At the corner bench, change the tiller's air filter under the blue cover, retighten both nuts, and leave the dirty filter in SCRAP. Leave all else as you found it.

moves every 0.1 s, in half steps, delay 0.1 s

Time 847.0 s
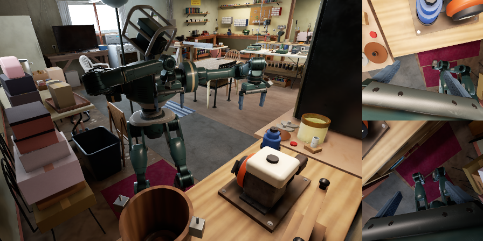C527 R488596467501600500404501473110e422552433 L590605483500600501404500472110e592575553

hold
E492500
E471501
E441501
E408502
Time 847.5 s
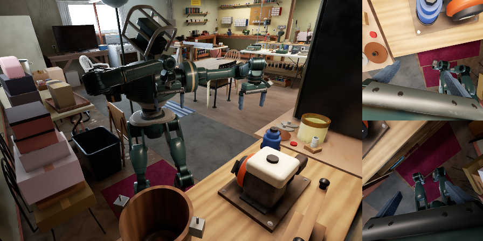C527 R488596467501600500404501473110e422552433 L590605483500600501404500472110e592575553

E379502
E358503
E349503
E350503
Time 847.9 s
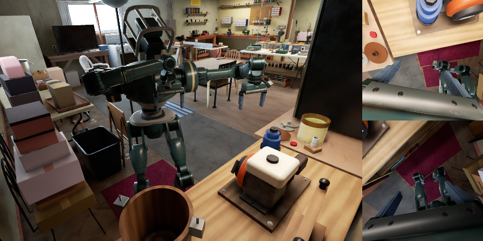C527 R488596467501600500404501473110e422552433 L590605483500600501404500472110e592575553

E361503
E383502
E413502
E448501
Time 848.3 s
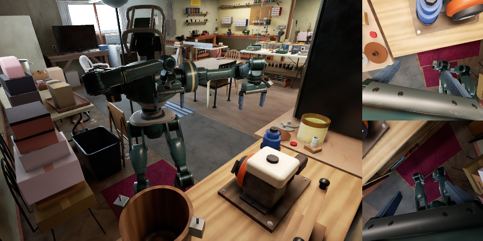C527 R488596467501600500404501473110e422552433 L590605483500600501404500472110e592575553

hold
hold
hold
hold
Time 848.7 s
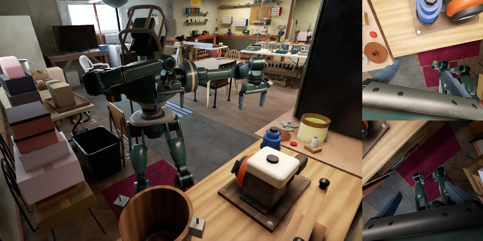C527 R488596467501600500404501473110e422552433 L590605483500600501404500472110e592575553

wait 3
B501501504
B501502512
B502504521
B503506529
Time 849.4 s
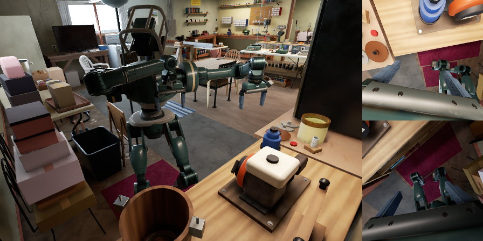C527 R491596468501600500405501470110e426552431 L593605487500600501405500469110e592575557

B505508536
B505509544
B506510551
B507512558
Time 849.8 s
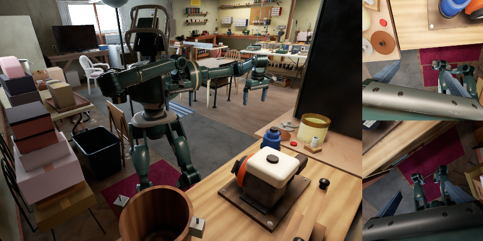C527 R503596472501600500409501458110e443552427 L602605504500600501410500457110e592575573

B507513564
B507514569
B508515573
B509516577
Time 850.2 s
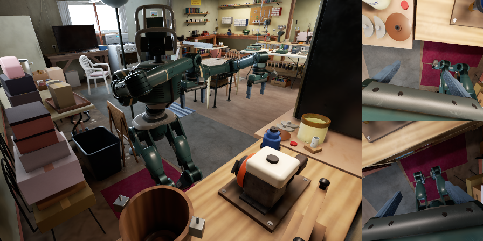C527 R521596481501600500420501441110e471552425 L611605532499600500420500440110e588576598

B509517580
B509517582
B509517583
B509518584
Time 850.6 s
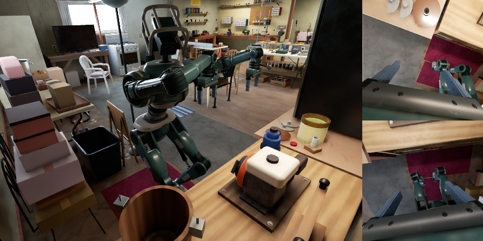C527 R540596497500600501436501423110e505552431 L615605568499600500437500422110e576576627

B509518583
B508517581
B508516579
B508515576
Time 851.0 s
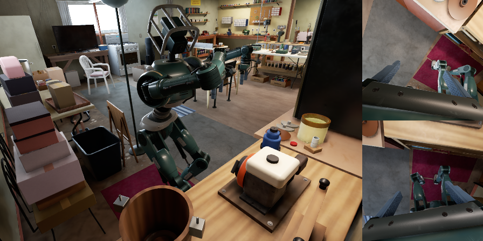C527 R554596517500600501457501410110e537552444 L610605605499600500458500409110e558576652

B508515572
B507514566
B507513561
B506511556
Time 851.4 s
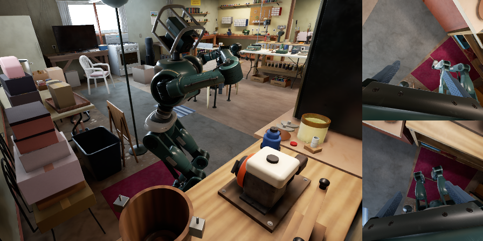C527 R562596536500600501476501403110e560552461 L599605633499600500477500403110e538576668

B506510549
B505508541
B504507533
B503505526
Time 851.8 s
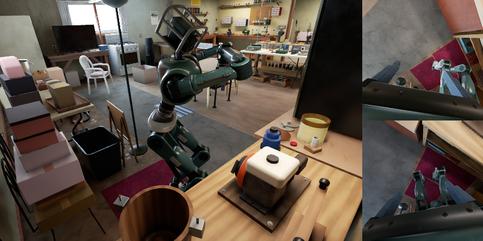C527 R565596548500600501489501401110e572552474 L589605649499600500490500401110e524576677

B502503518
B501502509
hold
hold
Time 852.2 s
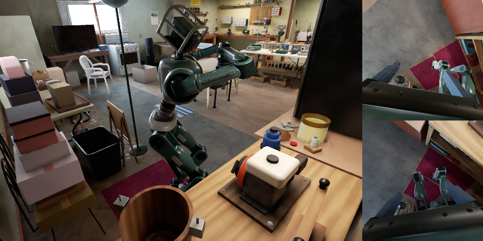C527 R566596552500600501492501400110e575552478 L586605653499600500493500400110e520575679

hold
hold
hold
R509500476500512500460
R518502449500526500460
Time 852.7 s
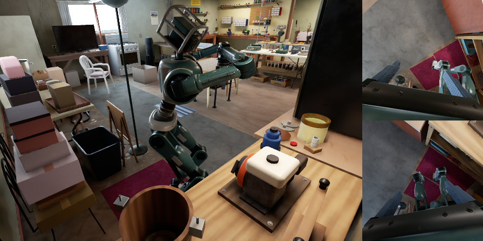C527 R566596551500600501491501400110e575552475 L586605653499600500493500400110e521575679

R526504420500530500460
R533504405500530500460
R535502396498530501462
R535502396498530501500
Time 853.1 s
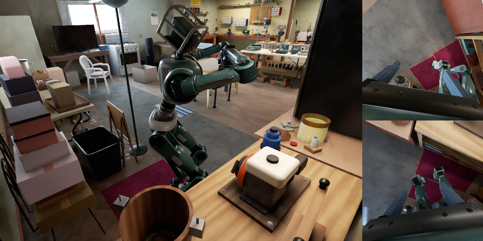C527 R572597534500600501470501405075e570555456 L586605653499600500493500400110e521575679

R537504395498530501500
R537504395500530500500e448514415
R537504395500530500500
R537502395498530501500
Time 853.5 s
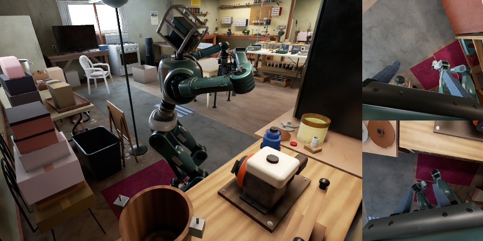C527 R580597511500600501449501414051e559559437 L586605653499600500493500400110e521575679

R537502395498530501500
R537504395497530499500
R535504396499530498500
R537502395499530498500
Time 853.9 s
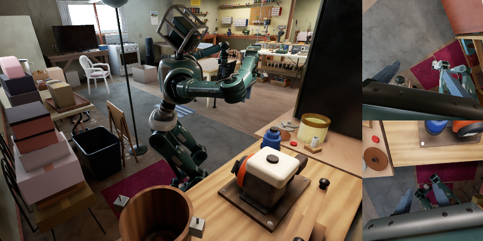C527 R588598488500600501431500428051e548564426 L586605653499600500493500400110e521575679

R538502394498530501500e455506469
R538504397498530501500
R538504397499530498500
R536504398499530498500
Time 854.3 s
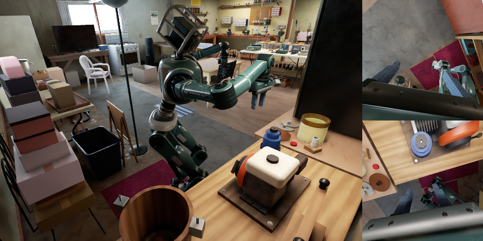C527 R596599466500600501416500445051e539566420 L586605653499600500493500400110e521575679

R535502404497530499500
R530504416498530501500
R521516442500524500500
R511526468499520498500
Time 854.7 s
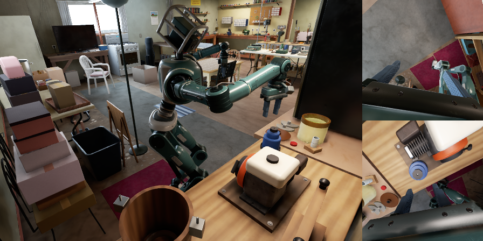C527 R603600446499600501406500465051e536567418 L586605653499600500493500400110e521575679

R504518488497524499500
R503506498497538499500
R501500502499566498500
R500500500499592498500e497494499
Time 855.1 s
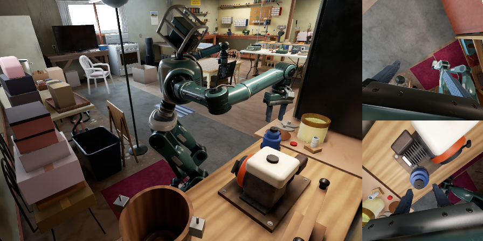C527 R604603444500600500401500489051e536568418 L586605653499600500493500400110e521575679

R500500500500604500500
R501498502500606500500
R501500502499608498500
R500500500499608498500
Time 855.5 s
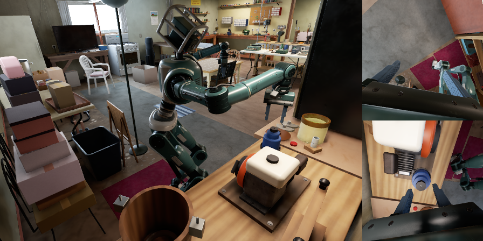C527 R604603444500600500421500561051e536568418 L586605653499600500493500400110e521575679

R500500500500606500500e494494499
R500500500500606500500
R500500500497608499500
R498500501497608499500
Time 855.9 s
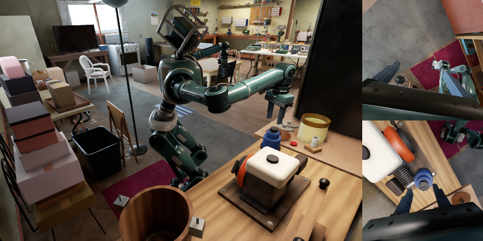C527 R604603444500600500488500599051e536567418 L586605653499600500493500400110e521575679

R500500500500606500500
R500500500500608500500
R500500500500608500500e497496499
R500500500497606499500
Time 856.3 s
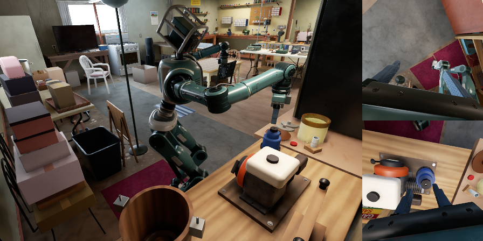C527 R604603444500600500563500578051e535567418 L586605653499600500493500400110e521575679

R500500500497608499500
R500500500500608500500
R500500500500608500500
R500500500500604500500e494492499
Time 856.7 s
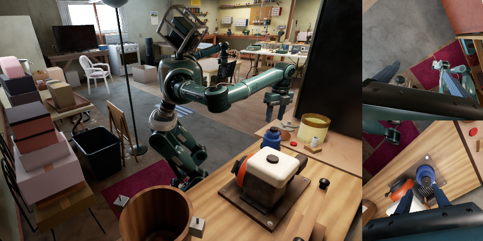C527 R604603444500600500599500510051e535567418 L586605653499600500493500400110e521575679

R500500500499584498500
R500500500499562498500
R500500500500534500500
hold
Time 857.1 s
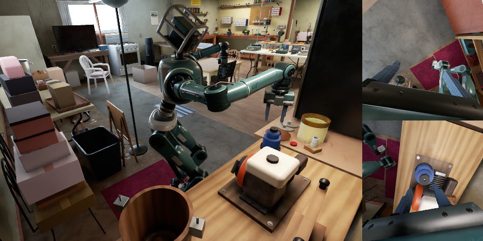C527 R604603444501600500589500455051e535566418 L586605653499600500493500400110e521575679

hold
hold
hold
R507518503500500500494
R512536504
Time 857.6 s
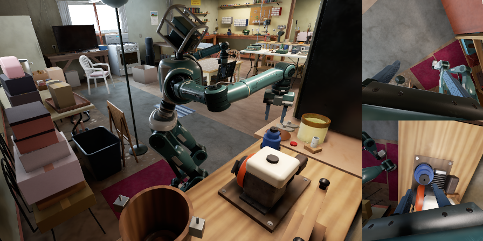C527 R604603444500600500589500454049e535566418 L586605653499600500493500400110e521575679

R512546504
R509546504
R506542501
R501534502
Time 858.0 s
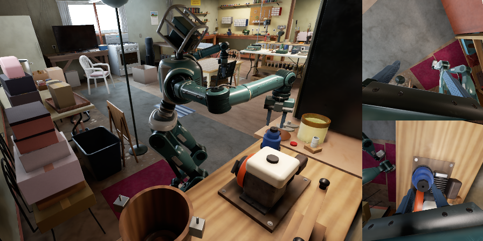C527 R606613445500600500589500454045e537569418 L586605653499600500493500400110e521575679

R500520500502500499500
R500506500
hold
R500498500500500500460
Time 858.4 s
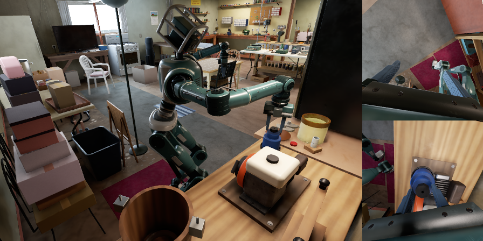C527 R606616445500600501589500454045e536570418 L586605653499600500493500400110e521575679

R500500500500500500460
R500500500500500500460
R500500500500500500465
hold
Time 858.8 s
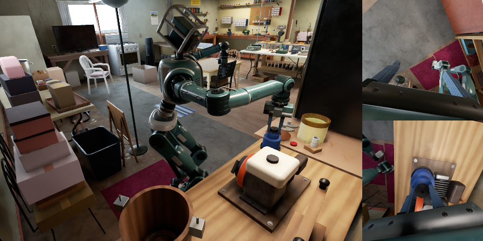C527 R606616445501600501589500454032e536570418 L586605653499600500493500400110e521575679

hold
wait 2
R500500500500482500500
R500500500500462500500
R500500500500432500500
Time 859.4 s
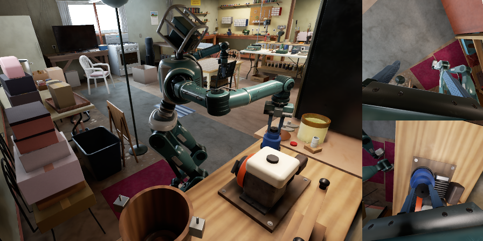C527 R606616445501600501594500466031e536570418 L586605653499600500493500400110e521575679

R500500500500404500500
R498500501500388500500e497496499
R498500501500386500500
R498500501500386500500
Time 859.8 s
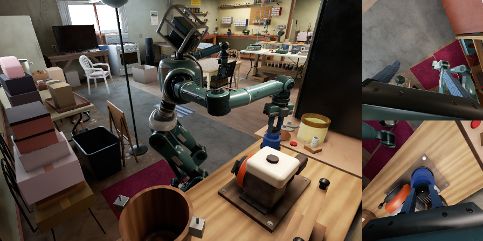C527 R607616445500600500591499541031e536570418 L586605653499600500493500400110e521575679

R498500501500388500500
R498500501500388500500
R497500499502386499500
R497500499502386499500
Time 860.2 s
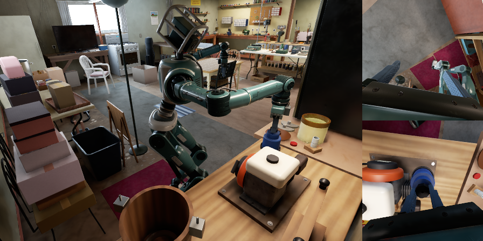C527 R607616445501600500532500595031e536571418 L586605653499600500493500400110e521575679

R497500499500386500500e497494499
R497500499501386502500
R497500499501386502500
R497500499501388502500
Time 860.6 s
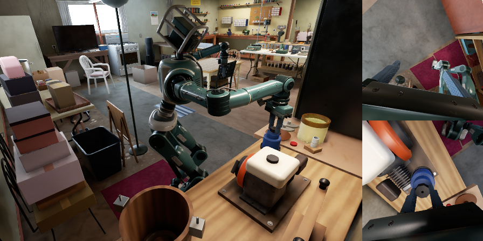C527 R607616445501600500450500587031e536570418 L586605653499600500493500400110e521575679

R497500499501388502500
R497498499501386502500
R498498497501386502500
R498498497501388502500e500498500
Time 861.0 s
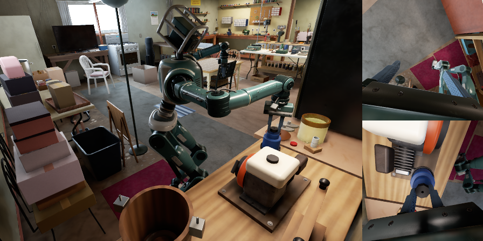C527 R606616445501600500402501521031e536572418 L586605653499600500493500400110e521575679

R499498498501388502500
R499498498501386502500
R499498498501386502500
R499498498499388503500
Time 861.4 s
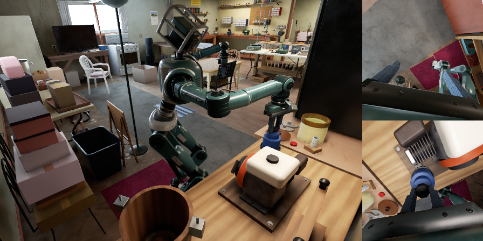C527 R606616445501600501419502442031e536572418 L586605653499600500493500400110e521575679

R499498498498386501500e504494502
R499498498498386501500
R499498498498390501500
R499498498498404501500
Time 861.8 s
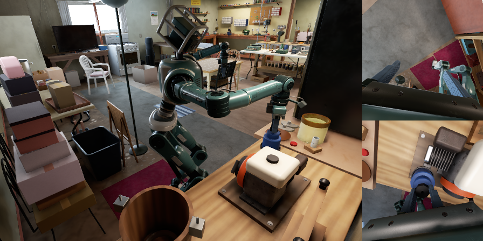C527 R606616445501600501488501401031e536572418 L586605653499600500493500400110e521575679

R500498500498422501500
R500498500498454501500
hold
hold
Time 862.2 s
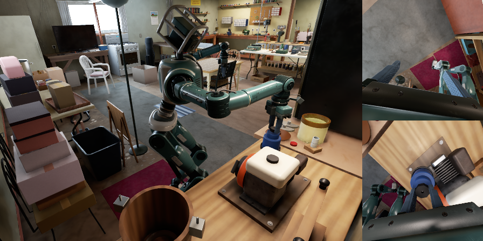C527 R606616445501600501525501403031e536572418 L586605653499600500493500400110e521575679

hold
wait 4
R500498500500500500510
R500500500500504500500
R500502500498518501500
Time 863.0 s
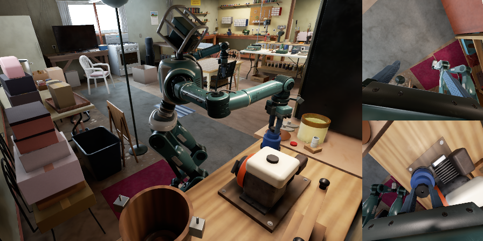C527 R606616445501600501524501403040e536572418 L586605653499600500493500400110e521575679

R500504500498536501500
R500504500500568500500
R500502500500598500500e500496500
R500500500500610500500
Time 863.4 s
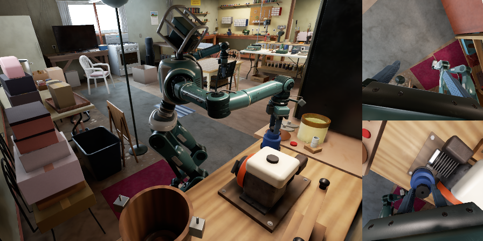C527 R606617445501600501477501403041e536572418 L586605653499600500493500400110e521575679

R500500500500612500500
R500502500500612500500
R499500498500614500500e497494499
R500500500500614500500
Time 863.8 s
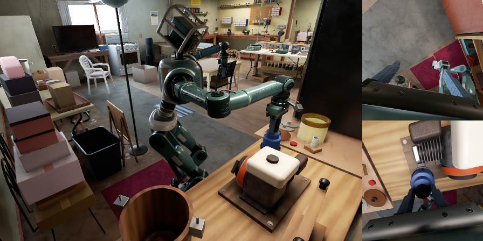C527 R606617445501600501412501452041e536572418 L586605653499600500493500400110e521575679

R500500500500614500500
R500500500501614502500
R500500500501612502500
R500500500500612500500
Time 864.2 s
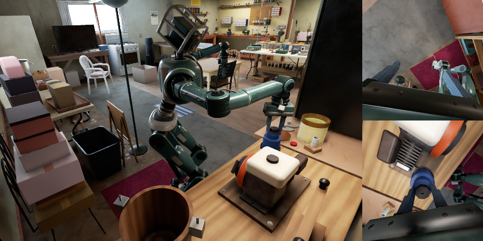C527 R606617445500600501406500533041e536572418 L586605653499600500493500400110e521575679

R500500500498614501500e501490502
R500500500498614501500
R500498500500612500500
R500500500500612500500
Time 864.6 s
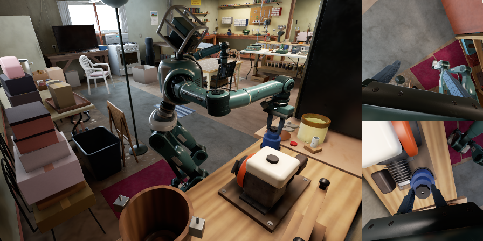C527 R606616445500600501462499592041e536571418 L586605653499600500493500400110e521575679

R500500500500612500500
R500500500498612501500
R500500500498614501500
R500500500500614500500e500494500
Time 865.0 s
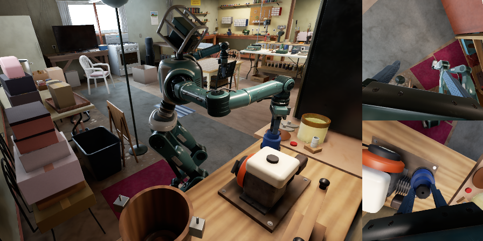C527 R606616445500600501543499590041e536571418 L586605653499600500493500400110e521575679

R500500500500614500500
R500500500500614500500
R500502500498614501500
R500500500498614501500
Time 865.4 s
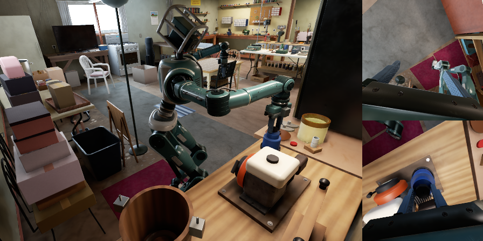C527 R606617445500600501596499528041e536570418 L586605653499600500493500400110e521575679

R500500500500610500500
R500500500500600500500e497494499
R500500500500584500500
R500498500500552500500
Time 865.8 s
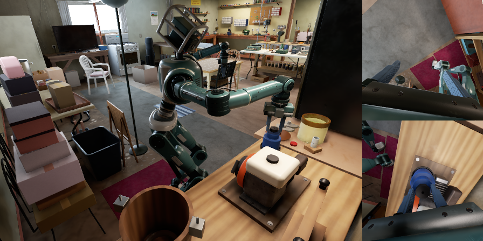C527 R606617445501600501590500457041e536570418 L586605653499600500493500400110e521575679

R500500500
hold
R500500500500500500460
hold
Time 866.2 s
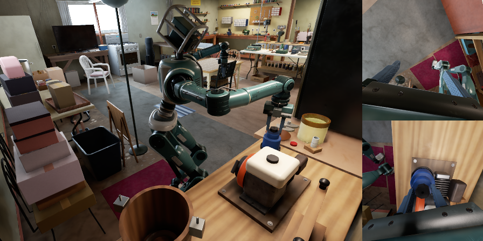C527 R606617445501600501586500449038e536570418 L586605653499600500493500400110e521575679

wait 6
R500502500
hold
hold
R500498500500484500500
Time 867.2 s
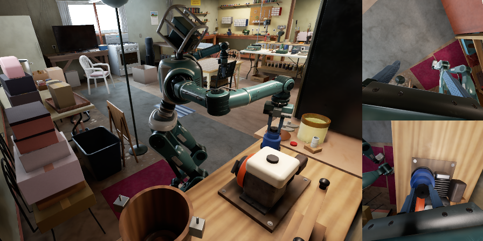C527 R606617445501600501586500449031e536570418 L586605653499600500493500400110e521575679

R500496500500462500500
R500494500500430500500
R500494500500402500500
R500494500500390500500
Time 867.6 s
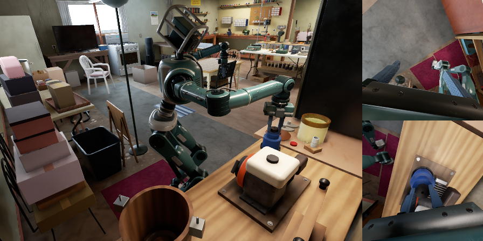C527 R606617445501600501600500495031e536570418 L586605653499600500493500400110e521575679

R498494501500388500500e497494499
R498494501500388500500
R498494501500386500500
R498494501500386500500
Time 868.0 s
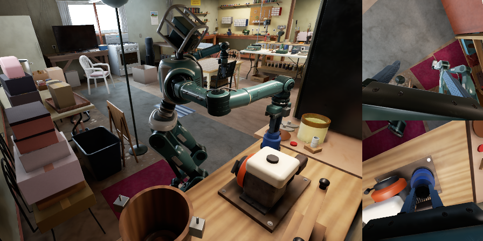C527 R607617445500600500571499571031e536570418 L586605653499600500493500400110e521575679

R498494501500388500500
R497494499502388499500
R497494499502386499500
R497494499500388500500e497496499
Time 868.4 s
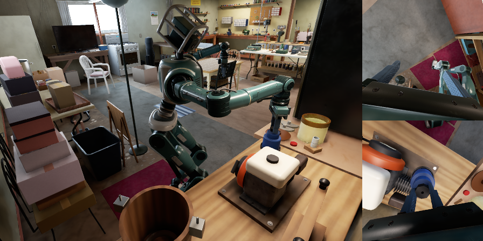C527 R607616445501600500495500600031e536571418 L586605653499600500493500400110e521575679

R497494499503386501500
R497494499503386501500
R497494499501386502500
R497494499501388502500
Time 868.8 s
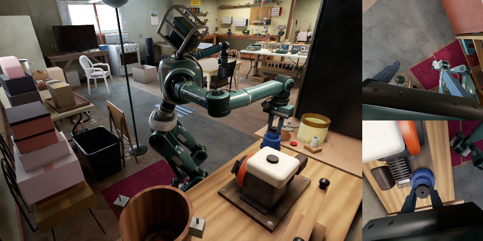C527 R607616445501600500422501563031e536571418 L586605653499600500493500400110e521575679

R499494498501388502500e497494499
R499494498501386502500
R499494498501386502500
R499494498501388502500
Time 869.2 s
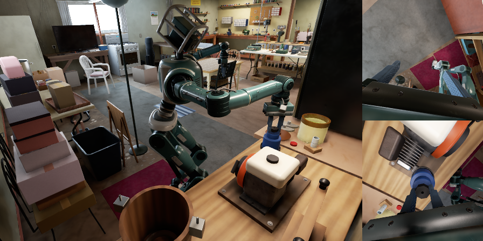C527 R606616445501600500401501484031e536571418 L586605653499600500493500400110e521575679

R499494498501388502500
R499494498501388502500
R499494498501388502500
R499494498500388500500e504494502
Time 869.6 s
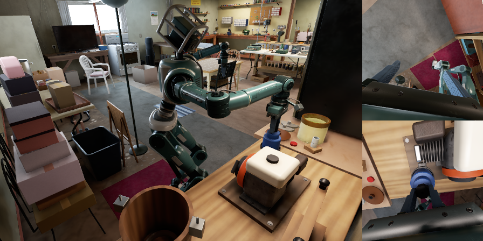C527 R606616445501600501445501417031e536572418 L586605653499600500493500400110e521575679

R499494498498388501500
R499494498498396501500
R500494500500412500500
R500494500498446501500
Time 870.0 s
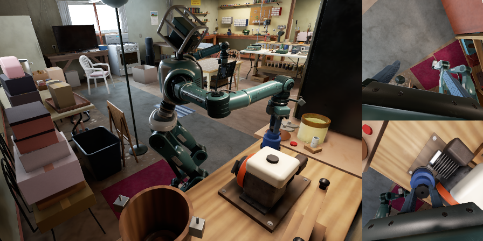C527 R606616445501600501516501401031e536572418 L586605653499600500493500400110e521575679

hold
hold
hold
R500496500500502500510
R500498500498506501500
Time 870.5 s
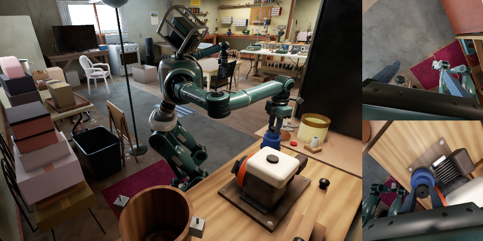C527 R606616445501600501525501403031e536572418 L586605653499600500493500400110e521575679

R500500500498518501500
R500506500498536501500
R499506498500568500500
R498502501500596500500e500494500
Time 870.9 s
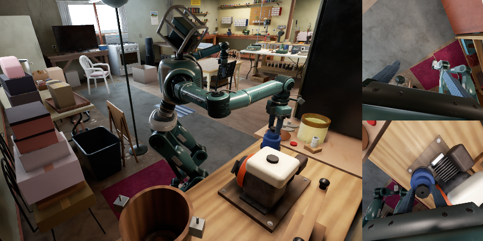C527 R606616445501600500505500400041e536572418 L586605653499600500493500400110e521575679

R500502500500610500500
R500500500500612500500
R500500500500612500500
R500500500500614500500
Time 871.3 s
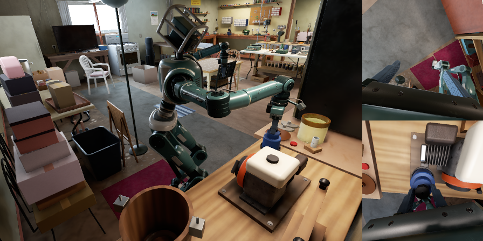C527 R606617445501600501432501427041e536572418 L586605653499600500493500400110e521575679

R500500500500614500500e497494499
R500500500500614500500
R500500500500614500500
R498502501500614500500
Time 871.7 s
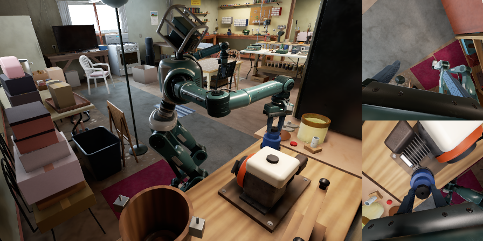C527 R606617445501600501400501503041e536571418 L586605653499600500493500400110e521575679

R500500500500612500500
R500500500500612500500
R500500500500614500500e497494499
R500500500500614500500
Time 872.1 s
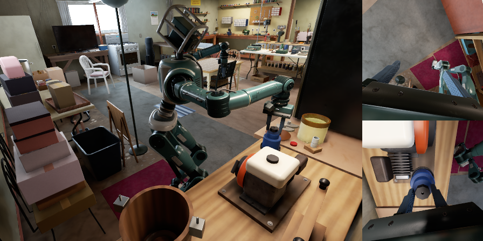C527 R606617445501600501434500575041e536571418 L586605653499600500493500400110e521575679

R500498500500614500500
R500500500500612500500
R500500500500614500500
R500500500500612500500e497494499
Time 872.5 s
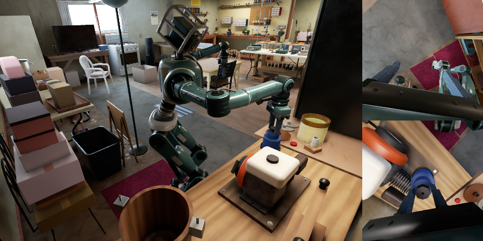C527 R606617445501600501513499599041e536571418 L586605653499600500493500400110e521575679

R500500500500612500500
R500500500500614500500
R499500498501614502500
R500500500501614502500
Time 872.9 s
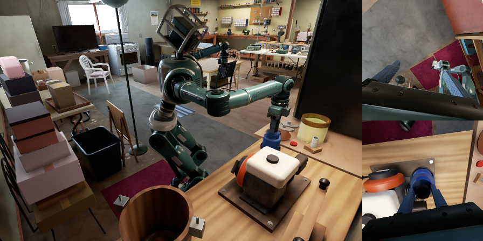C527 R606617445501600501582499557041e536571418 L586605653499600500493500400110e521575679

R500500500498614501500
R500500500498610501500e504492502
R500500500500600500500
R500498500500586500500
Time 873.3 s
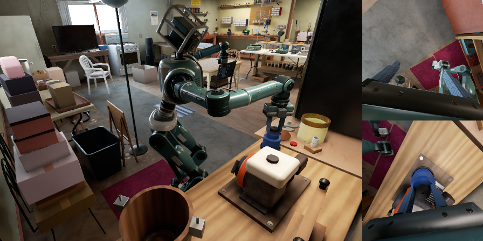C527 R606617445500600501598500479041e536570418 L586605653499600500493500400110e521575679

R500500500500552500500
hold
hold
R500500500500500500460
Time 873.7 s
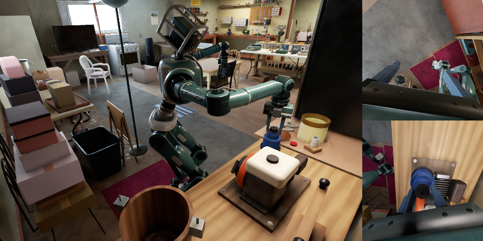C527 R606617445501600501586500449041e536570418 L586605653499600500493500400110e521575679

hold
hold
hold
hold
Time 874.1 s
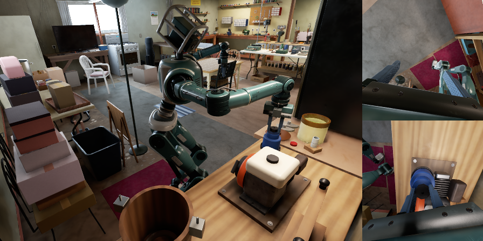C527 R606617445501600501586500449031e536570418 L586605653499600500493500400110e521575679

hold
R500496500500482500500
R500494500500462500500
R500492500500432500500
R500492500500404500500
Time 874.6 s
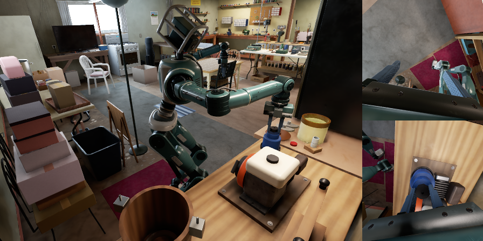C527 R606617445501600501594500467031e536570418 L586605653499600500493500400110e521575679

R500492500500390500500
R498492501500388500500e497494499
R498492501500386500500
R498492501500386500500
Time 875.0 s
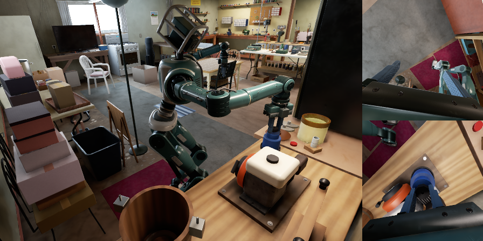C527 R607617445501600501589499545031e536570418 L586605653499600500493500400110e521575679

R498492501500386500500
R498492501500386500500
R497492499500386500500
R497492499500386500500e497494499
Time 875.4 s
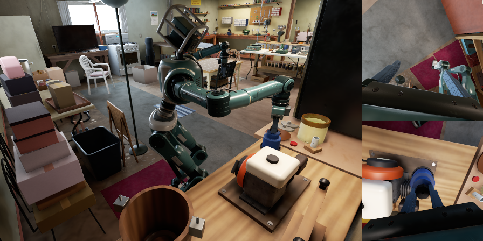C527 R607617445501600500526500597031e536571418 L586605653499600500493500400110e521575679

R497492499500386500500
R497492499501388502500
R497492499501388502500
R497492499501386502500
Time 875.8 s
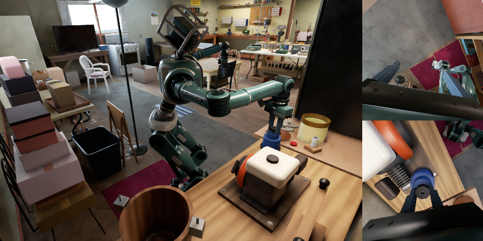C527 R607617445501600500446500584031e536571418 L586605653499600500493500400110e521575679

R497492499501388502500
R499492498501388502500
R499492498501388502500e501492502
R499492498501388502500
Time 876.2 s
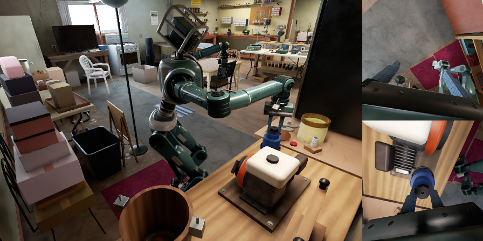C527 R606617445501600500401501516031e536571418 L586605653499600500493500400110e521575679

R499492498501386502500
R499492498501386502500
R499492498500386500500
R499492498500388500500
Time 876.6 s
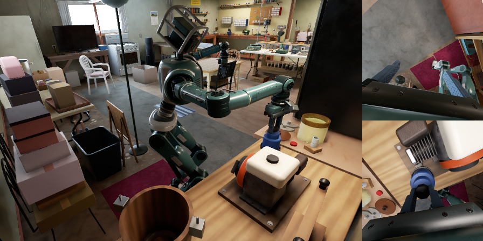C527 R606617445501600501422501437031e536572418 L586605653499600500493500400110e521575679

R499492498500388500500e500496500
R499492498500388500500e500494500
R499492498500398500500e504492502
R500492500500414500500e504496502
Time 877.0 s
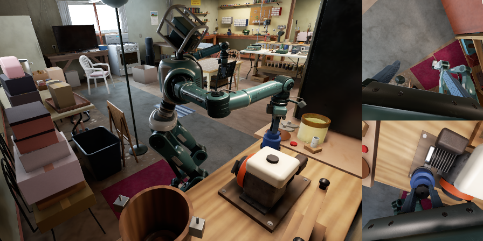C527 R606617445501600501493501400031e536571418 L586605653499600500493500400110e521575679

R500492500500448500500e500500500
R500492500500480500500
hold
hold
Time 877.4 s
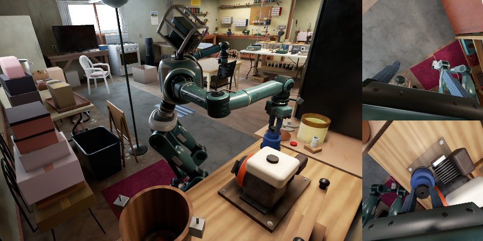C527 R606617445501600501525501403031e536572418 L586605653499600500493500400110e521575679

R500494500500502500510
R500494500500506500500
R497500499499518503500
R500506500499536503500
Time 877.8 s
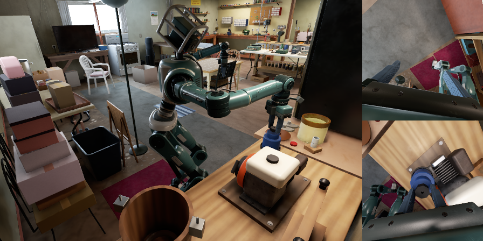C527 R606615445501600501522500402041e536571418 L586605653499600500493500400110e521575679

R500506500500566500500
R500502500500592500500
R498500501500604500500
R500500500500608500500
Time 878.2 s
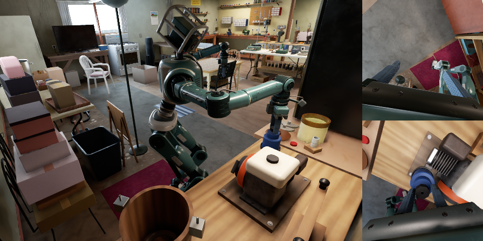C527 R606616445501600501469501405041e536572418 L586605653499600500493500400110e521575679

R500500500500608500500e497494499
R500500500500606500500
R500500500500608500500
R500500500500606500500
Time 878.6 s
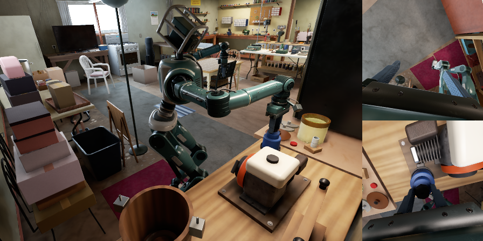C527 R606616445501600501410501456041e536571418 L586605653499600500493500400110e521575679

R500500500500608500500
R498500501500608500500
R500500500500606500500e497494499
R500500500500606500500
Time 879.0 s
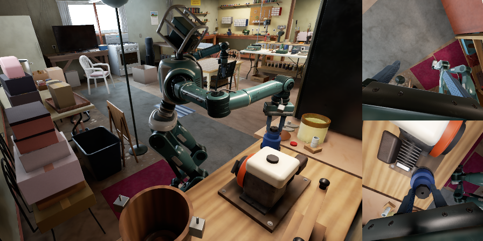C527 R606616445501600501406501533041e536571418 L586605653499600500493500400110e521575679

R500500500500608500500
R500500500500604500500
R500500500500586500500
R500500500500562500500
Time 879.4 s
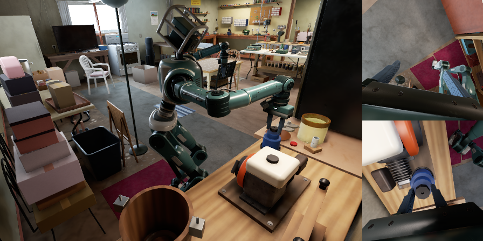C527 R606616445501600501455500589041e536571418 L586605653499600500493500400110e521575679

R500500500500534500500
hold
hold
R500500500500498500460
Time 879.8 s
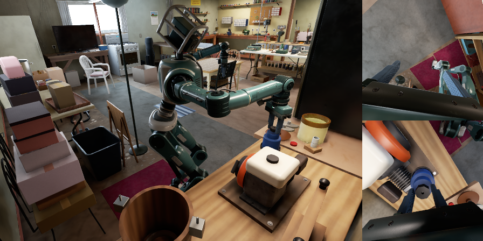C527 R606616445501600501475500597041e536571418 L586605653499600500493500400110e521575679

hold
hold
hold
hold
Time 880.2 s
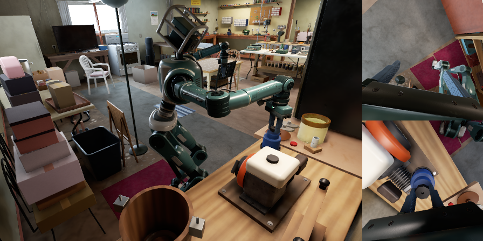C527 R606616445501600501475500597031e536571418 L586605653499600500493500400110e521575679

hold
R500496500500484500500
R500494500500464500500
R500492500500434500500e504492502
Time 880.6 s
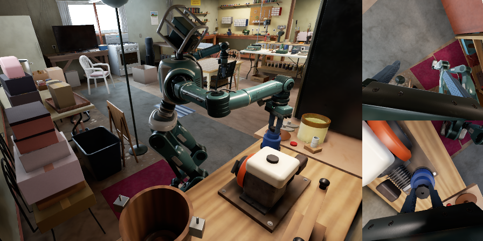C527 R606616445501600501463500593031e536572418 L586605653499600500493500400110e521575679

R500492500500406500500e504492502
R500492500500392500500e500498500
R500492500500392500500e500500500
R500492500500392500500e500500500
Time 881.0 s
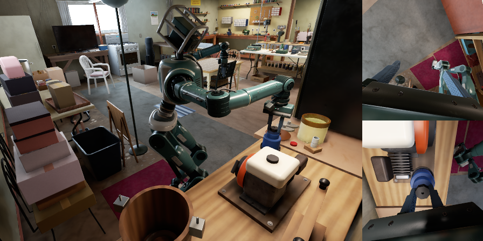C527 R606616445501600501410500543031e536571418 L586605653499600500493500400110e521575679

R500492500500392500500e500500500
R500492500500390500500e500500500
R500492500500390500500e504498502
R498492501500390500500e497498499
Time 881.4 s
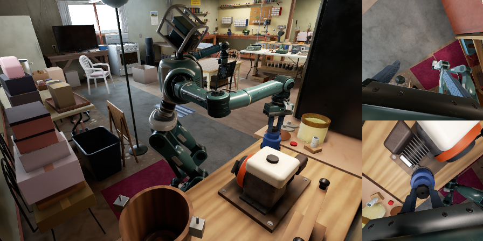C527 R606616445501600501406501465031e536571418 L586605653499600500493500400110e521575679

R498492501500390500500e500498500
R498492501500390500500e500498500
R497492499500396500500
R497492499500414500500
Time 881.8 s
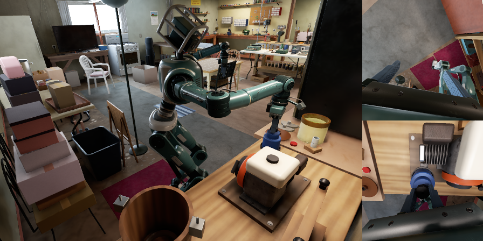C527 R607616445501600501460501409031e536572418 L586605653499600500493500400110e521575679

R497492499500438500500
R497492499500466500500
R497492499500488500500
hold
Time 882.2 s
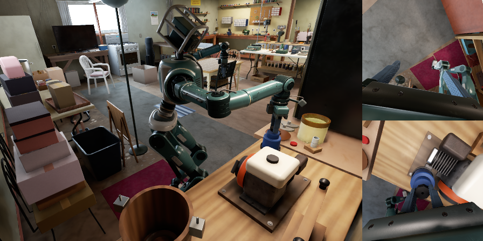C527 R607616445501600501488501401031e536572418 L586605653499600500493500400110e521575679

hold
R497494499500502500510
R497496499500506500500
R497500499500520500500
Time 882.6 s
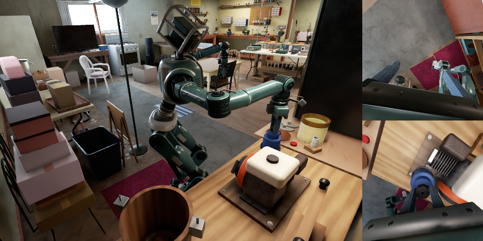C527 R606615445501600500487501401041e536572418 L586605653499600500493500400110e521575679

R500508500501538502500
R500506500501566502500
R500502500500592500500
R500500500500606500500e497494499
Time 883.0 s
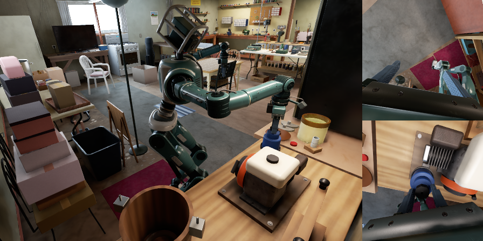C527 R606616445501600501444501417041e536572418 L586605653499600500493500400110e521575679

R500502500500608500500
R500500500498608501500
R500500500498608501500
R500500500500608500500
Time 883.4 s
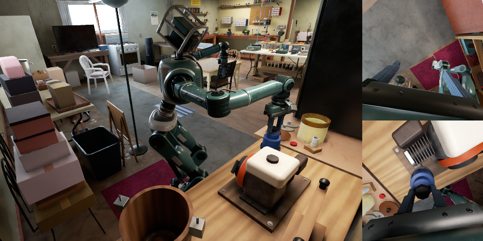C527 R606616445500600500402500482041e536572418 L586605653499600500493500400110e521575679

R500500500500608500500
R500500500500608500500e497494499
R500500500500604500500
R500500500500586500500
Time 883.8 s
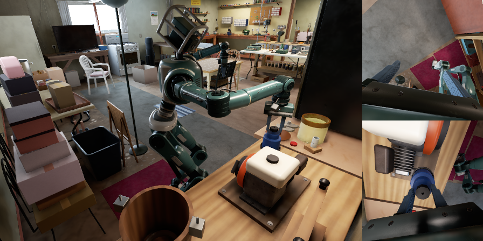C527 R606616445500600501418500557041e536571418 L586605653499600500493500400110e521575679

R500500500500562500500
R500500500500534500500
R498500501500512500500
hold
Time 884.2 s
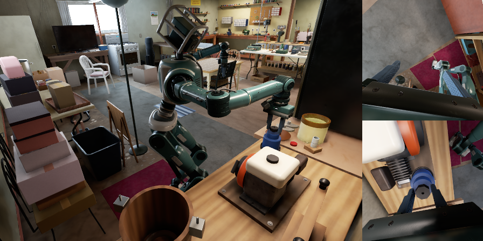C527 R606616445500600501438500579041e536571418 L586605653499600500493500400110e521575679

R500500500500500500460
hold
hold
hold
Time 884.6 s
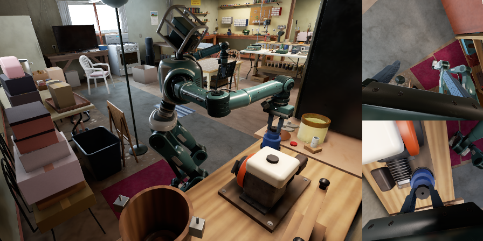C527 R606616445500600501438500579032e536571418 L586605653499600500493500400110e521575679

hold
hold
R500496500500484500500
R500494500500462500500
R500492500500430500500
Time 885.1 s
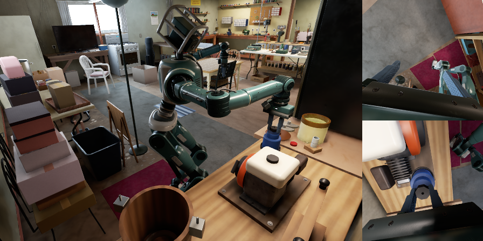C527 R606616445500600501429500570031e536571418 L586605653499600500493500400110e521575679

R500492500500402500500
R500492500500390500500e497494499
R500492500500388500500
R500492500502388499500
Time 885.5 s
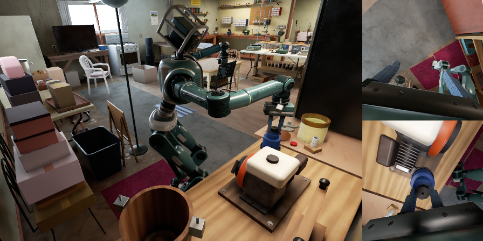C527 R606616445500600500400500502031e536571418 L586605653499600500493500400110e521575679

R498492501502386499500
R498500501500386500500
R500504500498386501500
R498502501500386500500e500498500
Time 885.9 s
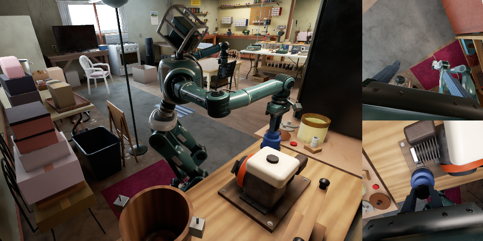C527 R606615445501600501432501427031e536572418 L586605653499600500493500400110e521575679

R498500501500388500500
R500500500500392500500
R498500501501402502500
R497500499501438502500
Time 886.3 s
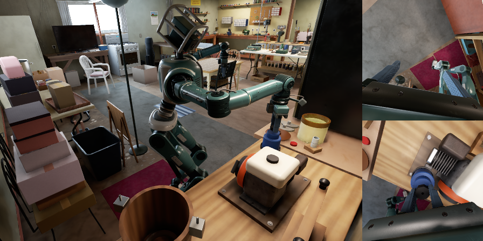C527 R606615445501600501504501400031e536572418 L586605653499600500493500400110e521575679

hold
R497500499498496501500
hold
R498496501500504500500
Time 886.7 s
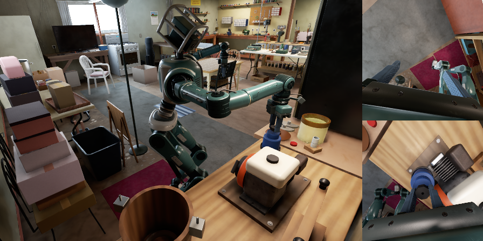C527 R607615445501600501515500401031e537572418 L586605653499600500493500400110e521575679

R499478503500518500500
R502460508500532500500
R512464530500538500500
R520482556500538500500e534482521
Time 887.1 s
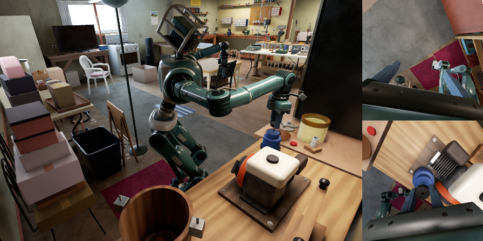C527 R607609448501600501496501400031e539570419 L586605653499600500493500400110e521575679

R530500580498538501500
R537512595500540500500
R535540591500538500500
R529566581502538499500
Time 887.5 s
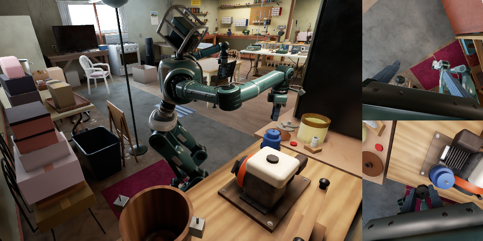C527 R614612466500600500468500405031e551569427 L586605653499600500493500400110e521575679

R523586564502538499500
R518598548500540500500
R512604535500540500500
R509610525502538499500
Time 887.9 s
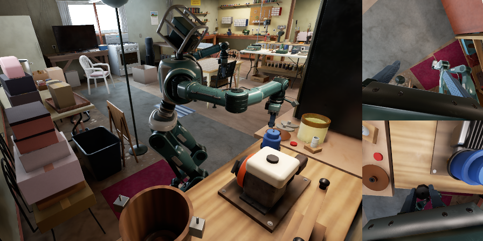C527 R618633477500600500442500419031e558577433 L586605653499600500493500400110e521575679

R506610517501538497500
R505612511499538498500e508538514
R504610510500538500500e513544520
R502606508500538500500e511546521
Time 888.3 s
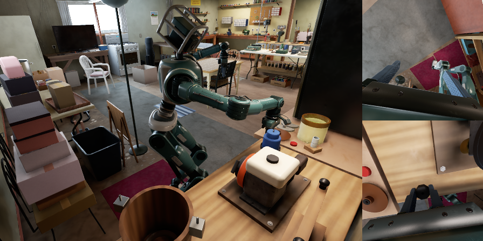C527 R620657480500600501421500439031e560586437 L586605653499600500493500400110e521575679

R500590504500538500500
R501570502499536498500
R500550500501530497500
R498534501502522499500
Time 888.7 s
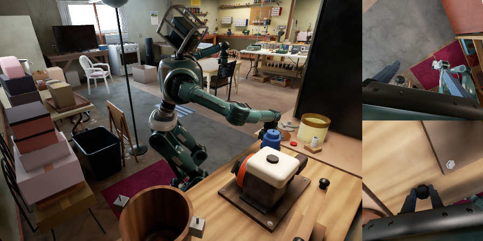C527 R620673481501600500408501461031e561594440 L586605653499600500493500400110e521575679

R500516500500512500500
hold
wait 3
R500500500500500500511
hold
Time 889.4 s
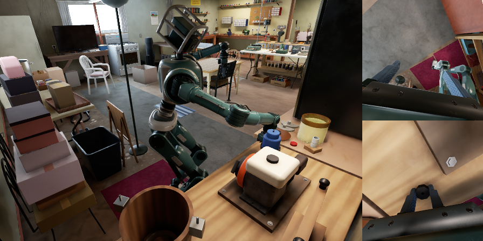C527 R620675481501600500406501467031e561595440 L586605653499600500493500400110e521575679

hold
hold
hold
hold
hold
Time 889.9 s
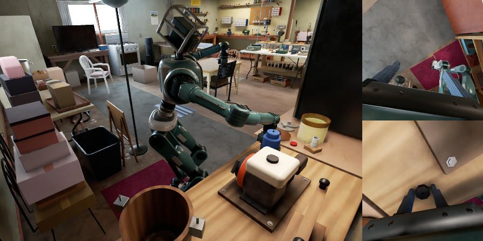C527 R620675481501600500406501466042e561595440 L586605653499600500493500400110e521575679

hold
R500476500500516500524
R499450498500532500500
R499424498500538500500
R499410498500538500500
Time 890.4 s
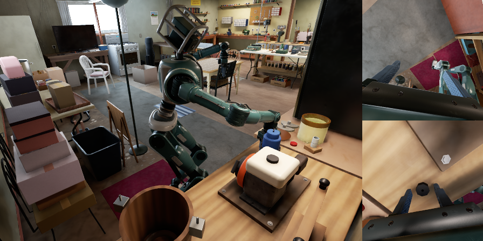C527 R620668481501600500402501481065e560591438 L586605653499600500493500400110e521575679

R500400493500538500500
R499398491501538502500
R497396488501538502500
R494398487500538500500
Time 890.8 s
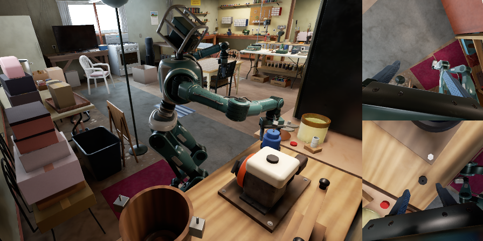C527 R619646480501600501400500510066e558582434 L586605653499600500493500400110e521575679

R491400477500538500500
R490404469500538500500
R486406459500538500500
R481414450499538503500e472460477
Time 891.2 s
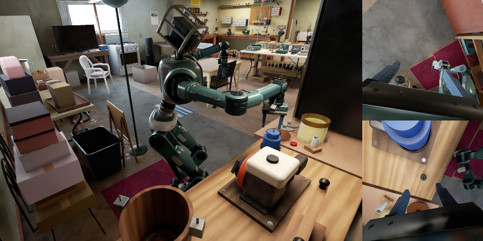C527 R617625474501600501407501537066e554574430 L586605653499600500493500400110e521575679

R477426436499538503500
R472444423500538500500
R468466414500538500500
R467488412500538500500
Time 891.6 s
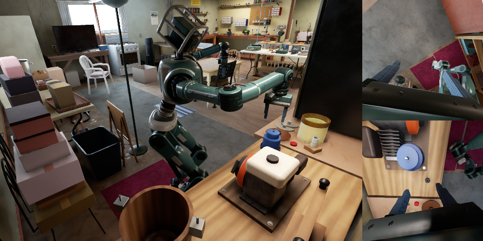C527 R612610459501600501422500562066e545569423 L586605653499600500493500400110e521575679

R474512427498538501500
R479530447498538501500
R489548471500538500500
R495558489500536500500
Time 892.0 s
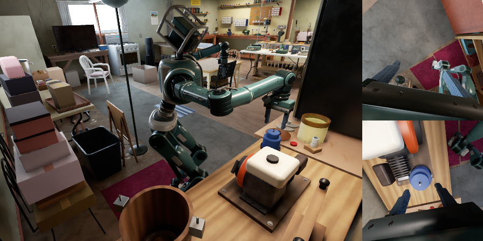C527 R607613445501600501443500582066e536572418 L586605653499600500493500400110e521575679

R499552498500530500500
R500536500500522500500
R500518500500512500500
hold
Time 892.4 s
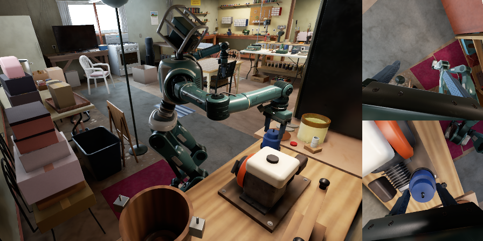C527 R606623445501600501460499592066e536575417 L586605653499600500493500400110e521575679

hold
R500500500500500500496
hold
R500500500500500500496
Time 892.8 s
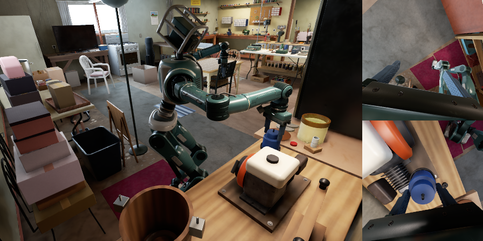C527 R606623445501600501461500592062e536575417 L586605653499600500493500400110e521575679

hold
R500500500500500500496
hold
R500500500500500500496
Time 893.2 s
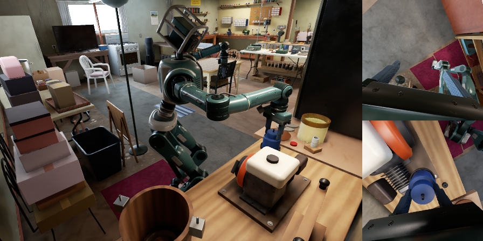C527 R606623445501600501461500592054e536575417 L586605653499600500493500400110e521575679

hold
hold
R500500500500500500506
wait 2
R500474500500516500500
R500444500500532500500
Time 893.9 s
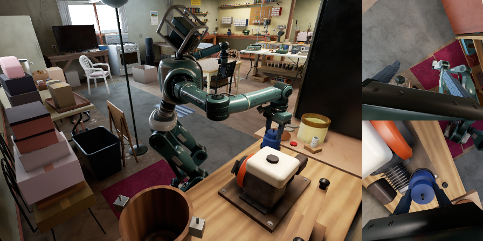C527 R606622445501600501465499594053e536574417 L586605653499600500493500400110e521575679

R501416502500538500500
R503402501498538501500e516462511
R508398505498538501500e521460515
R518408510500538500500e530462522
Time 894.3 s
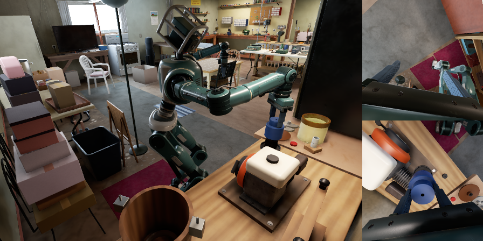C527 R607602445501600500493500600053e539567419 L586605653499600500493500400110e521575679

R539436525500538500500
R562466539500538500500
R581494551500538500500
R587514554500538500500
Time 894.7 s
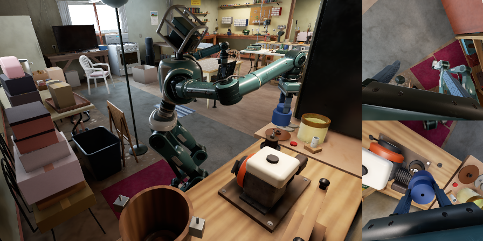C527 R619593453500600501521499598053e551562429 L586605653499600500493500400110e521575679

R577546549499538498500
R562574539499538498500
R539596525499538498500
R524608516500538500500
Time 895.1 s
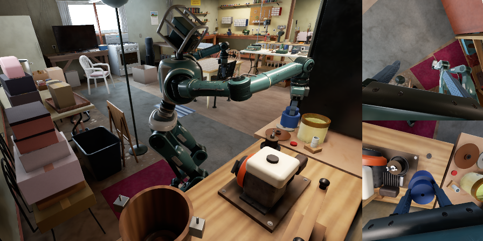C527 R632607462500600501548499588053e562566439 L586605653499600500493500400110e521575679

R516610511500538500500
R515612509500538500500
R516610511499538498500
R515610509499538498500
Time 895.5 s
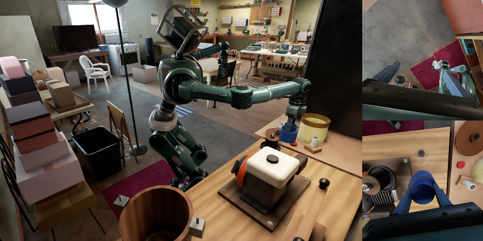C527 R636631464500600500571500570053e564577441 L586605653499600500493500400110e521575679

R512608509502538499500
R510606508502538499500
R508588505500538500500
R504570502500536500500
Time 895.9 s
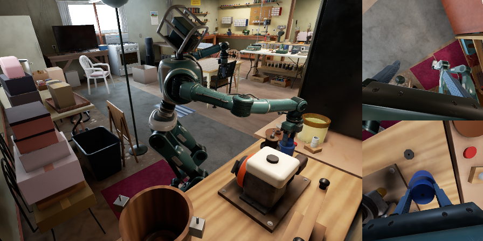C527 R638653466500600501588499547053e566587445 L586605653499600500493500400110e521575679

R502548499499530498500
R500532500499522498500
R498516501
hold
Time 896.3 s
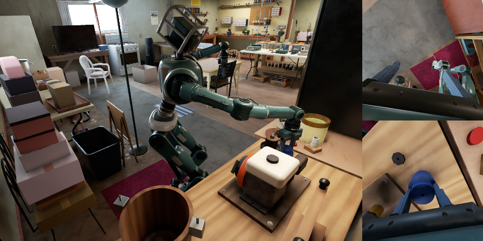C527 R639660466501600501595499532053e567590446 L586605653499600500493500400110e521575679

hold
R500504500501500502490
R500502500501500502512
hold
hold
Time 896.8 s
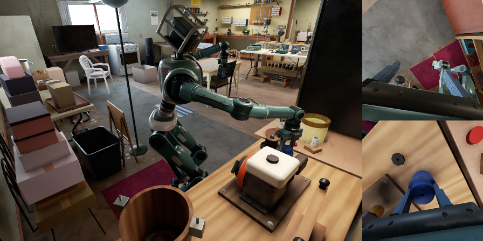C527 R639660466501600501595499531057e567590447 L586605653499600500493500400110e521575679

R500498500500500500500
hold
hold
R499500498
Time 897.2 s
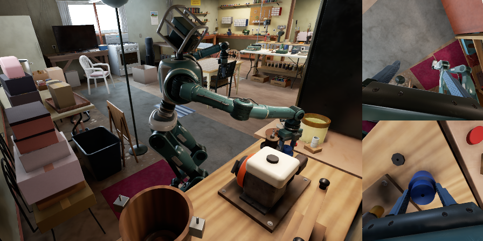C527 R639660466500600501595499531065e567590447 L586605653499600500493500400110e521575679

hold
R500500500
R500496500500502500500
R500476500500510500500
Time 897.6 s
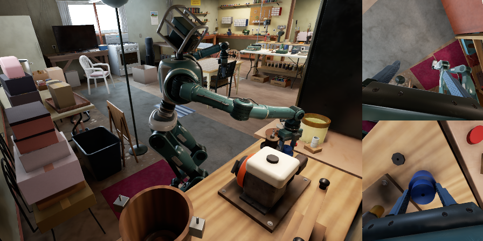C527 R638660465500600501595499531065e567590446 L586605653499600500493500400110e521575679

R500450500500520500500e498470489
R497424499500526500500
R496408498500526500479
R491400494500526500500
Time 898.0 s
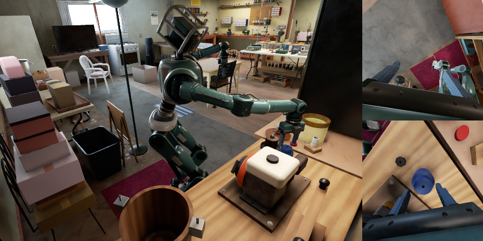C527 R638645465501600501599499514064e566583443 L586605653499600500493500400110e521575679

R484398489500528500500
R472402482500528500500
R462406476501526502500
R453412470499526503500
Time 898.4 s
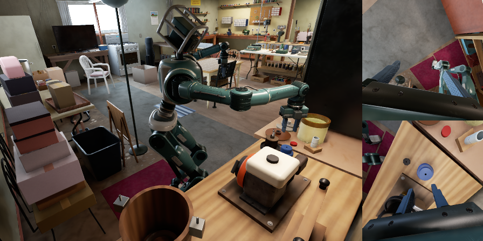C527 R632624462501600501600499494044e561573436 L586605653499600500493500400110e521575679

R446420465499526503500
R433438457500526500500
R422460449500526500500
R422480449501526502500
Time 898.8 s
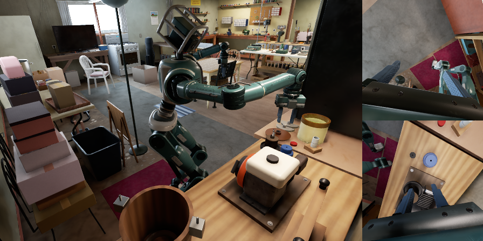C527 R618610452501600500597499475044e549569426 L586605653499600500493500400110e521575679

R431494456501526502500
R448506469501520502500
R469512479501514502500
R488510491500508500500
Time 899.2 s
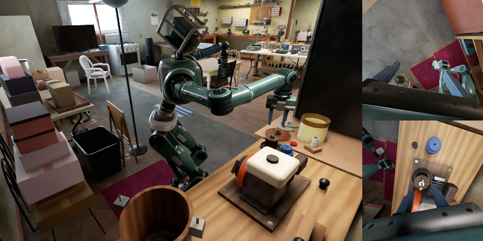C527 R607610445501600501592500460044e537570418 L586605653499600500493500400110e521575679

R496504498
hold
hold
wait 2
R500522500501504502490
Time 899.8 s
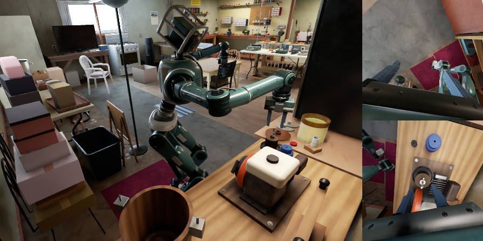C527 R606611445501600501591499459044e537571418 L586605653499600500493500400110e521575679

R500542500499508503500
R500552500e496508498
R501548502500504500500
R500542500
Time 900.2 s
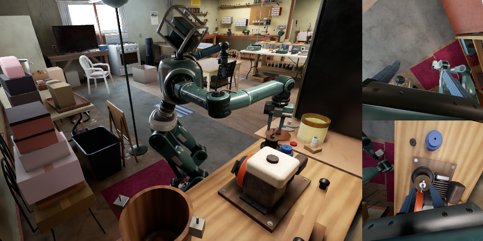C527 R606619445500600501589500455034e537572418 L586605653499600500493500400110e521575679

R500536500
R500520500
hold
hold
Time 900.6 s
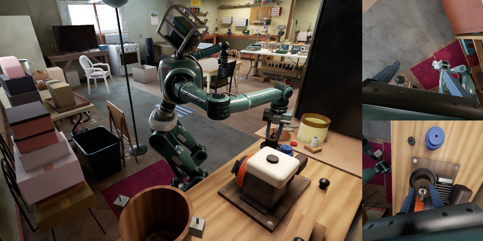C527 R607625445500600501589500455034e536574418 L586605653499600500493500400110e521575679

R500500500500500500466
hold
hold
hold
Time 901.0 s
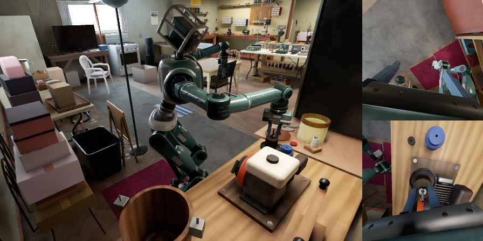C527 R607625445500600501589500455017e536574418 L586605653499600500493500400110e521575679

hold
hold
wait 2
R500500500500484500500
R500500500500464500500
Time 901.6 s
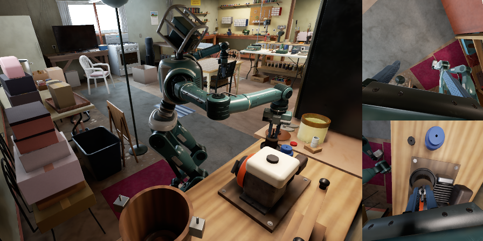C527 R607625445500600501591500458016e536574418 L586605653499600500493500400110e521575679

R500500500502430499500
R500500500502402499500
R500500500502388499500
R500500500500386500500
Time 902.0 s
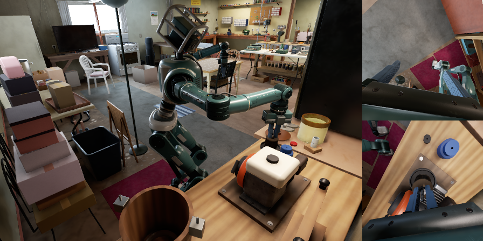C527 R606625445500600501598500521016e536575418 L586605653499600500493500400110e521575679

R500500500500386500500e497496499
R500498500502386499500
R500498500502388499500
R500498500502386499500
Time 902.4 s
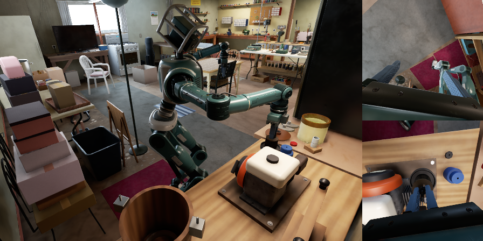C527 R606625445500600500550499586016e536575418 L586605653499600500493500400110e521575679

R500498500502386499500
R500498500502388499500
R500498500502388499500e498494501
R500498500502386499500
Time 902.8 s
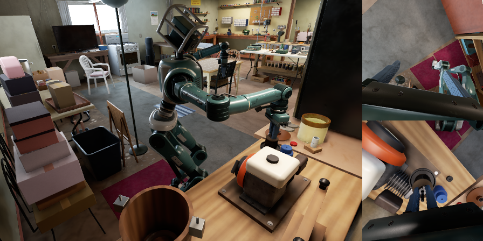C527 R606625445501600500469500595016e536575417 L586605653499600500493500400110e521575679

R500498500500386500500
R500498500500386500500
R500498500501386502500
R500498500501386502500
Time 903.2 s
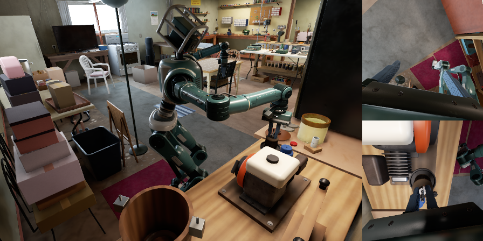C527 R606625445500600500409500541016e536575418 L586605653499600500493500400110e521575679

R500498500502388499500
R500498500502386499500e501494502
R500498500501386502500
R500498500500386500500
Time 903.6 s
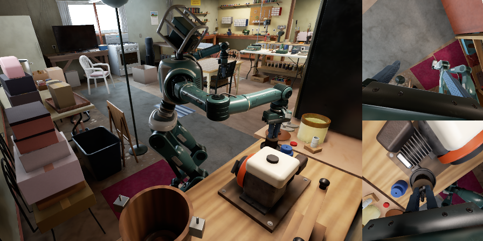C527 R607625445501600501409501460016e536575418 L586605653499600500493500400110e521575679

R500498500500386500500
R500498500500386500500
R500498500500386500500
R500498500500390500500
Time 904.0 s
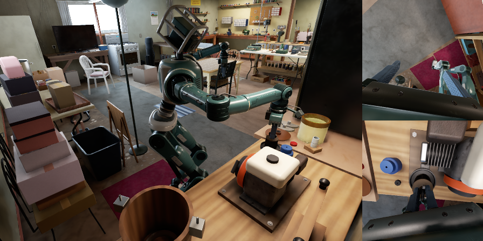C527 R607625445501600500469501405016e536575418 L586605653499600500493500400110e521575679

R500498500501404502500e501492502
R500498500501422502500
R500498500500456500500
hold
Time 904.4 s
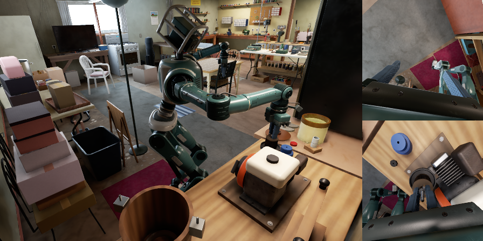C527 R607625445500600500524500403016e536575418 L586605653499600500493500400110e521575679

hold
R500498500500500500500
hold
R500498500500500500528
R500498500500502500500
R500498500500512500500
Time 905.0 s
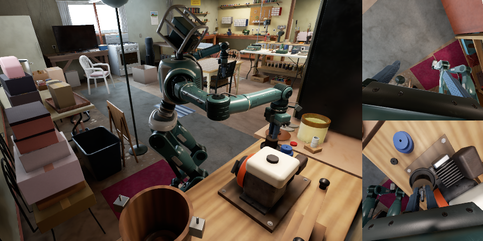C527 R607625445500600500525500403020e536575418 L586605653499600500493500400110e521575679

R500500500500526500500
R500500500500552500500
R500500500500584500500
R500502500500604500500
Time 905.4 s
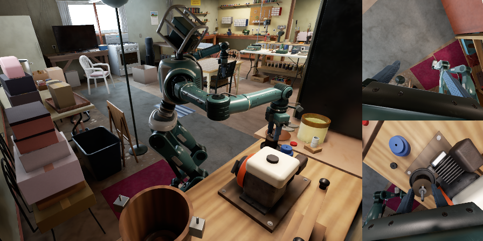C527 R607624445501600501496501400044e536575418 L586605653499600500493500400110e521575679

R500502500500612500500
R497500499500612500500
R497500499500614500500e497494499
R500500500500614500500
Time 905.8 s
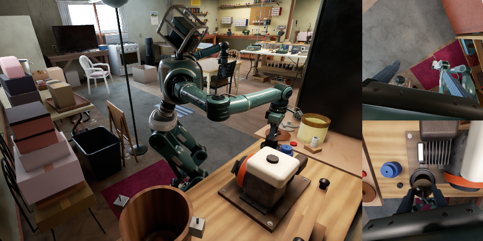C527 R606625445500600501424501435044e536575417 L586605653499600500493500400110e521575679

R503500501500614500500
R500500500500612500500
R500500500498612501500
R500500500498612501500
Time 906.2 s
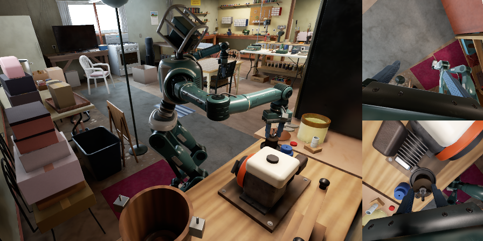C527 R606625445501600501401501513044e536575418 L586605653499600500493500400110e521575679

R500500500500614500500e497496499
R500500500500614500500
R500500500500614500500
R500500500500612500500
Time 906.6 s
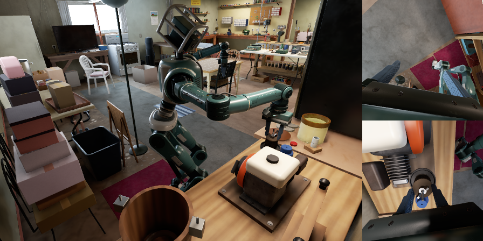C527 R607625445500600501443499582044e536575418 L586605653499600500493500400110e521575679

R500500500500612500500
R500500500498612501500e498496501
R500500500498614501500
R500498500500614500500
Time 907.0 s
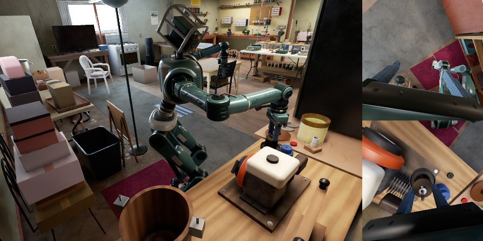C527 R607625445500600501523499597044e536575418 L586605653499600500493500400110e521575679

R500500500500612500500
R500500500500614500500
R500500500498614501500e501492502
R500500500498614501500
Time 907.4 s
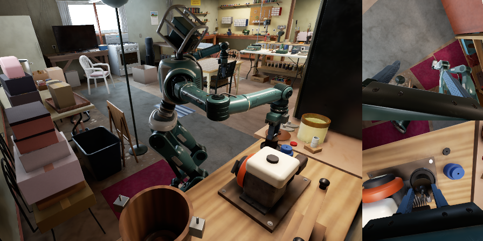C527 R607625445501600501588499547044e536574418 L586605653499600500493500400110e521575679

R500500500500612500500
R500500500500612500500
R500500500500614500500
R500500500500608500500
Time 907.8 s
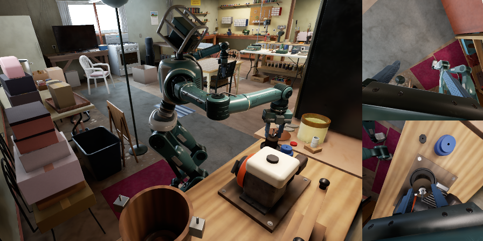C527 R607625445501600501594500467044e536574418 L586605653499600500493500400110e521575679

R500500500500598500500
R500500500498570501500
R500500500500534500500
hold
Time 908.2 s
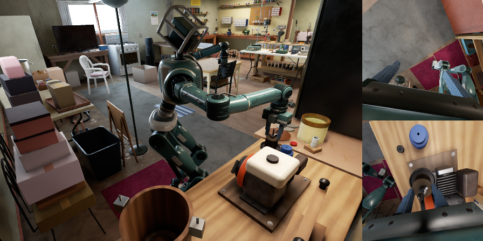C527 R607625445500600500558500419044e536575418 L586605653499600500493500400110e521575679

hold
R500500500500498500460
R500500500500500500460
R500500500500500500461
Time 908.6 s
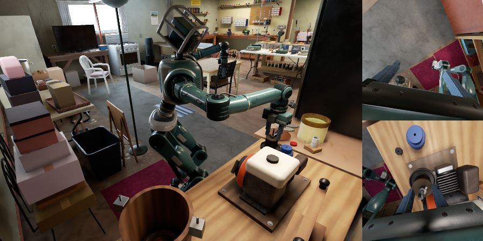C527 R607625445501600501558500418034e536575417 L586605653499600500493500400110e521575679

hold
R500500500
Re500494500
hold
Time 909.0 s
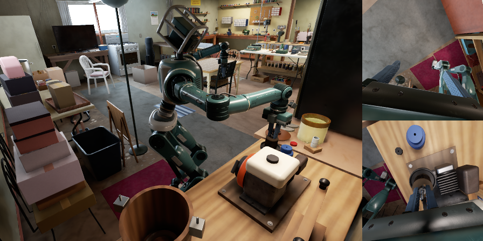C527 R606625445501600501557500418016e536574417 L586605653499600500493500400110e521575679

hold
hold
hold
R500496500500484500500
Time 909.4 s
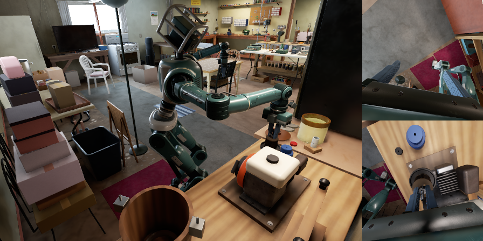C527 R606625445501600501557500418016e536574417 L586605653499600500493500400110e521575679

R500494500500462500500
R500494500500430500500
R500492500500404500500
R500492500500390500500
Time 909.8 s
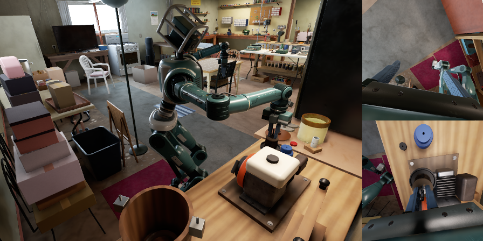C527 R606625445501600501584500445016e536574417 L586605653499600500493500400110e521575679

R500492500500388500500
R500492500500386500500e501492502
R500492500500386500500
R500492500500388500500
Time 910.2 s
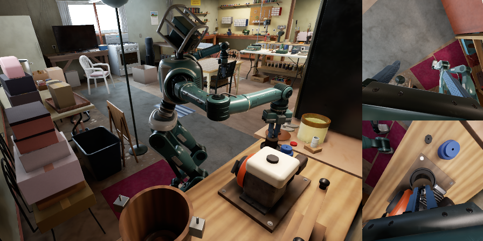C527 R607625445500600501597500525016e536574418 L586605653499600500493500400110e521575679

R500492500502388499500
R500492500502386499500
R500492500500386500500
R500492500500386500500
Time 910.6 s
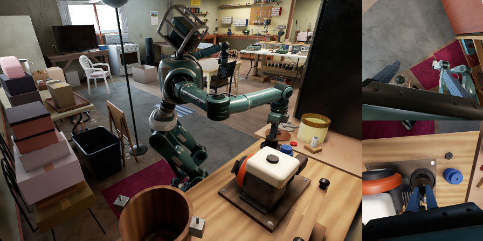C527 R607625445500600501547499588016e536575418 L586605653499600500493500400110e521575679

R500492500502386499500e497494499
R500492500502386499500e497492499
R500492500500386500500e497494499
R500492500500386500500
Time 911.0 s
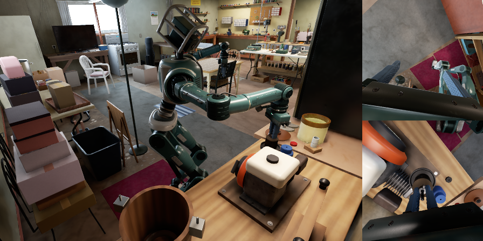C527 R607624445500600501466499594016e536574418 L586605653499600500493500400110e521575679

R500492500502386499500
R500492500502386499500
R499492498502386499500
R499492498500388500500
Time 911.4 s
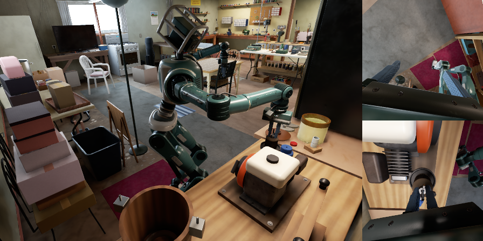C527 R607624445500600501407500537016e536575418 L586605653499600500493500400110e521575679

R499492498500388500500
R500492500500386500500e501490502
R500492500502388499500
R502492499502388499500
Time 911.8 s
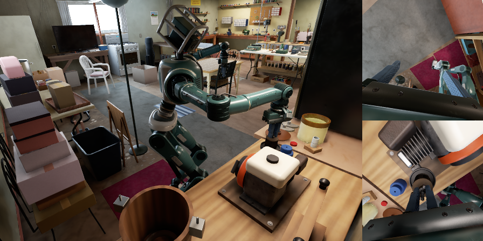C527 R606624445500600501410500456016e536574418 L586605653499600500493500400110e521575679

R502492499501386497500
R502492499501386497500
R502492499499390498500
R502492499499396498500
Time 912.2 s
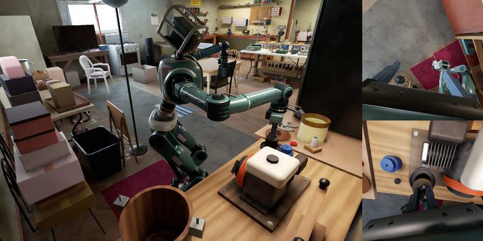C527 R606624445500600501472501404016e536575418 L586605653499600500493500400110e521575679

R502492499500408500500
R502492499500444500500
hold
hold
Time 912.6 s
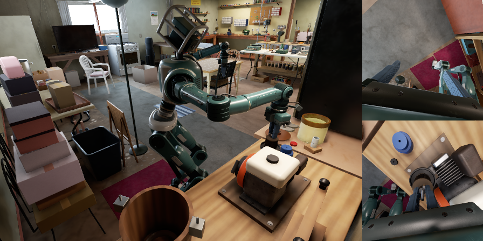C527 R606624445500600501525501403016e536576418 L586605653499600500493500400110e521575679

hold
R500494500501502497528
R500496500501506497500
R500498500500518500500
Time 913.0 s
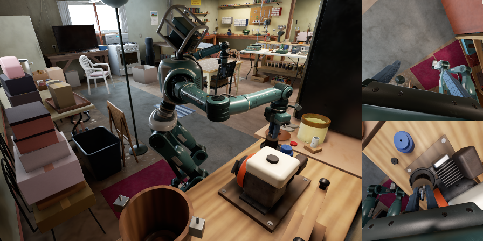C527 R607623445501600501524501403026e536575417 L586605653499600500493500400110e521575679

R500508500499536503500e501494502
R500508500498568501500
R498502501500598500500
R498500501500612500500
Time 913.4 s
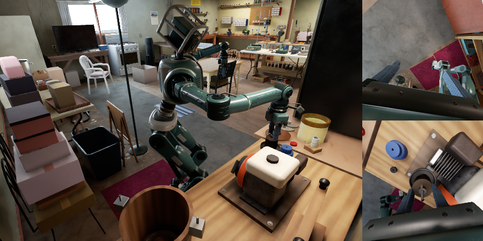C527 R607624445501600501477501403044e536575418 L586605653499600500493500400110e521575679

R500500500500612500500
R500500500500612500500
R500500500500614500500e501494502
R500500500500612500500
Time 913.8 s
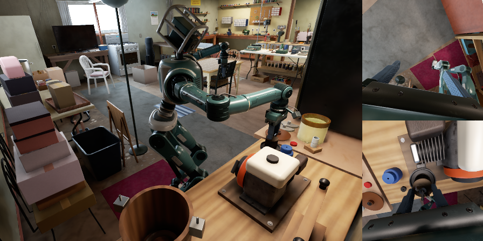C527 R606624445501600501412501452044e536575418 L586605653499600500493500400110e521575679

R500500500500614500500
R500500500500614500500
R500500500500614500500
R500500500500612500500
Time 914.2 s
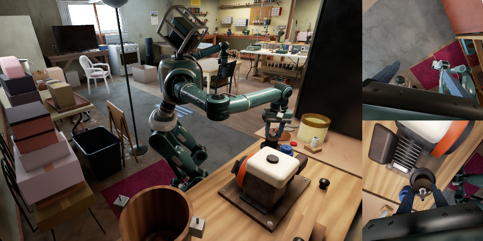C527 R607624445501600501406500533044e536575418 L586605653499600500493500400110e521575679

R499500498498612501500
R499500498498614501500e497494499
R500500500500612500500
R501500502500614500500
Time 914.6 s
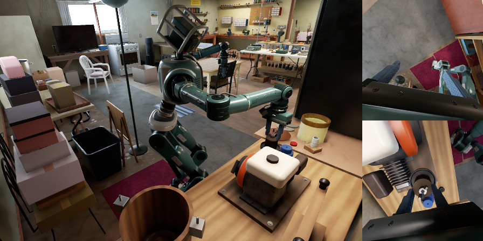C527 R606624445501600500461500592044e536574418 L586605653499600500493500400110e521575679

R500500500500612500500
R500500500500612500500
R498500501500614500500e497496499
R500500500498614501500
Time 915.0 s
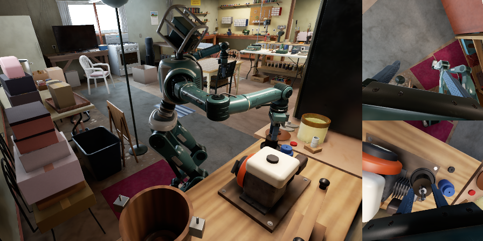C527 R606624445501600501543499590044e536575417 L586605653499600500493500400110e521575679

R500500500498612501500
R500500500500612500500
R500500500500614500500
R500500500500614500500e501494502
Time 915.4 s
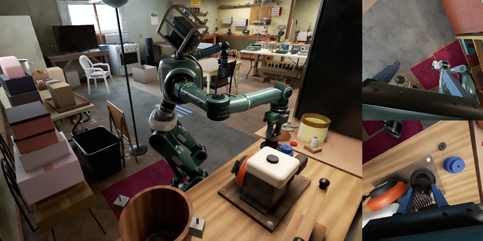C527 R606624445501600501596499529044e536575418 L586605653499600500493500400110e521575679

R500500500500614500500
R500498500500612500500
R500498500500610500500
R500500500498602501500
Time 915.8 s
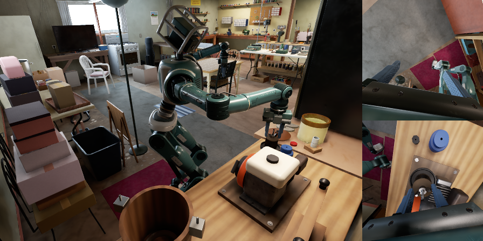C527 R606624445501600501586500449044e536574417 L586605653499600500493500400110e521575679

R500500500498588501500
R500500500500554500500
hold
hold
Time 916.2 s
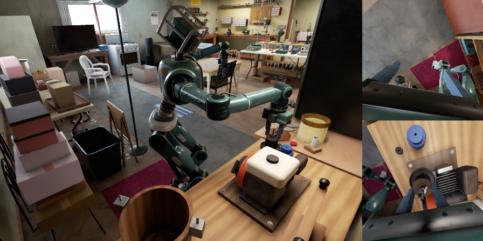C527 R606624445501600501557500418044e536574418 L586605653499600500493500400110e521575679

R500502500500498500460
R500502500500500500460
R500500500500500500460
hold
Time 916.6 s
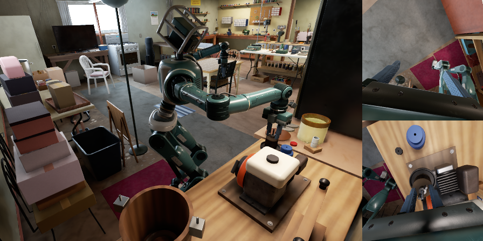C527 R606624445501600501558500418023e536575418 L586605653499600500493500400110e521575679

hold
hold
hold
hold
R500496500500484500500
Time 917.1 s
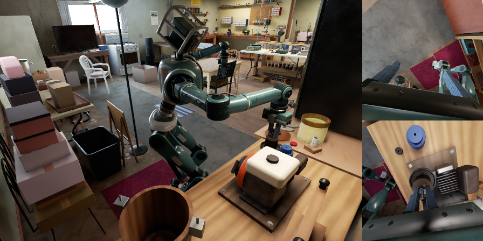C527 R606624445501600501558500418016e536575418 L586605653499600500493500400110e521575679

R500494500500462500500
R500492500500430500500e500494500
R500492500500404500500e500494500
R500492500500390500500e497494499
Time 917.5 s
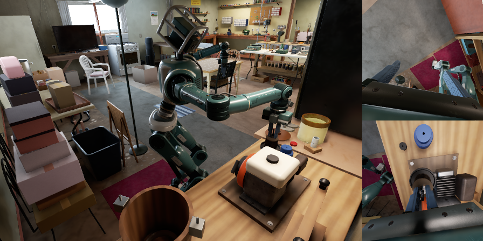C527 R606624445500600501584500445016e536574417 L586605653499600500493500400110e521575679

R500492500500388500500e500498500
R500492500500386500500e500500500
R500492500502388499500e500500500
R500492500500388500500e497496499
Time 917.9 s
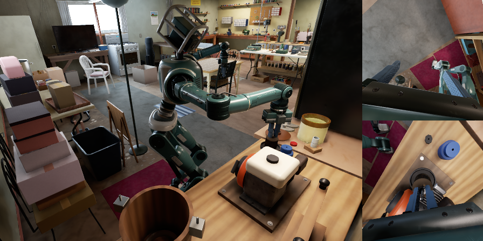C527 R607624445500600500597499525016e536574417 L586605653499600500493500400110e521575679

R500492500500386500500
R500492500500386500500
R500492500500386500500
R500492500502386499500
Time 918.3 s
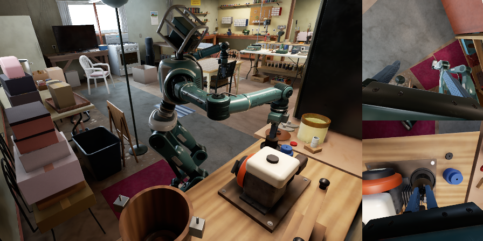C527 R607624445500600501546499589016e536574418 L586605653499600500493500400110e521575679

R500492500502386499500
R500492500500388500500
R500492500500388500500e497494499
R500492500502386499500e497492499
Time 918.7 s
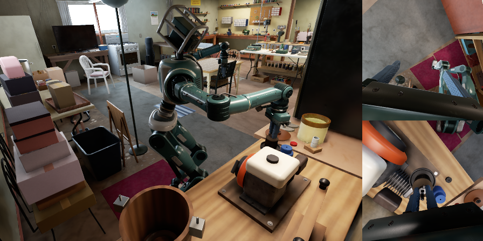C527 R607624445500600501465499594016e536575418 L586605653499600500493500400110e521575679

R500492500502386499500
R500492500500386500500
R500492500500388500500
R500492500502388499500
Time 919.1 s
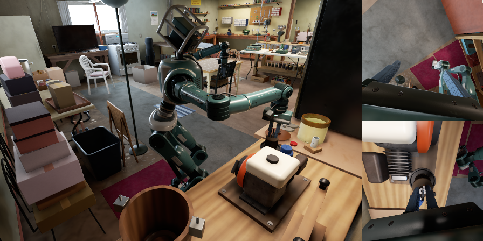C527 R607624445500600501407500537016e536575418 L586605653499600500493500400110e521575679

R500492500502386499500
R500492500500386500500e497494499
R500492500500388500500e497492499
R500492500502388499500
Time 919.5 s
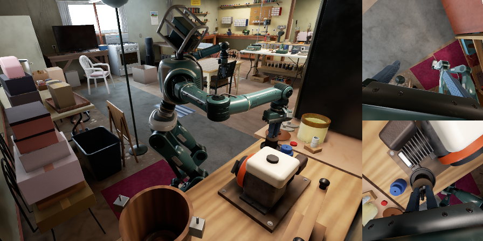C527 R606624445500600501410500455016e536574418 L586605653499600500493500400110e521575679

R500492500500386500500
R500492500500386500500
R500492500502390499500
R500492500502396499500
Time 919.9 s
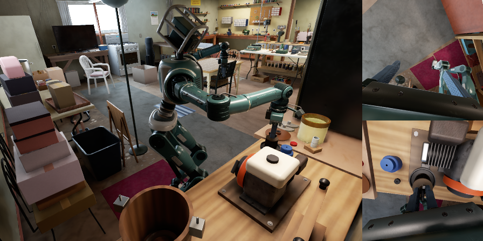C527 R606624445500600501473501404016e536575418 L586605653499600500493500400110e521575679

R500492500500412500500
R500492500500446500500
hold
hold
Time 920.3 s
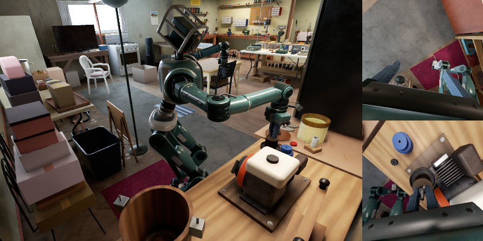C527 R606624445500600501524501403016e536576418 L586605653499600500493500400110e521575679

hold
R500494500499502498528
R500496500499504498500
R498500501500518500500
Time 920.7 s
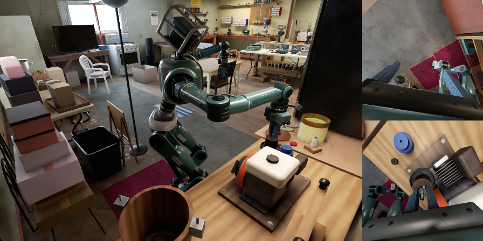C527 R607623445501600500524500403028e536575418 L586605653499600500493500400110e521575679

R498508501501538502500e501496502
R500506500501568502500e500496500
R500502500500596500500
R498502501500610500500
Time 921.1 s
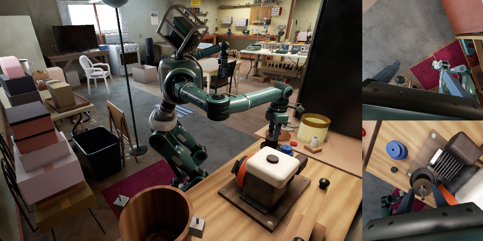C527 R607624445501600501476501403044e536575418 L586605653499600500493500400110e521575679

R499500498498612501500
R499500498498614501500
R500500500500614500500e498492501
R500500500500614500500
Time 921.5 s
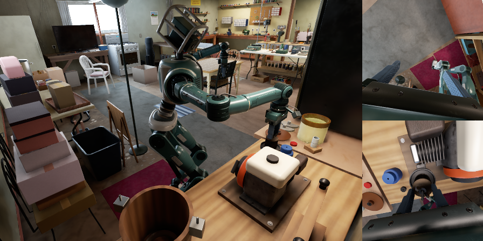C527 R606624445500600500412500452044e536575418 L586605653499600500493500400110e521575679

R500498500500614500500
R498500501500612500500
R500500500500614500500
R500500500500614500500
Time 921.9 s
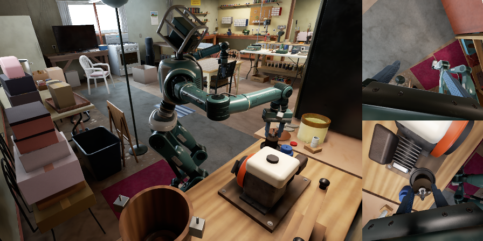C527 R606624445500600501406500533044e536575418 L586605653499600500493500400110e521575679

R500500500500614500500
R500500500500612500500e497494499
R500500500500612500500
R500500500498614501500
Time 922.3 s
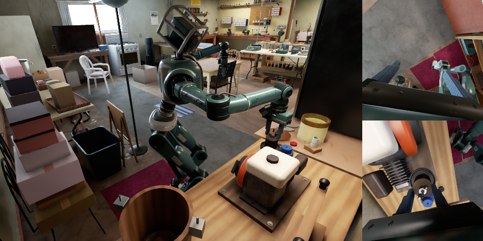C527 R606624445501600501461499592044e536574417 L586605653499600500493500400110e521575679

R500500500498614501500
R500500500500612500500
R500500500500612500500
R500500500500614500500e497494499
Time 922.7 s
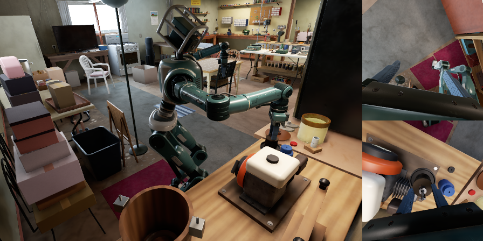C527 R606624445501600501542499591044e536575417 L586605653499600500493500400110e521575679

R500500500498614501500
R500500500498614501500
R500500500500614500500
R500500500500612500500
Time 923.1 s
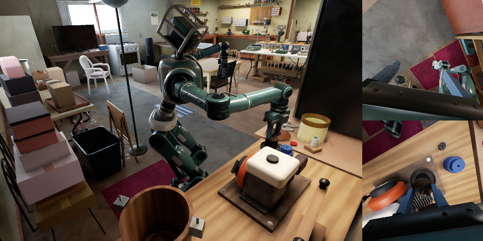C527 R607624445500600501596499528044e536574418 L586605653499600500493500400110e521575679

R500500500500612500500
R500500500500614500500e501492502
R500500500498612501500
R500498500500602500500
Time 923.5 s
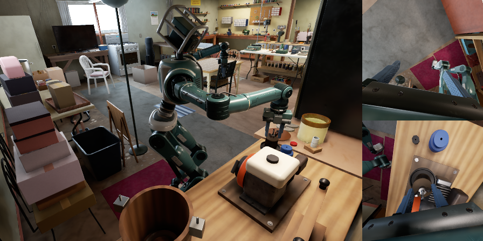C527 R606624445500600501586500448044e536574418 L586605653499600500493500400110e521576679

R500500500500586500500
R500500500500552500500
hold
R500500500500502500500
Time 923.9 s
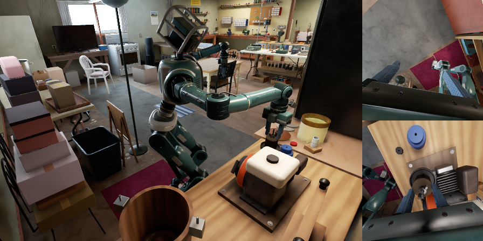C527 R607624445501600501558500418044e536574418 L586605653499600500493500400110e521575679

R500500500500500500460
R500500500500500500460
R500500500500500500460
hold
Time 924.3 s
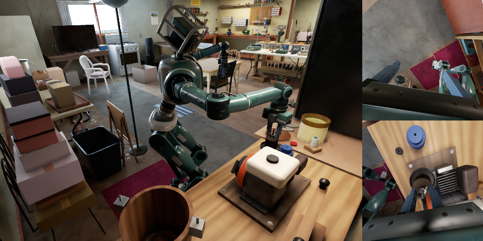C527 R607624445501600501558500418022e536574418 L586605653499600500493500400110e521575679

hold
hold
hold
hold
R500496500500484500500
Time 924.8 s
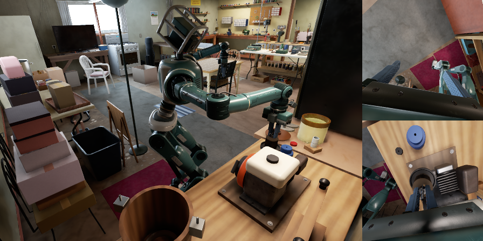C527 R606624445501600501558500418016e536574418 L586605653499600500493500400110e521575679

R500494500500462500500
R500494500500430500500
R500494500500404500500
R500494500500392500500
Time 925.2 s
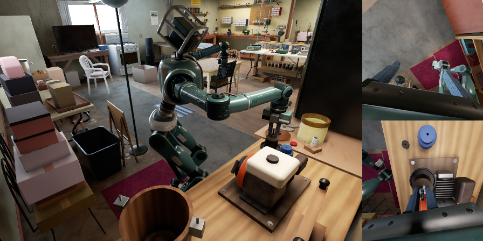C527 R606624445501600501589500454016e536574418 L586605653499600500493500400110e521575679

R500494500500386500500
R500494500500386500500e497494499
R500492500500386500500
R500492500500388500500
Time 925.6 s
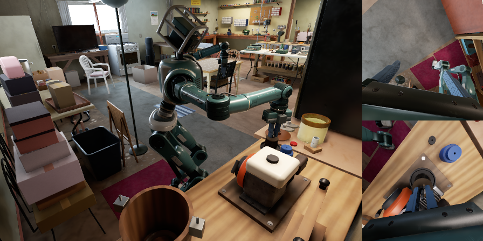C527 R607624445501600500594499535016e536574418 L586605653499600500493500400110e521575679

R500492500502386499500
R500492500503386501500
R500492500500386500500
R500492500500388500500e497494499
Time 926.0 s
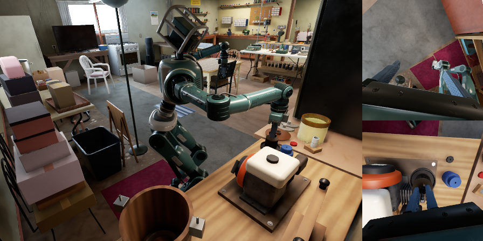C527 R606624445500600501537499593016e536575418 L586605653499600500493500400110e521575679

R500492500502388499500e500494500
R500492500502386499500e500498500
R500492500502386499500e500500500
R500492500502386499500e497496499
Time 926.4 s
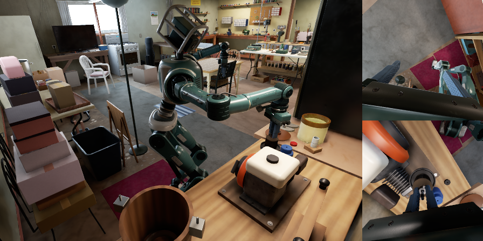C527 R607624445500600501456499590016e536575418 L586605653499600500493500400110e521575679

R500492500502386499500
R500492500502386499500
R500492500502386499500
R500492500502388499500
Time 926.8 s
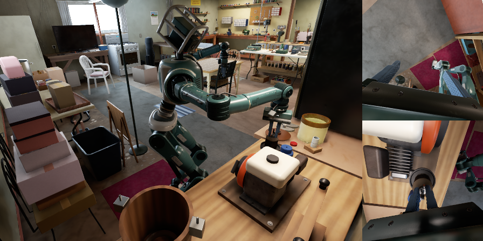C527 R606624445500600501404500527016e536575418 L586605653499600500493500400110e521575679

R500492500500386500500
R498502501500386500500e497496499
R498504501500386500500
R499500498500388500500
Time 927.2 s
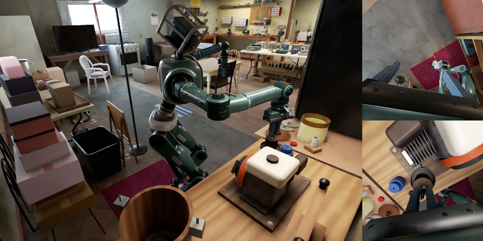C527 R607623445501600501415501447016e536574418 L586605653499600500493500400110e521575679

R499500498500386500500
R500502500500386500500
R500502500500388500500
R500500500500398500500
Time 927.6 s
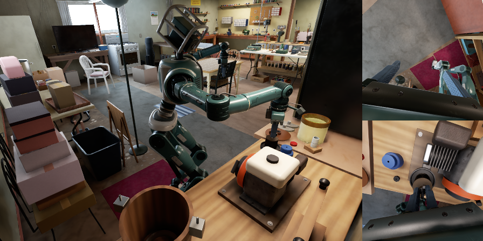C527 R606623445501600501483501402016e536575418 L586605653499600500493500400110e521575679

R500498500500412500500
R500498500500446500500e501492502
R500500500
hold
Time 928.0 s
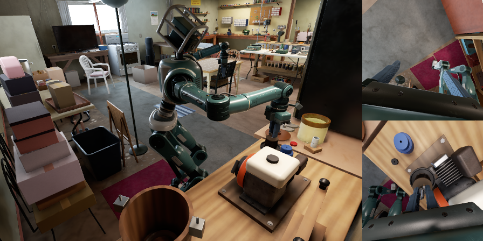C527 R607623445501600501524501403016e536574418 L586605653499600500493500400110e521575679

R500500500500500500500
hold
R500496500
R500474500
R501450502
R500436507
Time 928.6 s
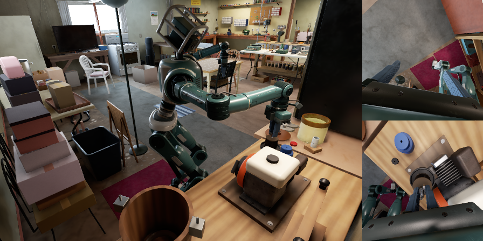C527 R607619445501600501524501403016e536573418 L586605653499600500493500400110e521575679

R498438515
R494460539
R489484566
R486504588
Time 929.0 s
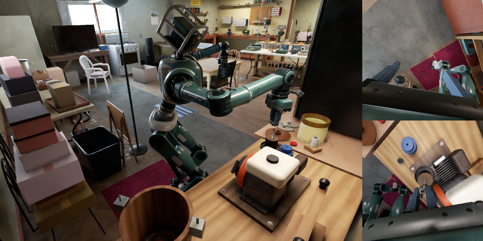C527 R606609451501600501524500403016e539570419 L586605653499600500493500400110e521575679

R484518599
R485542594
R487568581e527512517
R488588561e523522514
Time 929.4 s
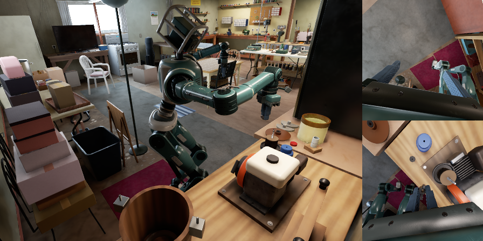C527 R602615471501600500524500403016e546572423 L586605653499600500493500400110e521575679

R492596545
R494604532
R494608525
R496610517
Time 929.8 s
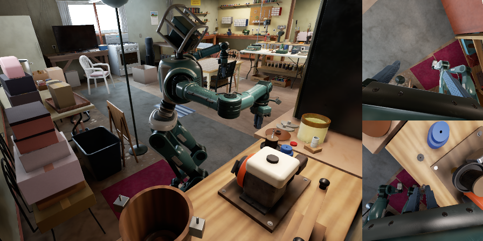C527 R601637480500600501524500403016e549580426 L586605653499600500493500400110e521575679

R497610511
R498608508
R497604507
R499588506e507530512
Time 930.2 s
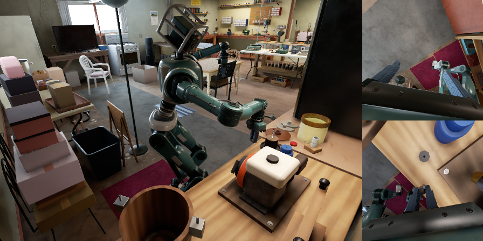C527 R600660482500600501524501403016e551590428 L586605653499600500493500400110e521575679

R499568503
R500548500
R497532499
R500516500
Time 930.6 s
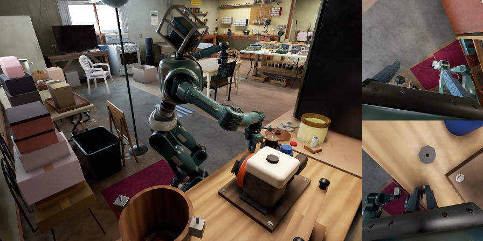C527 R600674483500600501524500403016e552594430 L586605653499600500493500400110e521575679

hold
hold
hold
R500504500
R500502500501498502512
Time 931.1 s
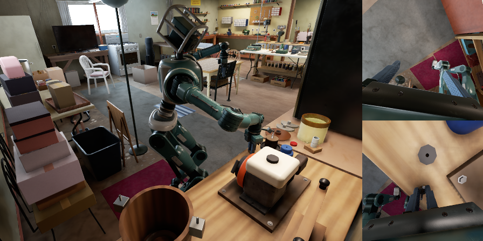C527 R600675483501600500524500403016e552594431 L586605653499600500493500400110e521575679

hold
R498500501500500500500
hold
hold
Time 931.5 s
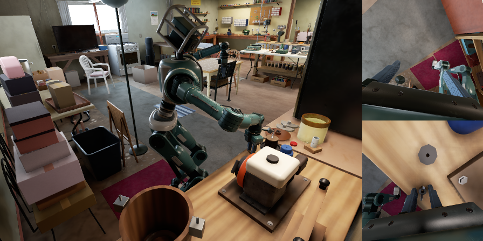C527 R600675483500600500525500403028e552595431 L586605653499600500493500400110e521575679

hold
R502474499500500500537
R502444499
R501416497
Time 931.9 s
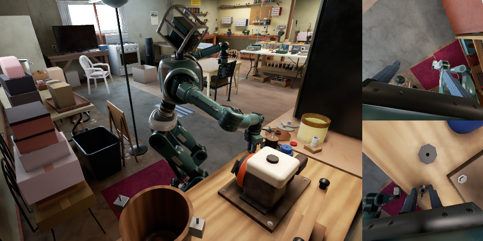C527 R600671483500600500525500403038e552592430 L586605653499600500493500400110e521575679

R501400494
R502392492
R503392489500502500500
R503390486
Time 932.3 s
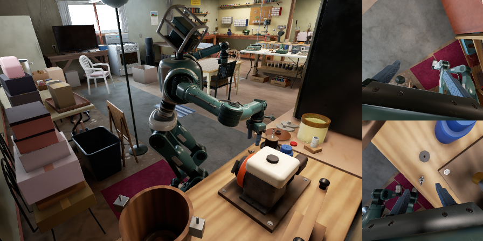C527 R600650482501600501525500403065e549583426 L586605653499600500493500400110e521575679

R504392479
R506396468
R509398457
R511406446e481462488
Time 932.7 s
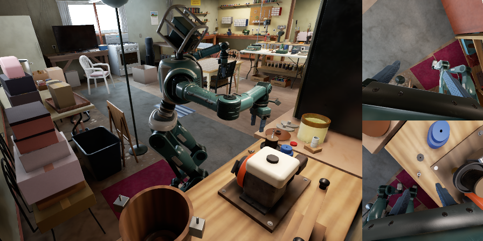C527 R601626476501600501524501403065e546575423 L586605653499600500493500400110e521575679

R512416432e474464485
R514440416
R516464403
R517490405500502500500
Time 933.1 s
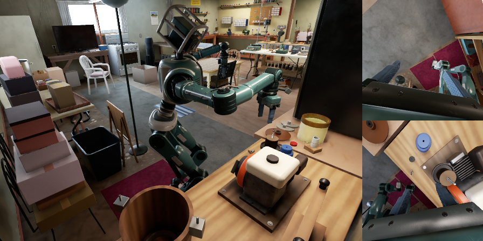C527 R604611460501600501524501403065e540570420 L586605653499600500493500400110e521575679

R514512416
R509542445
R504568472
R502582492
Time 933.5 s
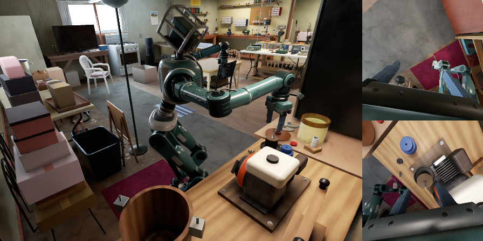C527 R606615445501600501523501403065e536573418 L586605653499600500493500400110e521575679

R500580500
R498564501
R499542498
R500518500
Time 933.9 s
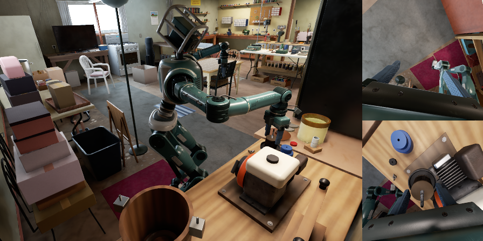C527 R606631445501600501523501403065e536578417 L586605653499600500493500400110e521575679

hold
hold
R500500500500500500497
hold
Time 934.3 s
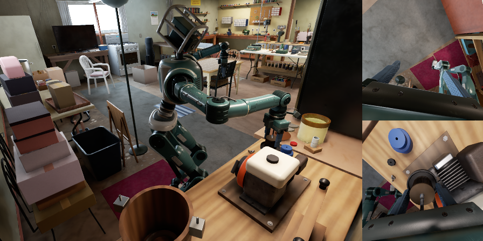C527 R606632445501600501523501403065e536578417 L586605653499600500493500400110e521575679

R500500500500500500497
hold
R500500500500500500497
hold
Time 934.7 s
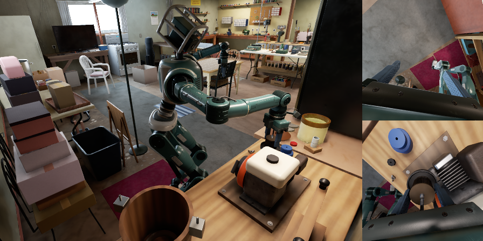C527 R606632445501600501523501403056e536578417 L586605653499600500493500400110e521575679

R500500500500500500497
hold
R500500500500500500497
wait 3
R500476500
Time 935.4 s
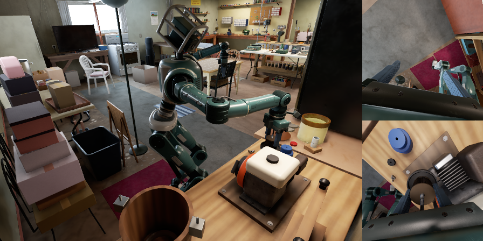C527 R606632445501600501523501403054e536578417 L586605653499600500493500400110e521575679

R502448499
R503420501e505470504
R500406500
R500398500
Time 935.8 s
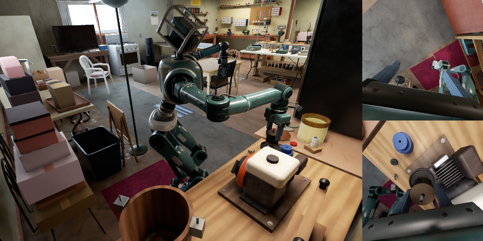C527 R607620445501600501523501403054e536573418 L586605653499600500493500400110e521576679

R500404500
R503424501
R500448500
R500474500
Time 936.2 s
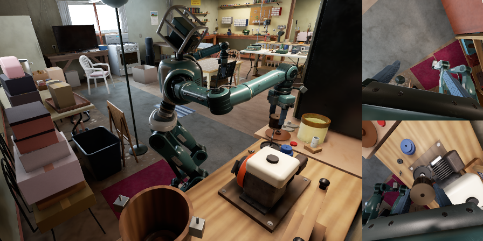C527 R607601445501600501523501403054e539568419 L586605653499600500493500400110e521575679

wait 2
R500500500
hold
B500498496
B499494490
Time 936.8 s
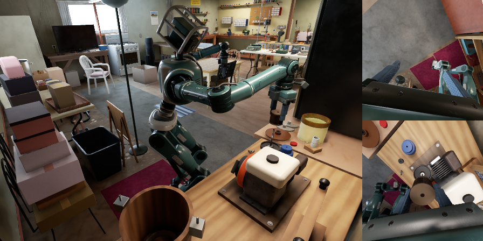C527 R606599444501600501523501403054e538567419 L586605653499600500493500400110e521575678

B499489482
B499485474
B498482467
B497478461
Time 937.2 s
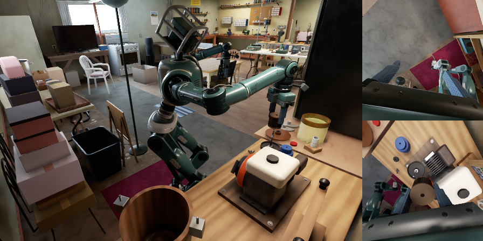C527 R599599433501600501517501402054e528567410 L592605642499600500487500401110e530575670

B497474455
B497471450
B496469445
B496467441
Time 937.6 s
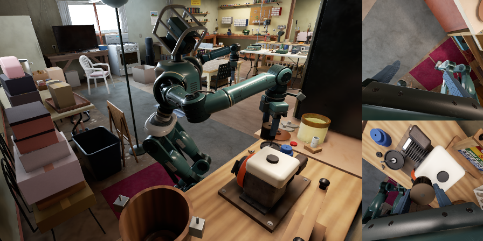C527 R580599408501600501504501400054e505567395 L602605616499600500474500404110e545575652

B495464437
B495463435
B495462433
B495462433
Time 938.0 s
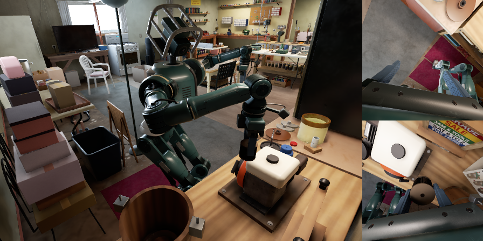C527 R549599379501600501484501401054e472567380 L610605579499600500456500410110e561575624

B495462433
B495463434
B495464436
B495465438
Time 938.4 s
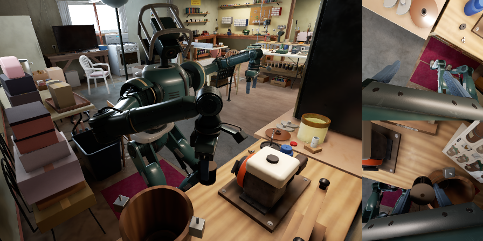C527 R510599355501600500465501406054e436567372 L610605540499600501439500421110e571575594

B495467442
B496469446
B497472451
B497475456
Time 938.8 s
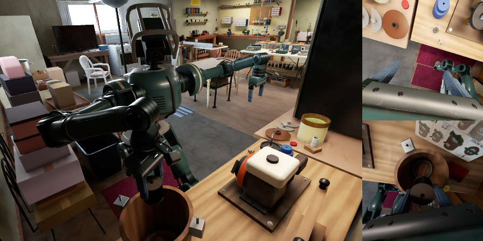C527 R474599342501600500450501414054e405567371 L604605506499600501426500433110e575575567

B498479462
B498483469
B499487476
B499490483
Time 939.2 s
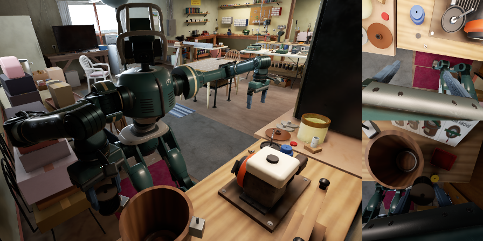C527 R451599336501600500441501420054e387567372 L598605486499600501419500441110e575575551

B500494491
hold
hold
hold
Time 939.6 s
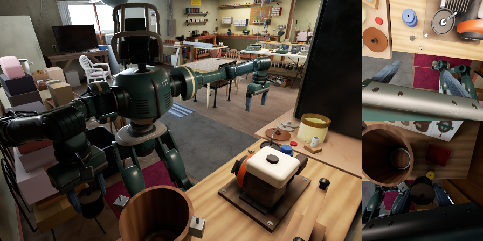C527 R446599335501600500439501421054e384567373 L596605482499600501418500443110e575575549

hold
hold
R496510481500510500500
R495522459500518500500
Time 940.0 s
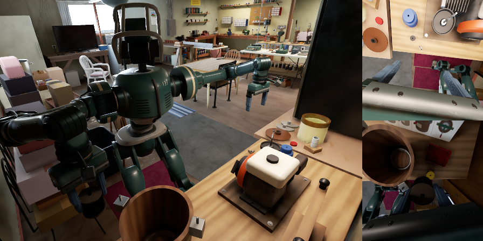C527 R446599335501600500438501421054e384568373 L596605482499600501418500443110e575575549

R493542443500522500500
R490558436500522500500
R491572442500522500500
R492582451500522500500
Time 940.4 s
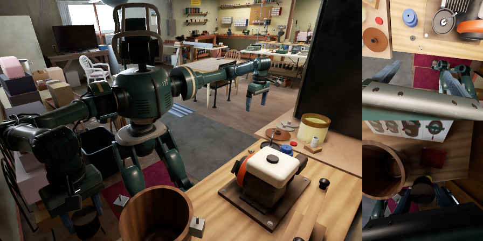C527 R444609323501600500426501433054e388571371 L596605482499600501418500443110e575575549

R493588457500524500500
R493592459498524500500
R495590461498522500500
R495590461500522500500
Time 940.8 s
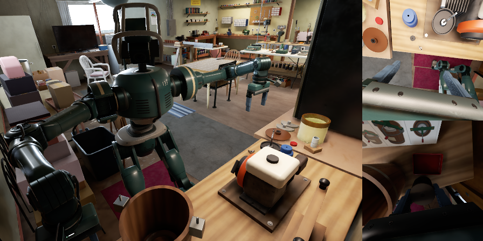C527 R442629313501600500416501447054e392578369 L596605482499600500418500443110e575575549

R495586461500522500500
R494580467498522500500
R497564477498518500500
R499546490498512500500
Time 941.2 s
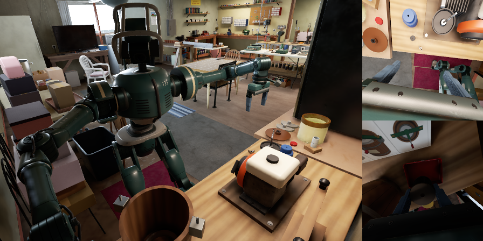C527 R441647306502600500408502461054e399585368 L596605482499600501418500443110e575575549

R500522496500506500500
hold
R500498500
hold
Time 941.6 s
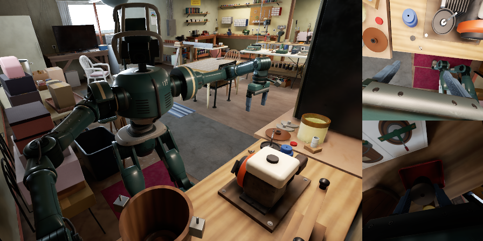C527 R441651305502600501406502465054e401586368 L596605482499600501418500443110e575575549

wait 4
R502498500
hold
hold
R500500500
hold
R500504500
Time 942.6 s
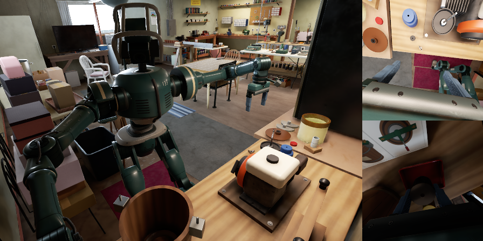C527 R442651305502600500406502465054e401586368 L596605482499600501418500443110e575575549

R500518500
R500534500
R500550500
R500556500
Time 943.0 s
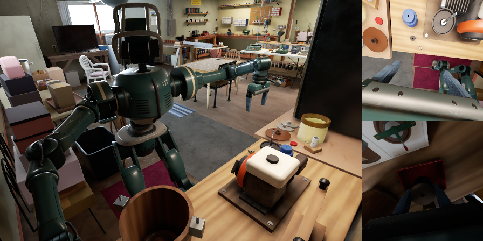C527 R441658305502600501406502465054e402589368 L596605482499600501418500443110e575575549

R500548500
R500534500
R500526502
R500522500
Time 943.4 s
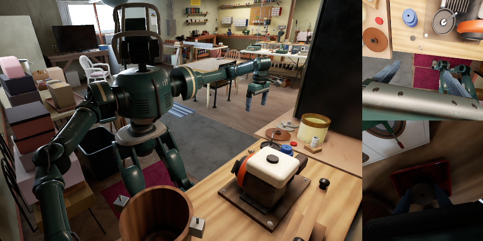C527 R442666305502600501406502465054e405593368 L596605482499600501418500443110e575575549

hold
R500504500
hold
hold
R500502500500500500511
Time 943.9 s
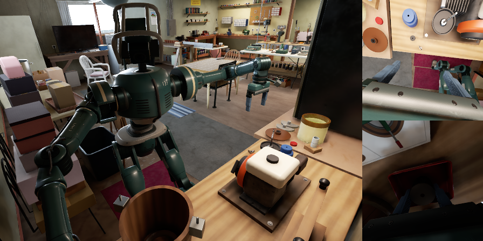C527 R442668305502600500406502465054e405594368 L596605482499600500418500443110e575575549

hold
hold
hold
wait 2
R500478500500506500506
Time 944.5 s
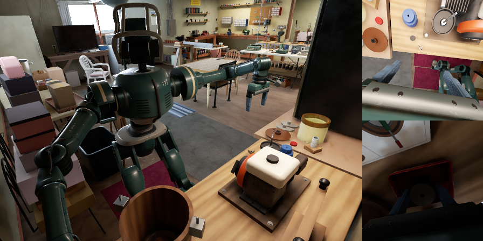C527 R442668305502600500406502465065e405594368 L596605482499600501418500443110e575575549

R500456502500512500500
R497442510500514502500
R493444521500514502500
R486458545500514500500e432470512
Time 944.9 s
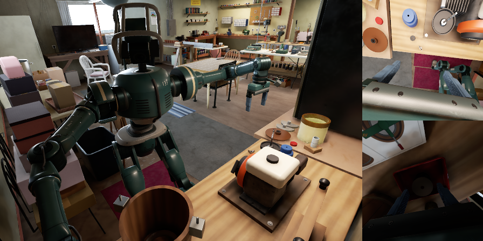C527 R441657307501600500404501474071e399589368 L596605482499600501418500443110e575575549

R481476570502514500500e419478520
R477488586502514500500e416482526
R477494592502514500500
R477496586502514500500
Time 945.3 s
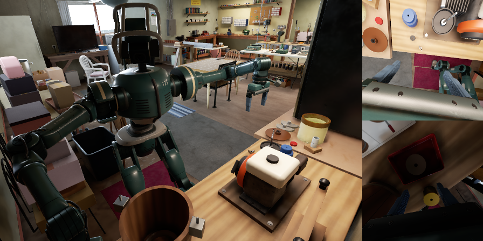C527 R436653324501600500401501484071e381584373 L596605482499600501418500443110e575576549

R481498572502514500500
R488510547502512500500
R495522526502508500500
R497518510
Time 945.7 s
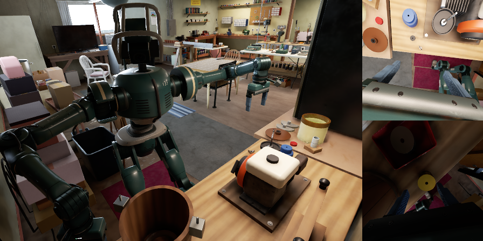C527 R434655335500600501400500493071e374584377 L596605482499600501418500443110e575575549

hold
R500500500
hold
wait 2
R491516495498500500497
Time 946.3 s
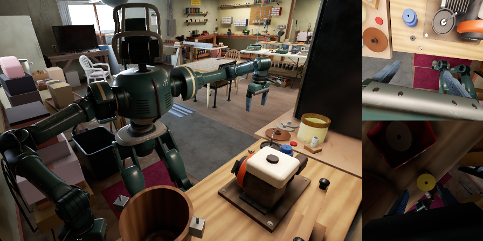C527 R433656335500600501400500493071e374584378 L596605482499600501418500443110e575575549

R483534492496500500500
R485542494496500500497
R493540495
R498538498
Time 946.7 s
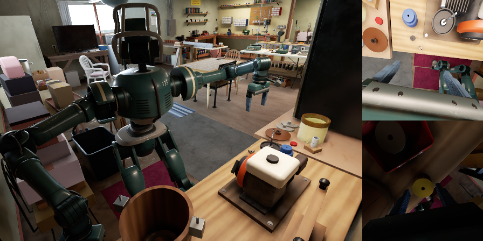C527 R431664334500600499400500493065e374586378 L596605482499600501418500443110e575575549

R500534500
R500522500
R500508500
hold
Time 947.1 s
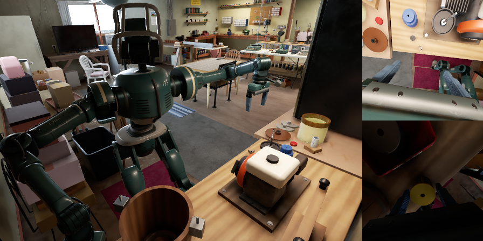C527 R431669333501600499400500493065e375588378 L596605482499600501418500443110e575575549

R500500502500500500497
hold
R500500500500500500497
hold
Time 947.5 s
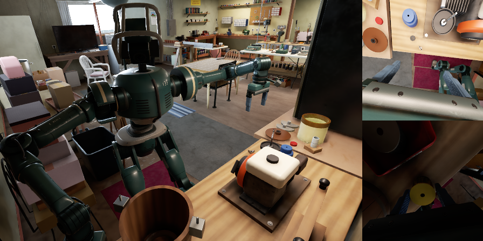C527 R431669334501600499400500493060e374588378 L596605482499600501418500443110e575575549

R500500500500500500497
hold
R500500500500500500497
hold
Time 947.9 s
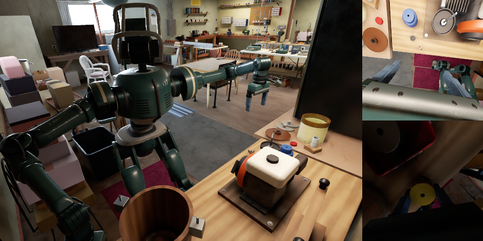C527 R431669334501600499400500493054e374588378 L596605482499600501418500443110e575575549

R500500500500500500497
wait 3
R502472500500488500500
R504444499500476500500
R508416497500470500500
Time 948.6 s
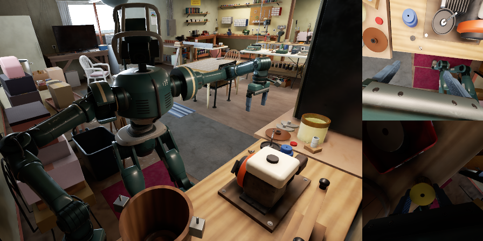C527 R431663334501600498401500484054e373586378 L596605482499600501418500443110e575575549

R512398498500470500500
R516390498500470500500
R518388498502470500500e507468493
R518390498502472500500
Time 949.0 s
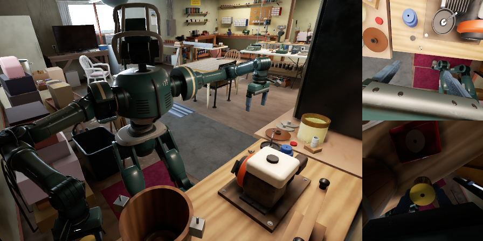C527 R434640333501600499407501462054e373580378 L596605482499600501418500443110e575575549

R520388498500472500500
R522390499500470500500
R525390497502470500500
R541400495502470502500
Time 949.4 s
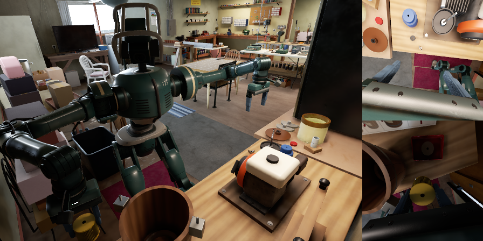C527 R439616333501600499418501443054e377574375 L596605482499600501418500443110e575575549

R559412495500470500500
R581432494500470500500
R590456493500472500500e580470476
R579478494500478500500
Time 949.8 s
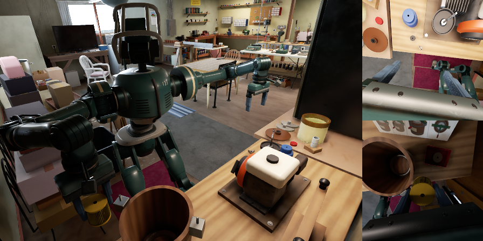C527 R454601332501600500433501426054e392568370 L596605482499600501418500443110e575575549

R557490495500484500500
R529498497
R508500499
R500500500
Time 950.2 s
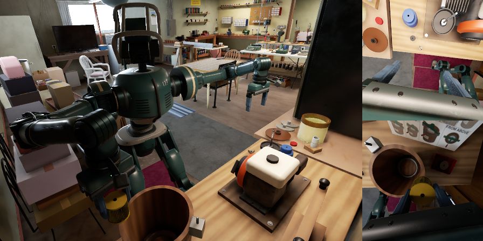C527 R462600331501600500438501422054e399567368 L596605482499600501418500443110e575575549

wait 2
B500501501
B500504505
B500508511
B500512517
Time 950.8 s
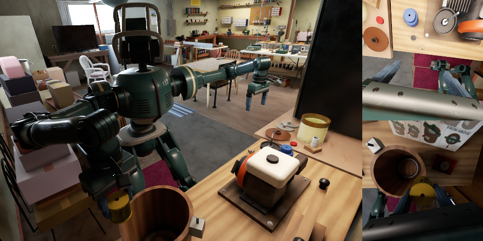C527 R466600332501600500439501421054e402567368 L597605485499600501419500442110e575575551

B500516523
B500519528
B500522533
B500526538
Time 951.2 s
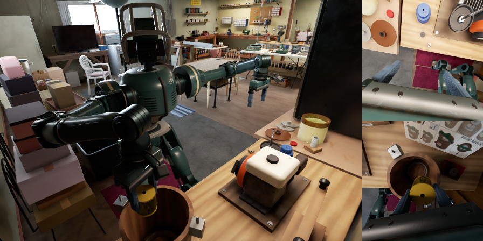C527 R485600338501600500446501416054e419567369 L603605501499600501424500435110e576575566

B500529542
B500532546
B500534549
B499536552
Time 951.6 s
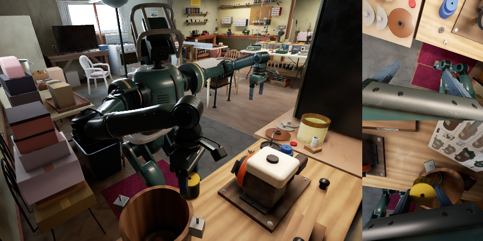C527 R515600352501600501457501409054e446567373 L611605529499600500433500426110e575576589

B499537554
B499538555
B499539556
B499538556
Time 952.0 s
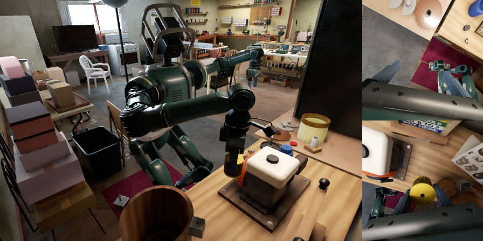C527 R549600374501600501473501404054e477567383 L615605564499600500446500416110e569576618

B499538556
B499538556
B499537554
B500535551
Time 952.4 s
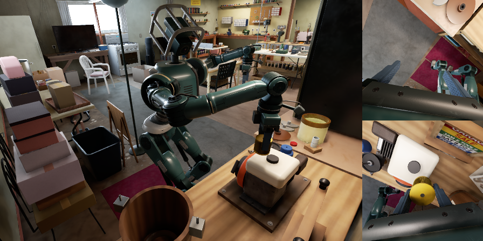C527 R580600401501600501489501401054e507567399 L612605600499600500461500408110e559576645

B500534549
B500532545
B499529541
B499525537
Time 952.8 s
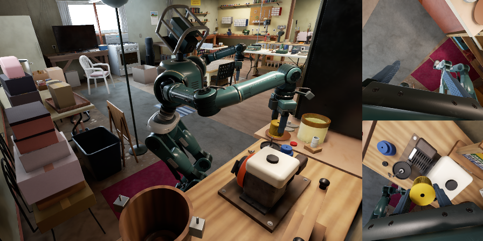C527 R601600428501600501503501400054e530567415 L606605629499600500474500403110e547576666

B500522533
B500519528
B500515522
B500511516
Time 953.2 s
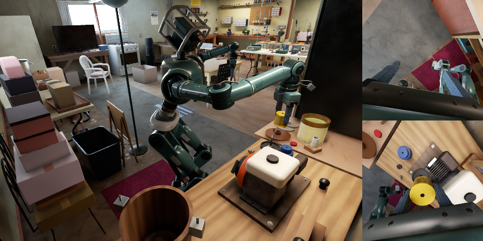C527 R612600446501600501512501401054e542567427 L600605646499600500483500402110e538576678

B501507510
B501503505
hold
hold
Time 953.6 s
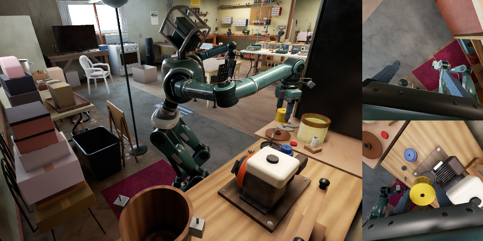C527 R615600449501600501514501401054e545567429 L599605650499600500485500401110e536576681

hold
hold
R481510492
R462520483
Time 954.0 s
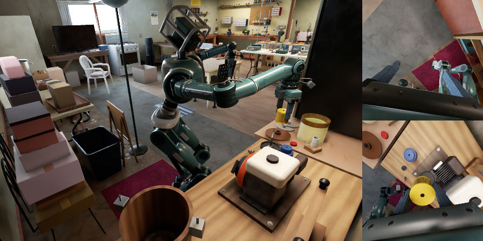C527 R614601449501600501514501401054e544567428 L599605650499600500484500401110e536575681

R456528478
R461530482
R476536488
R491542494
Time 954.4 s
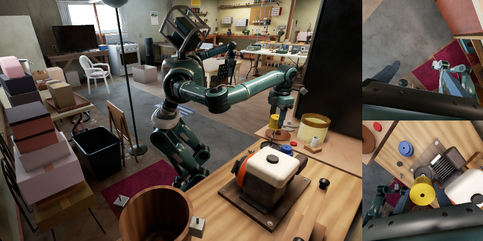C527 R606607445501600501513501401054e536571423 L599605650499600500484500401110e536575681

R499552498
R500554500
R498546501
R498536501
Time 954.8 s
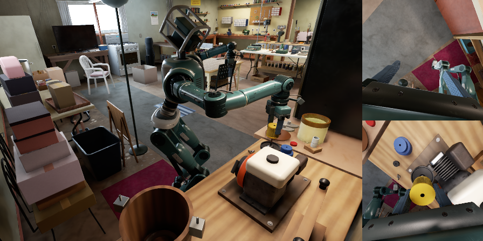C527 R606618445501600501514501401054e534575422 L599605650499600500484500401110e536575681

R500534500
R500540500
R500544500
R500544500
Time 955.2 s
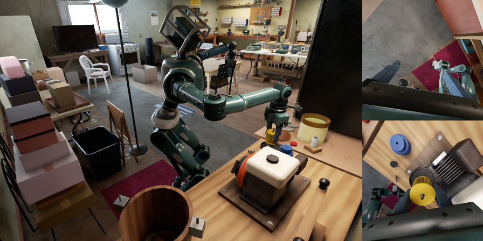C527 R606627445501600501513501401054e534578422 L599605650499600500484500401110e536575681

R500536500
R497528500
R497516500
hold
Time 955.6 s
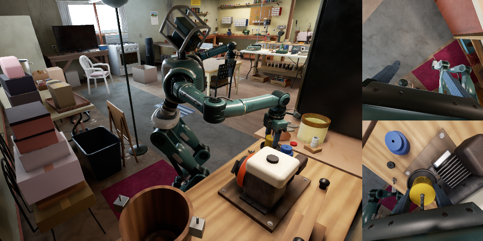C527 R606633445501600501513501401054e534579422 L599605650499600500484500401110e536575681

hold
R497502500501500502490
R497502500501500502511
hold
hold
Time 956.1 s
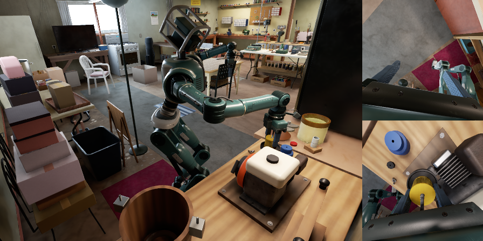C527 R606633445501600501513501401058e533580422 L599605650499600500484500401110e536575681

hold
R501498502
hold
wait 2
R502474499500498500500
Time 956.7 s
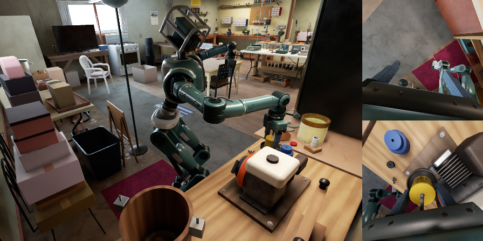C527 R606633445501600501513501401065e534580422 L599605650499600500484500401110e536575681

R502446499
R500420500500498500500
R500408503500498500480e505464504
R499418516500496500500
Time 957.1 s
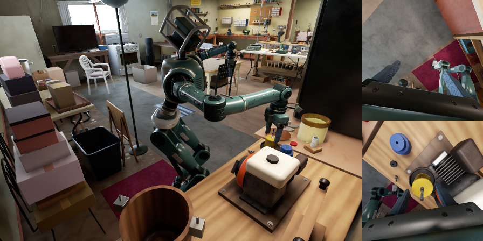C527 R606620445501600501515501401064e534574422 L599605650499600500484500401110e536575681

R495440534
R491468562498498501500
R487492587500498500500
R484518599500496500500
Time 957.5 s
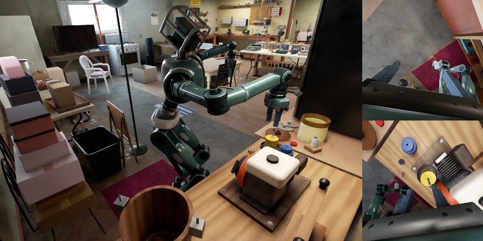C527 R604609455501600501517501401045e538571424 L599605650499600500484500401110e536575681

R485538596
R487564580500498500500
R489584563500498500500
R491598549501496502500e513532508
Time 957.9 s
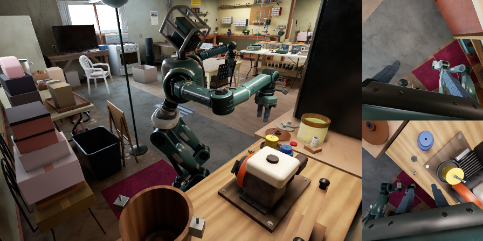C527 R601619473501600500519500402045e543576427 L599605650499600500484500401110e536575681

R493602538e510534507
R495606526502496499500e508536507
R496606518e506544508
R497604512500498500500e507542510
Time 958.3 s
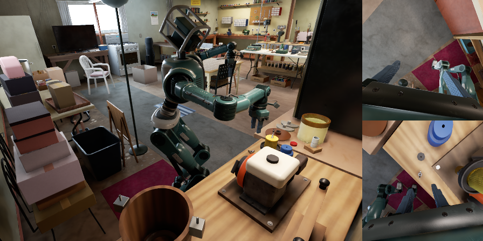C527 R600642481501600501522501402045e545584429 L599605650499600500484500401110e536575681

R497600510500498500500
R499580506
R500556503502498499500
R498528501
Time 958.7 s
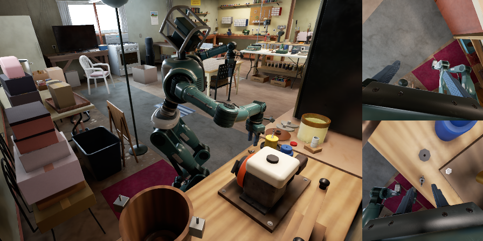C527 R600661482500600501522501403045e547591431 L599605650499600500484500401110e536575681

R500508500
hold
hold
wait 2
R503516500498500501490
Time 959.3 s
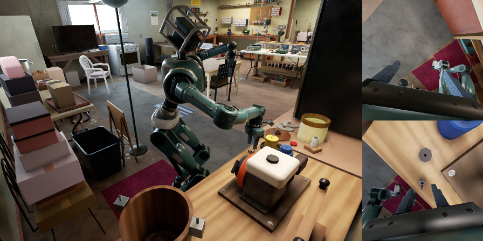C527 R600663483501600501523501403045e547592431 L599605650499600500484500401110e536575681

R503534500
R501540502
R501538502
R500534500
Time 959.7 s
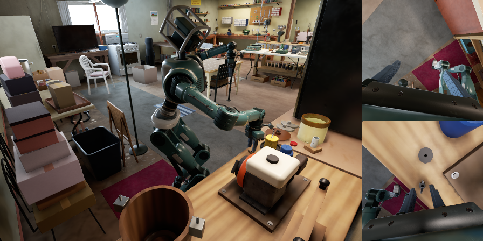C527 R600670483500600500523500403035e548595433 L599605650499600500484500401110e536575681

R500530500
R500518500
hold
hold
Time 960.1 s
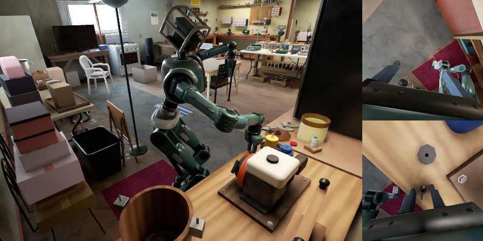C527 R600675483500600500523500403035e548597434 L599605650499600500484500401110e536575681

R500498500500500497465
hold
R500500500500500500500
hold
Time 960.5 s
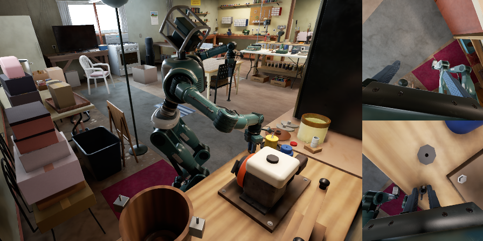C527 R600675483501600501523500403017e548597433 L599605650499600500484500401110e536575681

hold
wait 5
R500502497
hold
R499502498
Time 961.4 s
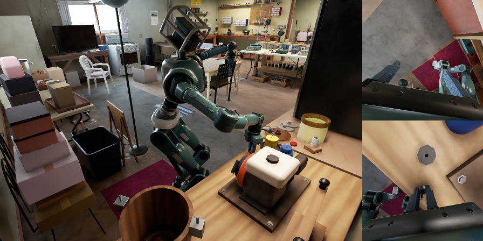C527 R600675483501600500523500403016e548597433 L599605650499600500484500401110e536575681

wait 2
R500476500500502500500
R500448497
R502416496500502500500
R501400494
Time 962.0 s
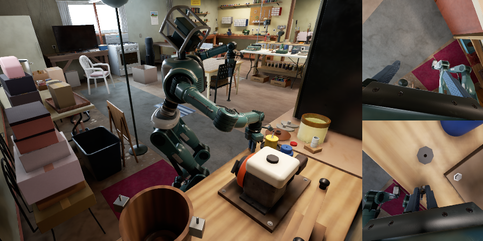C527 R600667482501600501522500402016e547592431 L599605650499600500484500401110e536575681

R502390493500502500500
R503390490
R503392488498504501500
R504392485
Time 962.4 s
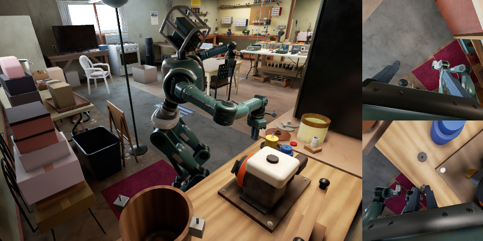C527 R601644480501600501521500402016e545583429 L599605650499600500484500401110e536575681

R505392476
R506396465501502502500e488454491 Le499500498
R510402453
R510414440500502500500
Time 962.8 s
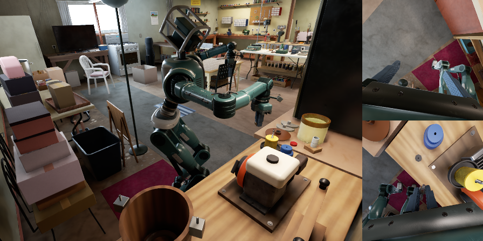C527 R602621474501600501519501402016e543574427 L599605650499600500484500401110e536575681

R512438419
R515460404500504500500
R516480401
R514496412
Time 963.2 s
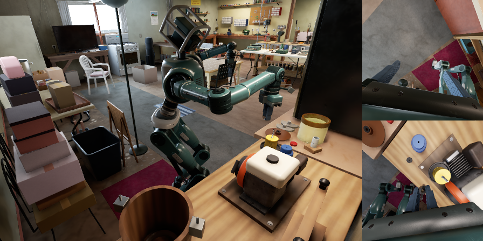C527 R604609457501600501517501401016e537571424 L599605650499600500484500401110e536575681

R509510438497502500500
R505520464
R504516485
hold
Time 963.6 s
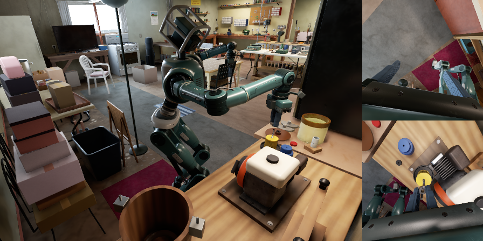C527 R606611445501600500516500401016e535572423 L599605650499600500484500401110e536575681

hold
hold
hold
R500516500
R498534501
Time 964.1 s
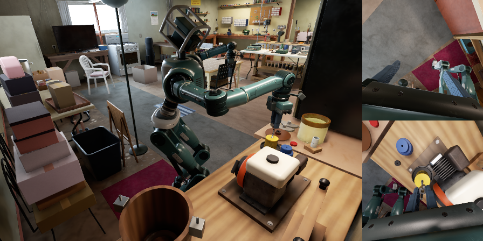C527 R606611445501600500516500401016e535573423 L599605650499600500484500401110e536575681

R498544501
R500542500500502500500
R500530500500514500500
R500520500500528500500
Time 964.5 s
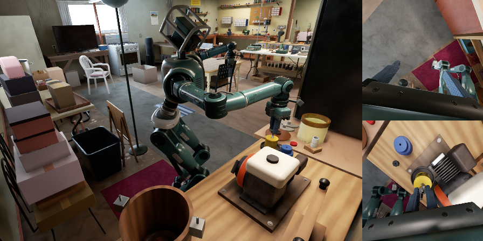C527 R606620445501600500514500401016e535576422 L599605650499600500484500401110e536575681

R500512500500536500500
R500512500500538500500e498498501
R500510500500538500500e500496500
R500508500500536500500
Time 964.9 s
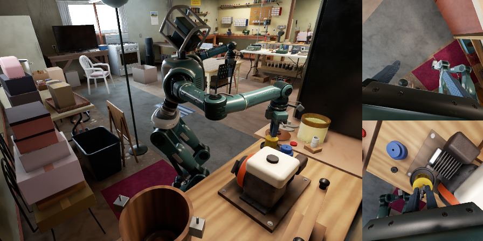C527 R606623445501600500488500401016e534576422 L599605650499600500484500401110e536575681

R500506500500522500500
hold
hold
R500502500500516500500
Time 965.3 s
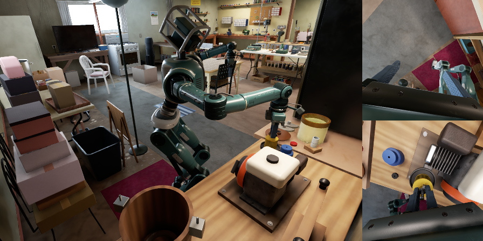C527 R606624445501600500475500403016e535576422 L599605650499600500484500401110e536575681

R500502500500538500500
R500502500500568500500
R500502500500596500500
R500502500500610500500
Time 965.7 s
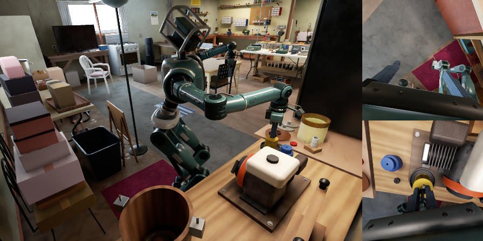C527 R606624445501600500441501419016e535576422 L599605650499600500484500401110e536575681

R500502500500612500500
R500502500500614500500e496496501
R500502500500614500500
R500502500500614500500
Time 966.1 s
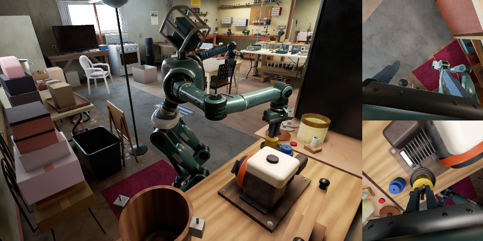C527 R606624445501600500401501489016e535576422 L599605650499600500484500401110e536575681

R500502500500614500500
R499502498500614500500
R497502500500612500500
R497502500500614500500e498496501
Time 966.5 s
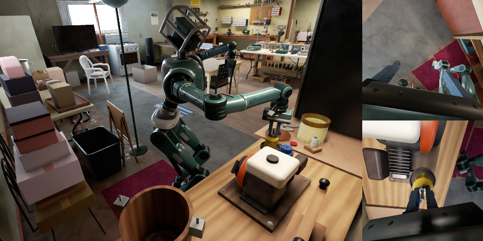C527 R607624445501600501425500566016e534577422 L599605650499600500484500401110e536575681

R498502501500614500500
R498502501500614500500
R498502501500614500500
R498502501500614500500
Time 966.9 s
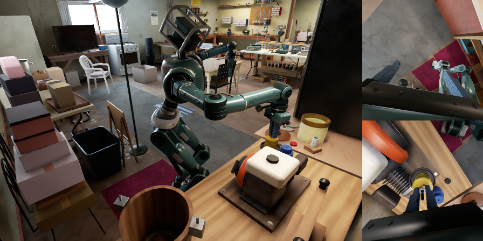C527 R607624445501600501499499600016e534576422 L599605650499600500484500401110e536575681

R498502501500614500500
R498502501500614500500e500494500 Le500502500
R498502501500612500500
R498502501500612500500
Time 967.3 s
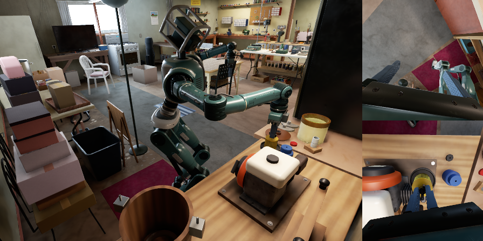C527 R607624445501600500574499567016e534576422 L599605650499600500484500401110e536576681

R498502501500614500500
R498502501501614502500
R498502501501612502500
R498502501500612500500
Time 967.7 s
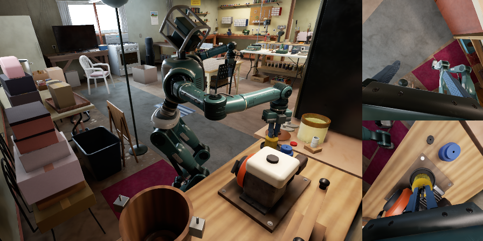C527 R606624445501600501600499490016e534577422 L599605650499600500484500401110e536575681

R498502501500612500500e498496501
R498502501500602500500
R498502501500584500500
R498502501500550500500
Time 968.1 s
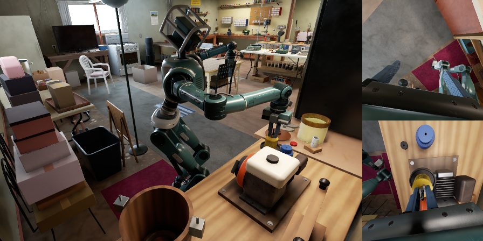C527 R606624445501600500564499423016e534576422 L599605650499600500484500401110e536576681

R498502501500518500500
hold
hold
R500502500501498502528
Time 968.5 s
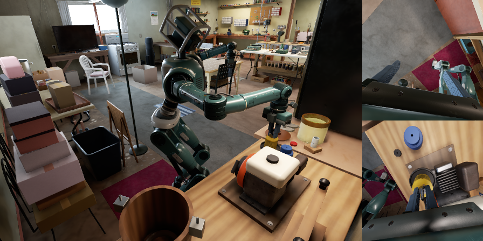C527 R606624445501600500552500415016e534576422 L599605650499600500484500401110e536576681

R500502500501494502500
R500498500500480500500
R500496500499462498500
R500498500500432500500
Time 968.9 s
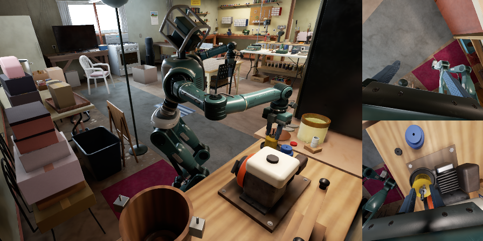C527 R606624445500600500560500420044e534576422 L599605650499600500484500401110e536575681

R502500499500404500500
R502500499500390500500
R500498500502386499500
R500500500500386500500
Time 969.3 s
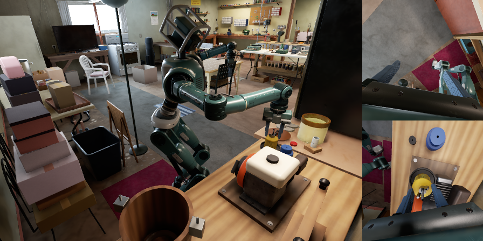C527 R606624445501600500598499478044e534577422 L599605650499600500484500401110e536575681

R500500500500386500500
R500500500500388500500
R500500500500388500500
R500500500500386500500
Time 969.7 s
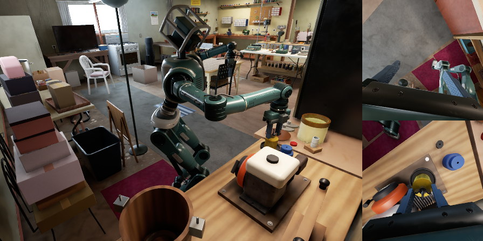C527 R606624445501600500582499558044e535577422 L599605650499600500484500401110e536575681

R500500500500386500500
R500500500500386500500
R500500500500388500500
R500500500500388500500
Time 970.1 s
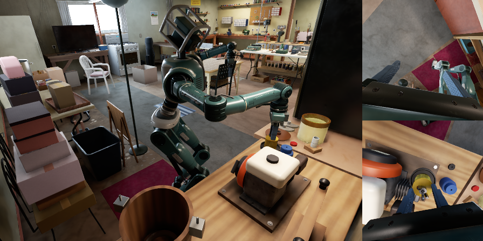C527 R606624445501600500512500599044e535578422 L599605650499600500484500401110e536575681

R500500500500386500500
R500500500500386500500
R500500500500386500500
R500500500501388502500
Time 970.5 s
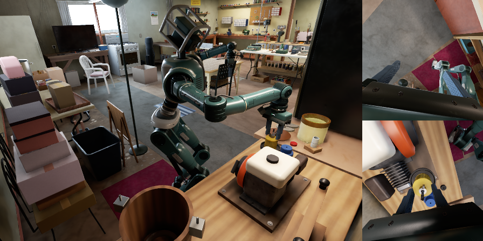C527 R606624445501600500434501575044e535578422 L599605650499600500484500401110e536576681

R500500500501388502500
R500500500500388500500
R500500500500386500500
R500500500500386500500
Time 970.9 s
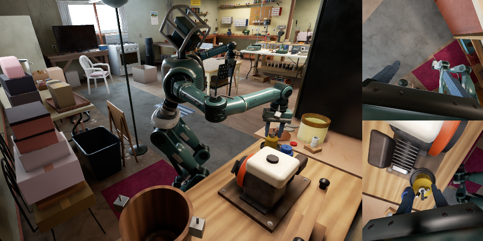C527 R606624445501600500400501502044e535579422 L599605650499600500484500401110e536576681

R500502500500386500500
R500500500500386500500
R500500500500388500500
R500500500500388500500
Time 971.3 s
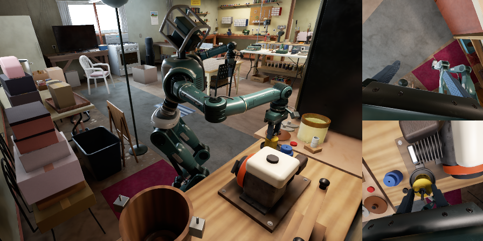C527 R606624445501600500432501427044e535579422 L599605650499600500484500401110e536576681

R500500500500388500500
R500500500500400500500
R500500500500420500500
R500500500500454500500
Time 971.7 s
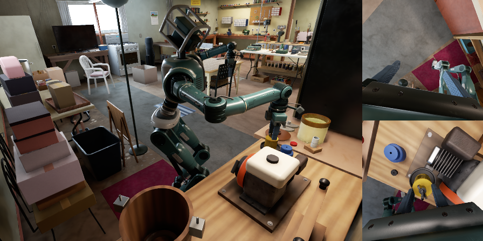C527 R606624445501600500502500400044e535579422 L599605650499600500484500401110e536576681

hold
R500500500500498500500
R500500500500500500460
R500500500500500500460
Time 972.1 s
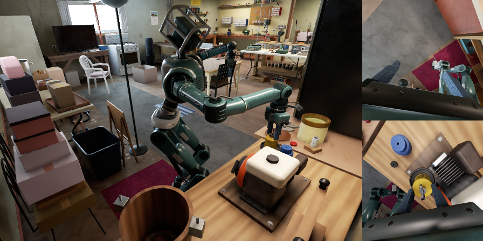C527 R606624445501600501515500401044e535579422 L599605650499600500484500401110e536576681

R500500500500500500460
hold
hold
hold
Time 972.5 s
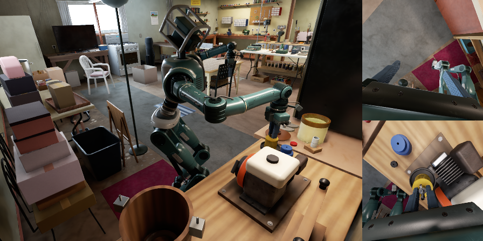C527 R606624445501600501515500401018e535579422 L599605650499600500484500401110e536576681

hold
hold
R500500500500516500500
R500500500500538500500
R500500500500570500500
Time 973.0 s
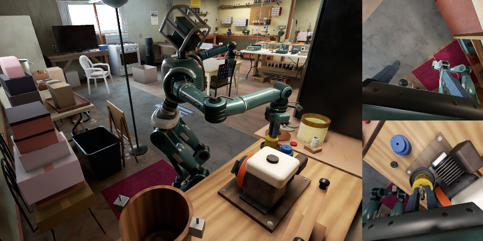C527 R606624445501600501507500400017e535579422 L599605650499600500484500401110e536576681

R500500500500596500500
R500500500500610500500
R500500500500612500500
R499500498500614500500
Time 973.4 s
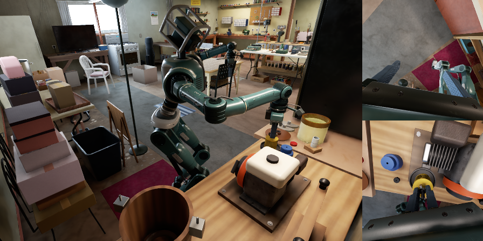C527 R606624445501600500440501420017e535580422 L599605650499600500484500401110e536575681

R499500498500612500500
R499500498500614500500
R499500498500614500500e503494500
R499500498500614500500
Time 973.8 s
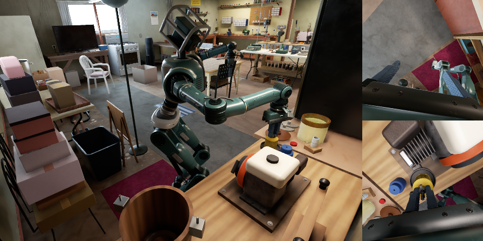C527 R606624445501600500400501490017e535580422 L599605650499600500484500401110e536575681

R499500498500614500500
R499500498500614500500
R499500498500612500500
R499500498500614500500
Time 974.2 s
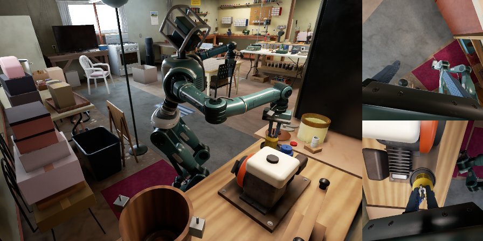C527 R607624445501600500426500567017e535580422 L599605650499600500484500401110e536576681

R499500498500614500500
R497500500500614500500
R497500500500614500500e496496498
R497500500500612500500
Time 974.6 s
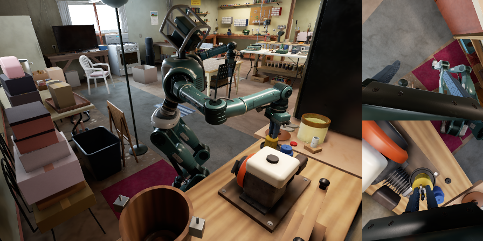C527 R607624445501600501500499600017e535581422 L599605650499600500484500401110e536575681

R497500500500614500500
R497500500500614500500
R497500500500612500500
R498500501500612500500
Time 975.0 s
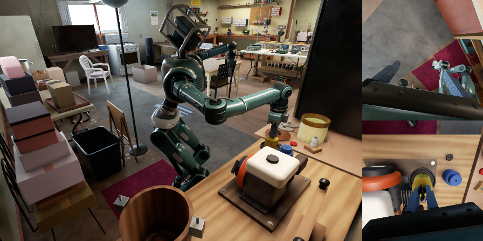C527 R607624445501600500575499566017e535581422 L599605650499600500484500401110e536576681

R498500501500614500500
R498500501500614500500
R498500501500612500500e496496498
R498500501500612500500
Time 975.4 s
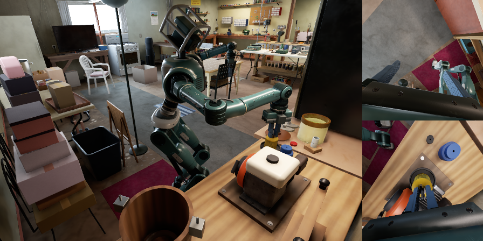C527 R606624445501600500599499489017e535581422 L599605650499600500484500401110e536576681

R498500501500610500500
R500500500500600500500
R500500500500580500500
R500500500500548500500
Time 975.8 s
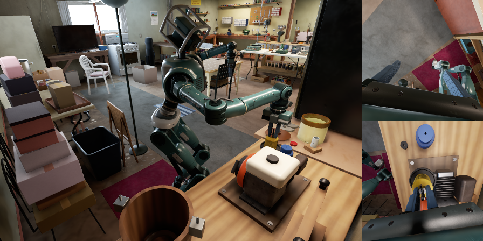C527 R606624445501600500565500424017e535582423 L599605650499600500484500401110e536576681

hold
hold
R500500500500500500500
R500500500500500500527
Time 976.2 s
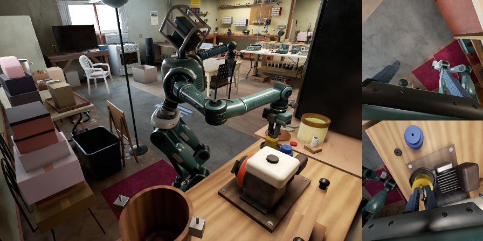C527 R606624445501600500553500415017e535582423 L599605650499600500484500401110e536575681

hold
R500502500500496500500
R500502500500482500500
R500500500500462500500
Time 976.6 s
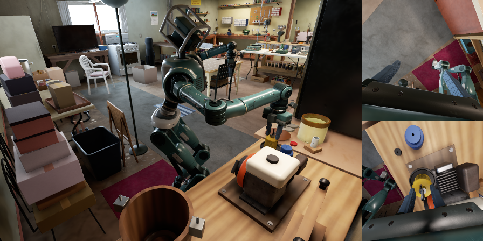C527 R606625445501600500558500418044e535582423 L599605650499600500484500401110e536576681

R500500500500432500500
R500500500500404500500
R500500500500390500500
R500500500500386500500
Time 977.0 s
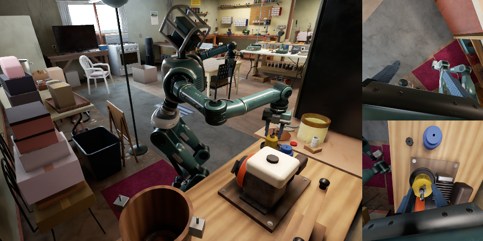C527 R606625445501600500595499468044e535582423 L599605650499600500484500401110e536576681

R500500500500386500500e499490498
R500500500500386500500
R500498500500386500500
R500500500500388500500
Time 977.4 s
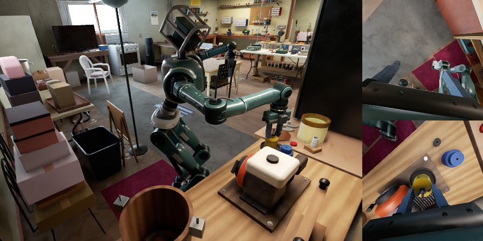C527 R606624445501600500587499550044e535581422 L599605650499600500484500401110e536575681

R500500500500388500500
R500500500500386500500
R500500500500386500500
R500502500500388500500
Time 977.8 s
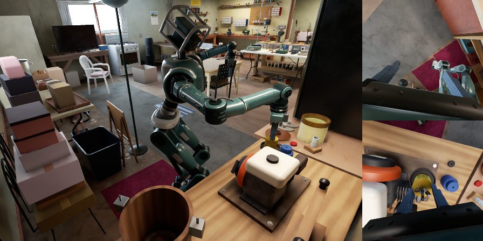C527 R606624445501600500521500598044e535581422 L599605650499600500484500401110e536575681

R500500500500388500500
R500500500500386500500
R500500500500386500500
R500500500500386500500
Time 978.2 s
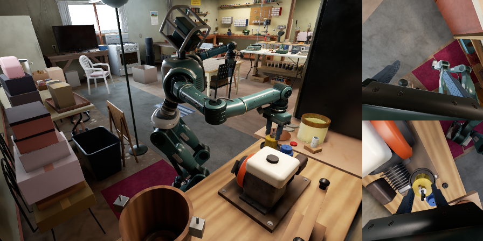C527 R606625445501600500441500581044e535581422 L599605650499600500484500401110e536575681

R500500500500388500500e503492500
R500500500500388500500
R500500500500386500500
R500500500500386500500
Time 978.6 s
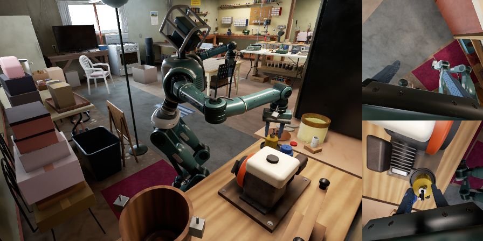C527 R606625445501600500401501511044e535580422 L599605650499600500484500401110e536576681

R500500500500386500500
R500500500500388500500
R500500500500386500500
R500500500500386500500
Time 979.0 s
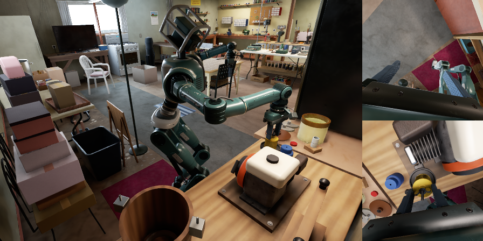C527 R606625445501600501425501434044e535580422 L599605650499600500484500401110e536576681

R500500500500386500500
R500500500498390501500e500494500
R500500500498400501500
R500500500500416500500
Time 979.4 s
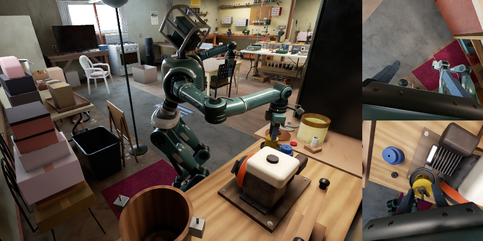C527 R606624445501600500495500400044e535580422 L599605650499600500484500401110e536575681

R499500498500450500500
R499500498500482500500
hold
R500500500500500500460
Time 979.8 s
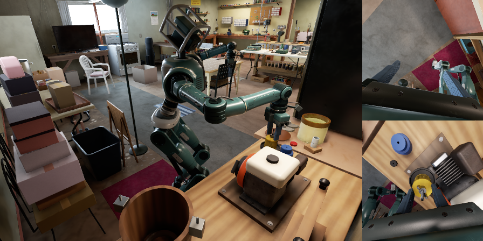C527 R606625445501600500518500402044e535580422 L599605650499600500484500401110e536576681

R500500500500500500460
R500500500500500500460
R500500500500500500467
hold
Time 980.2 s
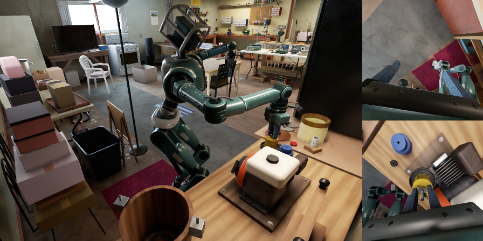C527 R606625445501600500518500402017e535580422 L599605650499600500484500401110e536576681

hold
hold
hold
R500500500500516500500
R500500500500538500500
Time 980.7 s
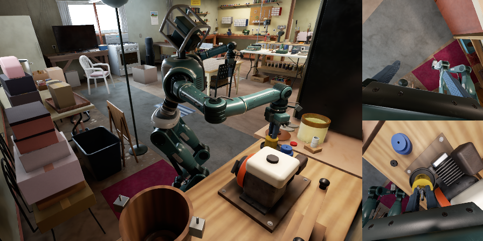C527 R606625445501600500514500401016e535580422 L599605650499600500484500401110e536576681

R500500500500570500500
R500500500500596500500
R500500500500610500500
R502500499500614500500
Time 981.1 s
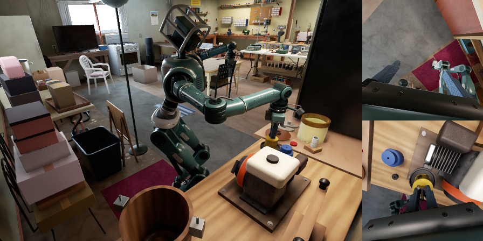C527 R606625445501600500452501412016e535580422 L599605650499600500484500401110e536576681

R502500499500614500500e503494500
R502500499500614500500
R500500497500614500500
R499500498500614500500
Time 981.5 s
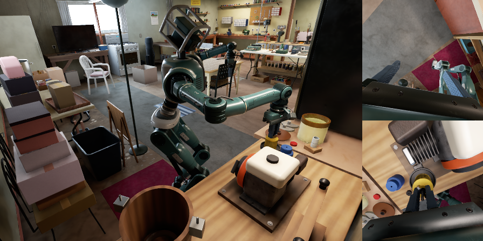C527 R606625445501600501403501477016e535580422 L599605650499600500484500401110e536576681

R499500498500614500500
R499500498500614500500
R499500498500614500500
R499500498500614500500
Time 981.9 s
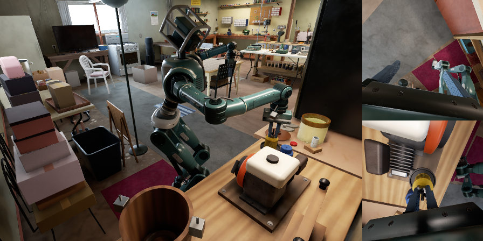C527 R607625445501600501418500557016e535581422 L599605650499600500484500401110e536575681

R499500498500612500500
R499500498500614500500e496496498
R499500498500614500500
R497500500500614500500
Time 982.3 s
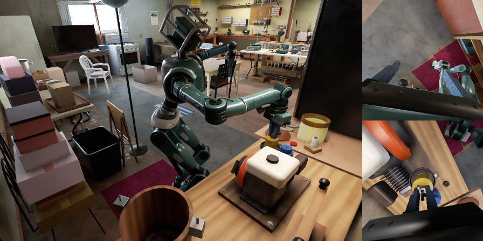C527 R607625445501600501487499599016e535581422 L599605650499600500484500401110e536576681

R497500500500614500500
R497500500500614500500
R497500500500612500500
R497500500500612500500
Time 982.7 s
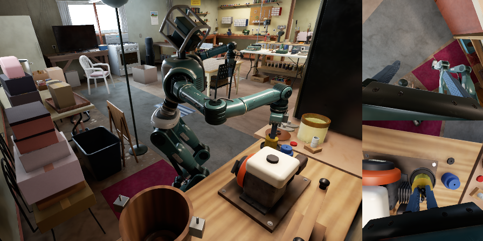C527 R607625445501600500565499576016e535581422 L599605650499600500484500401110e536575681

R498500501501612502500
R498500501501612502500e500496500
R498500501500614500500
R498500501500614500500
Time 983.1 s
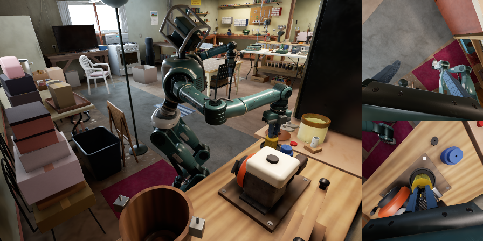C527 R606625445501600500600499502016e535581422 L599605650499600500484500401110e536575681

R498500501500612500500
R498500501500612500500
R500500500500602500500
R500500500500586500500
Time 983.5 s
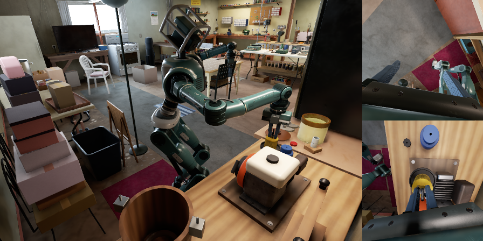C527 R606625445501600500571500430016e535582423 L599605650499600500484500401110e536576681

R500500500500552500500
R500500500500520500500
hold
hold
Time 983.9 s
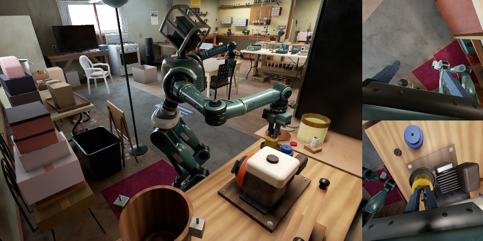C527 R606625445501600500553500415016e535582423 L599605650499600500484500401110e536576681

R500500500500498500528
R500500500500494500500
R500500500500482500500
R500498500500464500500
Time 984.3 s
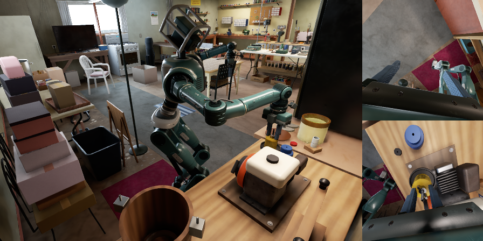C527 R606625445501600500558500419039e535582423 L599605650499600500484500401110e536576681

R500498500500432500500
R500500500500404500500e499490498
R500500500500390500500
R500500500500386500500
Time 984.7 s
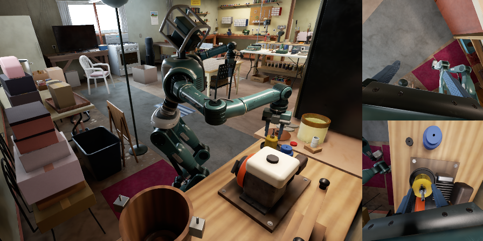C527 R606625445501600500595499469044e535581422 L599605650499600500484500401110e536576681

R500500500500386500500
R500500500500388500500
R500500500500388500500
R500500500500386500500
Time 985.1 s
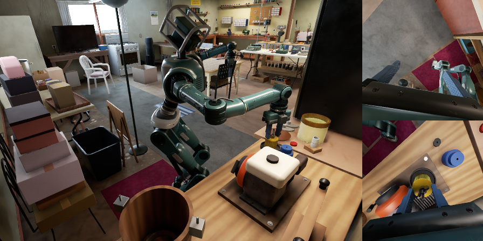C527 R606625445501600500587499550044e535581422 L599605650499600500484500401110e536575681

R500500500500386500500
R500500500500386500500
R500500500500386500500
R500500500500388500500
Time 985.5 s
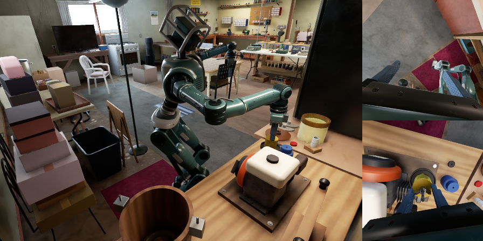C527 R606625445501600501521499598044e535581422 L599605650499600500484500401110e536575681

R500500500500388500500
R500500500500388500500e503492500
R500500500500386500500
R500500500500386500500
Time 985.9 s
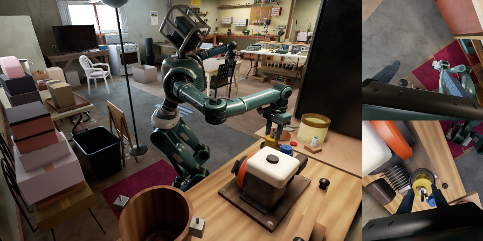C527 R606625445501600500442500581044e535580422 L599605650499600500484500401110e536575681

R500502500500386500500
R500500500500388500500
R500500500500388500500
R500500500500386500500
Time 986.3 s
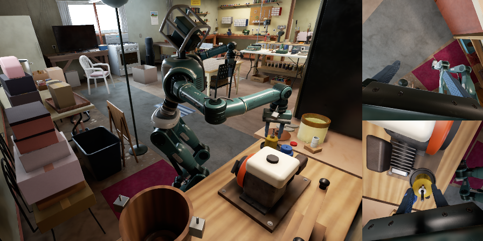C527 R606625445501600500401501511044e535580422 L599605650499600500484500401110e536576681

R500500500500386500500
R500500500501386502500
R500500500501388502500
R500500500500386500500e503492500
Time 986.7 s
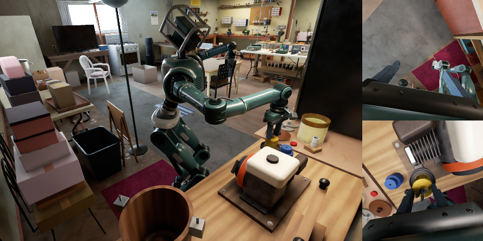C527 R606625445501600501425501433044e535581422 L599605650499600500484500401110e536576681

R500500500500386500500
R500500500500390500500
R500500500500400500500
R500500500500416500500
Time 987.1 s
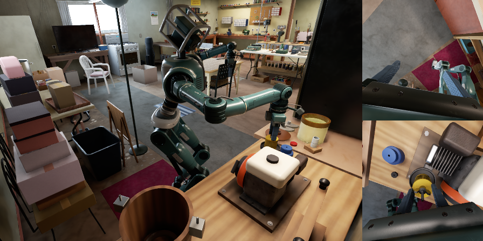C527 R606625445501600501495501400044e535580422 L599605650499600500484500401110e536576681

R500500500500448500500
hold
hold
R500500500500500500460
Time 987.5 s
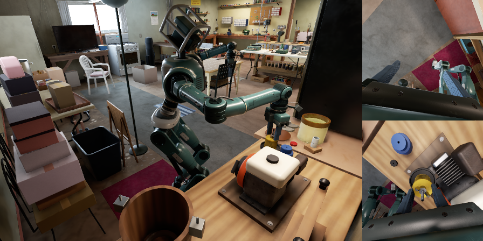C527 R606625445501600501518500402044e535580422 L599605650499600500484500401110e536576681

R500500500500500500460
R500500500500500500460
R500500500500500500467
hold
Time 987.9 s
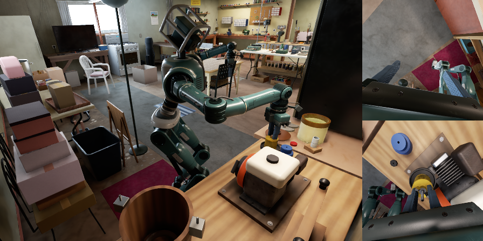C527 R606625445501600501519501402018e535580422 L599605650499600500484500401110e536576681

hold
hold
hold
R500500500500516500500
R500500500500538500500
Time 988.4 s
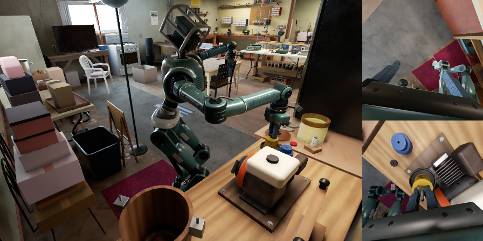C527 R606625445501600501518500402016e535580422 L599605650499600500484500401110e536576681

R500500500500570500500
R500500500500598500500
R500500500500610500500
R500500500500612500500e499492498
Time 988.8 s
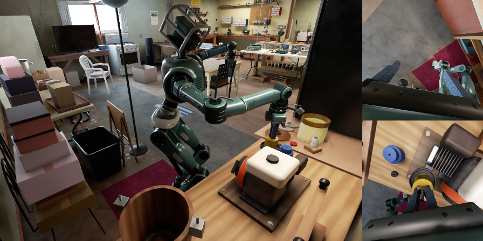C527 R606625445501600501461501408016e535580422 L599605650499600500484500401110e536576681

R500500500500612500500
R500500500500614500500
R499500498500614500500
R499500498500612500500
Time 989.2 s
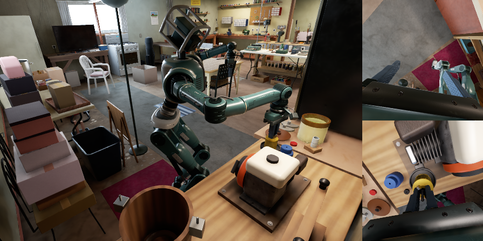C527 R606625445501600501406501467016e535580422 L599605650499600500484500401110e536575681

R499500498498614501500
R499500498498614501500
R499500498500614500500
R499500498500614500500
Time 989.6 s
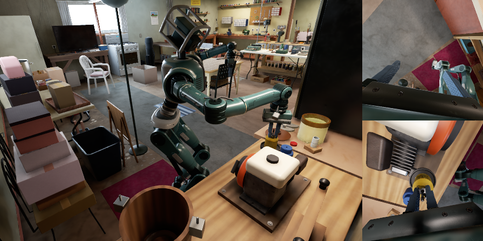C527 R607625445501600501412501547016e535581422 L599605650499600500484500401110e536575681

R499500498500614500500
R499500498500614500500
R499500498500612500500
R499500498500614500500e500498500
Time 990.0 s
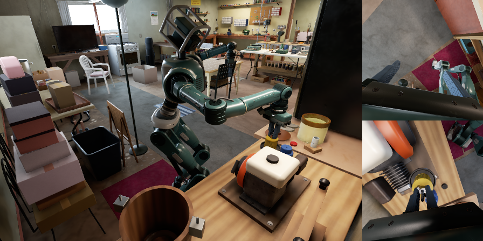C527 R607625445501600500476500597016e535581422 L599605650499600500484500401110e536575681

R497500500500614500500
R497500500500614500500
R497500500500608500500
R498500501500596500500
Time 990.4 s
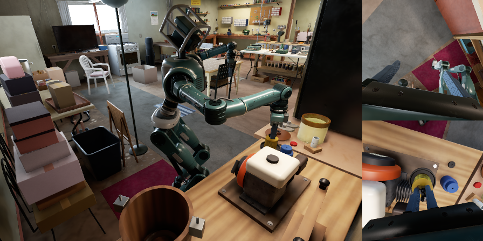C527 R607625445501600500556499583016e535581422 L599605650499600500484500401110e536576681

R498500501500560500500
hold
hold
hold
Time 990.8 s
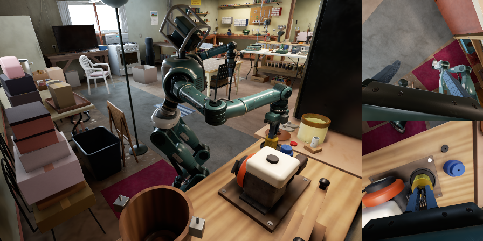C527 R607625445501600500582499558016e535582423 L599605650499600500484500401110e536576681

R498500501500516500500
R498500501500536500500e499492498
R498500501500568500500
R498500501500594500500
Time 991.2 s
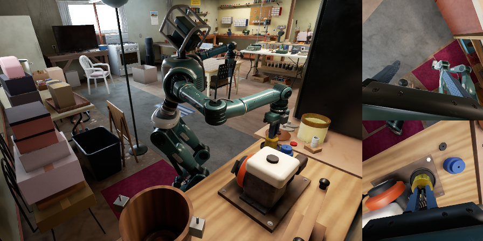C527 R606625445501600500591499541016e535581422 L599605650499600500484500401110e536576681

R498500501500596500500
R500500500500584500500
R500500500501554502500
hold
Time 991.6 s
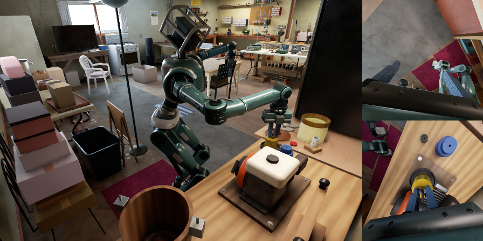C527 R606625445501600500598499482017e535581423 L599605650499600500484500401110e536575681

hold
hold
R500500500500506500527
hold
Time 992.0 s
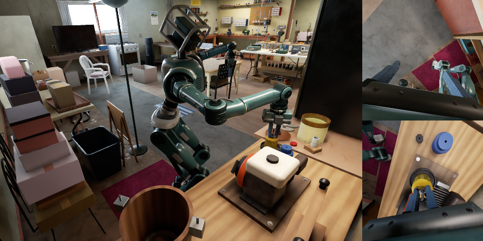C527 R606625445501600500598499478017e535581422 L599605650499600500484500401110e536575681

hold
hold
hold
hold
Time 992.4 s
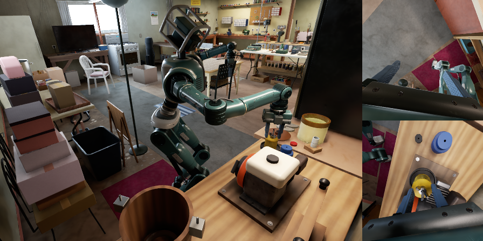C527 R606625445501600500597499476044e535581423 L599605650499600500484500401110e536576681

hold
hold
R500474500500484500526
R500446500500468500500
R506430505500462500500
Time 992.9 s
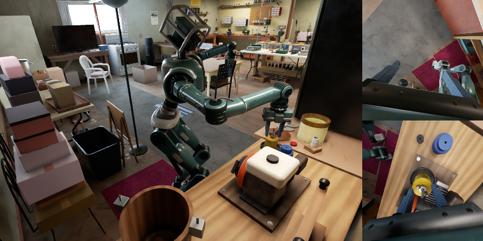C527 R606619445501600500599499487053e535580423 L599605650499600500484500401110e536576681

R516432511500462500500
R541452524500462500500
R564480539500462500500
R580506550500462500500
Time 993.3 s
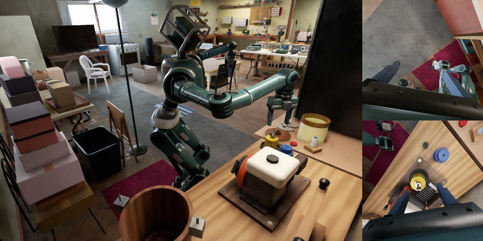C527 R614609450501600501599499516070e545576428 L599605650499600500484500401110e536575681

R585524554500462500500
R577550550500462500500
R565574541499462498500
R552592533499462498500
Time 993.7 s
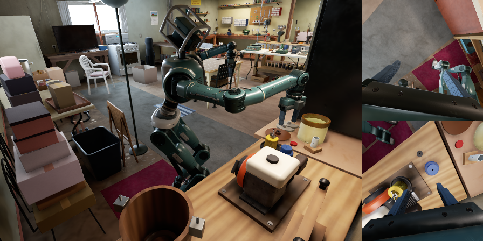C527 R631619460500600501590500543070e559578441 L599605650499600500484500401110e536575681

R542602526502462499500
R529606518502462499500
R518600511499462498500
R510582507499468498500
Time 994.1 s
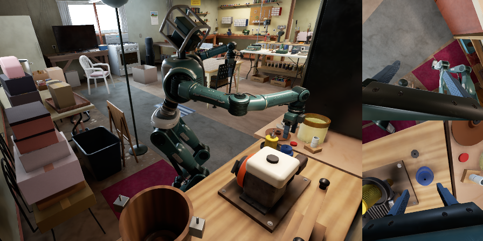C527 R638641465500600501574499567070e564587448 L599605650499600500484500401110e536576681

R504556502502478499500
R500530500
R500510500499498498500
hold
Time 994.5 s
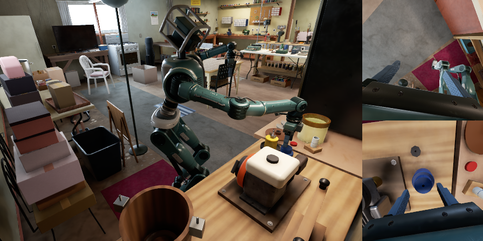C527 R638648465501600501567499574070e564590449 L599605650499600500484500401110e536576681

R500500500500500500500
hold
hold
hold
R502516499500500500496
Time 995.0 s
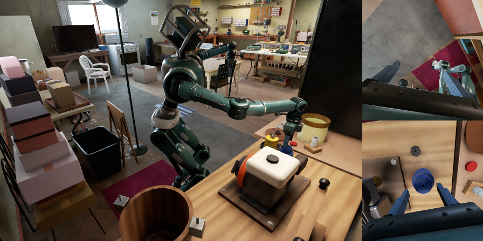C527 R638648465501600501567499574070e564590449 L599605650499600500484500401110e536576681

R503532500
R503540500500500500497
R502538499
R500534500
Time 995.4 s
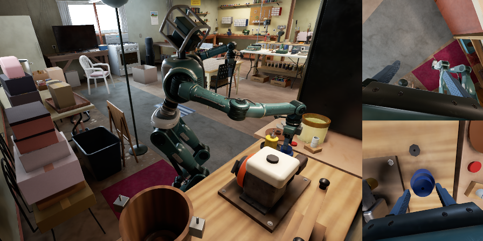C527 R639655465500600501567499574064e565593451 L599605650499600500484500401110e536576681

R500530500
R500516500
R500504500
hold
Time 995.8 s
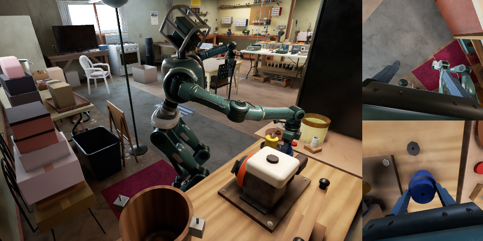C527 R639660465501600501567499574064e565595452 L599605650499600500484500401110e536576681

R500500500500500500496
hold
hold
R500500500500500500496
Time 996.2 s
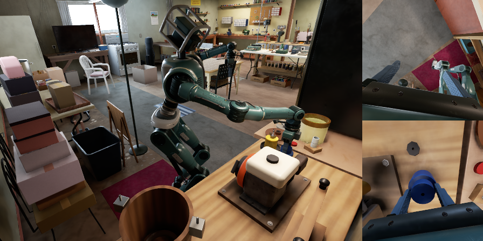C527 R639660465501600501567499574060e565595452 L599605650499600500484500401110e536576681

hold
R500500500500500500496
hold
R500500500500500500496
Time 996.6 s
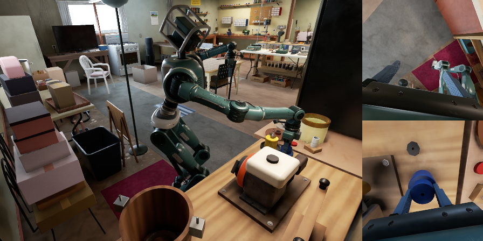C527 R639660465501600501567499574053e565595452 L599605650499600500484500401110e536576681

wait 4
R500474500500484500500
R499444498500468500500
R498416497500462500500
R495400496500462500500
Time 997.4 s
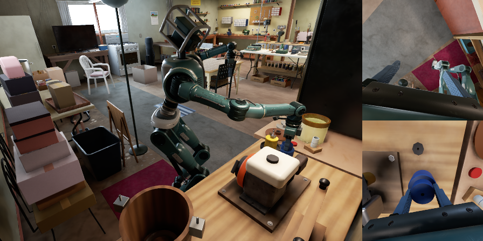C527 R638649465501600501552499585053e564590450 L599605650499600500484500401110e536576681

R492390496500462500500
R488388494500462500500
R486388491501462502500
R484390489501462502500
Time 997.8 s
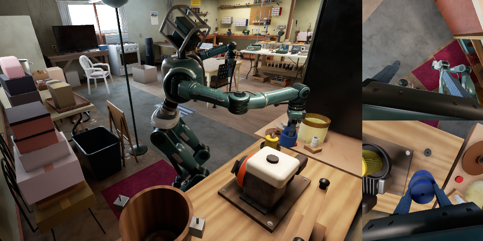C527 R636626464501600501526499597053e563580445 L599605650499600500484500401110e536575681

R483390488500462500500
R478392487498462501500
R467400480498462501500
R453410470500462500500e462444466
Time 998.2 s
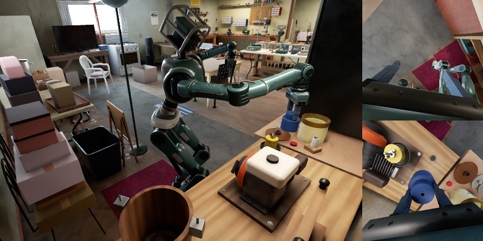C527 R631603460501600500497500600053e560569443 L599605650499600500484500401110e536575681

R432436456500462500500e437444445
R418464447501462502500e419460435
R414488445501462502500e418486437
R421500451501464502500
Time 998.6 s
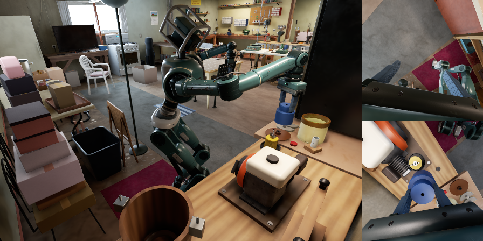C527 R615593450501600501469500595053e545561430 L599605650499600500484500401110e536576681

R444510465501470502500
R467514480501478502500
R487512492498488501500
R496504498
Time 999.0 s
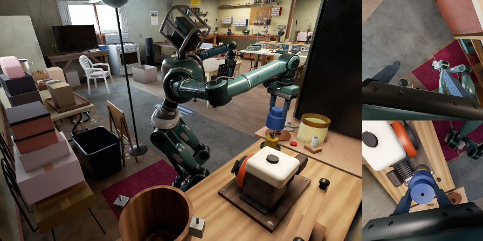C527 R606595445501600501453500588053e537563425 L599605650499600500484500401110e536576681

R500500500500500500500
hold
hold
R500520500
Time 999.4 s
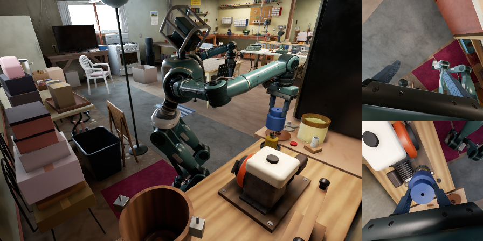C527 R606595445501600501453500588053e537563425 L599605650499600500484500401110e536575681

R501542502
R502560499
R502568499
R500568500
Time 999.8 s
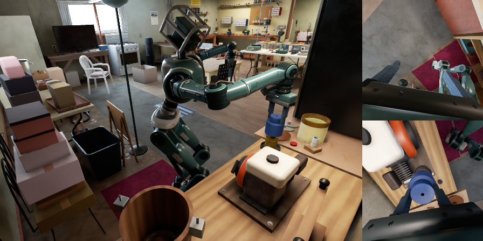C527 R606607444501600501453500588053e536568423 L599605650499600500484500401110e536576681

R501562502
R501548502
R500536500
R498528501
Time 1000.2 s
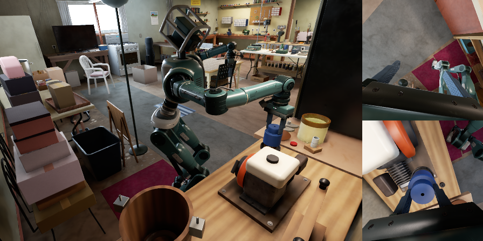C527 R607618445500600501453500588053e535572422 L599605650499600500484500401110e536576681

R500526500
R500524500
R500522500
hold
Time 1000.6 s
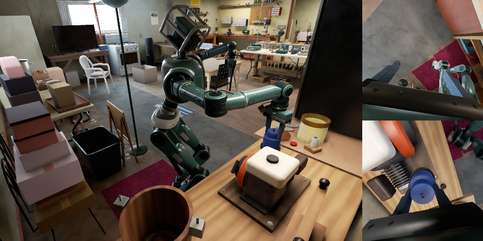C527 R607623445501600501453500588053e535574422 L599605650499600500484500401110e536576681

R500504500
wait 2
R500502500500500500490
R500500500500500500513
hold
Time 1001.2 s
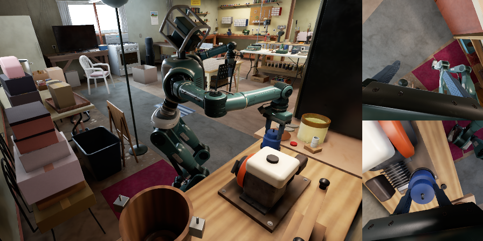C527 R607623445501600500453500588054e535574422 L599605650499600500484500401110e536576681

hold
hold
hold
hold
R500474500500492500500
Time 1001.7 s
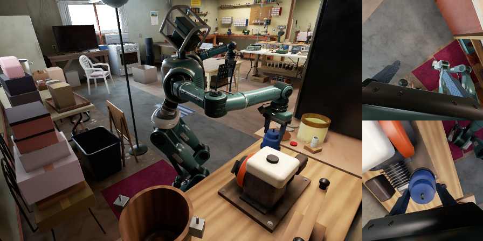C527 R607623445501600500453500588066e535574422 L599605650499600500484500401110e536576681

R501448502500484500500
R506434511500480500500e510472507
R509438526500478500485e516470511
R519460553500478500500
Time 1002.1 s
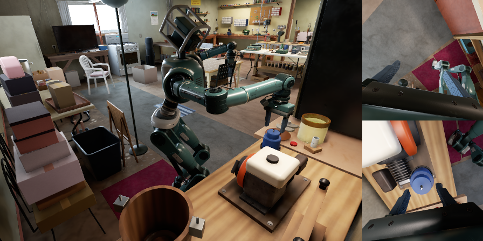C527 R607611447501600501441500581060e537569424 L599605650499600500484500401110e536575681

R529486578500480500500
R534514592500480500500
R533534595500480500500
R528562581500480500500
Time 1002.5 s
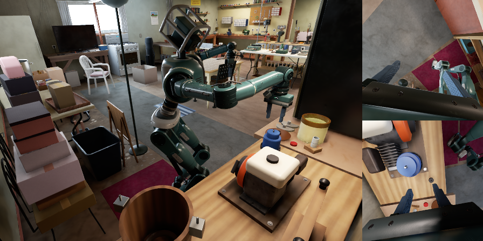C527 R614613466501600500430500571051e548568431 L599605650499600500484500401110e536575681

R523584565500480500500
R516598548502480499500
R513604538502480499500
R508608527500480500500
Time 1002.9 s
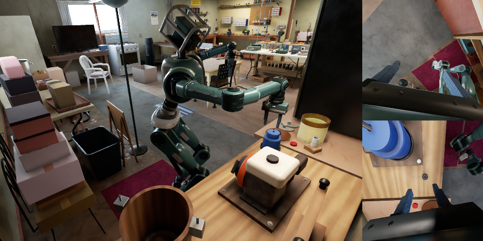C527 R618633477501600501420500560051e555577436 L599605650499600500484500401110e536575681

R506610521500480500500e515538516
R505608514502480499500e512542516
R504600509502480499500e509542516
R502580506502484499500e504538512
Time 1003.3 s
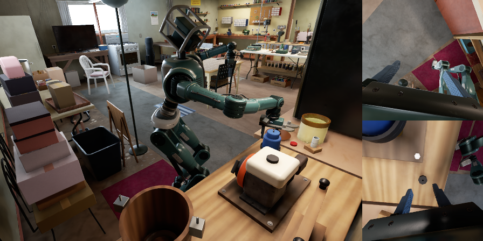C527 R619656481500600501412500547051e557586440 L599605650499600500484500401110e536575681

R500558503500490500500e502528509
R498530501500494500500e501514504
R500510500
hold
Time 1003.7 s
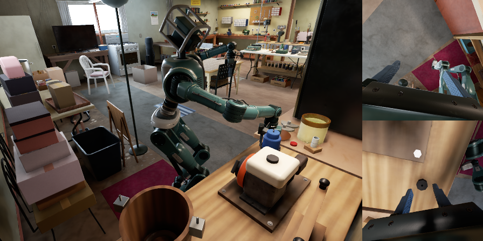C527 R619664481500600501409500542051e558590441 L599605650499600500484500401110e536576681

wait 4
R500498500
hold
hold
hold
R502516499500500500492
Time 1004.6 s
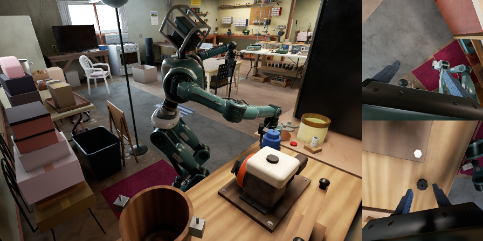C527 R619663481500600501409500543051e558590441 L599605650499600500484500401110e536576681

R503530500
R501538502
R501536502
R500534500
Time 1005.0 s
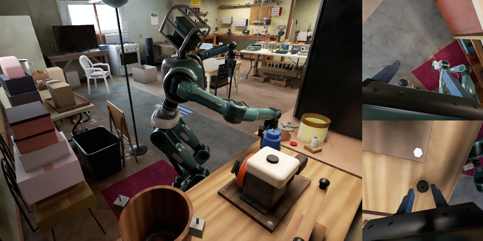C527 R620670481500600501410500543043e559593443 L599605650499600500484500401110e536576681

R500528500499500498500
R500518500
hold
hold
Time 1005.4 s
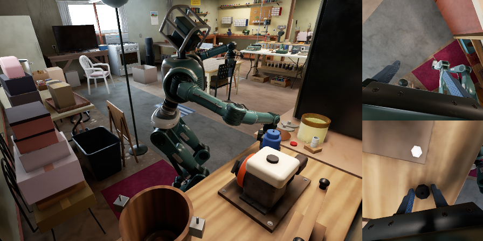C527 R620675481501600500410501543043e559595444 L599605650499600500484500401110e536576681

R500500500500500500460
R500500500500500500460
R500500500500500500460
hold
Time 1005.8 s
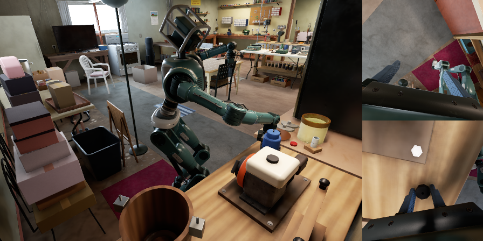C527 R620675481501600500410501543032e559595444 L599605650499600500484500401110e536576681

hold
hold
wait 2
R500474500500484500500
R499444498500468500500
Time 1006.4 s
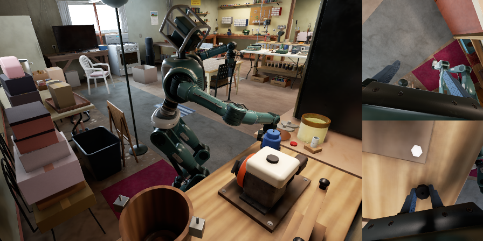C527 R620673481501600500408501538031e559594443 L599605650499600500484500401110e536576681

R499416496500462500500
R498400494500462500500
R497392492501462502500
R497390492501462502500
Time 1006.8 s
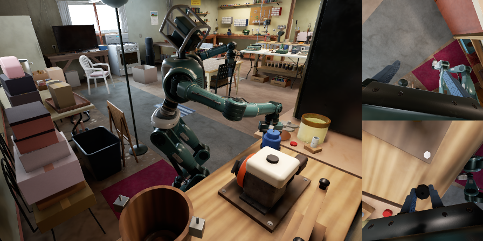C527 R619652480501600501401501511031e557585439 L599605650499600500484500401110e536576681

R496390488500462500500
R495390484500462500500
R491392474498462501500
R486396465498462501500
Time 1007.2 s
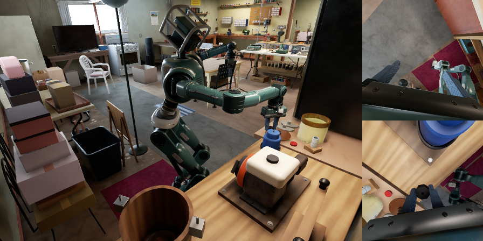C527 R618629476501600501402501482031e554575435 L599605650499600500484500401110e536576681

R483404453500462500500
R479416441501462502500e462462473
R473436423500462500500
R467460410498462501500
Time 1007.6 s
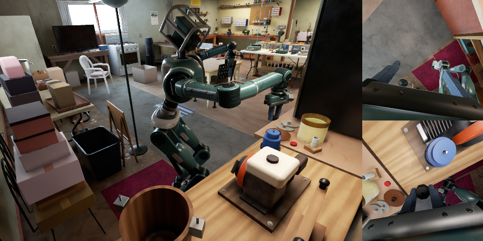C527 R613611464501600501411502455031e546567430 L599605650499600500484500401110e536575681

R465482406498462501500
R469496416500462500500
R479512441500468500500
R488520467500476500500
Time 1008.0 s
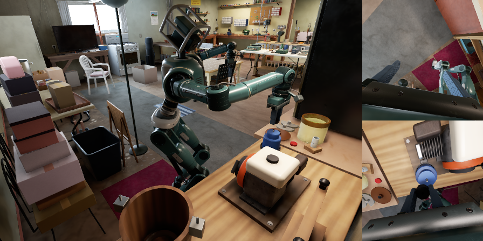C527 R607609446501600501426502433031e536568423 L599605650499600500484500401110e536576681

R495516486498472501500
R498506497498460501500
R500500500500432500500
R500500500500406500500
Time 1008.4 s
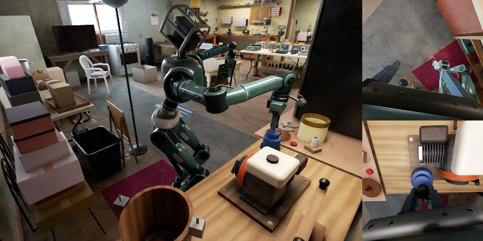C527 R606611445501600501451501413031e535570423 L599605650499600500484500401110e536576681

R500500500500394500500
R500500500500402500500
R500500500500440500500e497496500
R500500500500478500500
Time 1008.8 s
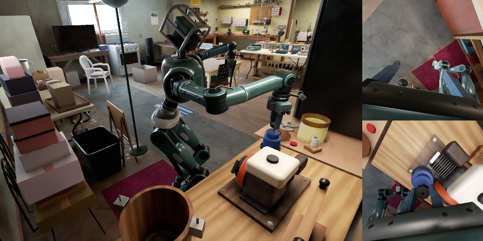C527 R606611445501600501514500401031e535570423 L599605650499600500484500401110e536576681

hold
hold
hold
R503506500500506500500
R504514502500512500500
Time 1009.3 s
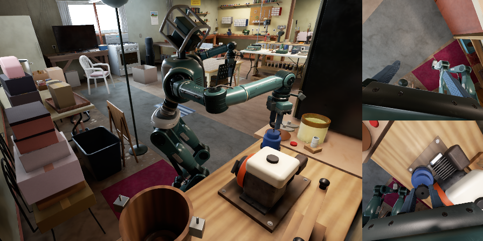C527 R606611445501600501515501401031e535570423 L599605650499600500484500401110e536575681

R503516500500522500500
R500512500500530500500
R500510500500532500500
R500512500500532500500
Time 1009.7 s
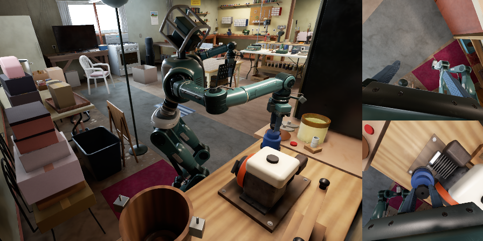C527 R607614445501600501497501400031e535571423 L599605650499600500484500401110e536576681

R500512500500532500500
R500510500500530500500
R500506500500518500500
R499502498500506500500
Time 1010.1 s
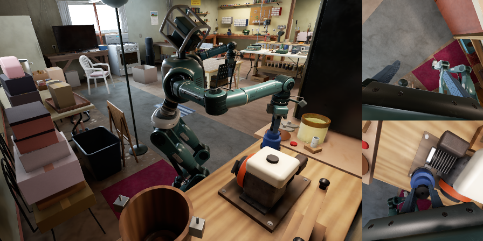C527 R607616445501600501475501403031e535571422 L599605650499600500484500401110e536576681

hold
hold
R500502500500516500500
R500502500500538500500
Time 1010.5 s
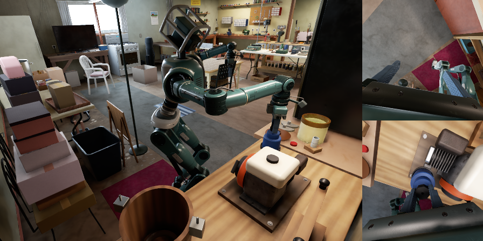C527 R607616445501600501470501405031e535571422 L599605650499600500484500401110e536576681

R500502500500570500500
R500502500500596500500e497492500
R500502500500610500500
R500502500500612500500
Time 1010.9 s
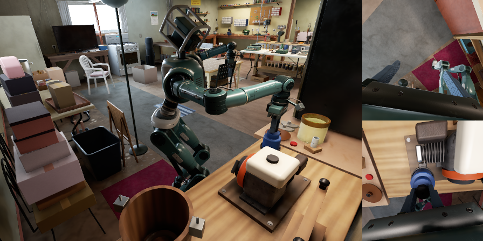C527 R607616445501600501419501441031e535571422 L599605650499600500484500401110e536576681

R500502500500614500500
R500502500500614500500
R500502500500614500500
R500502500500612500500
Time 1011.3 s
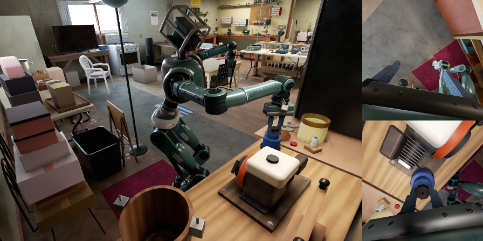C527 R606616445501600501402501521031e535571422 L599605650499600500484500401110e536576681

R500502500500612500500e500496500
R502502499500614500500
R502502499500614500500
R502502499500614500500
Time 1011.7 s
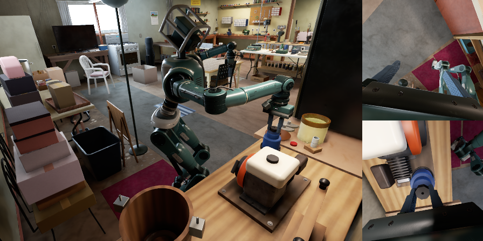C527 R606616445501600500450500586031e534571422 L599605650499600500484500401110e536576681

R502502499500614500500e497494500
R502502499500612500500
R502502499500614500500
R502502499500614500500
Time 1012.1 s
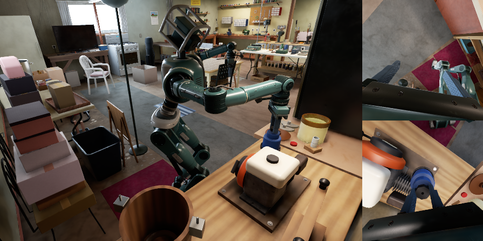C527 R606616445501600500530499595031e534570422 L599605650499600500484500401110e536576681

R502502499500614500500
R502502499500614500500
R502504499500612500500e497494500
R502504499500612500500
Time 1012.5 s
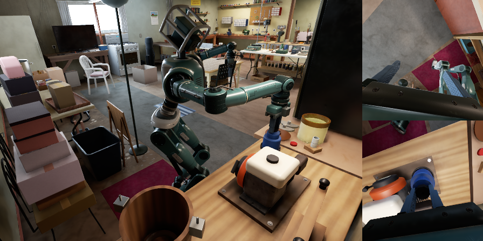C527 R606616445501600500591499541031e535570422 L599605650499600500484500401110e536576681

R500504497500614500500
R500504497500614500500
R500504497500614500500
R500504497500612500500
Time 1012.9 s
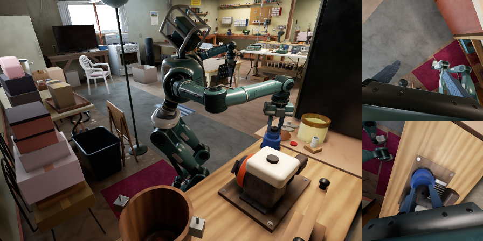C527 R607616445501600501592499460031e535569422 L599605650499600500484500401110e536576681

R500504497500602500500e497494500
R500504497500586500500
R500504497500550500500
R500504497500518500500
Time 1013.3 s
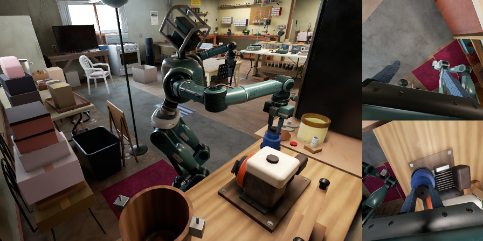C527 R607616445501600501553500415031e535569423 L599605650499600500484500401110e536576681

hold
hold
R499502498500498500510
R499502498500494500500
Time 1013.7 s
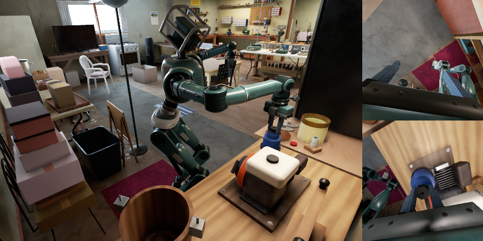C527 R607616445501600501552500414032e535569423 L599605650499600500484500401110e536576681

R499500498500480500500
R500498500500462500500
R500498500500432500500
R500500500502404499500
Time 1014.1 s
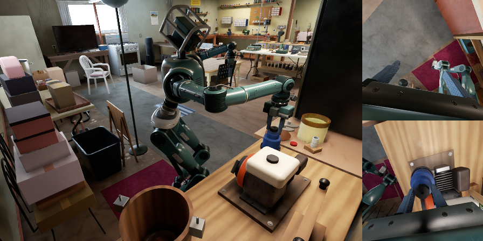C527 R606617445501600501574500433041e534569422 L599605650499600500484500401110e536575681

R500500500502390499500
R500500500500386500500
R500500500499386498500e500496500
R500500500499386498500
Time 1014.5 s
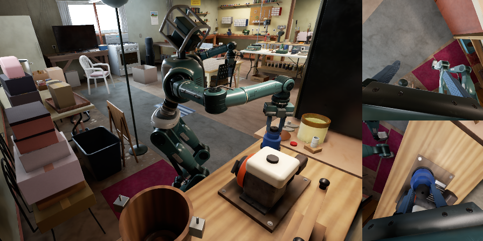C527 R606617445501600501600499509041e534570422 L599605650499600500484500401110e536575681

R500498500500386500500
R500500500500386500500
R500500500500388500500
R500500500500388500500
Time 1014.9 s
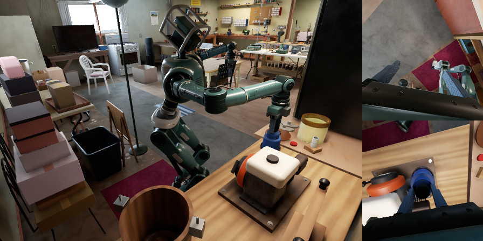C527 R606616445501600501560499580041e534570422 L599605650499600500484500401110e536576681

R500500500500386500500e497496500
R500502500500386500500
R500500500502386499500
R500500500502388499500
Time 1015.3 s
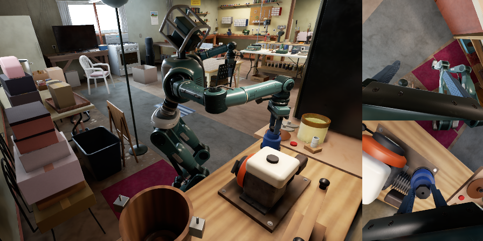C527 R606617445501600501481499598041e534570422 L599605650499600500484500401110e536576681

R500500500500388500500
R500500500499386498500
R500500500500386500500
R500500500500388500500e497496500
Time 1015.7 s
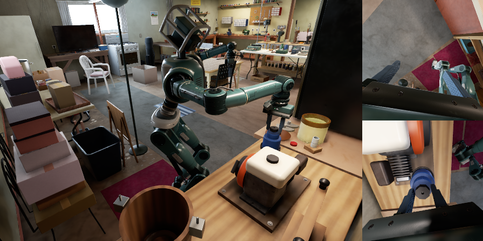C527 R606616445501600501414500551041e534571422 L599605650499600500484500401110e536576681

R501500502500388500500
R500498500500386500500
R500500500500388500500
R500502500500386500500
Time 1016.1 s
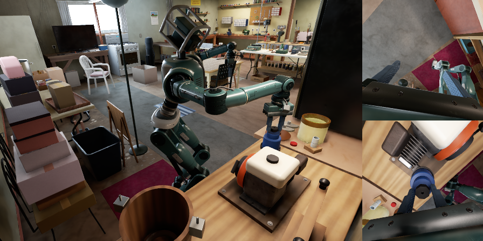C527 R606616445501600500404501471041e535571422 L599605650499600500484500401110e536575681

R500500500500386500500
R500498500500388500500e500498500
R500500500500398500500
R500502500500414500500
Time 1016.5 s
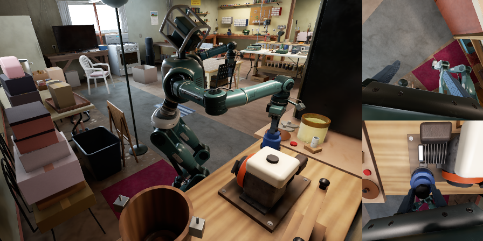C527 R606616445501600501455501411041e535571422 L599605650499600500484500401110e536575681

R500502500500450500500
hold
R500500500500498500500
R500500500500500500460
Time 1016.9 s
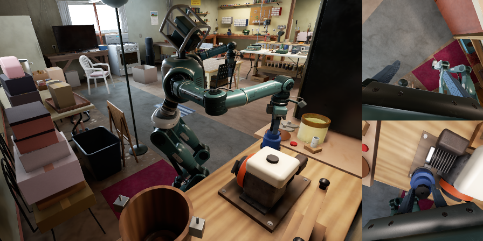C527 R606616445501600501476501403041e535572422 L599605650499600500484500401110e536576681

hold
hold
hold
hold
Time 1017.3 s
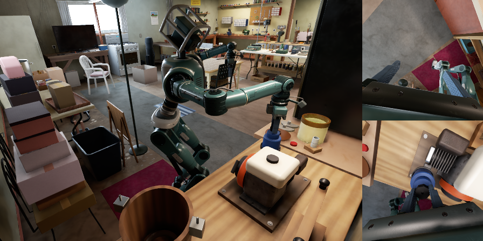C527 R606617445501600501476501403031e535572422 L599605650499600500484500401110e536576681

hold
R500500500500516500500
R500500500500538500500
R500500500500570500500
R500500500500596500500e497494500
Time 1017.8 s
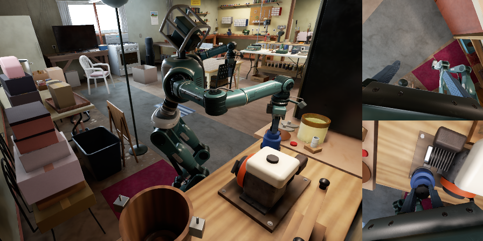C527 R606617445501600501458501409031e535572422 L599605650499600500484500401110e536576681

R500500500500610500500
R499500498501612502500
R500500500501612502500
R500500500500614500500
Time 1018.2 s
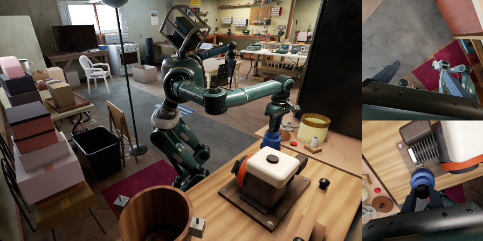C527 R606617445501600501406501467031e535571422 L599605650499600500484500401110e536575681

R500500500500614500500e497494500
R499500498501612502500
R499500498501614502500
R499500498500614500500
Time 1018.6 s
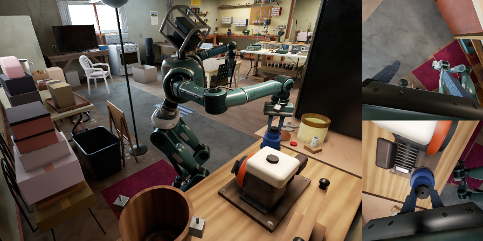C527 R606617445501600500413501549031e534571422 L599605650499600500484500401110e536576681

R500500500500614500500
R500500500501614502500
R500500500501612502500e497494500
R499500498500614500500
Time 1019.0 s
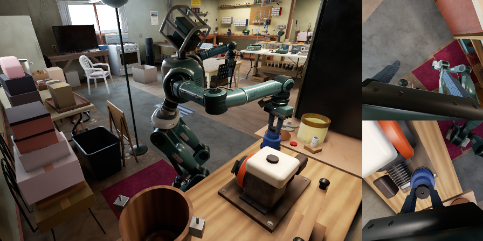C527 R606617445501600500478500597031e535570422 L599605650499600500484500401110e536575681

R499500498500614500500
R499500498500614500500
R500500500500614500500
R500500500500614500500e497494500
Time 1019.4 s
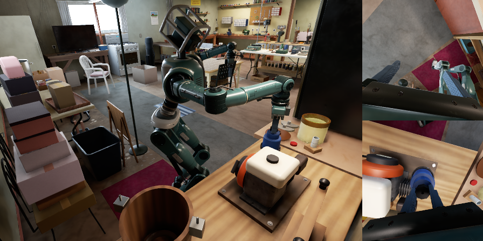C527 R606617445501600500557499582031e535570422 L599605650499600500484500401110e536576681

R500500500500614500500
R499500498500614500500
R499500498500614500500
R499500498500614500500
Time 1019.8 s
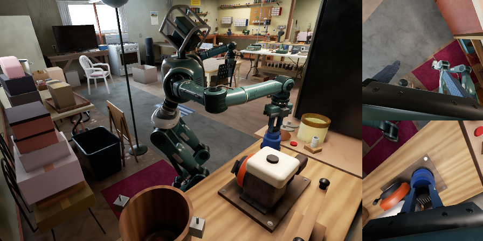C527 R606617445501600500599499512031e534570422 L599605650499600500484500401110e536576681

R500500500500612500500
R500500500500612500500e497492500
R500500500500602500500
R499500498500586500500
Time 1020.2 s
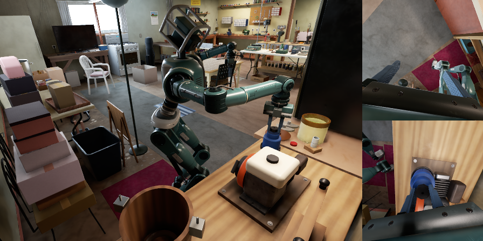C527 R606617445501600501576500435031e534569422 L599605650499600500484500401110e536575681

R499500498500554500500
hold
hold
hold
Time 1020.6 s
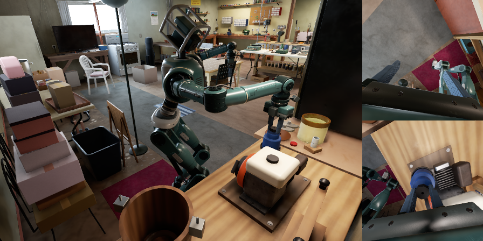C527 R606617445501600501552500414031e534569422 L599605650499600500484500401110e536576681

R500500500500498500510
R500500500500494500500
R500500500500480500500
R500500500500464500500
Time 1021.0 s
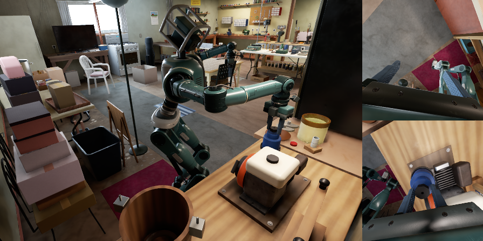C527 R606617445501600501554500416041e534569422 L599605650499600500484500401110e536576681

R500500500500432500500
R500500500500404500500
R500500500500390500500
R500500500500386500500e497498500
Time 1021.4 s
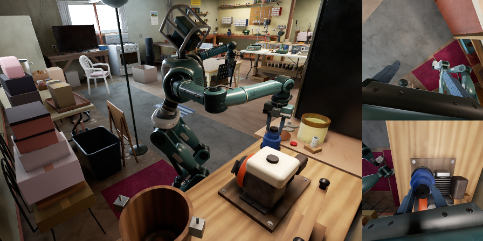C527 R606617445501600501591500458041e534570422 L599605650499600500484500401110e536576681

R500500500500386500500
R500498500500386500500
R500500500500388500500
R500500500502388499500
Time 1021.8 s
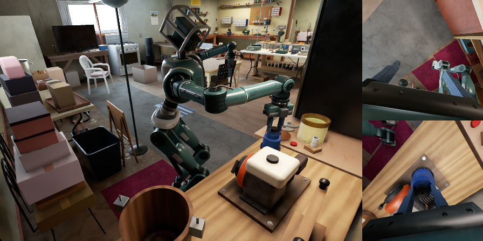C527 R606617445501600501592499539041e535570422 L599605650499600500484500401110e536575681

R500500500502386499500
R500500500500386500500e500498500
R500500500499386498500
R500500500500386500500
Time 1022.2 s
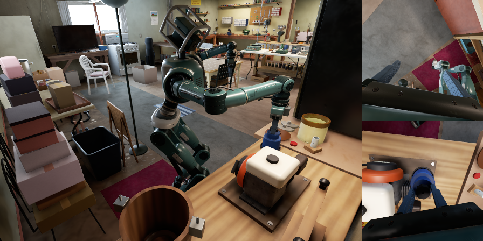C527 R606617445501600501532499595041e534570422 L599605650499600500484500401110e536575681

R500500500500388500500
R501500502500388500500
R500500500500386500500e497496500
R500500500502386499500
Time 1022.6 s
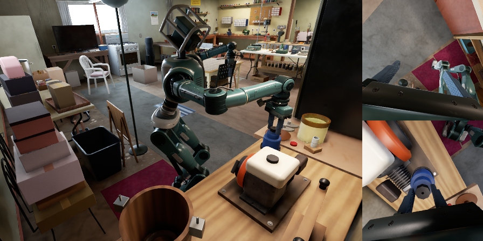C527 R606617445501600500452500588041e535571422 L599605650499600500484500401110e536576681

R500500500502386499500
R500500500500388500500
R500500500500388500500
R500500500500386500500
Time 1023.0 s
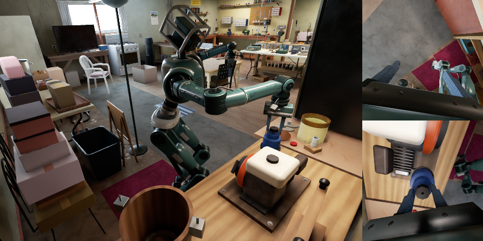C527 R606617445501600501403501523041e535571422 L599605650499600500484500401110e536576681

R500500500500388500500e497496500
R500500500500386500500
R500500500500386500500
R500500500500390500500
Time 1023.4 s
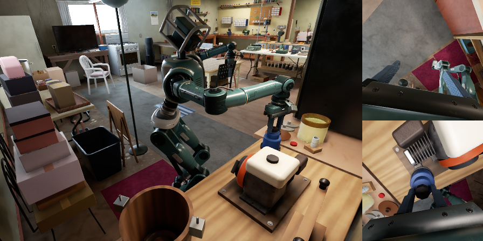C527 R606617445501600501418501443041e535571422 L599605650499600500484500401110e536576681

R500500500500398500500
R500500500500414500500
R500500500500450500500
R500500500500482500500
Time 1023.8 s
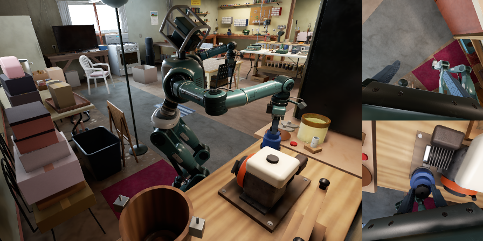C527 R606617445501600501473501404041e535572422 L599605650499600500484500401110e536575681

hold
R500500500500500500460
hold
hold
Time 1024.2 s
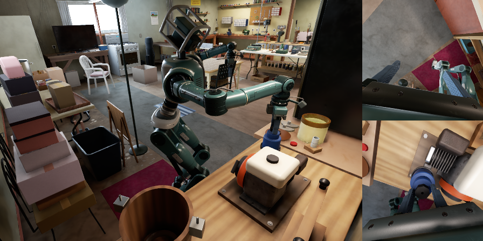C527 R606617445501600501476501403033e535572422 L599605650499600500484500401110e536576681

hold
hold
hold
R500500500500516500500
R500500500500538500500
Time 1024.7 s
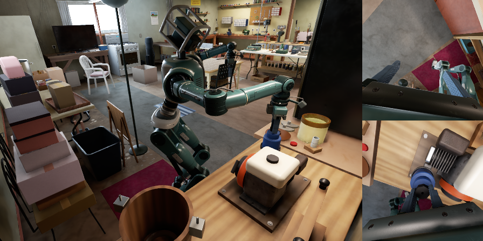C527 R606617445501600501475501403031e535572422 L599605650499600500484500401110e536576681

R500500500500570500500e500494500
R500500500500596500500
R500500500500610500500
R499500498500614500500
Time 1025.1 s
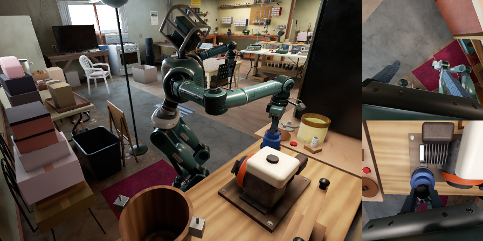C527 R606617445501600501427501432031e535571422 L599605650499600500484500401110e536576681

R499500498500614500500
R499500498500614500500e500496500
R500500500500614500500
R500500500501614502500
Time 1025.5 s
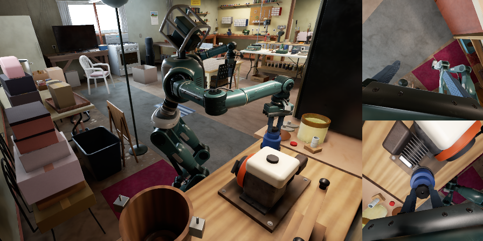C527 R606617445501600501400501509031e534571422 L599605650499600500484500401110e536576681

R499500498501614502500
R499500498501614502500e497492500
R499500498501614502500
R499500498501614502500
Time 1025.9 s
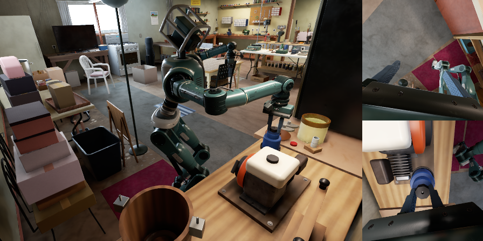C527 R606617445501600500440500580031e534570422 L599605650499600500484500401110e536576681

R499500498501612502500
R499502498501614502500
R499502498501614502500
R499502498501614502500e497494500
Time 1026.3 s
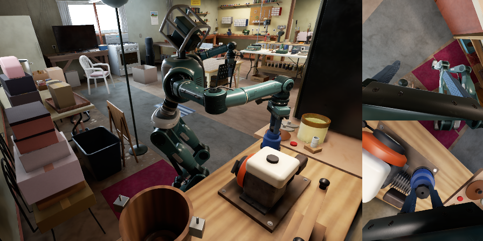C527 R606617445501600500519500598031e535571422 L599605650499600500484500401110e536576681

R500502500501614502500
R500502500501612502500
R499502498502612499500
R499502498502614499500
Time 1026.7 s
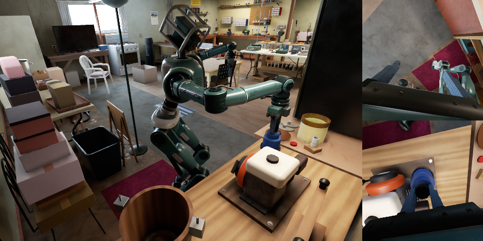C527 R606617445501600500586499552031e534570422 L599605650499600500484500401110e536576681

R499502498502614499500
R500502500502614499500e497492500
R500502500502614499500
R500502500502610499500
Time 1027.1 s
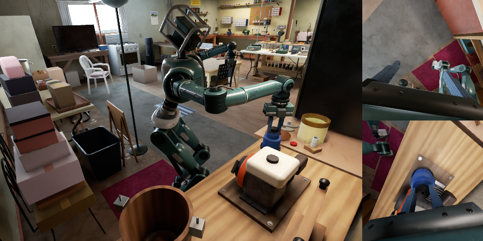C527 R606617445501600500596499471031e534569423 L599605650499600500484500401110e536576681

R500502500500602500500
R500502500500586500500
R500502500500552500500
R499502498500520500500
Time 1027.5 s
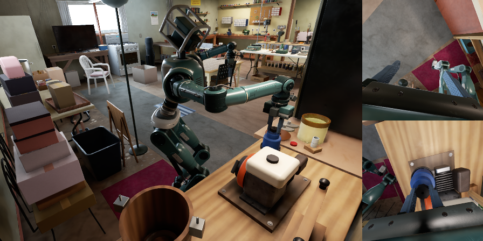C527 R606617445501600501555500417031e535569423 L599605650499600500484500401110e536576681

hold
hold
R500502500500498500510
R500502500500494500500
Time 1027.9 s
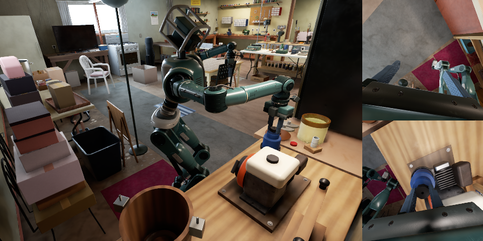C527 R606617445500600501552500415033e534569422 L599605650499600500484500401110e536576681

R500500500502480499500
R500498500502464499500
R500498500500432500500
R500500500499404498500
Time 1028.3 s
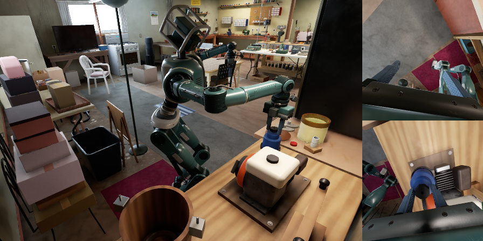C527 R606617445501600501568500427041e534569422 L599605650499600500484500401110e536576681

R501500502500390500500e497498500
R500500500500388500500
R502500499500386500500
R500500500500386500500
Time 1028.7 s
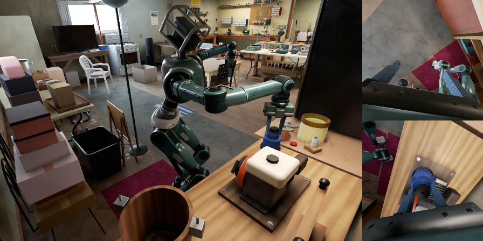C527 R606617445501600501600499499041e534570422 L599605650499600500484500401110e536576681

R500500500500386500500
R500500500500386500500
R500500500502386499500e500496500
R500500500502386499500
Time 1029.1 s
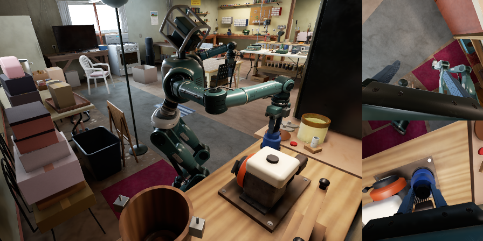C527 R606617445500600501567499574041e535570422 L599605650499600500484500401110e536575681

R500500500500388497500
R500500500499388498500
R500500500500386500500
R500500500500388500500
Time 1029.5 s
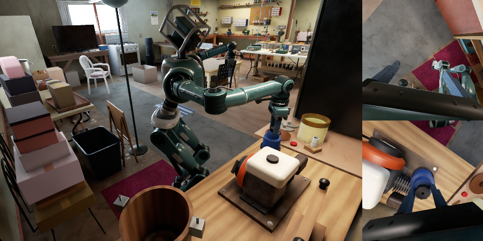C527 R606617445501600501491499600041e534571422 L599605650499600500484500401110e536576681

R500500500500388500500e497496500
R500500500500388500500
R500500500500386500500
R500500500500386500500
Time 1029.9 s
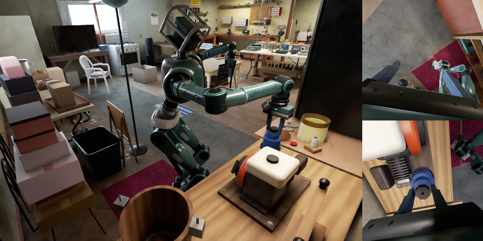C527 R606617445501600501420500560041e534571422 L599605650499600500484500401110e536576681

R500500500500386500500
R500500500500386500500
R500500500502394499500
R500500500502406499500e500494500
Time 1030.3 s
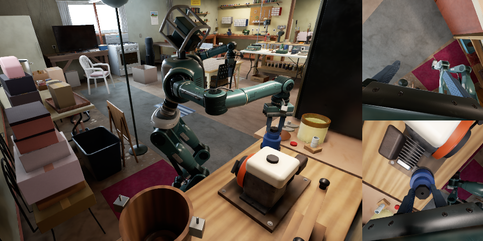C527 R606617445501600501402501481041e534572422 L599605650499600500484500401110e536575681

R500500500500440500500
hold
hold
R500502500500500500460
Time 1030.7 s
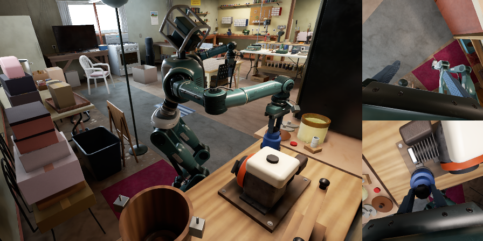C527 R606617445501600501415501448041e534571422 L599605650499600500484500401110e536576681

hold
R500500500
hold
hold
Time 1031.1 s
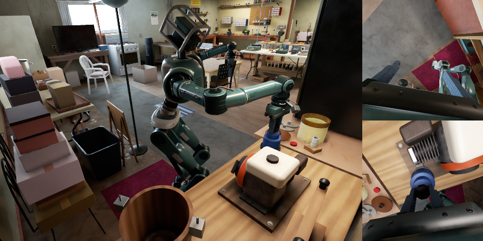C527 R606617445501600501415501448031e534571422 L599605650499600500484500401110e536576681

hold
R500500500500518500500
R500500500500538500500
R500500500500568500500
R500500500500596500500
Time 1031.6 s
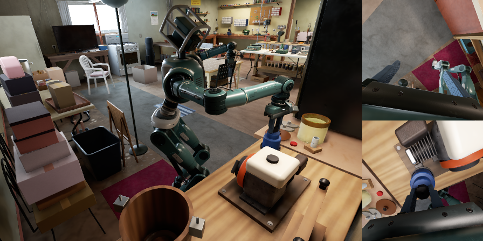C527 R606617445501600501406501465031e534571422 L599605650499600500484500401110e536576681

R500500500500610500500
R500500500501612502500
R500500500501612502500
R500500500501612502500e497492500
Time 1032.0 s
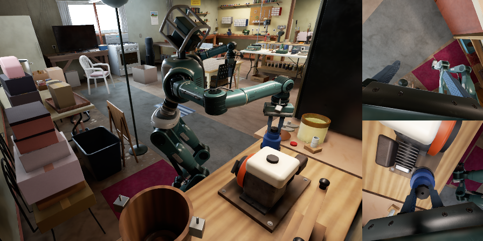C527 R606617445501600501410501543031e534571422 L599605650499600500484500401110e536576681

R500500500501612502500
R500500500501612502500
R500500500501612502500
R500500500501612502500
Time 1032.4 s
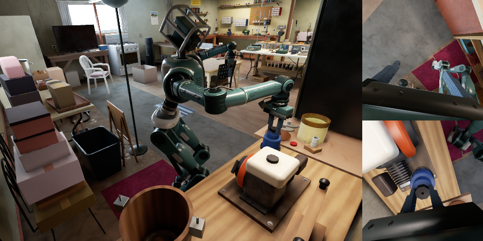C527 R606617445501600500471500596031e534570422 L599605650499600500484500401110e536576681

R500500500501612502500
R500500500501612502500
R500500500501612502500e497496500
R500500500503612500500
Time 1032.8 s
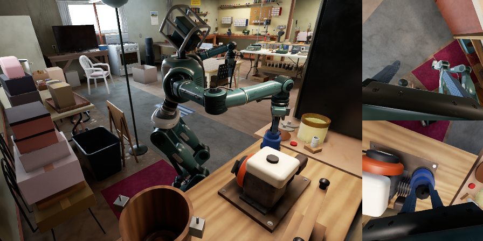C527 R606617445501600500551499586031e535570422 L599605650499600500484500401110e536576681

R500500500503612500500
R500500500502608499500
R500500500502590499500e497492500
R500500500502564499500
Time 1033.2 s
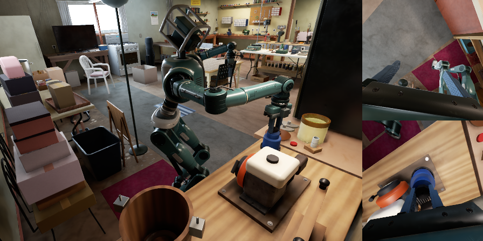C527 R606617445501600500597499524031e535570422 L599605650499600500484500401110e536576681

R499500498502534499500
hold
R500500500502502499500
hold
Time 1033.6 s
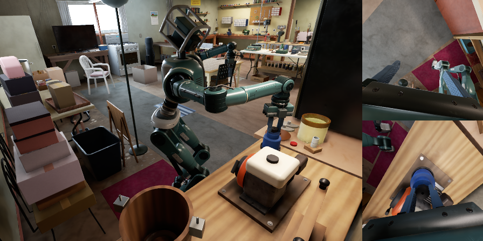C527 R606617445501600500600499503031e535569423 L599605650499600500484500401110e536576681

R500500500502502499500
R499500498502516499500
R499500498502536499500
R499500498500568500500
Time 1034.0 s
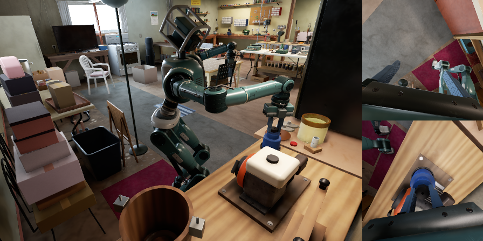C527 R606617445501600501600499490031e534569422 L599605650499600500484500401110e536576681

R499500498500594500500
R499500498500590500500
R499500498500568500500
R499500498500540500500
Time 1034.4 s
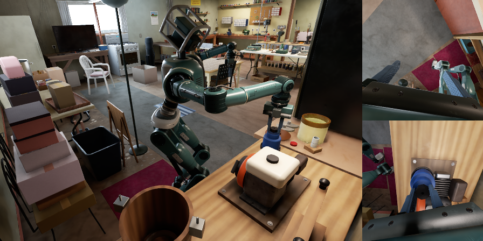C527 R606617445501600501579500438031e534570422 L599605650499600500484500401110e536576681

hold
hold
R499500498500508500510
hold
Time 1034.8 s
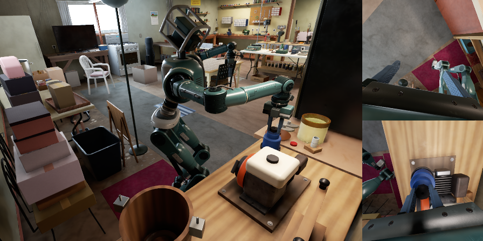C527 R606617445501600501575500434033e534570422 L599605650499600500484500401110e536576681

hold
R501500502
hold
hold
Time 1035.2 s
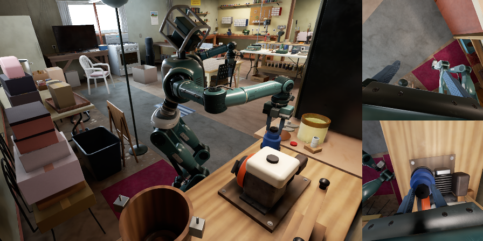C527 R606617445501600501573500432041e534570422 L599605650499600500484500401110e536576681

hold
R500478500500494500540
R498454504500490500540
R486438518500490500540
R474434532500490500540
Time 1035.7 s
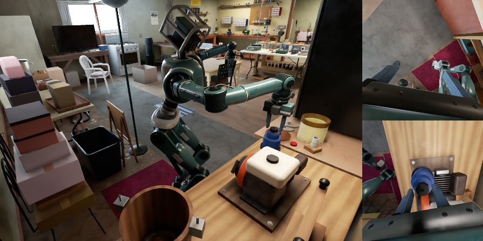C527 R606611445501600501576500435056e534567423 L599605650499600500484500401110e536576681

R459440548500488500540
R447450562500488500540e485478496
R443458567500490500532e486478498
R443460567501490502500
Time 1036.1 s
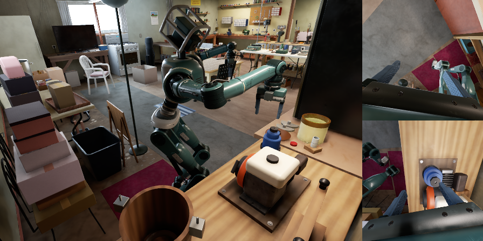C527 R596599457502600500581499442092e531563422 L599605650499600500484500401110e536575681

R445462566501488502500e492472503
R448464561500488500500e489458506
R460472550500492500500e490460507
R471480534501494502500e493468508
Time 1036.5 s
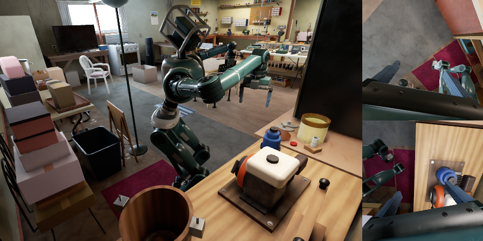C527 R585591470502600500586499449110e529556423 L599605650499600500484500401110e536576681

R486490518
hold
hold
hold
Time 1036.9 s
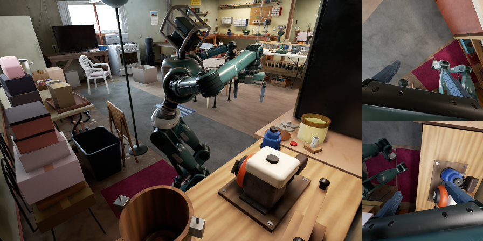C527 R582589473501600501587499450110e528553423 L599605650499600500484500401110e536576681

hold
hold
hold
hold
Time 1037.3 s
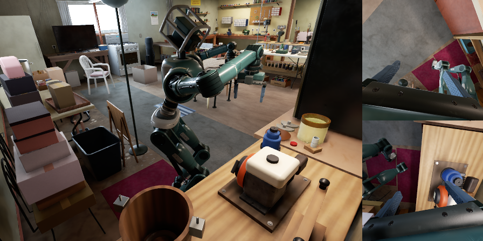C527 R582589473501600501587500450110e528553423 L599605650499600500484500401110e536576681

hold
hold
hold
hold
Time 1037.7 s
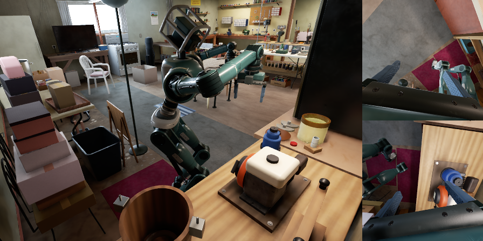C527 R582589473501600501587500450110e528553423 L599605650499600500484500401110e536576681

done
